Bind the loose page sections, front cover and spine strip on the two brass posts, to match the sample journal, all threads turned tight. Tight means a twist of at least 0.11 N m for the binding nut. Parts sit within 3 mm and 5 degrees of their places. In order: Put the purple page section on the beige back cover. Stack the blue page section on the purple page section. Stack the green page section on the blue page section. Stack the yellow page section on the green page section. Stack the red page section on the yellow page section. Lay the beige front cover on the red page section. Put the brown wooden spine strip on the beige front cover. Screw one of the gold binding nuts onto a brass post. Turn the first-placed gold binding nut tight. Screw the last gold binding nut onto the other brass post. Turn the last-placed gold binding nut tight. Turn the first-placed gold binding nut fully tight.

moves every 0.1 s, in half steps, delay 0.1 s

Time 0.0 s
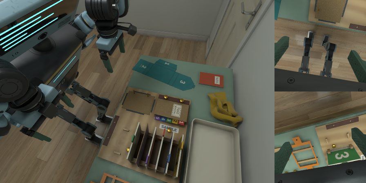C556 R428603292501600500536500593110e379575238 L470603357500600499464499407110e478567431

hold
B501502500
B505507502
B509515503
B514522504
B517527505
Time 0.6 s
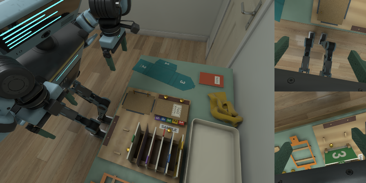C556 R432603295501600500535499594110e382575241 L474603360500600500465500406110e480567434

B520531507
B521533507
B521533507
B520531506
B518528506
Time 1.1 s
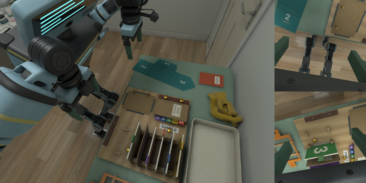C556 R451603309501600500533500594110e401575253 L491603375500600499467499405110e495567448

B514523505
B510517504
B506510502
hold
hold
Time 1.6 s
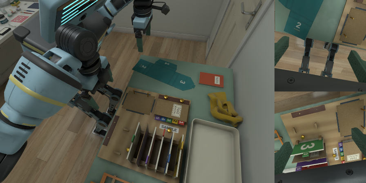C556 R461603317500600500532500595110e414575261 L501603384500600499469499405110e504567458

hold
hold
hold
hold
hold
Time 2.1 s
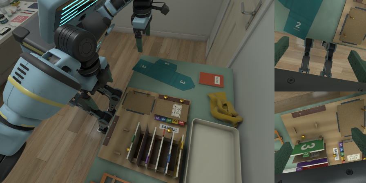C556 R461603317501600500532500595110e414575261 L500603384500600499469499405110e504567458

hold
R500494500e513510498 L500494500e507508496
R500480500e530520497 L500480500e513512491
R500466500e540518499 L500464500e514506488
R498454499e535502502 L498452499501500498500e511496484
R498446499499500498500e519476506 L498446501e507486485
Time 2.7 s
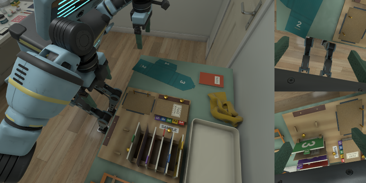C556 R461597317501600500532499595110e419578261 L500597384500600499469499405110e506569456

R500452500e503462505 L498452501e503480490
R499458502e497460503 L500460500e502478492
R499458502e497458503 L501458498e500474492
R500456500e494454505 L501456498e500472494
R500458500e493456504 L500458500e499472496
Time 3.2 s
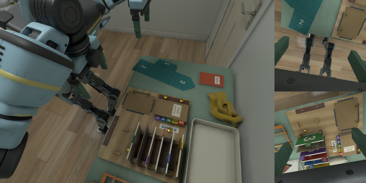C556 R460584317502600500532500595110e421569262 L500584384501600499469500405110e507563453

R500460500e495458503 L499460502e499476496
R500460500e495458503 L500460500e498476493
R502468499e491460502 L502468499e497474497
R502484499501500502500e492472500 L502484499499500502500e498482501
R502498499 L502500499
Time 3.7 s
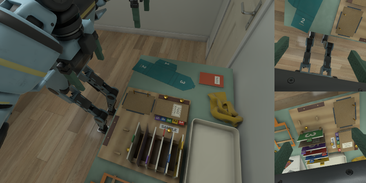C556 R461574317502600500532500595110e419557263 L500574384501600499469500405110e506555451

hold
L500500500
hold
hold
R510510488502512501494e489500497 L493520494499512498500e502500507
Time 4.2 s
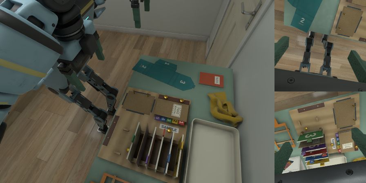C556 R461575317501600500532500595110e418556263 L500575384500600499469499405110e506555452

R520524477503526503485e478498491 L489542488495524494500e500500515
R524530468505532504500e470496489 L486556485493530494500e501500519
R527532466506536502492e469494491 L484560483493534494500e501498519
R529534465506538502500e478504491 L482564482493536494500e505510512
R529536465506536502492e490514493 L482564482493536494500
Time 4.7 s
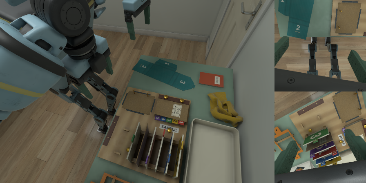C556 R467582310499600504555497583087e413556261 L497588380504600494446498416110e507555455

R530534463505536504500 L482564482492536493500
R529534465505538504492 L482564482492534493500
R529534465506538502500 L482564482493534494500
R529534465506536502491 L482564482493536494500
R530536463506536502500 L480564482492536493500
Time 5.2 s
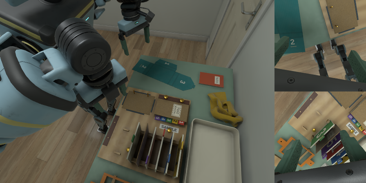C556 R475591300499599511580495559064e411560259 L492605375507599486422497438110e509565455

R529536465505538504492 L482564482492534491500
R529534465505538504500 L482564482494534492500e504536495
R531534466506536502492 L480566482493534494500e503536497
R531534466506536502500 L486568483493528496500e501540496
R531534466506536502492 L493570483495518496500e501542496
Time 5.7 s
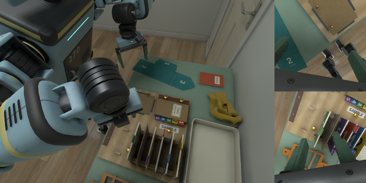C556 R484602289501598517597495525046e411566258 L486625370508597476405500468110e510578454

R531534466505536504500 L498564485
R531536466505538504492 L500554487500502500500
R530536463506538502500 L500532494
R530534463506536502491 L501510498
R529534465506536502500e508506502
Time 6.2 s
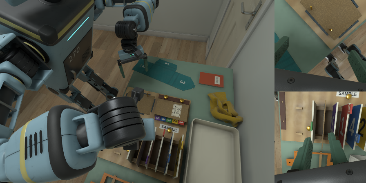C556 R492611279505597522599498490021e413570258 L486637367507597475404500472110e510585452

R531538467505536504497
R525550472504528501500
R516566482504518501500
R507562490502510501500
R502554499
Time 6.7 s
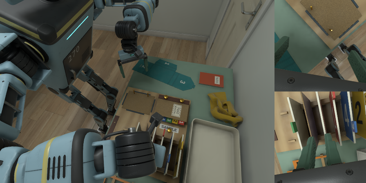C556 R497624273508597525595500468018e416573258 L486637367507597475404500472110e510584452

R500532500
hold
R500500500 L500500500
hold
R500504500
R502520494
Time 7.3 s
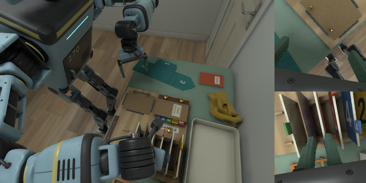C556 R498630273508597524595500468018e416576258 L486637367507597475404500472110e510584452

R505538491501500498500
R504546493
R501548496
R501546498
R500542500
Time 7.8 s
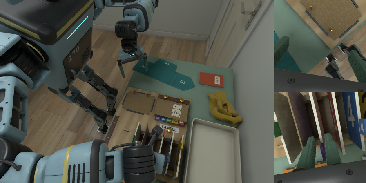C556 R498640272509596525595500468018e416580258 L486637367507597475404500472110e510584452

R500526500
Re502496499
hold
R500498500498500499482
hold
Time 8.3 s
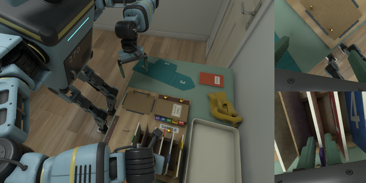C556 R498645271509597524595499468010e417581258 L486636367508597475404500472110e510585452

hold
hold
hold
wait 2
R500468500
R500434500502500501500
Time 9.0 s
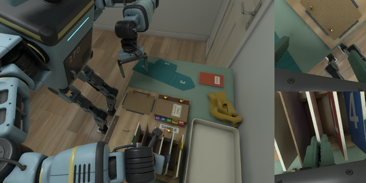C556 R498644271509597524595499468005e417581258 L486637367507597475404500472110e510585452

R501406504509500498500
R500398506516500494500
R502392507521500494500
R502392509523500494500e498468501
R497396518525502495500
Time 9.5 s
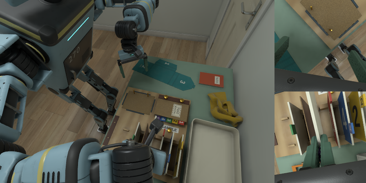C556 R498615273513592538595500468005e415573258 L486637367507597475404500472110e510585452

R488412526528508498500
R473452536527516506500
R462488545527520514500
R458506548526522518500
R458510550526522518500
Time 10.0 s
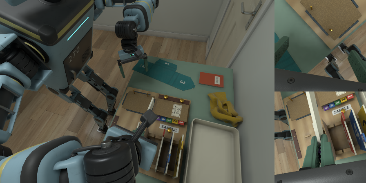C556 R492604282514582555590513458005e409572256 L486637367507597475404500472110e510585452

R458512550525524516500
R458512548524524518500
R458510548526522518500
R458510548526522518500
R458510548526522516500
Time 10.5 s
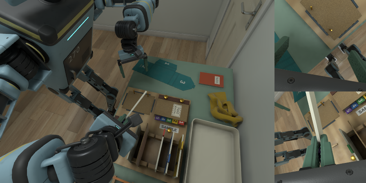C556 R481607295515570570575538446005e397577253 L486637367507597475404500472110e510585452

R458510548525522516500
R461508547524522518500
R461510547526522518500
R463512545526524518500
R468516543524524518500
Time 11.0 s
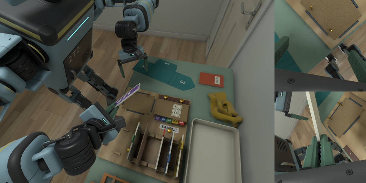C556 R469610310523553582552564444005e380581253 L486637367507597475404500472110e510585452

R478524539524522518500
R487534538526522516500
R498544535526524516500
R506552529524524518500
R510558528524522518500
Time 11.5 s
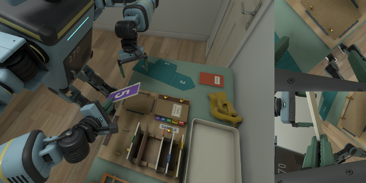C556 R466619319533539586531582451005e374583254 L486637367507597475404500472110e510585452

R515558527524522518500
R517558526524524518500
R515558525525524516500e525520499
R515560525525522516500
R517558526525522516500
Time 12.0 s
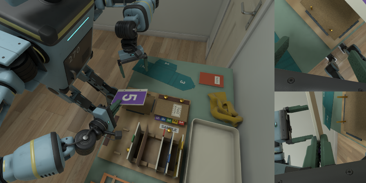C556 R470635326546525585508594468005e379588253 L486637367507597475404500472110e510585452

R517558532521520515500
R517556541514514510500
R518544545507508506500
R515532542503504503500
R509516526
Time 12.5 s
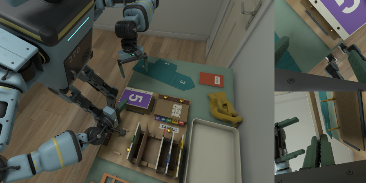C556 R475649336554519582494598481005e388599255 L486636367507597475404500472110e510585452

R502504509
hold
hold
R502508499
R504514499502500501500
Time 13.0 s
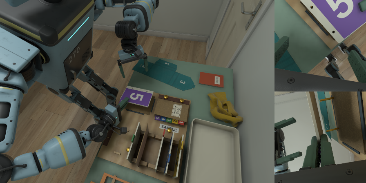C556 R476651338555519582494598481005e390602256 L486636367507597475404500472110e510585452

R504516499
R502514501
R499514502496500501500
R499516502491500503500
R500512500
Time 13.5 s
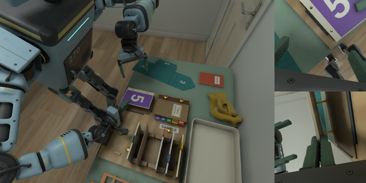C556 R476655338555522581493597479005e392604256 L486637367507597475404500472110e510585452

R500504500
hold
hold
R500500500500500500540
R500500500500500500540
R500500500500500500540
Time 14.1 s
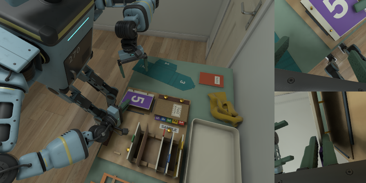C556 R476656338554523581492597478017e392604256 L486637367507597475404500472110e510585452

R500500500500500500530
hold
hold
R494500492498500501500
R483500474493500504500
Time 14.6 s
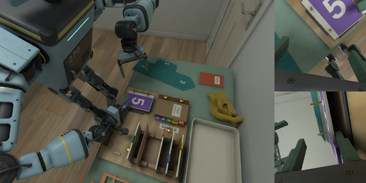C556 R476656338554524581492597477054e391603256 L486637367507597475404500472110e510585452

R474498461489500507500
R471498458489500509500
R475494465486496504496
R481484473484488499500
R485474479481482494493
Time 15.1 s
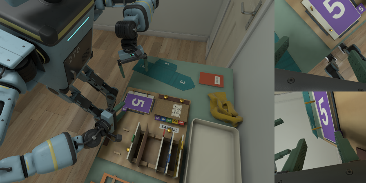C556 R469654328550535579489593465050e385593254 L486637367507597475404500472110e510585452

R489466482478476489500e493460496
R490462484476474489495e497462497
R491460487476472489500e497466497
R489462486476472489495
R492460485477472487500
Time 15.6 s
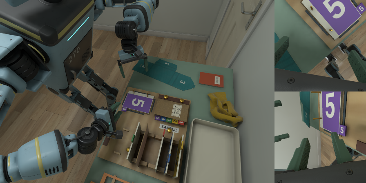C556 R467645324537547580507585447035e383585253 L486637367507597475404500472110e510585452

R492462485477472487494
R492460485479472487500
R492460485479474487495
R493462483476474489500
R495464482476472489495
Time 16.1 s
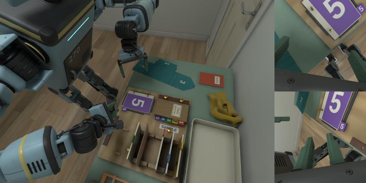C556 R464633320523562575533568434024e381579253 L486637367507597475404500472110e510585452

R502466478477472487500
R516472469477472487500
R531480459478472489500
R547488449478474489500
R557494442477474487500e557476505
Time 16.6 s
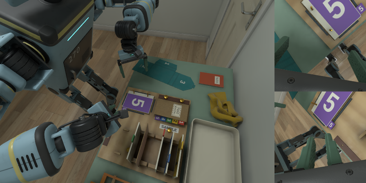C556 R469627311513574566555550433019e387576253 L486637367507597475404500472110e510585452

R565498438477474487500e565472507
R567500437477472487500
R567500437476472489500
R567496437477474487500
R567500437477474487500
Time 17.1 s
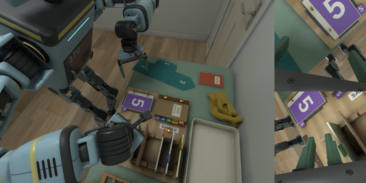C556 R488626293507587549578526443019e408570256 L486636367507597475404500472110e510585452

R570498435477474487500
R570498435474474488500e563486527
R570498435475474486500e562486529
R567502437477474487500
R563514437480478490500
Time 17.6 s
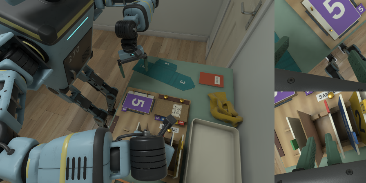C556 R505625277507594533591507459019e422567262 L486637367507597475404500472110e510584452

R556518446484484491500
R540532458491490495500
R523532473
hold
hold
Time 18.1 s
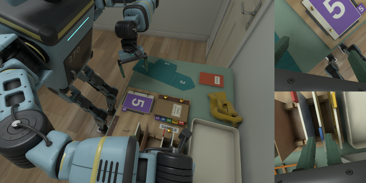C556 R515631266508596525595500469019e435572269 L486637367507597475404500472110e510585452

hold
hold
R501520498498500499500
R501538498
R498546499
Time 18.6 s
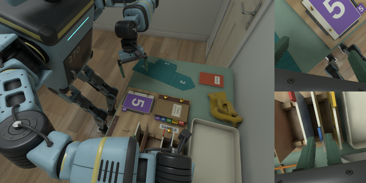C556 R515635266509597524595499469019e435573269 L486637367507597475404500472110e510585452

R500542500
R500542500
R502536501
R500522500
hold
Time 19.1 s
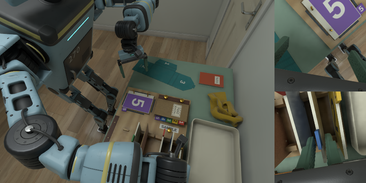C556 R515644266509597524595499469019e436578269 L486637367507597475404500472110e510585452

hold
R500500500500500500481
hold
hold
hold
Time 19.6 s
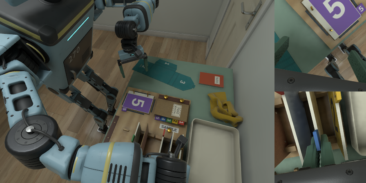C556 R515645265509597524595499468005e436578269 L486637367507597475404500472110e510585452

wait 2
R500468500
R499432502502500501500
R501406504507500498500e490456499
R500398506514500494500e490458497
R502392507521500494500
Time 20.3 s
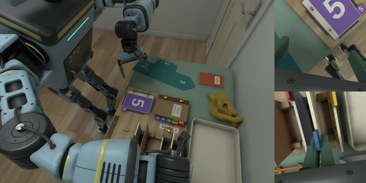C556 R515633266510596526595499469005e435573268 L486637367507597475404500472110e510585452

R501390511525502495500
R492396520526504495500
R481412528528508498500
R461450540527514506500
R445490550527520514500
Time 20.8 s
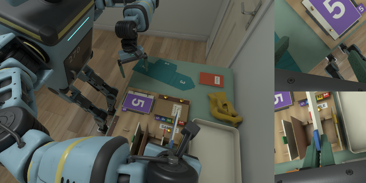C556 R513604271516586548593503464005e428565266 L486636367507597475404500472110e510585452

R438508554526524518500e427506459
R437512556526524518500
R437512558526522518500
R437514558526522518500
R439512557526524518500
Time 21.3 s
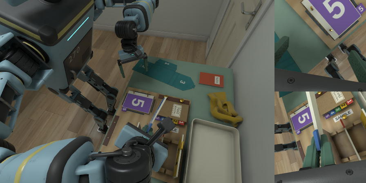C556 R496606286515575564582527449005e409568257 L486637367507597475404500472110e510585452

R440512555526524518500
R440510555526524518500
R440510555524524518500
R440512555524522518500
R440512555526522518500
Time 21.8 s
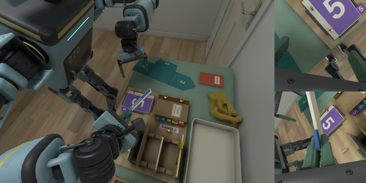C556 R481608300519563575565550442005e394573253 L486637367507597475404500472110e510585452

R445514552526522518500
R452516550526524516500
R463524545526524516500
R477534541524522518500
R492544535524522518500
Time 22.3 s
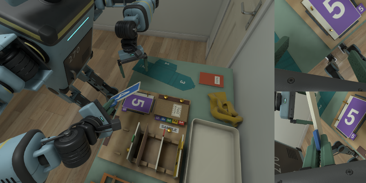C556 R467614315528546584540574446005e376580253 L486636367507597475404500472110e510585452

R503552530524522518500
R511558526524524518500
R515560525524524518500e521512498
R515558525526522516500e528512498
R517558526525522516500e530520498
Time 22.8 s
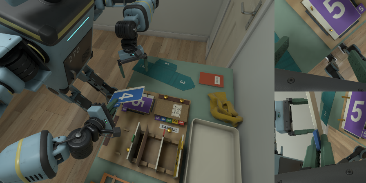C556 R469627322539533586518589458005e378583253 L486636367507597475404500472110e510585452

R515562525524524518500e529528500
R515562525524524518500e531532501
R517558532519520514500e534540504
R519554541514514510500
R518544545509508505500
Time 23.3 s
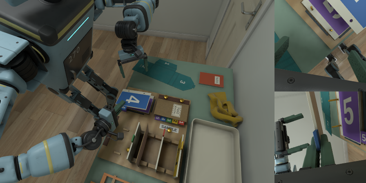C556 R474645331553521582496597478005e389594254 L486636367507597475404500472110e510585452

R515532542
R507516525
hold
R500498500500500500500
hold
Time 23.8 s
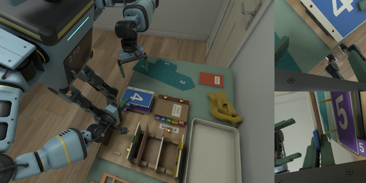C556 R476651338555519581494598481005e393599255 L486636367507597475404500472110e510585452

R500500500
R499506502
R499512502502500499500
R499514502
R500514500500500500500
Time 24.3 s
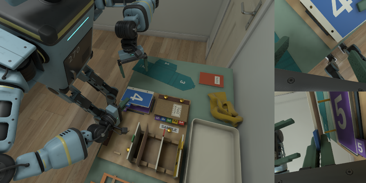C556 R476653339555518582494598482005e393601256 L486637367507597475404500472110e510585452

R500514500495500503500
R500518500491500503500
R499510502
hold
hold
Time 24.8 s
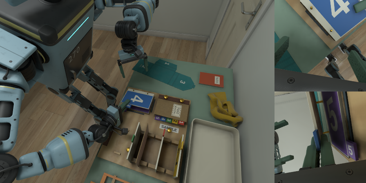C556 R476656339555523581493597478005e394601256 L486637367507597475404500472110e510585452

hold
R500500500500500500540
hold
hold
hold
hold
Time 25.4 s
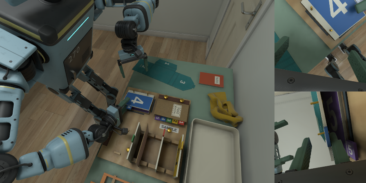C556 R476656339555523581493597477042e394601256 L486637367507597475404500472110e510585452

hold
R499500498
R488500484495500503500
R478500468489500507500
R472500460487500509500
R472498460488498507497
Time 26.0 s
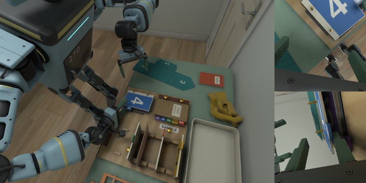C556 R473656334554528579490596473045e392598255 L486637367507597475404500472110e510585452

R478488468487492502500
R483480474482486497496
R487470481480478492500
R489464486478474489496
R491462487476472489500e488476498
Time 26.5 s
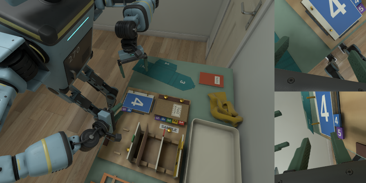C556 R468651327545540580496590457034e386587253 L486637367507597475404500472110e510585452

R492462485476474489496e484484499
R490462484476474489500e487484500
R489460486477472487496e489486501
R492460485477472487500e494484500
R492464485476472489497
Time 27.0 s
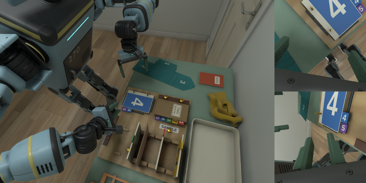C556 R465640323531553579519578440026e382582253 L486636367507597475404500472110e510585452

R492462485476472489500
R493460483479474487496
R494464479479474487500
R496470478476472489500
R504476472476472489500
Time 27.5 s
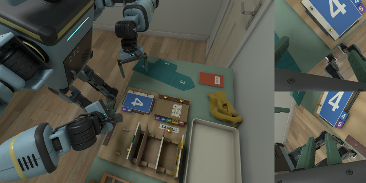C556 R463629317517569571545558432019e382577253 L486637367507597475404500472110e510585452

R510482466477472487500
R515492458479474487500
R518496453478474489500
R519498451476474489500
R521498452477474487500e525482501
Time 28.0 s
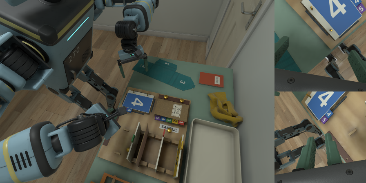C556 R467627307510580559565540436019e387574253 L486637367507597475404500472110e510585452

R521500452477474487500e524482505
R521500452476472489500e526484504
R521500450476472489500e524488503
R523496451477474487500e518488503
R523496451477474487500
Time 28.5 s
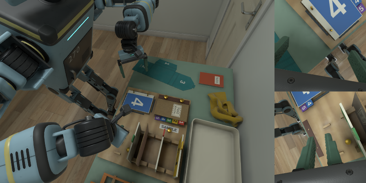C556 R472626294507590542584518448019e393570254 L486637367507597475404500472110e510585452

R521500450476474489500
R524504449478476489500
R525512451480478490500
R525524457486486492500
R522534469493494496500
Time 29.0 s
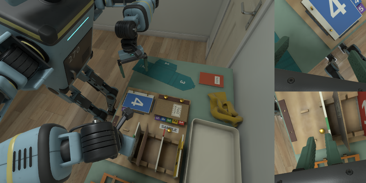C556 R479627280509596525594500467019e397568254 L486636367507597475404500472110e510585452

R511526483498498499500
hold
R500500500
hold
R500502500
R502518501
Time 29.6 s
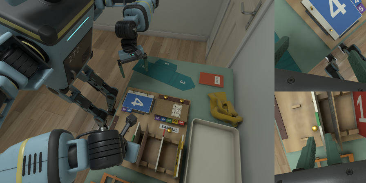C556 R481632277509597524595499468019e400569254 L486636367507597475404500472110e510585452

R502536501
R500544500
R500542500e506506500
R500540500e510504501
R500536500
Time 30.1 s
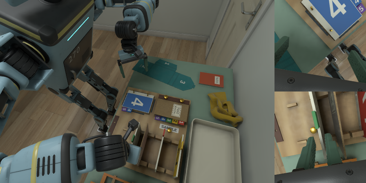C556 R481642277509597524595499468019e401572254 L486637367507597475404500472110e510585452

R500522500
hold
hold
R500500500500500500481
hold
hold
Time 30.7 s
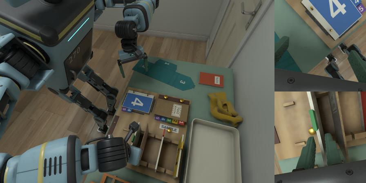C556 R481645277509597524595499468009e402573254 L486636367507597475404500472110e510585452

hold
hold
hold
R500468500
R499432502502500501500
R499408504507500498500
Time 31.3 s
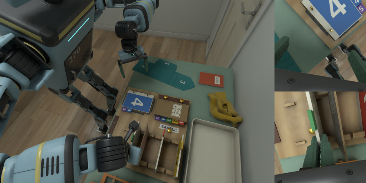C556 R481641277509597524595499468004e401572254 L486637367507597475404500472110e510585452

R500400506514500496500
R502392507521500494500e481478501
R503390511523500492500e485476502
R499396516526504495500e489484501
R493414523529508500500e494492500
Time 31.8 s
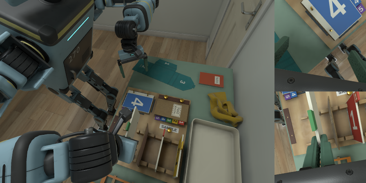C556 R481610280515590541594500467004e396566254 L486637367507597475404500472110e510585452

R488450532527514506500e490498499
R482490540525520514500e484506497
R479510544526524518500
R479510542526524518500
R479512542524522518500
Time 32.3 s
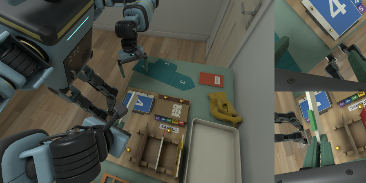C556 R477605289514580558587518454004e393567254 L486637367507597475404500472110e510584452

R477510543525522516500
R477510543526524516500
R479510542526524518500
R479510542524522518500
R481510542524522518500
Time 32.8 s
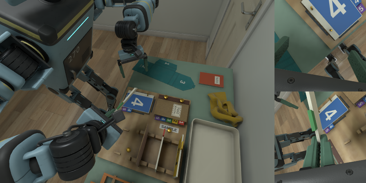C556 R471608302517566573569545443004e385573253 L486637367507597475404500472110e510585452

R481510542526524518500
R479510542526524516500
R482512540525522516500
R487516538524522518500
R492524535526524518500
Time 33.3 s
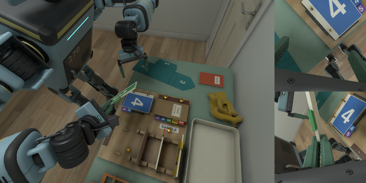C556 R466612313525551582547568444004e377577253 L486636367507597475404500472110e510585452

R496534534525524516500
R503544532525522516500
R510552530526522518500
R515556527526524518500
R515558525524524518500
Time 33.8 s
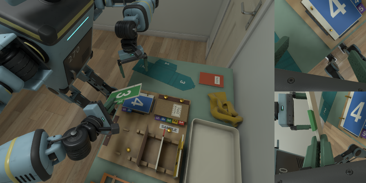C556 R467622321535537586526585453004e376580253 L486637367507597475404500472110e510585452

R515560525525522516500
R515560525525524516500e534514498
R515560525524524518500e534522500
R517558526522522517500
R517560532519520514500
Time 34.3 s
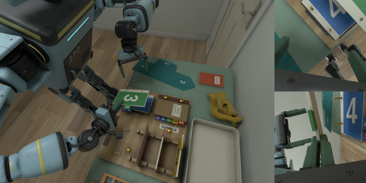C556 R472640329550523584501596473004e386588253 L486636367508597475404500472110e510584452

R518556539516516511500
R516544544
R515532542
R509516526500502500500
hold
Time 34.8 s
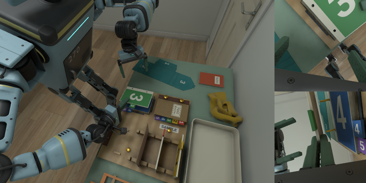C556 R476651339554520581494598480004e393597255 L486637367507597475404500472110e510585452

R500498500502500501500
hold
hold
R502506501
R502512501502498499500
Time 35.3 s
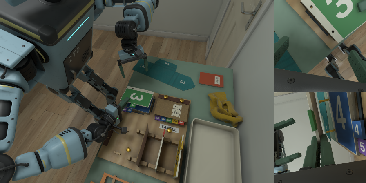C556 R476652339555520581494598481004e394599255 L486637367507597475404500472110e510585452

R502514501
R502514499500500500500
R500516500495500503500
R499520502491500503500
hold
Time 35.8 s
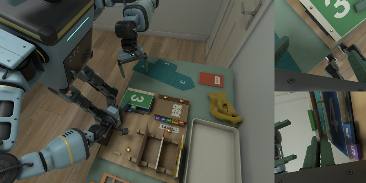C556 R477656339554522581493597479004e396600256 L486637367507597475404500472110e510585452

hold
hold
R499500502500500500530
hold
hold
hold
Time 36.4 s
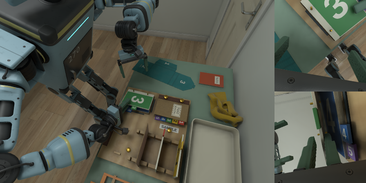C556 R477656339554523581493597478031e396600256 L486637367507597475404500472110e510585452

hold
hold
R495500490497500503500
R483500474489500507500
R475496463483498507500
R475490463482494505500
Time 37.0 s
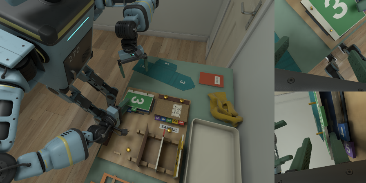C556 R475656337554527580490596474034e394597255 L486637367507597475404500472110e510585452

R481480471479486500497
R487468481477478493500
R489462486476472489497e497456497
R489460486476472489500e490468499
R490460484476472489500e486472498
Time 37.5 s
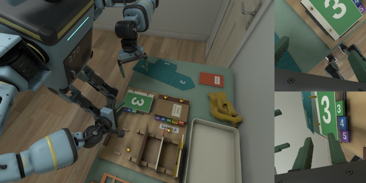C556 R470650329543541580498589455028e391584253 L486637367507597475404500472110e510585452

R490460484477472487500e485480500
R489462486477472487495e485488500
R490458484477472487500e487488500
R491460483474472488500e489494501
R493458483475472486500e496488501
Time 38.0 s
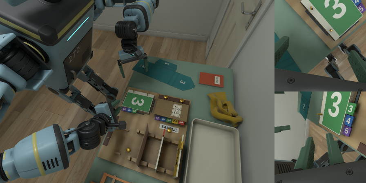C556 R467638325527557578524574438023e386578253 L486637367507597475404500472110e510585452

R495464482477472487496
R501464477476472489500
R514468469476472489500
R532478457477472487500
R550486446477472487500
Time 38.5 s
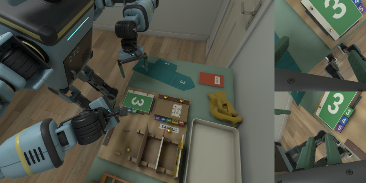C556 R468628318515571568549555432019e390573253 L486636367507597475404500472110e510585452

R565492436477472487500
R573498430476472489500e574476512
R578500427476472489500e576476517
R579498425477472487500e573478520
R579498425477474487500
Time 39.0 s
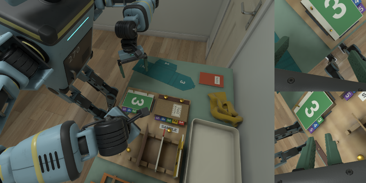C556 R484626302508583556570536438019e405568256 L486637367507597475404500472110e510585452

R579498424475474486500
R579500424475472486500
R581498424475472486500
R581500424475474486500
R576502429477476487500e580502547
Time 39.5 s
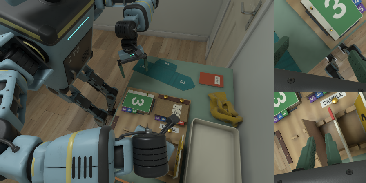C556 R505625281506592538587514453019e425567263 L486637367507597475404500472110e510585452

R568508435480478490500
R559516443484484491500
R543532454489490495500
R529536467
R513522483
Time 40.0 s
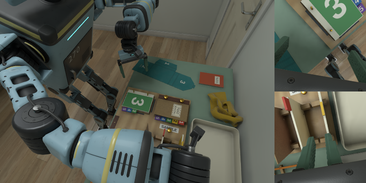C556 R523629264508597525595500468019e447574279 L486637367507597475404500472110e510585452

hold
hold
hold
R500502500
hold
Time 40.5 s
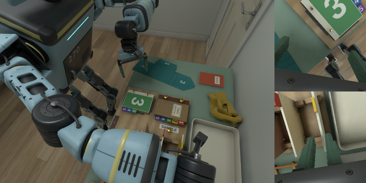C556 R524631263509597524595499468019e448574280 L486636367507597475404500472110e510585452

R500516500
R501532498
R501544498
R500546500
R500544500
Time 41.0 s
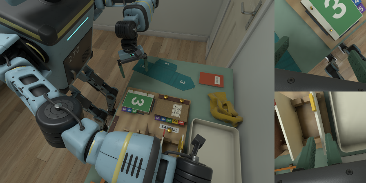C556 R524638263509597524595500468019e448579280 L486637367507597475404500472110e510585452

R500540500
R500526500
hold
hold
R500500500500500500481
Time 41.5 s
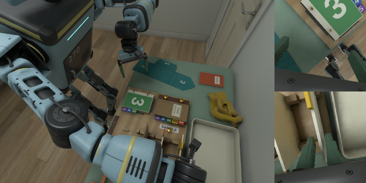C556 R524645263509597524595499468019e449582281 L486637367507597475404500472110e510585452

hold
hold
hold
hold
hold
R498468501
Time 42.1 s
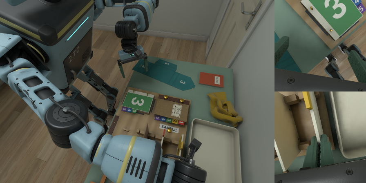C556 R524645263509597524595499468004e449582281 L486637367507597475404500472110e510585452

R499432502
R499406504507500498500
R500400506514500496500
R502410507516500494500
R504422507516500494500
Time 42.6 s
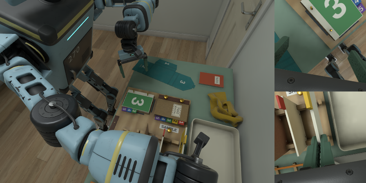C556 R524625264511595530595499468004e448574280 L486636367507597475404500472110e510585452

R502428507516500496500
R493424515520502498500
R481420528525506499500
R471442529522510502500
R465478527517510505500
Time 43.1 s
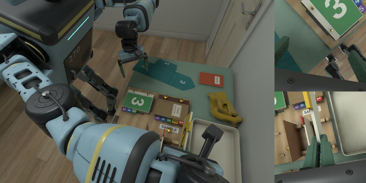C556 R521603269515587547593504464004e445566278 L486636367507597475404500472110e510585452

R465500527515510507500e438492444
R469504528512512508500e444492456
R457506537516514511500
R439508549521518513500
R429510556525522516500
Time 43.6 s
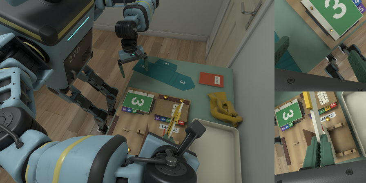C556 R511604277514581556588515456004e431565267 L486637367507597475404500472110e510585452

R426510559526524518500
R427508562526522518500
R430510560526522518500e421512470
R430510560526524518500
R428510558526524518500
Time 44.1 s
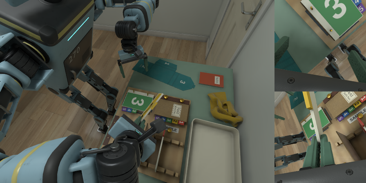C556 R492607293516569571573540445004e408569256 L486637367507597475404500472110e510585452

R428510558526522518500
R430510558526522518500
R435512558524524518500
R438514554524524518500
R450520550526522518500
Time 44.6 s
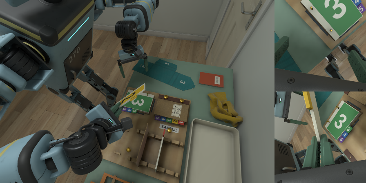C556 R474610309523554581551564443004e387575253 L486637367507597475404500472110e510585452

R464530543526522516500
R480542538525522516500
R496548534524524518500
R507556531526524518500
R513560527524524518500e520506498
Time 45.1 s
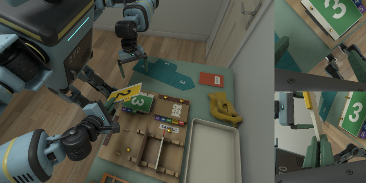C556 R468622321535537586525585454004e377582253 L486637367507597475404500472110e510585452

R515560525524522518500e528508498
R515558525525522516500e527522500
R515562525524524518500e527530500
R516560524524524518500
R517560528523522515500
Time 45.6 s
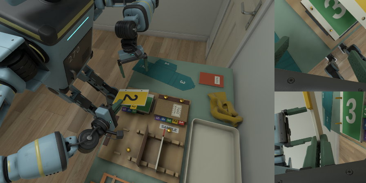C556 R472637327547525585504595469004e383586253 L486637367507597475404500472110e510584452

R518556537517518511500
R516550543510512507500
R516540544505504504500
R512526535
hold
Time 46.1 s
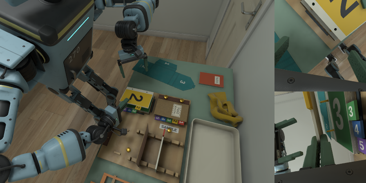C556 R476651338554519582494598481004e392598255 L486636367507597475404500472110e510585452

R501502502500502500500
R500498500
hold
hold
R498506499
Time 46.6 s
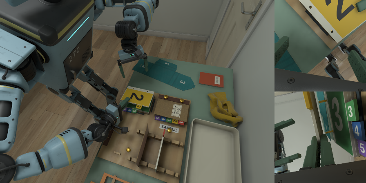C556 R477651339555519582494598481004e394600255 L486637367507597475404500472110e510585452

R498512499502500499500
R499512502
R499512502498500499500
R500516500495500503500
R500520500493500504500
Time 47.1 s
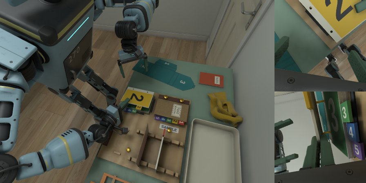C556 R476654339555518582495598481004e394602256 L486636367507597475404500472110e510585452

R499518502491500503500
hold
hold
R499500502500500500519
hold
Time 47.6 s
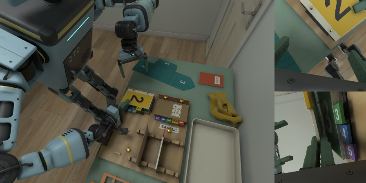C556 R476656339555523581493597477004e394601256 L486637367507597475404500472110e510585452

hold
hold
R499500498499500502500
R488500484494500505500
R478498468487500509500
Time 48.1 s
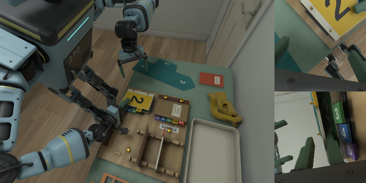C556 R476656339554524581492597477023e394601256 L486637367507597475404500472110e510585452

R476494462481496507500
R479486466480490502500
R482474476478482496500
R488464484478476491500
R491460487476472489500e497458497
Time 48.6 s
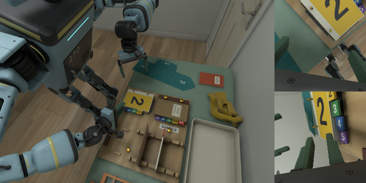C556 R470651330545540580496590457023e390586253 L486637367507597475404500472110e510585452

R491460487476472489497e489466497
R490462484476472489500e488474498
R490460484476472489500e485484500
R492460485477472487500e485490500
R492462485477472487500e490488499
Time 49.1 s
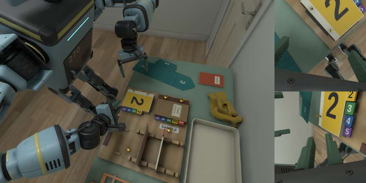C556 R468641326531552579516579441020e387580253 L486636367507597475404500472110e510585452

R493460483475472486500e496486501
R493460483476472489497
R495462482476472489500
R501466475477472487500
R512472466477472487500
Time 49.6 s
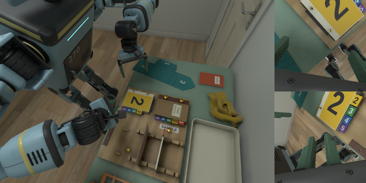C556 R466630321518568571544559432017e386576253 L486637367507597475404500472110e510585452

R525480457476472489500
R539490447476472489500
R547496439477472487500
R553498434477472487500e552480507
R553498434476472489500e553478510
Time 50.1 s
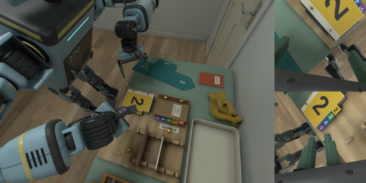C556 R475626308510580559565540435017e395572253 L486637367507597475404500472110e510585452

R556500433476474489500e553480512
R556500433477474487500e550484513
R554498433477472487500e548486514
R554498433475472486500e548490514
R556498433475474486500e547492516
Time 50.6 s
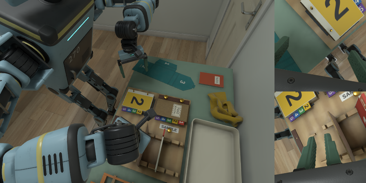C556 R491626288506591541585516450017e411567258 L486637367507597475404500472110e510585452

R556498433477474487500e549490519
R555506435478474489500
R552512438480478490500
R540526449485486493500
R530532463493494496500
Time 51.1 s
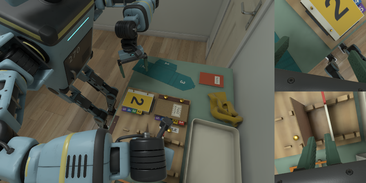C556 R504627272508596526594501467017e422566262 L486637367507597475404500472110e510585452

R516524482
hold
hold
hold
R500518500
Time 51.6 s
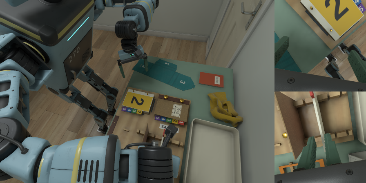C556 R507631269509597524595500468017e426568263 L486636367507597475404500472110e510585452

R500538500
R500546500
R500544500
R500540500
R500536500
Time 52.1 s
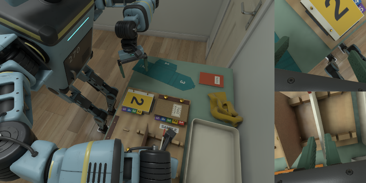C556 R507642269509597524595500468017e427573263 L486637367507597475404500472110e510585452

R500522500
hold
hold
R500500500500500500483
hold
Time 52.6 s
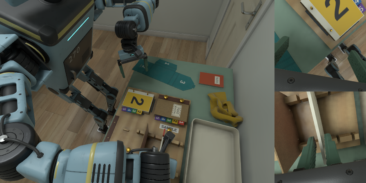C556 R507645269509597524595499468007e427575263 L486636367507597475404500472110e510585452

hold
hold
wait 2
R499468502
R499432502502500501500e492468500
R499406504507500498500e488462498
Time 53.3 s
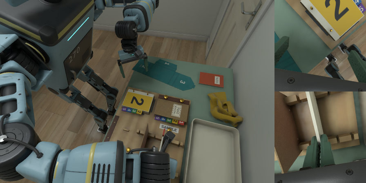C556 R507640269509597524595499468004e426572263 L486637367507597475404500472110e510585452

R500398506514500494500e484464497
R504390507521500492500
R502392509525500495500
R495398517526504497500
R483412528527508500500
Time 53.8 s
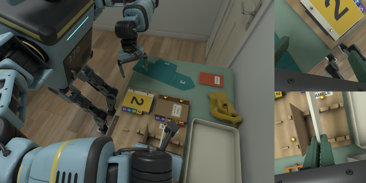C556 R507615270513592537595500468004e424565263 L486637367507597475404500472110e510585452

R467450540527514506500
R454488549526520512500
R448508553526524516500e444510477
R448510553526524518500
R448510553526522518500
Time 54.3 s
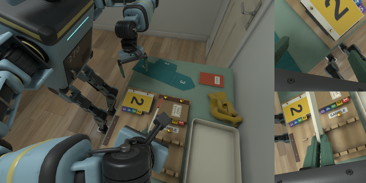C556 R496604283515580558587518454004e410565257 L486636367507597475404500472110e510584452

R448512553526522518500
R448510553526524518500
R448512553524524518500
R449510552524522518500
R449510552526522516500
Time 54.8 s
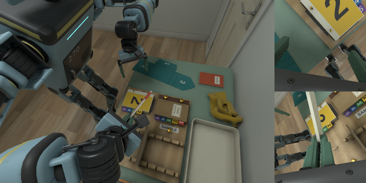C556 R484607296516569571572540444004e398570254 L486637367507597475404500472110e510584452

R451510552526524516500
R451510552526524518500
R454512549524522518500
R461516547524522518500
R470526543526522518500
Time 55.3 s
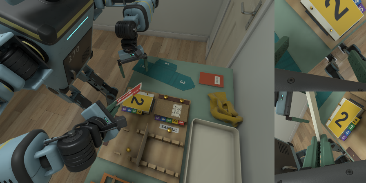C556 R471610310523554581551564443004e382576253 L486637367507597475404500472110e510584452

R482534540526524516500
R494544534525524516500
R506552529524522518500
R513558527524522518500
R515558527524522518500
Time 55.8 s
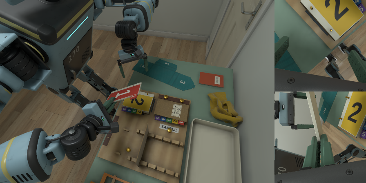C556 R468622321535537586525585453004e377582253 L486636367507597475404500472110e510584452

R515560527525524516500e528516498
R515560525525524516500e532520499
R516558524524524518500e531530501
R515560525524522518500e531534501
R517560532519520514500
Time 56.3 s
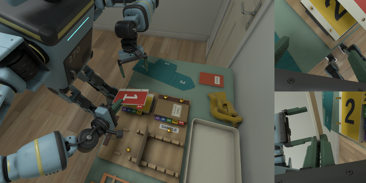C556 R471637328547525585505595469004e384586253 L486636367508597475404500472110e510585452

R520554539514514510500
R516544544509508505500
R515534542
R509518526502502501500
hold
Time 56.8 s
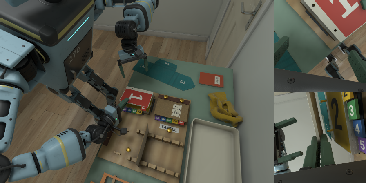C556 R476651339555519582494598481004e394599255 L486636367507597475404500472110e510585452

hold
hold
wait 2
R501506498
R501512496
R501514498
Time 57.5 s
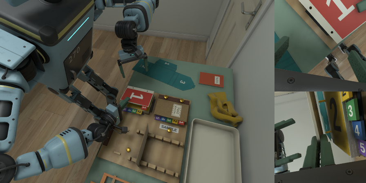C556 R476652339555519581494598481004e394599255 L486637367507597475404500472110e510585452

R500512500
R500512500496498501500
R501516502491498503500
hold
hold
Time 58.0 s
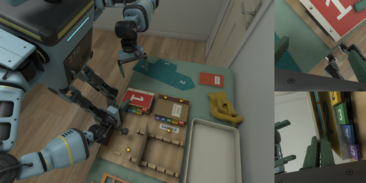C556 R477655339555522581493597478004e395600255 L486637367507597475404500472110e510585452

hold
R499500502500500500515
hold
hold
hold
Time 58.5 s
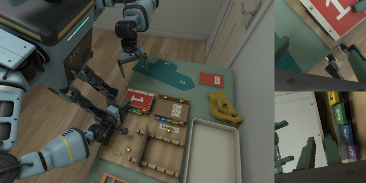C556 R477656339555523581493597478019e395600255 L486637367507597475404500472110e510585452

R494500492497500503500
R482500476489500507500
R475496463485498508500
R475490463482494505500
R481480473479486500500
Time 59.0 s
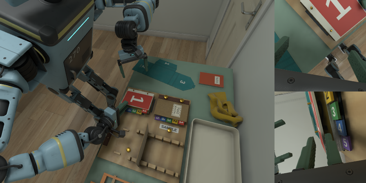C556 R473655333553531579489595470019e392595254 L486636367507597475404500472110e510585452

R487470480477478493500
R490464484476474489500
R489462486476472489500e490462497
R489460486476472489500e485478500
R490460484477472487500e484482499
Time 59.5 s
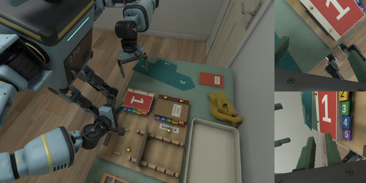C556 R469646328539545580504586449019e390582253 L486637367507597475404500472110e510585452

R492460485477472487500e485486500
R492462485476472489500e487494500
R491460483476472489500e492486500
R491462483477472487500
R493462483477472487500
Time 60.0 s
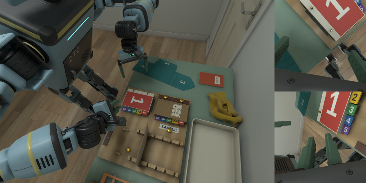C556 R466634323523561576531569435019e386577253 L486637367507597475404500472110e510585452

R496462480477472487500
R502470473476472489500
R508476467476472489500
R516484459477472487500
R523490451477472487500
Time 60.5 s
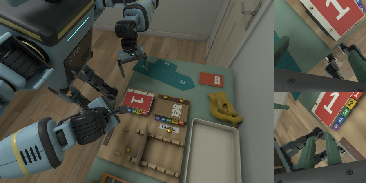C556 R467627317513573567553551433019e388573253 L486637367507597475404500472110e510585452

R527494445477472487500
R530496442476474489500
R530498442476474489500
R530496442477472487500
R530496442477472487500e529482507
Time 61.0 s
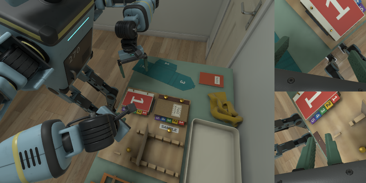C556 R475625300507586550577527442019e397569254 L486637367507597475404500472110e510585452

R530496442476474489500e525478507
R532496441476474489500
R532496441475474486500
R532496443477474487500
R532504443478476489500
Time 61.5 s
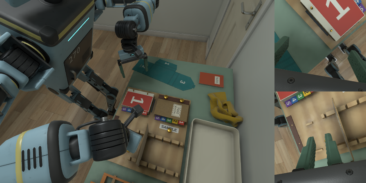C556 R483624285507594533590508457019e402565256 L486636367507597475404500472110e510585452

R532516449484480491500
R527532458491490495500
R519532472495496496500
R508516488
hold
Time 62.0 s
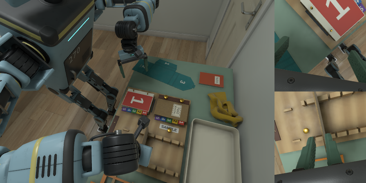C556 R490629274509597524595499468019e408566257 L486637367507597475404500472110e510585452

hold
hold
R500520500
R500538500
R500546500e508510500
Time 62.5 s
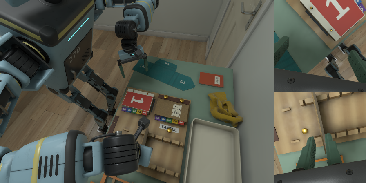C556 R489633274509597524595499468019e408568256 L486637367507597475404500472110e510585452

R500544500
R500542500
R500540500
R502522501
hold
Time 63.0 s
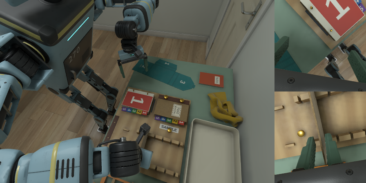C556 R490643274509597524595499468019e410571257 L486637367507597475404500472110e510585452

hold
R500498500500500500481
hold
hold
hold
hold
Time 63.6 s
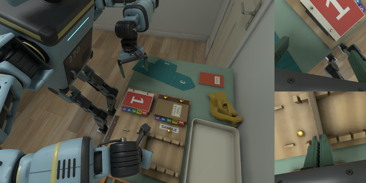C556 R490643274509597524595499468002e410571257 L486637367507597475404500472110e510585452

R498500499
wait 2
R498468501
R499434502
R501408504508500500500e487472502
R500398506516500496500e483470501
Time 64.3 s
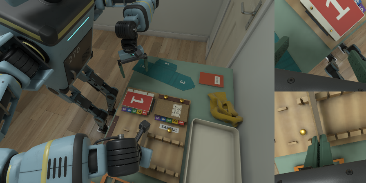C556 R490634275509596525595499468002e409569256 L486637367507597475404500472110e510585452

R502390507521500494500
R502392509523500492500
R497398516526502495500
R491412524527508500500
R481452536527516506500
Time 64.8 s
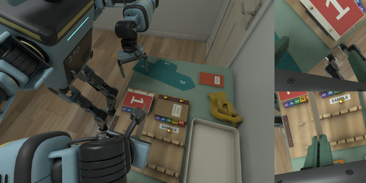C556 R489604279515588546594502466002e404563256 L486637367507597475404500472110e510585452

R473490542525520514500
R470512545526522518500
R470514545526524518500e469514493
R468514545526524518500e464510493
R468512545525522516500e462516493
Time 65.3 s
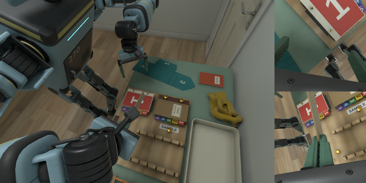C556 R482604289514578561584523451002e398565255 L486637367507597475404500472110e510585452

R468512545525522516500
R468514545526524518500
R470512543526524518500
R470512543524522518500
R470510543524522518500
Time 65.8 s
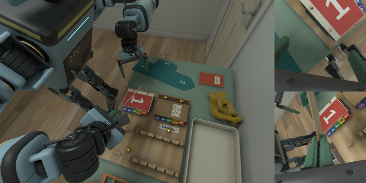C556 R473608301518564575567548443002e388571253 L486637367507597475404500472110e510585452

R470510543524522518500
R473514542524524518500
R477520541526524518500
R485528537526522516500
R492536535525522516500
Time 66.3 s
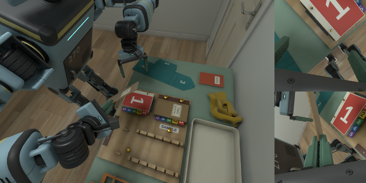C556 R467612313525549583544570445002e378577253 L486637367507597475404500472110e510585452

R501544532524524518500
R508550528524524518500
R513556527524524518500
R515558527525522516500
R515560525525522516500
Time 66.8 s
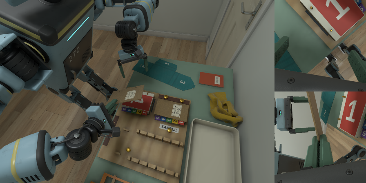C556 R468625321537535586521587456002e377581253 L486637367507597475404500472110e510585452

R516560524524524518500e536514498
R515560525524524518500e535522500
R517558526525524516500e533534502
R517558532521520515500
R518556539516514511500
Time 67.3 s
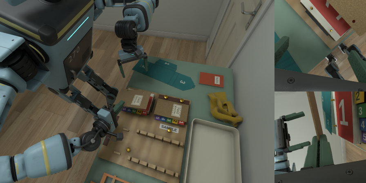C556 R472642329551522583499597476002e386587253 L486637367507597475404500472110e510584452

R518544545508508507500
R515532542
R509516526
hold
R500500500
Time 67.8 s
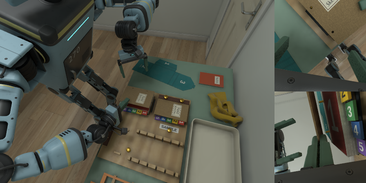C556 R476651338554520582494598481002e395597255 L486637367507597475404500472110e510585452

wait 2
R500506500
R500512500502502499500
R500514500
R500512500
R501508502496500501500
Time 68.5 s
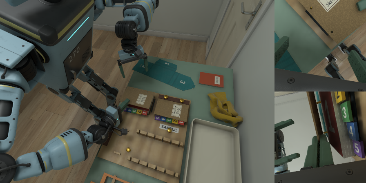C556 R476653338555518581494598482002e395599255 L486637367507597475404500472110e510585452

R499506502493500504500
R499504502493500504500
hold
hold
R499494502499498502500
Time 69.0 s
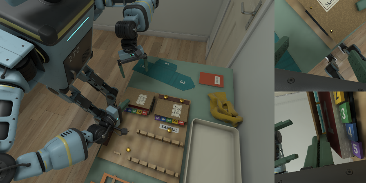C556 R476653338555520581494598480002e395598255 L486637367507597475404500472110e510585452

R499484502502498501500
R499484502
R498492499502500499500
hold
hold
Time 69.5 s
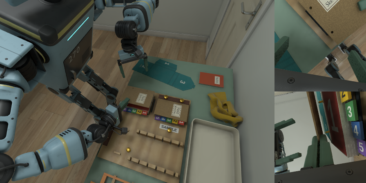C556 R476651338554519582494598481002e395597255 L486637367507597475404500472110e510585452

R501506498
R501512498502500499500
R500514500
R500512500
R499508502496500501500
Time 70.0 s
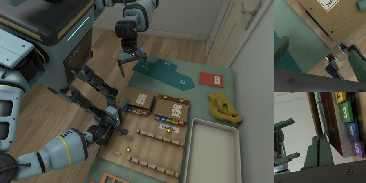C556 R476653338554518582494598482002e395599255 L486637367507597475404500472110e510585452

R500506500491500503500
hold
hold
hold
R499498498499500502500
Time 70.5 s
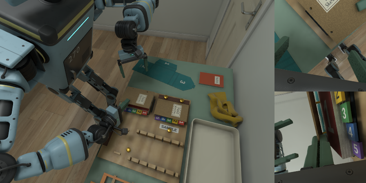C556 R476653338554520582494598480002e395599255 L486637367507597475404500472110e510585452

R499492498504500501500
R499492498
R500494500502500499500
hold
hold
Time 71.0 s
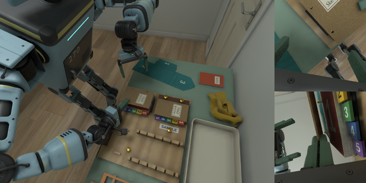C556 R476652338554518582494598482002e394598255 L486637367507597475404500472110e510585452

R502502499
R502502499500502500500
R502502499
hold
hold
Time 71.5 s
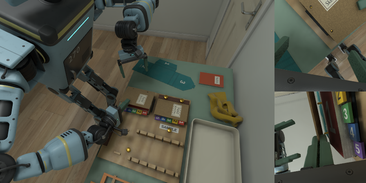C556 R477652337555518582494598482002e394599255 L486637367507597475404500472110e510585452

hold
R500504500
R500508500498500499500
R500508500496500501500
R502506501493500502500
R501502502494500500500
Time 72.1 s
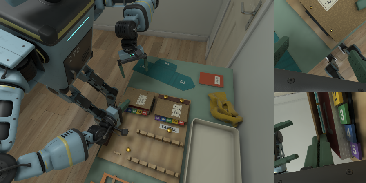C556 R477654337555521581493598479002e395599255 L486637367507597475404500472110e510585452

R500500500
hold
hold
R500500500500500500517
hold
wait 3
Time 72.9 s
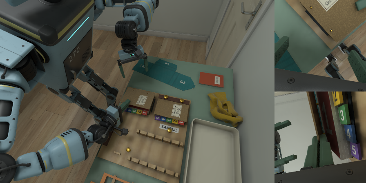C556 R477654338555522581494597478012e395598255 L486637367507597475404500472110e510585452

hold
hold
hold
R494500492497500503500
R482500476489500507500
R475498463484498510500
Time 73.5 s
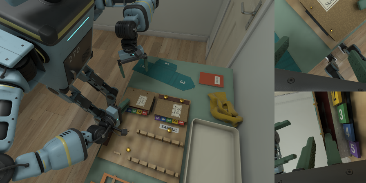C556 R476654336555524580492597476019e394598255 L486637367507597475404500472110e510585452

R475496465481494507500
R478492477477482501503 L508494515
R481486486470470495500 L520484539
R485480493467462490504e515452498 L530474561
R485478493464458489500e511460499 L533472570
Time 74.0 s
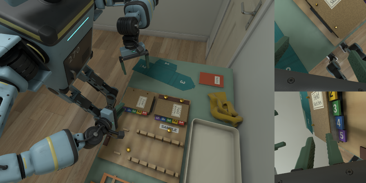C556 R470651329542543580497589454024e392584253 L489634373507597475404500472110e510584457

R483480489461456490503e508468500 L534470573
R484480485462456489500e508478502 L534470573
R484478485464458489500e504484501 L535468571
R484480485464458489500e506494502 L534472573
R486480483462458489505e512490502 L534474569
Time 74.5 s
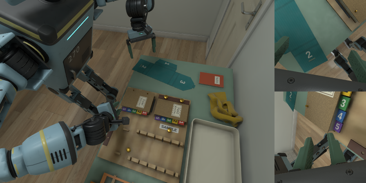C556 R465645326515569571531565431027e394577253 L499625394507597475404500472110e505579484

R487478481462458489500 L530474559
R487478481462456489500 L520484544
R489474482464456489500 L509490519
R487484481464458489503
R484496476464458489500
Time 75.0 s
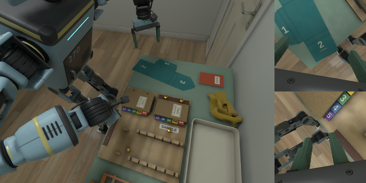C556 R461639321500589545565534432035e399570254 L504621404508597475404500472110e501578493

R481510471464458489500
R480526469463458491500
R481534467463458491500e516504501
R481534467464458489500e514508502
R483542472469464491500
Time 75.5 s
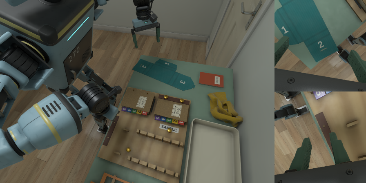C556 R456645312498599511590507456035e403569255 L504622404508597476404500472110e502578493

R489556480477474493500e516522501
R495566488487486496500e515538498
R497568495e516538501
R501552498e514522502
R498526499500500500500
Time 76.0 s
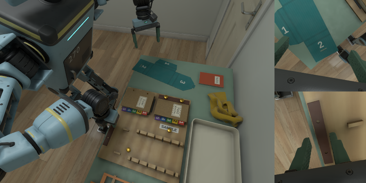C556 R455660309500600499595500468035e407575255 L504622404508597476404500472110e501578493

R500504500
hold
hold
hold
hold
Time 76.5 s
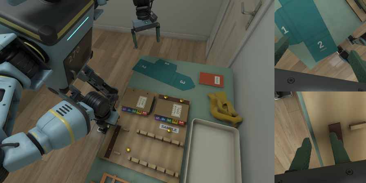C556 R455662309501600499595499468035e408576256 L504622404508597476404500472110e501578493

hold
R509500471e475512493
R515500442500498500500e457516489
R513500435501498502500
R512498445
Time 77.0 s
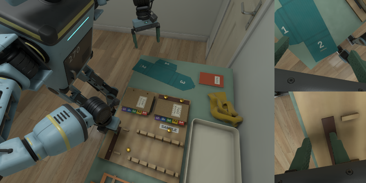C556 R457662300500600500595500469035e401578254 L504622404508597475404500472110e502578493

R509498469
R505500489
hold
hold
R502500494
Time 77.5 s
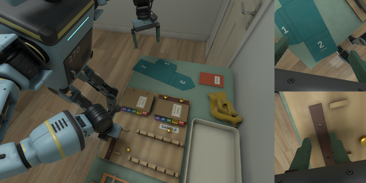C556 R458662295500600500595500469035e400578254 L504622404508597475404500472110e501578493

R503500490500498500500
R502500492
hold
hold
R498514493
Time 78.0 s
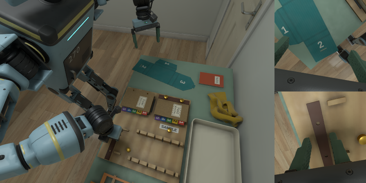C556 R459662294500600500595500470035e399578254 L504622404508597475404500472110e502578493

R497526489
R498528491
R499522496
R500512500
hold
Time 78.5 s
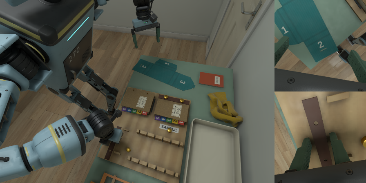C556 R458667292500600500595500469035e399580254 L504621404508597475404500472110e502578493

R499504502
R499504502500500500465
hold
hold
hold
hold
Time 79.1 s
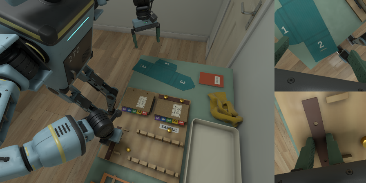C556 R458667292501600499595499469022e399580254 L504622404508597475404500472110e502578493

hold
R498470501
R499436502
R502414501
R504416507499494502500e492470500
R514442531499478502500e525470506
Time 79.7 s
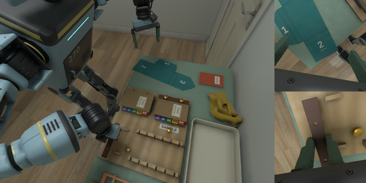C556 R459651293500600500596500471022e396576253 L504622404508597475404500472110e502578493

R527472556500462500500e557476511
R535492571502452501500
R539502579502446501500
R540504581500442500500
R540502583500442500500e593490538
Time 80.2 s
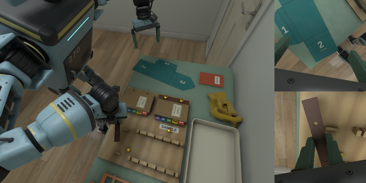C556 R467648309499600500600501510022e411572257 L504622404508597476404500472110e502578493

R540502583502442499500e589490545
R540502583502444499500
R540502581500444500500
R540502581500442500500
R540504583502442501500
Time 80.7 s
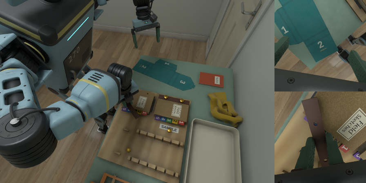C556 R478648332500600499580501560022e435570269 L504622404508597476404500472110e502578493

R538502582502444499500e566502564
R539502580501444498500e562500566
R538504576501448498500e554506564
R532510566500460500500e543510557
R524520551500472500500e534512548
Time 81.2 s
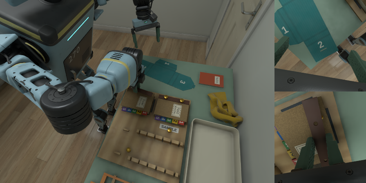C556 R489650355500600499538501592022e455572289 L504622404508597476404500472110e502578493

R516522532e521514529
R507524517502496501500
hold
R500504500
hold
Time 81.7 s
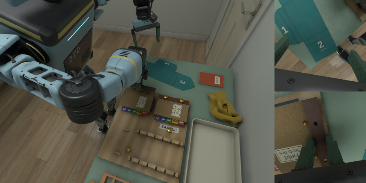C556 R491654360500600500532500595022e458575294 L504621404508597475404500472110e502578493

hold
R496504484499500498500
R492508471
R492512472
R494518484
R497520495
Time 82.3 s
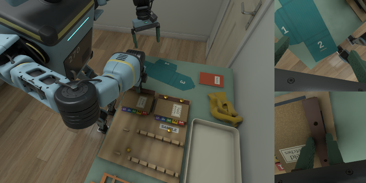C556 R490656355501600500532500595022e456575290 L504621404508597475404500472110e502578493

R500518500
R500512500
hold
hold
R500502500499500498510
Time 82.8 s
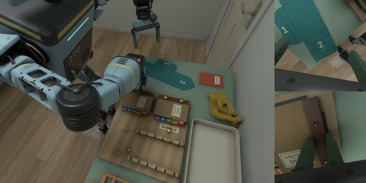C556 R489659355501600500532500595022e456577290 L504621404508597475404500472110e502578493

hold
R500502500500500500500
hold
R499488498
R499460498499498502500
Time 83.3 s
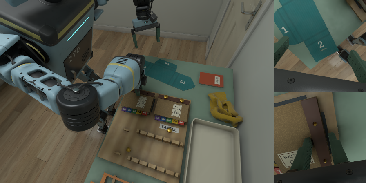C556 R489659355501600500532500595032e456577290 L504622404508597475404500472110e502578493

R511444484501492502500
R529452459502484501500
R545472434500478500500
R553488420500478500500e480494475
R557500415500478500500e482500478
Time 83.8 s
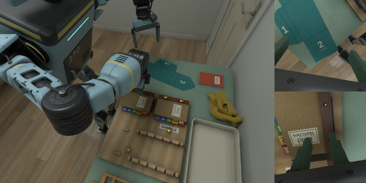C556 R496648344500600500520500598032e451572284 L504621404508597475404500472110e502578493

R557502415500476500500
R557502415500476500500
R557504413500476500500
R557502413500478500500
R557502413498478499500
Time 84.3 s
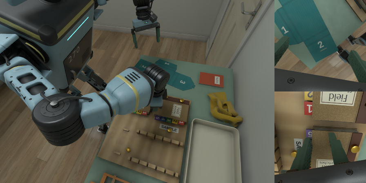C556 R510649323500600500500500600032e448575280 L504622404508597476404500472110e501578493

R553512420498478499500
R545530434501480498500
R533546453501484498500
R520556475498490499500
R507546490498496499500
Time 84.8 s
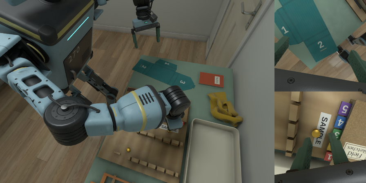C556 R523654304500600501482499598032e450581282 L504622404508597476404500472110e501578493

R501522496
R500504500
hold
hold
R502514501500500500496
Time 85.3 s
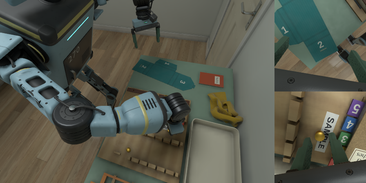C556 R524661302500600500481500598032e451585284 L504621404508597475404500472110e501578493

R504526499
R502528499
R502520501
R500512500
hold
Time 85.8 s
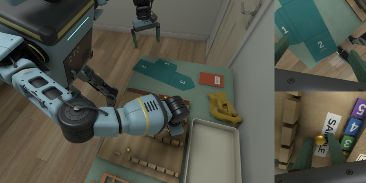C556 R524666302500600500481500598028e452588285 L504622404508597475404500472110e501578493

hold
R500500500500500500472
hold
hold
hold
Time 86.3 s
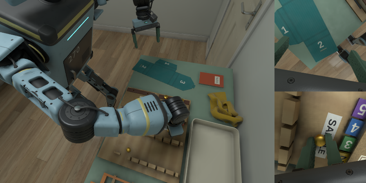C556 R524666302500600500481500598019e452588285 L504622404508597475404500472110e501578493

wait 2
R500470500
R499438502e497458491
R496416513
R486420531
R476446560
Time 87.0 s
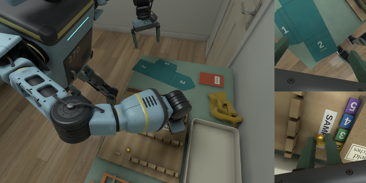C556 R524655303500600500481500598019e451581283 L504621404508597475404500472110e501578493

R465478583
R459496594
R459498596
R460498599
R461500597e519486527
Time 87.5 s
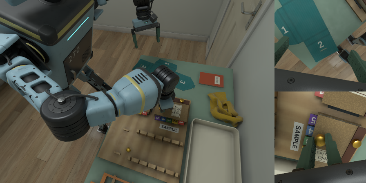C556 R514648327500600500481500598019e452575285 L504622404508597475404500472110e501578493

R461500595e522488532
R462502591
R471512569
R480524544
R489524524
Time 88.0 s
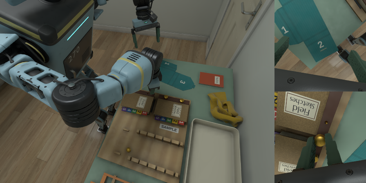C556 R504650350500600500481500598019e457575292 L504622404508597475404500472110e501578493

R495520511
R499510504
R500504500
hold
hold
R493506496
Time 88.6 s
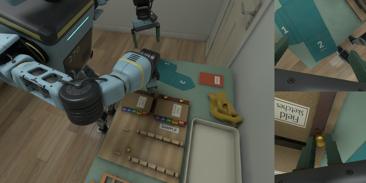C556 R503653352500600500481500598019e458576293 L504622404508597475404500472110e501578493

R486512492
R486514492
R493514496
R496514499
R500512500500508500500
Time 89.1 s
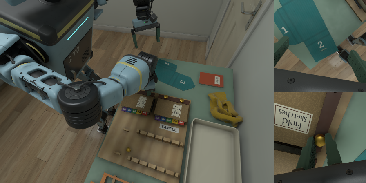C556 R501656351500600500481500598019e457577291 L504621404508597475404500472110e501578493

R500506500498546499500
R500502500498588499500e500496500
R500502500500608500500
R501502498500612500500
R501502498498614499500e501496502
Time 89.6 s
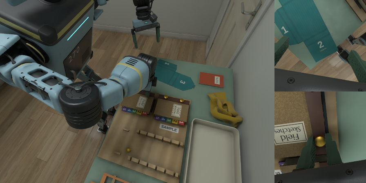C556 R501657350500600500534500594019e457578292 L504622404508597475404500472110e501578493

R502502499498614501500
R502502501499612502500
R502502501498612499500e501494502
R501502502498612499500
R501502502498612499500
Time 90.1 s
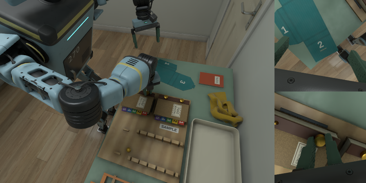C556 R501657350500600500600500507019e457577292 L504622404508597476404500472110e501578493

R501502502500612500500
R499502502500612500500e500496500
R499502502500612500500
R500502500498612499500
R502502501498612499500
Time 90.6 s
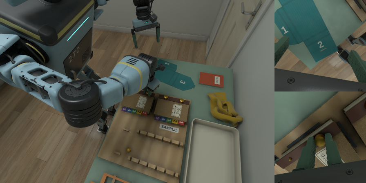C556 R501657350500600500565500424019e457576292 L504622404508597475404500472110e502578493

R502502501498614499500e501494502
R502502501498612499500
R500504500498612499500
R500504500498612499500e503494505
R500504500500612500500
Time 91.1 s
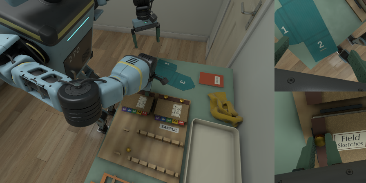C556 R501657351500600500457500410019e458575292 L504621404508597475404500472110e502578493

R500504500500612500500
R500504500498614501500
R500504500498612501500e504496507
R500504500500606500500
R500504500500566500500
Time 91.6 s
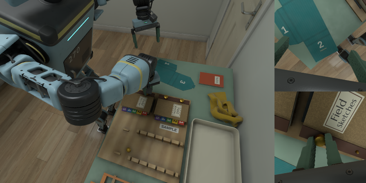C556 R501657351500600500400500491019e458574293 L504621404508597475404500472110e502578493

R500504500500524500500
hold
hold
R500504500500500500510
R500504500500500500509
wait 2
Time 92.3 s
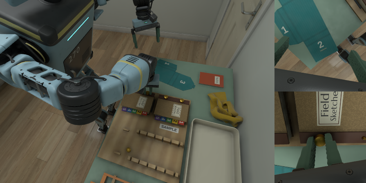C556 R501657351501600500401501511019e458574293 L504622404508597475404500472110e502578493

hold
hold
hold
hold
R500498500500492500500
R500498500500452500500
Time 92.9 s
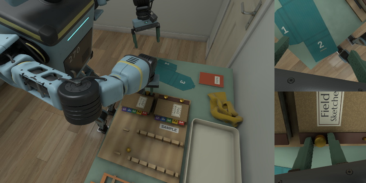C556 R501658351501600500401501510028e458574293 L504621404508597475404500472110e502578493

R500498500500412500500e500498500
R500498500500392500500
R500498500500388500500
R500498500500388500500
R500500500502388501500
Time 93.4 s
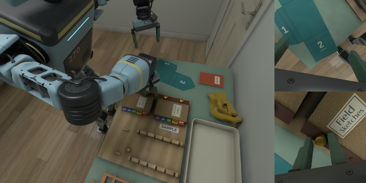C556 R501657351500600500420500440028e458575293 L504622404508597475404500472110e502578493

R500500500502388501500e500500500
R500500500500388500500
R500498500500388500500
R500500500500388500500
R500500500502388501500
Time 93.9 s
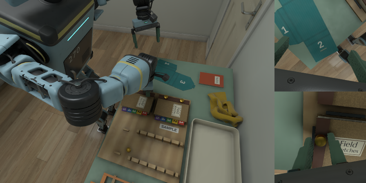C556 R501657351500600500522500402028e458576292 L504622404508597475404500472110e502578493

R500500500502386501500e500500500
R500500500500388500500
R500500500500388500500
R500500500502388501500
R500498500502388501500e500500500
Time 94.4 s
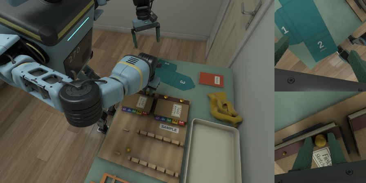C556 R501657351500600499592500460028e458577292 L504622404508597475404500472110e502578493

R500500500500388500500
R500500500500388500500
R500502500502388501500
R500502500502388501500e500502500
R500502500502388501500
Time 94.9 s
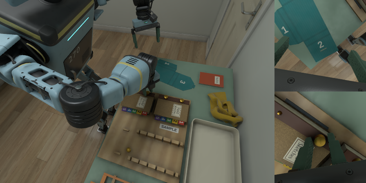C556 R501657351500600500574500567028e457578292 L504622404508597475404500472110e502578493

R500500500500396500500
R498500499500434500500
R500500500500476500500
R500500500500496500500
R500500500500500500472
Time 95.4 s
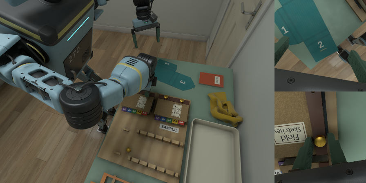C556 R501657351500600500522500598028e457578292 L504622404508597475404500472110e502578493

hold
hold
hold
R500500500500508500500
R500500500500546500500e501492502
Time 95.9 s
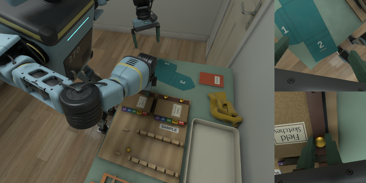C556 R501657351500600500522500598019e457578292 L504622404508597475404500472110e502578493

R500500500500588500500
R500500500500608500500
R500500500498612499500
R500500500498612499500
R500500500498612499500e501494502
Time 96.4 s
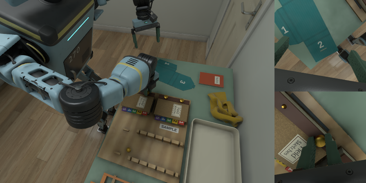C556 R501657351500600500588500548019e457578292 L504622404508597475404500472110e502578493

R500500500500612500500
R500500500500612500500
R500500500500614500500e501494502
R500500500500614500500
R498500499498612501500
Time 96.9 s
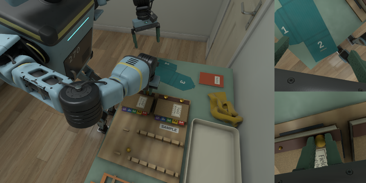C556 R501657351500600500585500447019e457576292 L504622404508597475404500472110e502578493

R498500499498612501500
R498500499500612500500
R500500500500612500500e501494502
R500500500498612499500
R500500500498612499500
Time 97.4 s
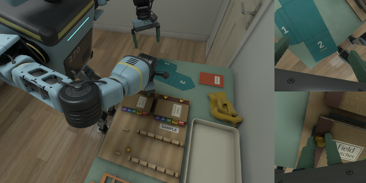C556 R501657351500600500508500400019e457576292 L504622404508597475404500472110e502578493

R500500500500612500500
R500500500499614502500e503496505
R499500502499612502500
R499500502498612499500
R499500502498614499500e503494505
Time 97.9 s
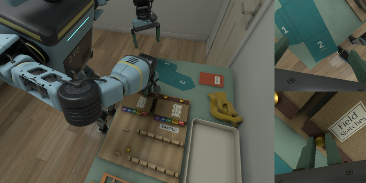C556 R501657351500600500418500443019e458575292 L504621404508597475404500472110e502578493

R500500500500606500500
R500500500500566500500
hold
hold
hold
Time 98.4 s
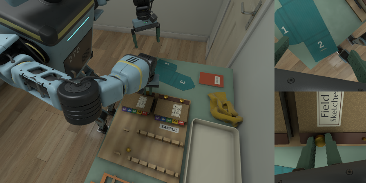C556 R501657351501600500401501511019e458574293 L504622404508597475404500472110e502578493

R500500500500500500510
hold
hold
hold
R500500500500476500500
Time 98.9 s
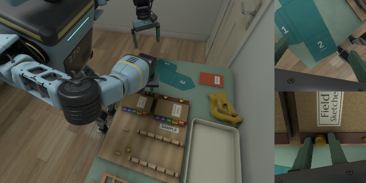C556 R501657351501600500401501511029e458574293 L504622404508597475404500472110e502578493

R500500500502430501500
R500498500502400501500e500500500
R500498500500390500500
R499498502500386500500
R499500502500388500500
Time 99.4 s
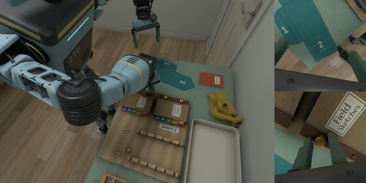C556 R501657351500600500414500449029e458574293 L504621404508597475404500472110e502578493

R500500500500388500500
R500500500500388500500e500500500
R501500498502388501500
R500500500502388501500
R500500500500388500500e500500500
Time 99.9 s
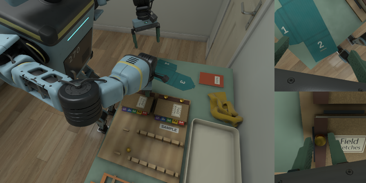C556 R501657351500600500511500401029e457576292 L504622404508597475404500472110e502578493

R500498500500388500500
R500498500502388501500
R500500500502388501500
R500500500502388499500e500500500
R500502500500386500500
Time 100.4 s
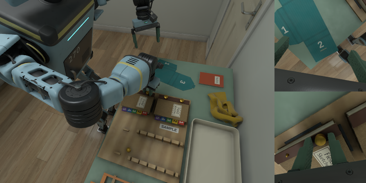C556 R501657351500600500592500460029e457577292 L504622404508597475404500472110e502578493

R500500500500388500500
R500500500502388501500
R500500500502388501500e500500500
R500502500500388500500
R500500500500386500500
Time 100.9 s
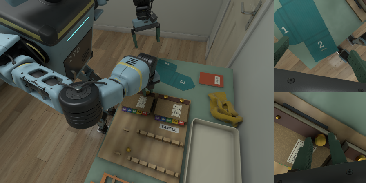C556 R501657351500600500581500559029e457577292 L504622404508597475404500472110e502578493

R500502500502388501500
R500502500500414500500
R500500500500458500500
hold
hold
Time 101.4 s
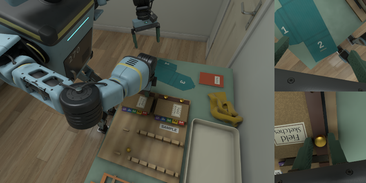C556 R501657351500600500522500597029e457578292 L504622404508597475404500472110e502578493

R501500498500500500471
hold
hold
hold
R500500500500526500500e501492502
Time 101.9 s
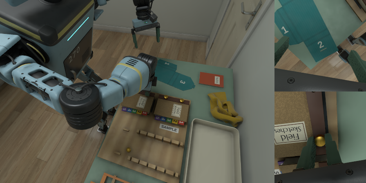C556 R501657351500600500522500598018e457579291 L504622404508597475404500472110e502578493

R500500500498570499500
R500500500498600499500
R500500500500610500500
R500502500500612500500e501496502
R500502500498614499500
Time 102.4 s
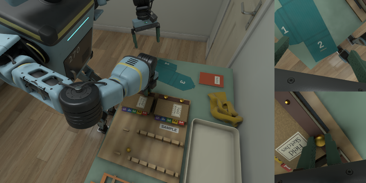C556 R501657351500600500583500556018e457577292 L504622404508597475404500472110e502578493

R500502500498612499500
R500502500500612500500
R500502500500612500500e501496502
R500502500500612500500
R500502500500612500500
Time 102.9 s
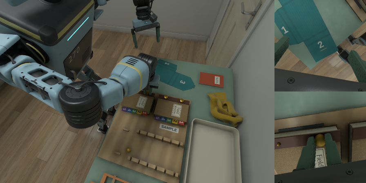C556 R501657351500600500590500457018e457577292 L504621404508597475404500472110e502578493

R500502500499612502500
R500502500499612502500e501496502
R500502500498612499500
R500502500498612499500
R500502500500612500500
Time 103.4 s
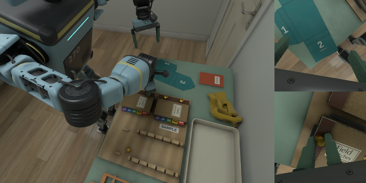C556 R501657351500600500508500400018e457576292 L504622404508597475404500472110e502578493

R500502500500612500500e501494502
R500502500498612501500
R500502500499612502500
R500502500500612500500
R500502500498612499500
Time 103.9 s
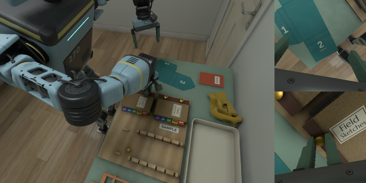C556 R501657351500600501418500443018e457575292 L504622404508597475404500472110e502578493

R500502500498614499500e503492505
R500502500500588500500
R500502500500542500500
hold
hold
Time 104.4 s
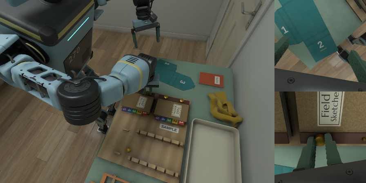C556 R501657351501600500401501510018e458574293 L504622404508597475404500472110e502578493

R500502500500500500510
hold
hold
hold
R500498500500492500500
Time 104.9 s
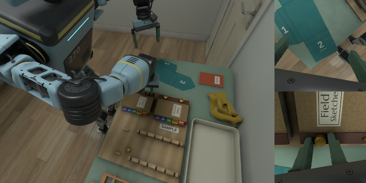C556 R501658351501600500401501511028e458574293 L504622404508597475404500472110e502578493

R500498500500454500500
R500498500500412500500
R500500500500392500500
R500498500500388500500e500500500
R500498500500388500500
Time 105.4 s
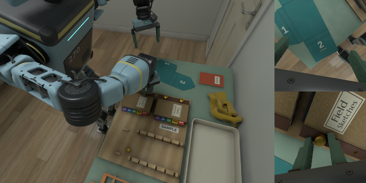C556 R501657351500600500409500458028e457575292 L504622404508597475404500472110e502578493

R499498502502388501500
R499500502502388501500
R500502500500388500500e501502502
R501500498500386500500
R500498500500388500500
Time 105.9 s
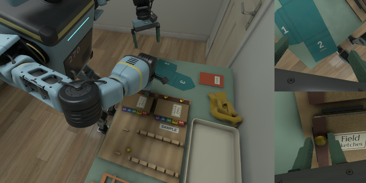C556 R501657351500600500501500400028e457576292 L504621404508597475404500472110e502578493

R500500500500388500500
R500500500502388501500e500498500
R500500500502388501500
R500500500502388501500
R500500500500388500500
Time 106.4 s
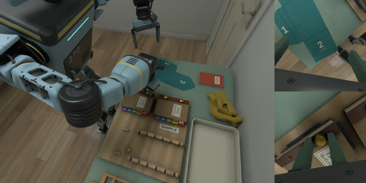C556 R501657351500600500581500442028e457576292 L504622404508597475404500472110e502578493

R500500500500388500500
R500500500502388501500e500498500
R500500500502388501500
R500500500500388500500
R500502500500388500500
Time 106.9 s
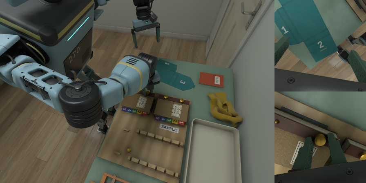C556 R501657351500600500591500541028e457577292 L504622404508597475404500472110e502578493

R500502500502388501500e500500500
R500502500502396501500
R500500500500434500500
R500500500500476500500
R500500500
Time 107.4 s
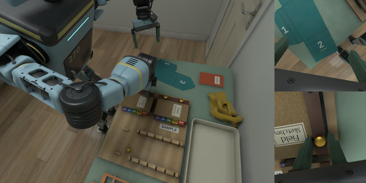C556 R501657351500600500524500597028e457578292 L504622404508597475404500472110e502578493

R500500500500500500472
hold
hold
hold
R500500500500508500500
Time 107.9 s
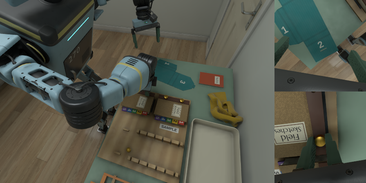C556 R501657351500600500522500598019e457578292 L504622404508597475404500472110e502578493

R500500500500546500500
R500500500500588500500
R500500500498608499500e501496502
R500500500498612499500
R500500500500612500500
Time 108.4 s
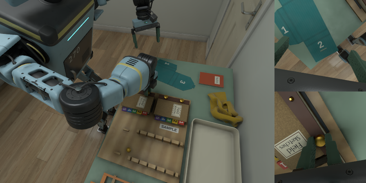C556 R501657351500600500576500565019e457578292 L504622404508597475404500472110e502578493

R500500500500614500500e501496502
R500500500500612500500
R500500500500612500500
R500500500498614501500
R500500500498612501500e501494502
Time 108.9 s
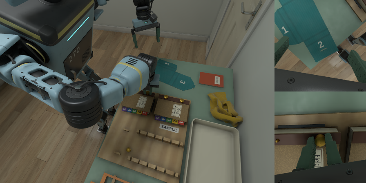C556 R501657351500600500594500467019e457578292 L504622404508597475404500472110e502578493

R500500500500612500500
R498500499500612500500
R498500499498612499500e501496502
R498500499498612499500
R500500500498612499500
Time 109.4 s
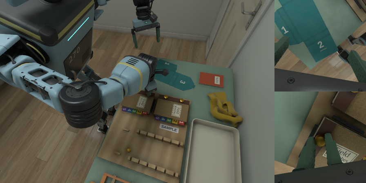C556 R501657351500600500528500404019e457577292 L504622404508597475404500472110e502578493

R500500500499612502500e501496502 L500500500
R500500500499612502500
R500502500498612499500
R500502500498612499500e503494505
R500502500498612501500
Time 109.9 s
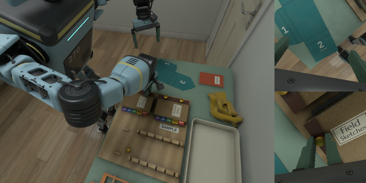C556 R501657351500600501431501427019e457576292 L504622404508597475404500472110e502578493

R500502500499614502500
R500502500500606500500
R500502500500566500500
R500502500500524500500
hold
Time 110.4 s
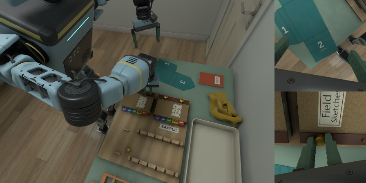C556 R501657351501600500400500509019e457575292 L504622404508597475404500472110e502578493

hold
R500500500500500500510
hold
hold
hold
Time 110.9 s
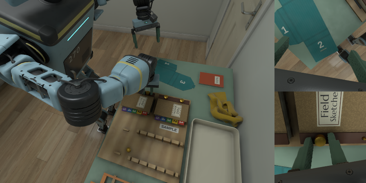C556 R501657351500600500401500511029e457575292 L504622404508597475404500472110e502578493

R500500500500492500500
R500500500500452500500e501496502
R500500500500410500500
R499498502500392500500
R500498500500390500500
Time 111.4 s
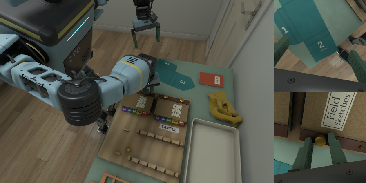C556 R501657351500600500405500467029e458575292 L504622404508597475404500472110e502578493

R500498500502388501500
R500500500502388501500e500500500
R500500500500386500500
R500498500500388500500
R500500500500388500500
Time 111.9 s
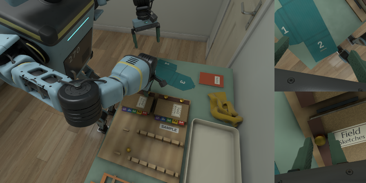C556 R501657351500600500471500404029e457576292 L504621404508597475404500472110e502578493

R501500498502388501500e500500500
R500500500502388501500
R502500501501388498500
R500500500501386498500
R500500500502388501500
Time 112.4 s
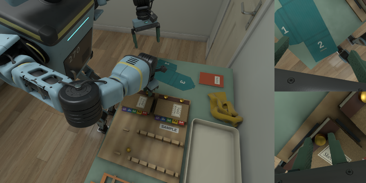C556 R501657351500600500575500434029e457577292 L504622404508597475404500472110e502578493

R500500500501388502500e501498502
R500500500500388500500
R500500500500388500500
R498502499502388501500
R500500500502388501500
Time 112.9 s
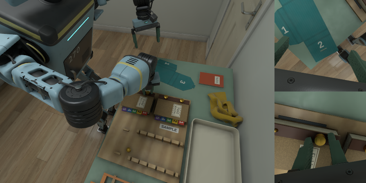C556 R501657351500600499598500522029e457577292 L504622404508597475404500472110e502578493

R500500500500388500500e500498500
R500500500500388500500
R500500500500396500500
R500502500500434500500
hold
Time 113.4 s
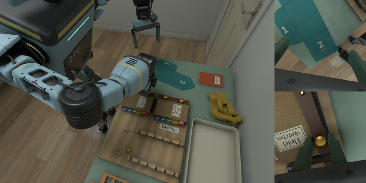C556 R501657351500600499526501596029e457578292 L504622404508597475404500472110e502578493

R500500500500496500500
R500500500500500500471
hold
hold
hold
hold
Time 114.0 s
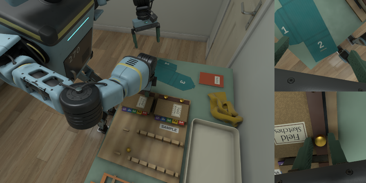C556 R501657351500600499522500598019e457579292 L504622404508597475404500472110e502578493

hold
R500500500500508500500
R500500500500546500500e501494502
R500500500500588500500
R500500500500608500500
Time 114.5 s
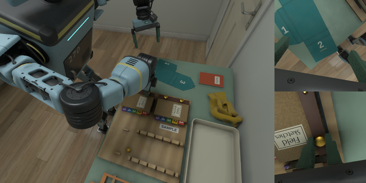C556 R501657351500600500553500585019e457578292 L504621404508597475404500472110e502578493

R500500500500612500500
R500500500498612499500e501494502
R500500500498612499500
R500500500500612500500
R500500500500612500500
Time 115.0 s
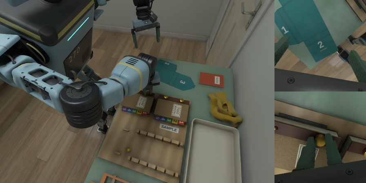C556 R501657351500600500600500497019e457578292 L504622404508597475404500472110e502578493

R500500500500612500500e501494502
R500500500500612500500
R500500500498612501500
R500500500498614501500
R500500500500614500500e501496502
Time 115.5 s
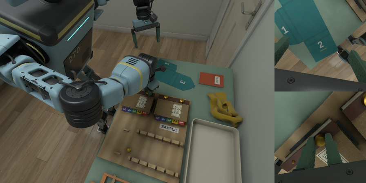C556 R501657351499600500547500412019e457577292 L504622404508597475404500472110e502578493

R500500500498612499500
R500500500498612499500
R500500500498612499500
R500500500498612499500e501494502
R500500500498612499500
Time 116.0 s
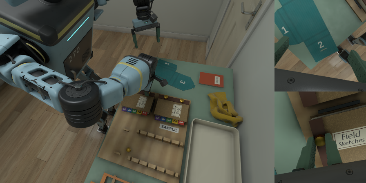C556 R501657351500600500448500415019e457576292 L504622404508597476404500472110e502578493

R500500500498612499500
R499500502500612500500e501494502
R499500502500612500500
R499500502499604502500
R499500502500566500500
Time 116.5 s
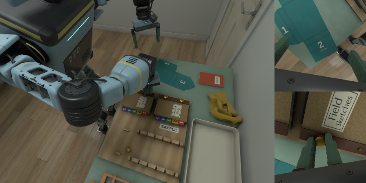C556 R501657351501600500400501491019e458575292 L504622404508597476404500472110e502578493

R500500500500524500500
hold
hold
R500500500500500500510
R500500500500500500509
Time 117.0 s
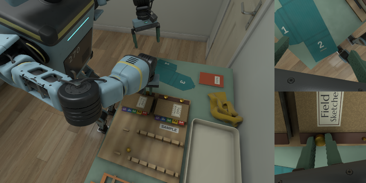C556 R501657351500600500401500511019e458575292 L504621404508597475404500472110e502578493

hold
hold
R500500500500474500500
R500500500502430501500
R500498500502400501500e500498500
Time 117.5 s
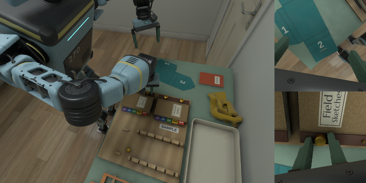C556 R501657351500600500400500496028e458575292 L504622404508597475404500472110e502578493

R500498500500390500500
R500498500500388500500
R500500500500388500500
R500500500500388500500
R500500500502388501500e501498502
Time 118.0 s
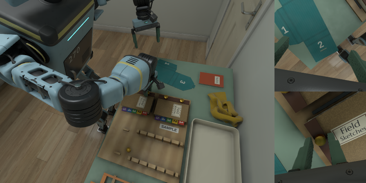C556 R501657351500600500451500413028e457576292 L504622404508597475404500472110e502578493

R500500500502388501500
R500498500501386498500
R500500500500386500500
R500500500500388500500
R500500500502388501500
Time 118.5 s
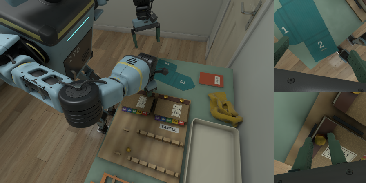C556 R501657351500600500551500414028e457577292 L504622404508597475404500472110e502578493

R500500500502388501500e500498500
R500500500500388500500
R500500500500388500500
R500500500502388501500
R500502500502388501500
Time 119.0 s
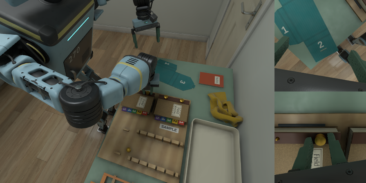C556 R501657351500600500600500501028e457577292 L504622404508597475404500472110e502578493

R500502500500388500500e501498502
R500500500500388500500
R500500500500414500500
R500502500500458500500
R501500498500488500500
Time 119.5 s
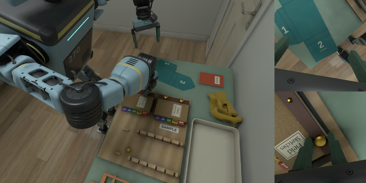C556 R501657351500600499560500580028e457578292 L504622404508597475404500472110e502578493

hold
R500500500500500500472
hold
hold
hold
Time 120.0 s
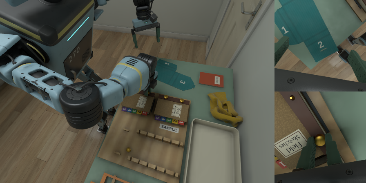C556 R501657351500600499559500580019e457578292 L504622404508597475404500472110e502578493

R500500500500526500500
R500500500500570500500
R500500500500600500500e501494502
R500500500500610500500
R500500500500614500500
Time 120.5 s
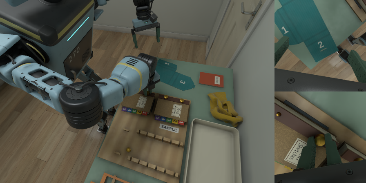C556 R501657351500600500596500529018e457578292 L504621404508597475404500472110e502578493

R500500500498614499500
R500500500498612499500e501496502
R500500500500612500500
R500500500500612500500
R500500500500612500500e501494502
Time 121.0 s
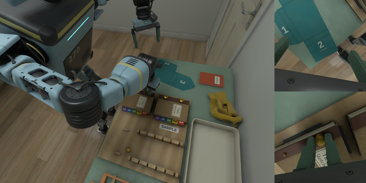C556 R501657351500600500579500439018e457578292 L504621404508597475404500472110e502578493

R500500500500614500500
R500500500498614499500
R500500500499614502500
R499500502499614502500
R499500502500614500500e501494502
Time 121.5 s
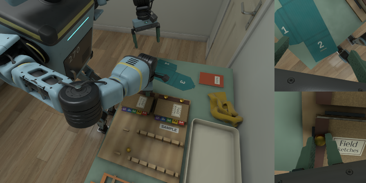C556 R501657351500600500488500401020e457577292 L504622404508597475404500472110e502578493

R500500500498614499500
R500500500498614499500
R500500500498614499500
R500500500500614500500e501494502
R500500500500614500500
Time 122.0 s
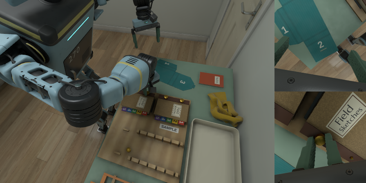C556 R501657351500600500408500461019e457576292 L504622404508597475404500472110e502578493

R500502500500588500500
R500500500500544500500
hold
hold
R500500500500502500513
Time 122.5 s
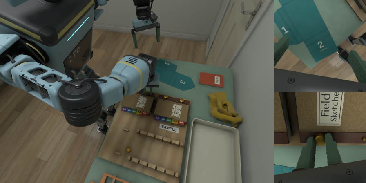C556 R501657351501600500401501510019e457575292 L504622404508597475404500472110e502578493

hold
hold
hold
R500498500
R500480500500492500500
R501462498500484500500
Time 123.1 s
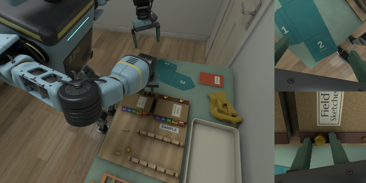C556 R501657351501600500401501511032e457575292 L504622404508597475404500472110e502578493

R497456495500468500500
R495460488500454500500
R490476470500438500500
R483494453500428500500e472490462
R480500442500424500500
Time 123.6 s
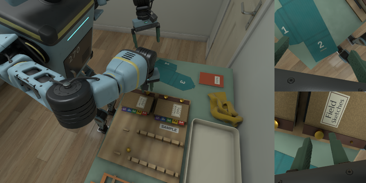C556 R499648346501600500405501469032e453570286 L504622404508597475404500472110e502578493

R478500441500424500500
R478502441500422500500
R478502441500422500500
R478502441500422500500
R478502441500422500500e457496462
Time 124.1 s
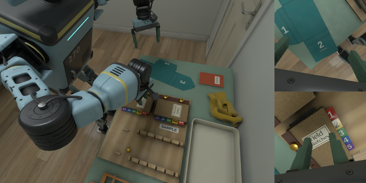C556 R493648330501600500449501414032e442571274 L504622404508597475404500472110e501578493

R480500440500420500500
R480500442500420500500
R478502441500422500500
R478502441500422500500
R478500441500422500500
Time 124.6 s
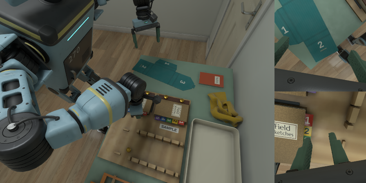C556 R488648316501600501512500401032e432572266 L504622404508597475404500472110e502578493

R480500442500422500500e457498477
R480502442499422502500
R480500442500422500500
R478502441500422500500
R478502441500422500500
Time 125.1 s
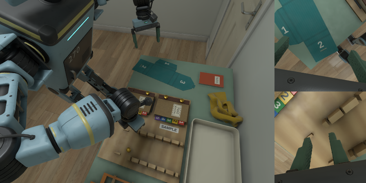C556 R482649300500600500575500434032e419573260 L504622404508597475404500472110e501578493

R480502442500422500500e458498485
R481504444500424500500
R484520456500434500500
R487540467500446500500
R492552477498458499500
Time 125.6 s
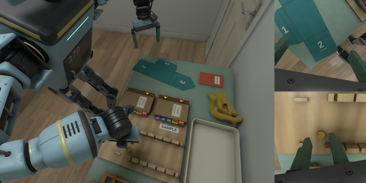C556 R476652284500600500600500502032e408575256 L504622404508597475404500472110e501578493

R495550488498472499500
R497532497500486500500
hold
hold
R500500500500500500500
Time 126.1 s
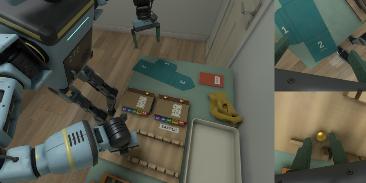C556 R476660282500600500598500520032e408578255 L504621404508597475404500472110e501578493

hold
R501502498500500500496
R503514497
R503526497
R502530499
R500522500
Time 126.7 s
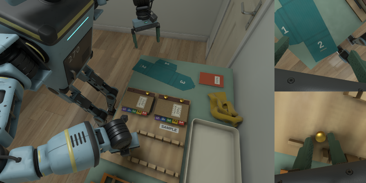C556 R476663281500600500598500520028e409579256 L504622404508597475404500472110e501578493

R498512499
R500504500
hold
R500500500500500500472
hold
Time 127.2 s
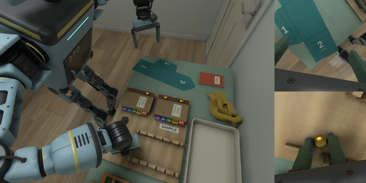C556 R476666281500600500598500520028e410581256 L504622404508597475404500472110e501578493

hold
hold
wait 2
R500466500501492498500
R501432502501482498500e483470495
R501416511500468500500e488464498 Le500494500
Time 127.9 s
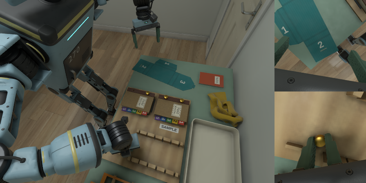C556 R476661281501600500597499524019e407578255 L504622404508597475404500472110e502578493

R503420526499456502500e499468502
R507448554500446500500
R507484581500440500500
R510498593500436500500
R511500595500436500500
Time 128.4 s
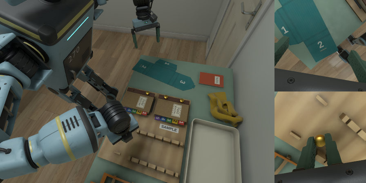C556 R477648295501600500576499565019e414573258 L504622404508597476404500472110e501577493

R509500597500438500500e565490528
R509500595500438500500e567490533
R509500595500436500500e565492534
R509500595500438500500e567494541
R509500595500438500500e569496548
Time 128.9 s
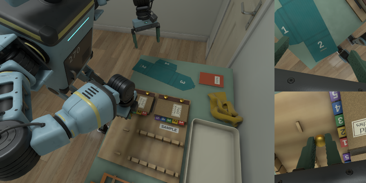C556 R480648318501600499532500595019e428571264 L504621404508597476404500472110e502577493

R510500593500438500500e565498549
R510500593500438500500e565500555
R510498593502438501500e563502561
R509500588502442501500e557502561
R507500579500448500500
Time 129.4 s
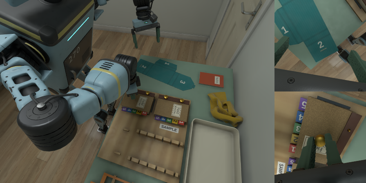C556 R482648344501600500473501596019e447571279 L504622404507597476404500472110e502578493

R506510562501462498500
R506520543500476500500
R503524524500488500500
R500522513
R501512504
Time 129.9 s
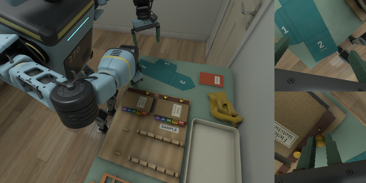C556 R484652359501600499444501583019e456574291 L504622404508597476404500472110e501577493

hold
hold
hold
R492506493
R487512488
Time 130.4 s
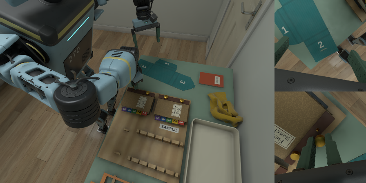C556 R484653359501600500445501583019e457574291 L504622404508597475404500472110e501577493

R489516486
R494516492
R497514497
R498512499500508500500
R500508500500548500500
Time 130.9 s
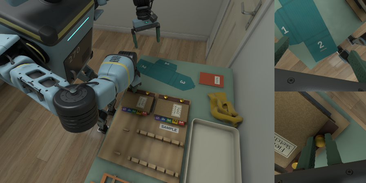C556 R482657357501600500447501585019e455577289 L504622404508597475404500472110e501577493

R500504500500588500500e499504498
R501504498502608499500
R501504498501612498500
R502504499500614500500e501508498
R502504499502614501500
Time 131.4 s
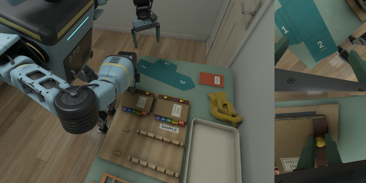C556 R482657357501600500526500597018e455578288 L504622404508597475404500472110e501577493

R502504501500614500500
R504504501500614500500
R504504501500614500500e500508500
R502504501501614498500
R502504501501614498500
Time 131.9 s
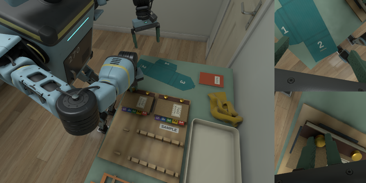C556 R482657357501600499597500526018e455580288 L504621404508597475404500472110e501577493

R502504501500614500500e499510498
R502504501501614498500
R502504499501614498500
R502504499500614500500e497512497
R502504499500612500500
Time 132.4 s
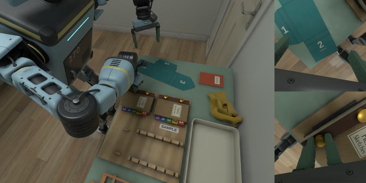C556 R482657357501600500570499429018e454583287 L504621404508597475404500472110e501577493

R502504499501614498500
R502504499501614498500e497512497
R502504499500614500500
R501504498500614500500
R501504498501614498500e497514497
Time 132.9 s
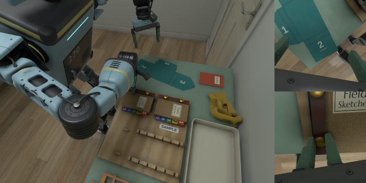C556 R482657357501600500464500407018e453587287 L504621404508597475404500472110e501577493

R501504498500614500500
R501504498500612500500
R501504498500606500500e497512497
R501504498500568500500
hold
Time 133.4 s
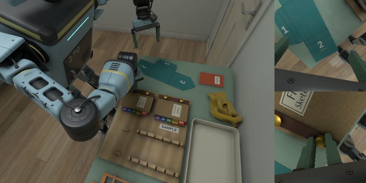C556 R482658357501600500404501471018e453590286 L504622404508597475404500472110e501577493

R501504498500504500500
hold
R501504498500502500510
hold
hold
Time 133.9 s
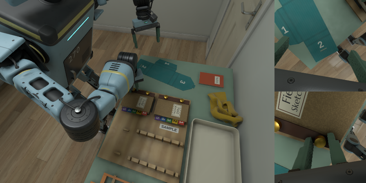C556 R482658357501600500404501473028e453590286 L504622404508597475404500472110e501577493

hold
R500500500500492500500
R500500500500452500500
R500498500500412500500
R500498500500392500500e503482503
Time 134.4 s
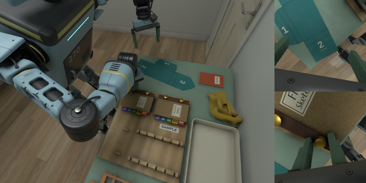C556 R482658357501600500418501442028e453589286 L504621404508597475404500472110e501577493

R500498500500388500500
R502498501500388500500
R500500500500388500500
R500500500500388500500e505484504
R499500502500388500500
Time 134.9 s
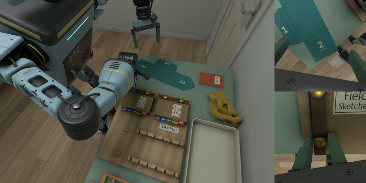C556 R482658357501600500508500400028e454585287 L504622404508597475404500472110e501577493

R499498502500388500500
R500498500500388500500
R500502500500388500500e503488505
R500502500500388500500
R500498500500388500500
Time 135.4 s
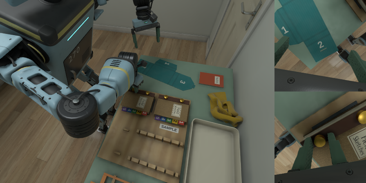C556 R482658357501600500586499448028e454583287 L504621404508597475404500472110e501577493

R500500500500388500500e503488503
R500500500500388500500
R500500500500386500500
R500498500500386500500
R500500500500388500500e503488505
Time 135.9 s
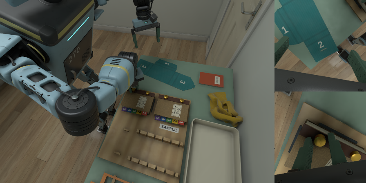C556 R482657357501600500582499557028e455580288 L504621404508597475404500472110e501577493

R500502500500390500500
R500502500500388500500
R500500500500388500500
R500500500500396500500e503490505
R500500500500434500500
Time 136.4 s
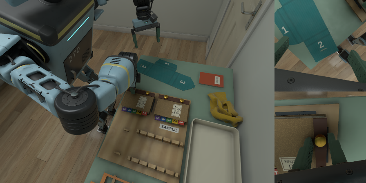C556 R482658357501600500503500600028e455579288 L504622404508597475404500472110e501577493

hold
R500500500500496500500
R500502500500500500472
hold
hold
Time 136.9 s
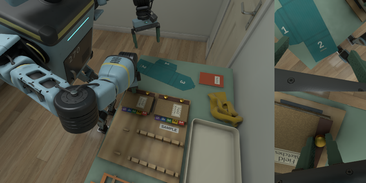C556 R482658357501600500484500599019e455577289 L504621404508597475404500472110e501577493

hold
R500500500498508499500
R500500500500546500500
R500500500500588500500
R500500500500608500500
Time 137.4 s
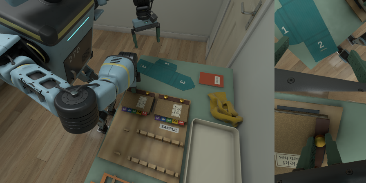C556 R482658357501600500517500599019e455579289 L504622404508597475404500472110e501577493

R500500500500612500500e499504498
R500500500500612500500
R500500500500612500500
R500500500500612500500
R502500501500612500500e499506498
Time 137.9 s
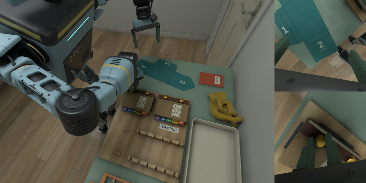C556 R482658357501600500589500545019e455580288 L504622404508597475404500472110e501577493

R502500501501612498500
R502500501501612498500
R500500500501614498500e498510499
R500500500500612500500
R500502500500612500500
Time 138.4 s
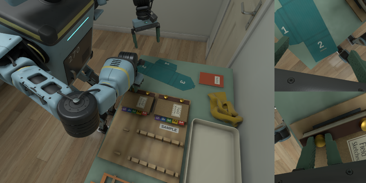C556 R482658357501600500583499445019e454583288 L504621404508597475404500472110e501577493

R500502500501612498500e499508498
R500502500501612498500
R500502500500614500500
R500502500500614500500
R501502498502612501500e497510497
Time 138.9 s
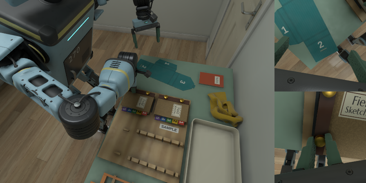C556 R482658357501600500483500401019e454587287 L504621404508597475404500472110e501577493

R501502498502612501500
R501502498500612500500
R501502498500612500500
R501502498500604500500e498510499
R501502498500566500500
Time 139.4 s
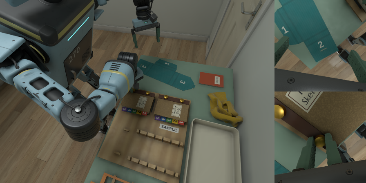C556 R482658357501600500407501462019e453590286 L504622404508597475404500472110e501577493

hold
R501502498500504500500
hold
R501502498500500500510
R501502498500498500509
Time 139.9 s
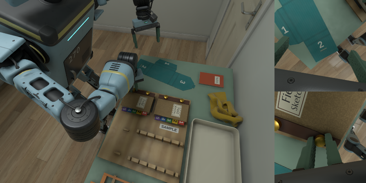C556 R482658357501600500404501473027e453590286 L504622404508597475404500472110e502578493

R500500500
hold
R499498502500492500500
R500498500500454500500
R500500500500412500500
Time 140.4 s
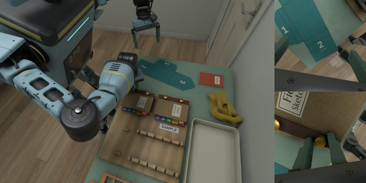C556 R482658357501600500406501466028e453590286 L504621404508597475404500472110e502577493

R500500500498392499500e503482503
R500498500498388499500
R500498500500388500500
R500500500500388500500
R500498500500388500500e504484501
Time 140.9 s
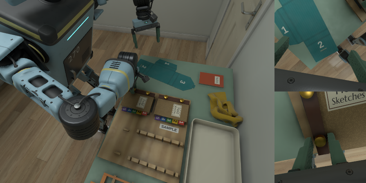C556 R482658357501600500477500403028e453587287 L504622404508597475404500472110e501577493

R500500500500388500500
R500500500500388500500
R500498500500388500500e503486505
R500500500500388500500
R500500500500388500500
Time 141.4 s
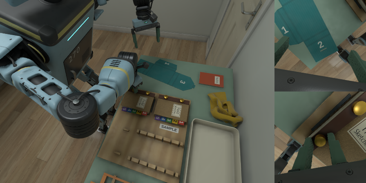C556 R482657357501600500580499440028e454583287 L504621404508597475404500472110e501577493

R500500500500388500500
R500500500500388500500e503484503
R500500500498388499500
R500500500498388499500
R500500500500388500500
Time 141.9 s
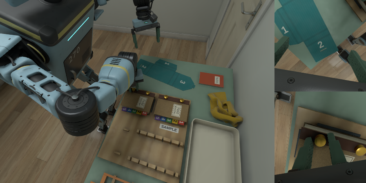C556 R482657357501600500596499529028e455580288 L504622404508597475404500472110e502578493

R500500500499388502500
R500500500500388500500e503488505
R500502500500388500500
R500502500500388500500
R500500500498394499500
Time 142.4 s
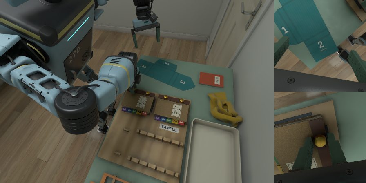C556 R482658357501600500523500597028e455578288 L504622404508597475404500472110e502577493

R500500500500434500500
R500500500500476500500
hold
R500500500500500500472
hold
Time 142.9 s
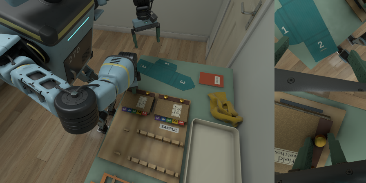C556 R482658357502600500483500599028e455578288 L504622404508597475404500472110e502577493

hold
hold
R500500500500508500500
R500500500500548500500e501498502
R500500500500590500500
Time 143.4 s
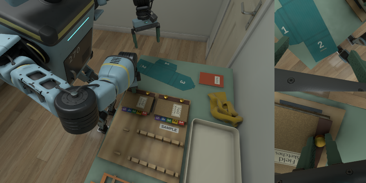C556 R482658357501600500490500599019e455578288 L504622404508597475404500472110e501577493

R500500500500608500500
R500500500500610500500
R500500500500612500500e499506498
R500500500500612500500
R500500500502612501500
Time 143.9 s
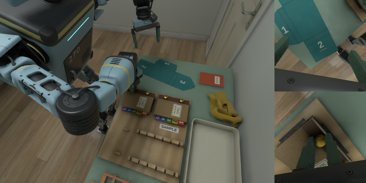C556 R482658357501600499578500562019e455580288 L504621404508597475404500472110e501577493

R500500500502612501500e497508497
R500500500500612500500
R500502500500612500500
R500502500500612500500e499508498
R500502500500612500500
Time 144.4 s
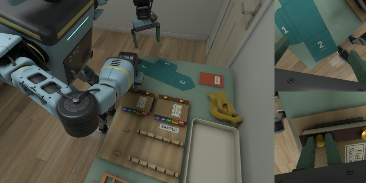C556 R482658357501600500593499464019e454583288 L504622404508597475404500472110e501577493

R500502500500612500500
R500502500500614500500
R500502500500612500500e499508498
R500502500500612500500
R500502500500612500500
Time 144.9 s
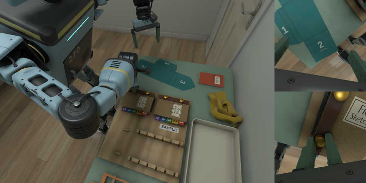C556 R482658357500600500505500400019e454586287 L504622404508597475404500472110e501577493

R500502500501612498500
R500502500501612498500e497510497
R500502500500614500500
R500502500502612501500
R500502500502604501500
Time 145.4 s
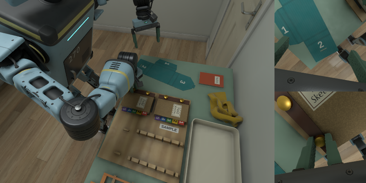C556 R482658357501600500416501446019e453590286 L504621404508597475404500472110e501577493

R500502500500566500500
R500502500500524500500e500498500
hold
R500502500500500500500
R500502500500500500510
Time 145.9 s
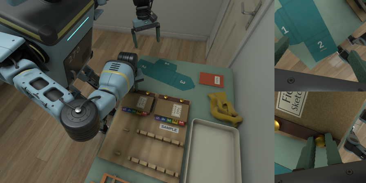C556 R482658357501600500404501473019e453590286 L504621404508597475404500472110e501577493

R500502500500500500509
hold
hold
R500498500500492500500
R500498500500452500500
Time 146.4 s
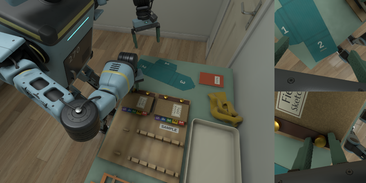C556 R482658357501600500404501472029e453590286 L504622404508597475404500472110e501577493

R500498500500412500500
R500498500500392500500e504482501
R500498500500388500500
R500498500500388500500
R500498500500388500500
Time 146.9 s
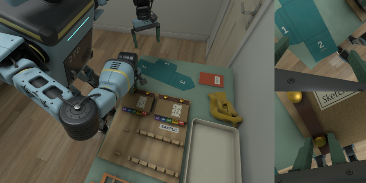C556 R482658357501600500457501410028e453588286 L504622404508597475404500472110e501577493

R500500500500386500500e503484503
R500500500500388500500
R500500500500388500500
R500500500500388500500
R500500500500388500500e503486503
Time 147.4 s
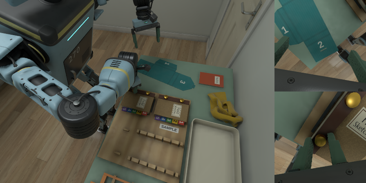C556 R482658357501600500565500424028e454584287 L504622404508597475404500472110e501577493

R500500500500388500500
R500500500500388500500
R500500500500388500500e501488502
R500500500500388500500
R500500500500388500500
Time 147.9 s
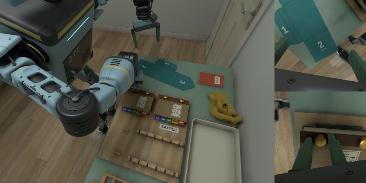C556 R482657357501600500600499508028e455582288 L504621404508597475404500472110e501577493

R500500500500388500500
R500498500500386500500e503486505
R500500500500388500500
R500502500500388500500
R500502500500388500500
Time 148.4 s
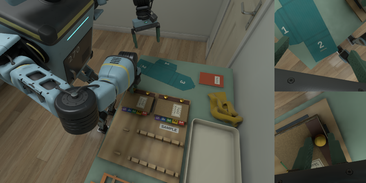C556 R482658357501600500543500590028e455579288 L504621404508597475404500472110e501577493

R500500500500396500500e503490505
R500500500500434500500
hold
hold
R500500500500500500472
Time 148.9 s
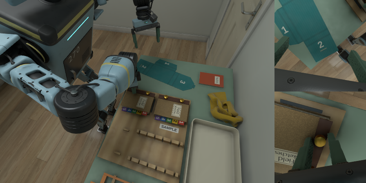C556 R482658357501600500483500599028e455578289 L504622404508597475404500472110e501577493

hold
hold
hold
R500500500500508500500
R500500500500548500500
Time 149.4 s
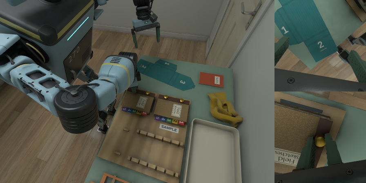C556 R482658357501600500484500599019e455578289 L504622404508597475404500472110e501577493

R500500500500588500500
R500500500500608500500
R500502500500612500500e500506500
R500502500500612500500
R500502500500612500500
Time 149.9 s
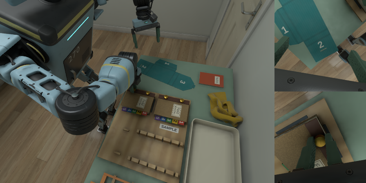C556 R482658357501600500563500577019e455579288 L504621404508597475404500472110e501577493

R500502500500614500500e499508498
R500502500500614500500
R500502500500612500500
R500502500500612500500
R500502500500612500500e499508498
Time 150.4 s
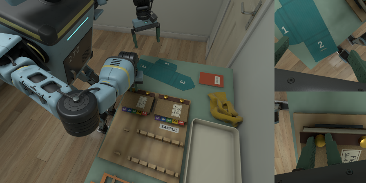C556 R482658357501600499599499483019e455582288 L504622404508597475404500472110e501577493

R500502500501612498500
R500502500501612498500
R500502500500612500500e497508495
R500502500500612500500
R500502500500612500500
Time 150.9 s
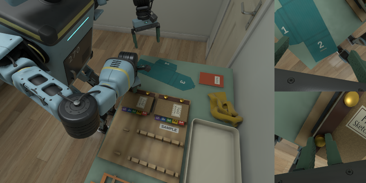C556 R482658357501600500535499407019e454585287 L504622404508597475404500472110e501577493

R500502500502612501500
R500502500501612498500e497512497
R500502500500612500500
R500502500502612501500
R500502500502614501500e497512497
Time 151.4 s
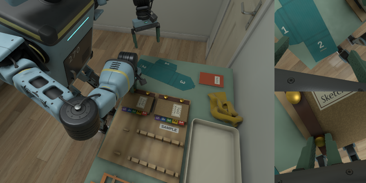C556 R482658357501600500429501429019e453589286 L504622404508597475404500472110e501577493

R500502500500606500500
R500502500500564500500
R500502500500524500500
hold
hold
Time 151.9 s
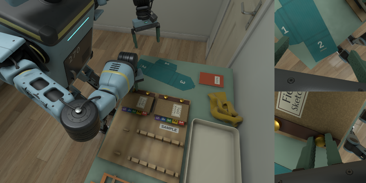C556 R482658357501600500404501473019e453590286 L504621404508597475404500472110e501577493

R500502500500500500510
R500502500500500500509
hold
hold
R500500500500492500500
R500498500500452500500
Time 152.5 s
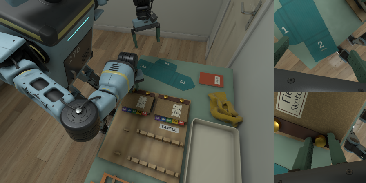C556 R482658357501600500404501473028e453591286 L504622404508597475404500472110e502577493

R500498500500412500500
R500498500500392500500e503484503
R500498500500388500500
R500498500500388500500
R500500500500388500500e503484503
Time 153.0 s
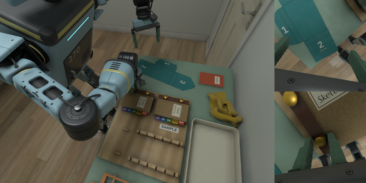C556 R482658357501600500449500414028e453588286 L504621404508597475404500472110e501577493

R500498500500388500500
R500500500500388500500
R500502500500388500500
R500500500500388500500e503484503
R500498500500386500500
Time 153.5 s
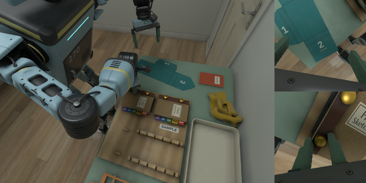C556 R482658357501600500548500412028e454585287 L504622404508597475404500472110e501577493

R500498500500386500500
R500500500500388500500
R500500500500388500500e503488503
R500500500500388500500
R500500500500388500500
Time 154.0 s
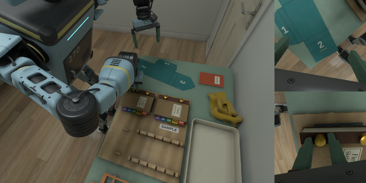C556 R482658357501600500600499508028e455581288 L504622404508597476404500472110e501578493

R500498500500388500500
R500500500500388500500e503486505
R500500500500388500500
R500502500500388500500
R500502500500388500500
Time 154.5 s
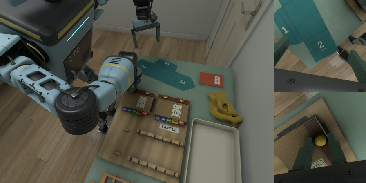C556 R482657357501600500552499586028e455579288 L504621404508597475404500472110e501577493

R500502500498396499500
R500500500498434499500e503490505
R500500500
R501500498500496500500
R500502500500500500472
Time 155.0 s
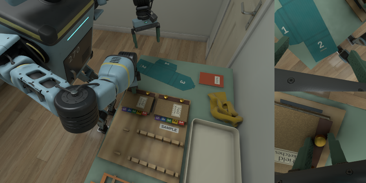C556 R482658357502600500484501599028e455577289 L504621404508597475404500472110e501577493

hold
hold
hold
R500500500500508500500
R500500500502546501500
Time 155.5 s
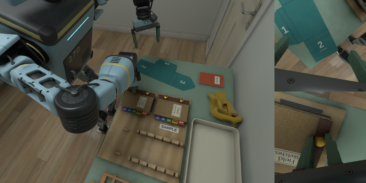C556 R482658357502600500483501599019e455578289 L504622404508597475404500472110e501577493

R500500500502588501500
R500500500500608500500e499506498
R500500500500612500500
R500500500502612501500
R500500500502612501500e499506498
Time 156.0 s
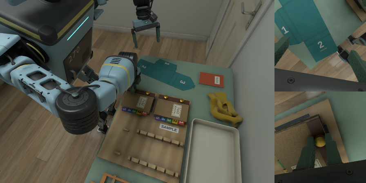C556 R482658357501600499555500583019e455580288 L504621404508597475404500472110e501577493

R500500500500612500500
R500500500500612500500
R500500500500612500500
R500500500500612500500
R500500500500612500500e499506498
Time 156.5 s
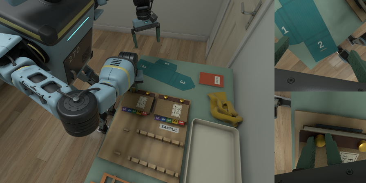C556 R482658357501600500600499494019e455582288 L504622404508597475404500472110e501577493

R500500500500612500500
R500500500500614500500
R500500500500614500500
R500500500500612500500e497508497
R500500500500612500500
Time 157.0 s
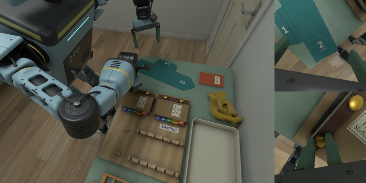C556 R482658357500600500545500411019e454586287 L504621404508597475404500472110e501577493

R500500500500612500500
R500500500500612500500e497508495
R500500500500612500500
R500500500500612500500
R500500500500614500500
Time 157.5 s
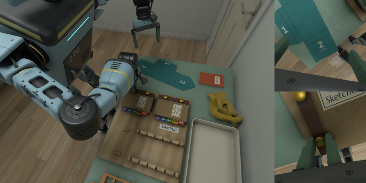C556 R482658357501600500437501422019e453589286 L504622404508597475404500472110e501577493

R500500500500604500500
R500500500500566500500e498504499
hold
R500500500500504500500
hold
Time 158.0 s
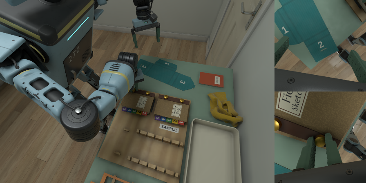C556 R482658357501600500404501472019e453591286 L504621404508597475404500472110e501577493

hold
R500500500500500500510
R500500500500500500509
hold
hold
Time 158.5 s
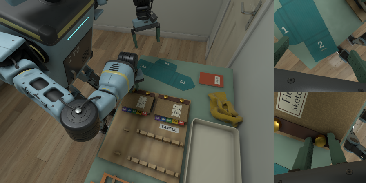C556 R482658357501600500404501473028e453591286 L504622404508597475404500472110e501577493

R500500500500492500500
R500500500500454500500
R500500500500412500500
R500498500500390500500e504482501
R500498500500388500500
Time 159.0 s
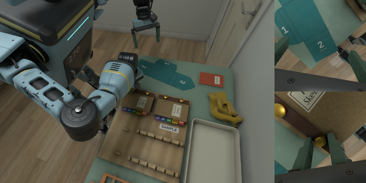C556 R482658357500600500432501427028e453589286 L504622404508597475404500472110e501577493

R500498500500388500500
R500498500500388500500
R500498500500388500500e503484503
R500500500500388500500
R500500500500388500500
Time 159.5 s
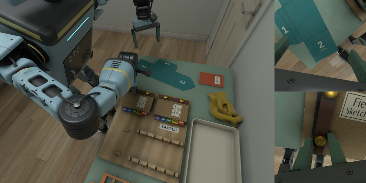C556 R482657357500600500519500402028e454586287 L504621404508597475404500472110e501577493

R500500500500388500500e502486501
R500500500500388500500
R500500500500388500500
R500500500500388500500
R500498500500388500500e502484501
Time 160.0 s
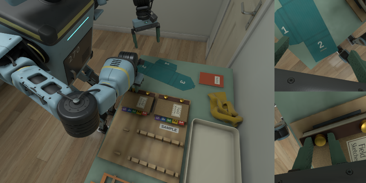C556 R482658357501600500594499467028e454583287 L504622404508597475404500472110e501577493

R500500500500388500500
R500500500500388500500
R500500500500388500500
R500500500500388500500e503488505
R500502500500388500500
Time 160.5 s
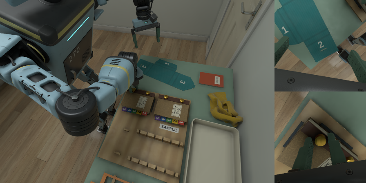C556 R482658357501600500569499572028e455580288 L504621404508597475404500472110e501577493

R500502500500394500500
R500502500500434500500
hold
R500500500500496500500
R500500500500500500472
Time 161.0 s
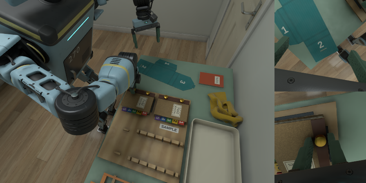C556 R482658357501600500525500597028e455579288 L504622404508597475404500472110e501577493

hold
hold
hold
R500500500500508500500
R500500500500546500500
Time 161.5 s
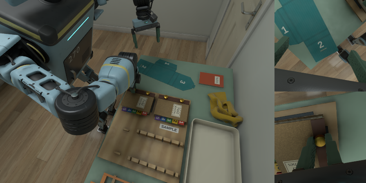C556 R482658357501600500526500597019e455579288 L504622404508597475404500472110e501577493

R500500500500588500500e501502502
R500500500500608500500
R500500500500612500500
R500500500500612500500
R500500500500612500500e499506498
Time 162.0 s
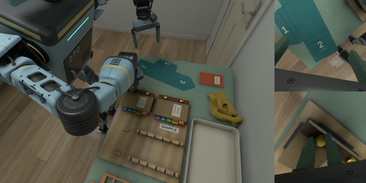C556 R482658357501600500594499535019e455582288 L504622404508597475404500472110e501577493

R500500500500612500500
R500500500502612501500
R500500500502614501500e497508497
R500500500500612500500
R500500500500612500500
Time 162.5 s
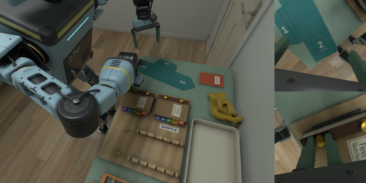C556 R482658357501600500584499445019e454583287 L504621404508597475404500472110e501577493

R500500500500614500500
R498500499500614500500e499510498
R500500500500614500500
R500500500500614500500
R500500500500614500500e497510497
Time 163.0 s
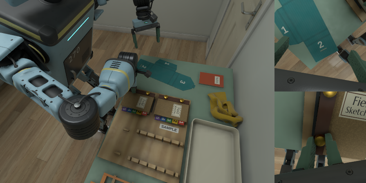C556 R482658357501600500496500400020e454586287 L504622404508597475404500472110e501577493

R500502500500614500500
R501502498500614500500
R500502500500614500500
R500502500500606500500e498510499
R500500500500568500500
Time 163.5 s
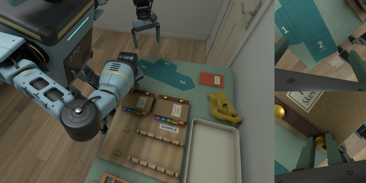C556 R482658357501600500408501462019e453591286 L504622404508597475404500472110e501577493

hold
hold
hold
R500500500500502500510
hold
hold
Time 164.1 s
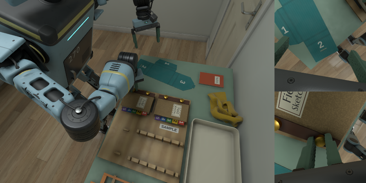C556 R482658357501600500404501472021e453591286 L504622404508597475404500472110e501577493

hold
R500500500500474500500
R500500500500430500500
R500498500500398500500
R500498500500390500500e504482501
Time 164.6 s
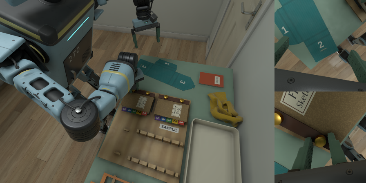C556 R482658357501600500413501451029e453590286 L504622404508597475404500472110e501577493

R500498500500388500500
R500500500500388500500
R500500500500388500500e503486503
R500500500500388500500
R500500500500414500500
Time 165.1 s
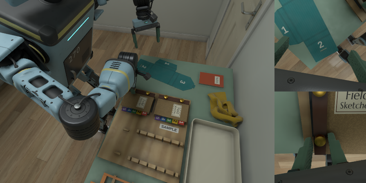C556 R482658357501600500508500400029e454586287 L504621404508597475404500472110e501577493

R500500500500456500500
hold
hold
R500500500500502500471
hold
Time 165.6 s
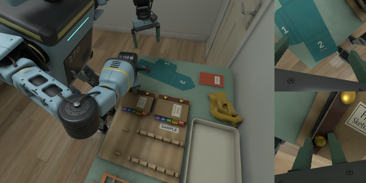C556 R482658357501600500538500407029e454585287 L504622404508597475404500472110e501577493

hold
hold
R500500500500524500500
R500500500500570500500
R500500500500602500500e498508499
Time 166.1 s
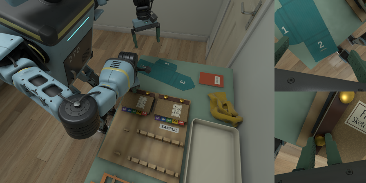C556 R482658357501600500524500403019e454586287 L504622404508597475404500472110e501577493

R500502500500612500500
R500502500500614500500
R500502500500614500500e497512497
R500502500500612500500
R500502500500614500500
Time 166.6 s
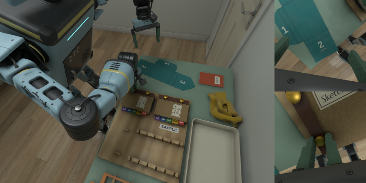C556 R482658357501600500430501429020e453589286 L504621404508597475404500472110e501577493

R500500500500590500500
R500500500500544500500
hold
hold
R500500500500502500511
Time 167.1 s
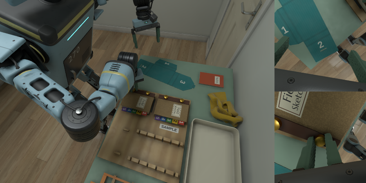C556 R482658357501600500404501472019e452592286 L504622404508597475404500472110e501577493

hold
hold
hold
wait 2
R500498500500498500500
R500490500500486500500e502486499
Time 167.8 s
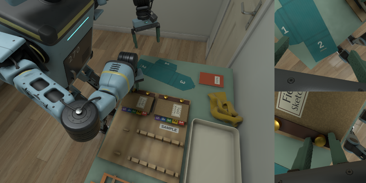C556 R482658357501600500404501472030e452592286 L504622404508597475404500472110e501577493

R501480498500474500500e502478499
R505476497500458500500
R514478496500444500500
R521490494500432500500
R528496492500426500500
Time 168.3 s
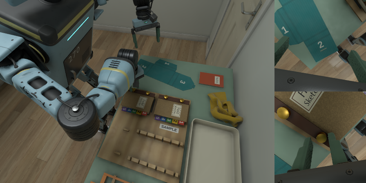C556 R483653356501600500417501445030e453587286 L504621404508597475404500472110e501577493

R530498490500422500500
R530498490500422500500e505488506
R530500490500422500500e505488506
R532500491500420500500e505492506
R530500490500420500500e505496506
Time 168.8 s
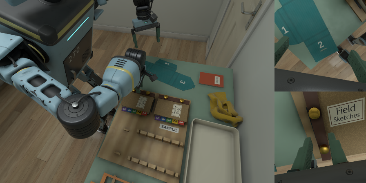C556 R491653354501600500473500404030e454585287 L504621404508597475404500472110e501577493

R530498490500422500500e505496506
R530500490500424500500e505496506
R528502492501426498500
R521510494501434498500
R512518495500444500500
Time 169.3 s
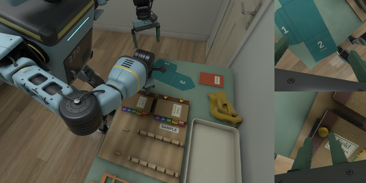C556 R499653351501600500543500410030e455584289 L504622404508597476404500472110e501577493

R505524497500458500500
R502520499500472500500
R500512500500486500500
hold
hold
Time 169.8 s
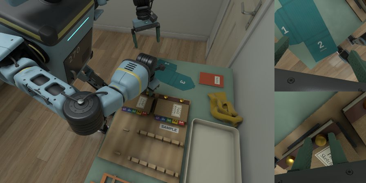C556 R501657351501600500571500430030e456587290 L504622404508597475404500472110e501577493

hold
R498500499500500500470
hold
hold
hold
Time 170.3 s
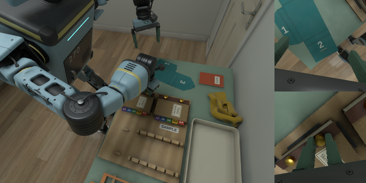C556 R501657351501600500572500430019e456587289 L504622404508597475404500472110e501577493

R500500500500524500500
R500500500500570500500
R499500498500602500500
R499500498500612500500e500500500
R500500500500612500500
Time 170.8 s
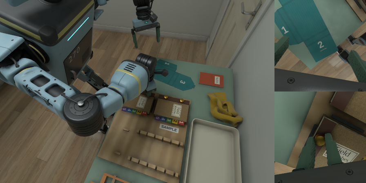C556 R501657350501600500526500403019e455588289 L504622404508597475404500472110e501577493

R502500501500614500500
R500500500500614500500
R500500500500614500500
R500500500500614500500e498504499
R501500498500614500500
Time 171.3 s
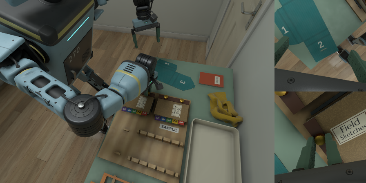C556 R501657351501600500423501437020e455589289 L504621404508597475404500472110e501577493

R501500498500590500500
R498500499500544500500
R498500499500512500500
hold
hold
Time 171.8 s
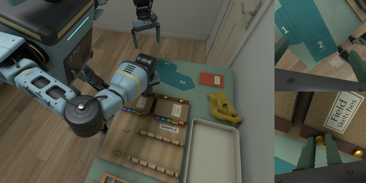C556 R501657350501600500404501472019e455590289 L504622404508597475404500472110e501577493

R498500499500518500500
R500500500500534500500
R498500499500538500500
R498500499500536500500
R498500499500532500500
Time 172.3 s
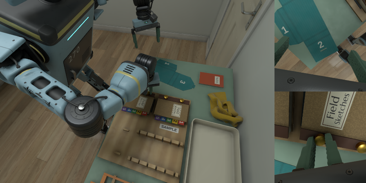C556 R501657350502600500400502493019e454591289 L504622404508597475404500472110e501577493

R498500499499524502500
R498500499499514502500
hold
hold
R498500501500516500500e501496498
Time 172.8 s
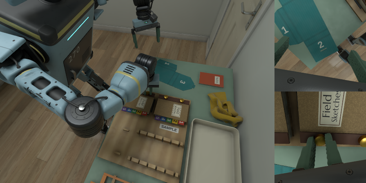C556 R501657350501600500400501508019e454591289 L504622404508597475404500472110e501577493

R498500501500530500500
R498500499500534500500
R498500499502528501500
R498500499502518501500
hold
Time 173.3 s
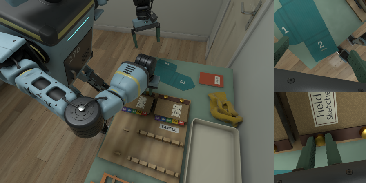C556 R501657350502600500405501530019e454591288 L504621404508597475404500472110e501577493

hold
R499500502499500502510
R499500502499500502509
R500500500
hold
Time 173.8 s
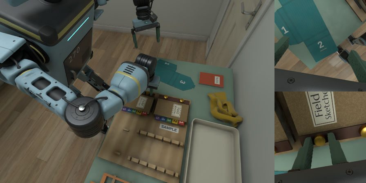C556 R501657350501600500405501532028e454592289 L504622404508597475404500472110e501577493

R500500500500492500500
R500500500500452500500
R500502500500412500500
R502502501501392498500e502488501
R501500502501388498500
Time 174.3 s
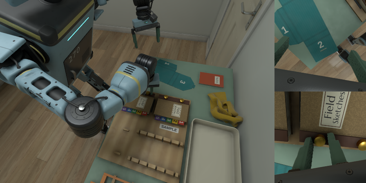C556 R501658350501600500401501489028e455591289 L504622404508597475404500472110e501577493

R499500502500388500500
R498502501498388499500
R500500500498388499500
R502500501500396500500e503488503
R502502501500434500500
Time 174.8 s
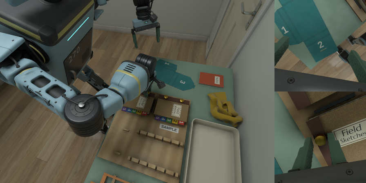C556 R501658351501600500468500405028e455588289 L504621404508597475404500472110e501577493

R500502500500476500500
R498500499
R500498500500500500472
R500500500
R500500500
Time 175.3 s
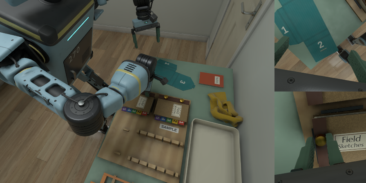C556 R501658351501600500478500402019e455588289 L504622404508597475404500472110e501577493

hold
R500500500500508500500
R500500500500546500500
R500500500500588500500
R500500500502610501500
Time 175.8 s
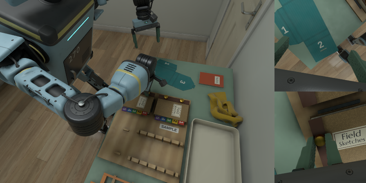C556 R501658351501600500457500410019e455588289 L504622404508597475404500472110e501577493

R500500500502614501500
R500500500500614500500e500504500
R500500500500606500500
R500500500500566500500
R501500498500526500500
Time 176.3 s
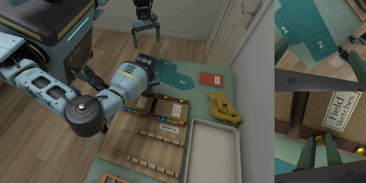C556 R501658351501600500401501485019e455590289 L504622404508597475404500472110e501577493

hold
hold
R500500500500502500515
hold
hold
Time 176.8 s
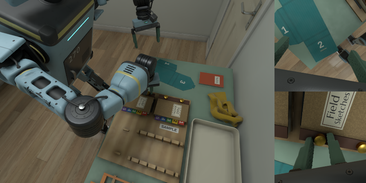C556 R501658351501600500400501491034e455591289 L504621404508597475404500472110e501577493

hold
R500496500
R498474499
R497448497500498500506
R490432493
R477430485500500500512
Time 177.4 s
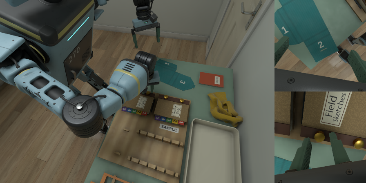C556 R500650350501600500401501490040e454586287 L504622404508597475404500472110e501577493

R464432473
R452434465499500502512
R449436462e461460457
R450440464500500500507
R457450470
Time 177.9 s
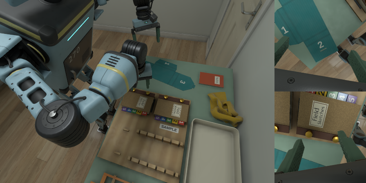C556 R490634343501600500400501490063e447578278 L504621404508597475404500472110e501577493

R467462478
R483478487
hold
hold
hold
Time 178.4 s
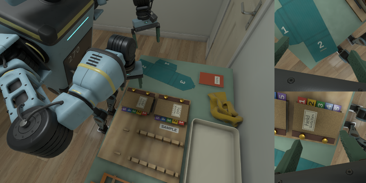C556 R483625338502600501400502490070e440574273 L504622404508597475404500472110e501577493

hold
hold
hold
hold
hold
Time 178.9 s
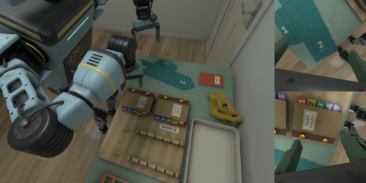C556 R483625338501600500400501490070e441574273 L504622404508597475404500472110e501577493

hold
hold
hold
hold
hold
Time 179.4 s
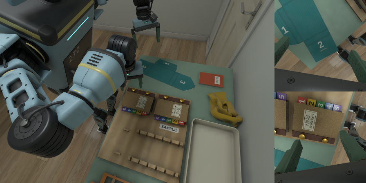C556 R483625338501600500400501490070e441574273 L504622404508597475404500472110e501577493

done
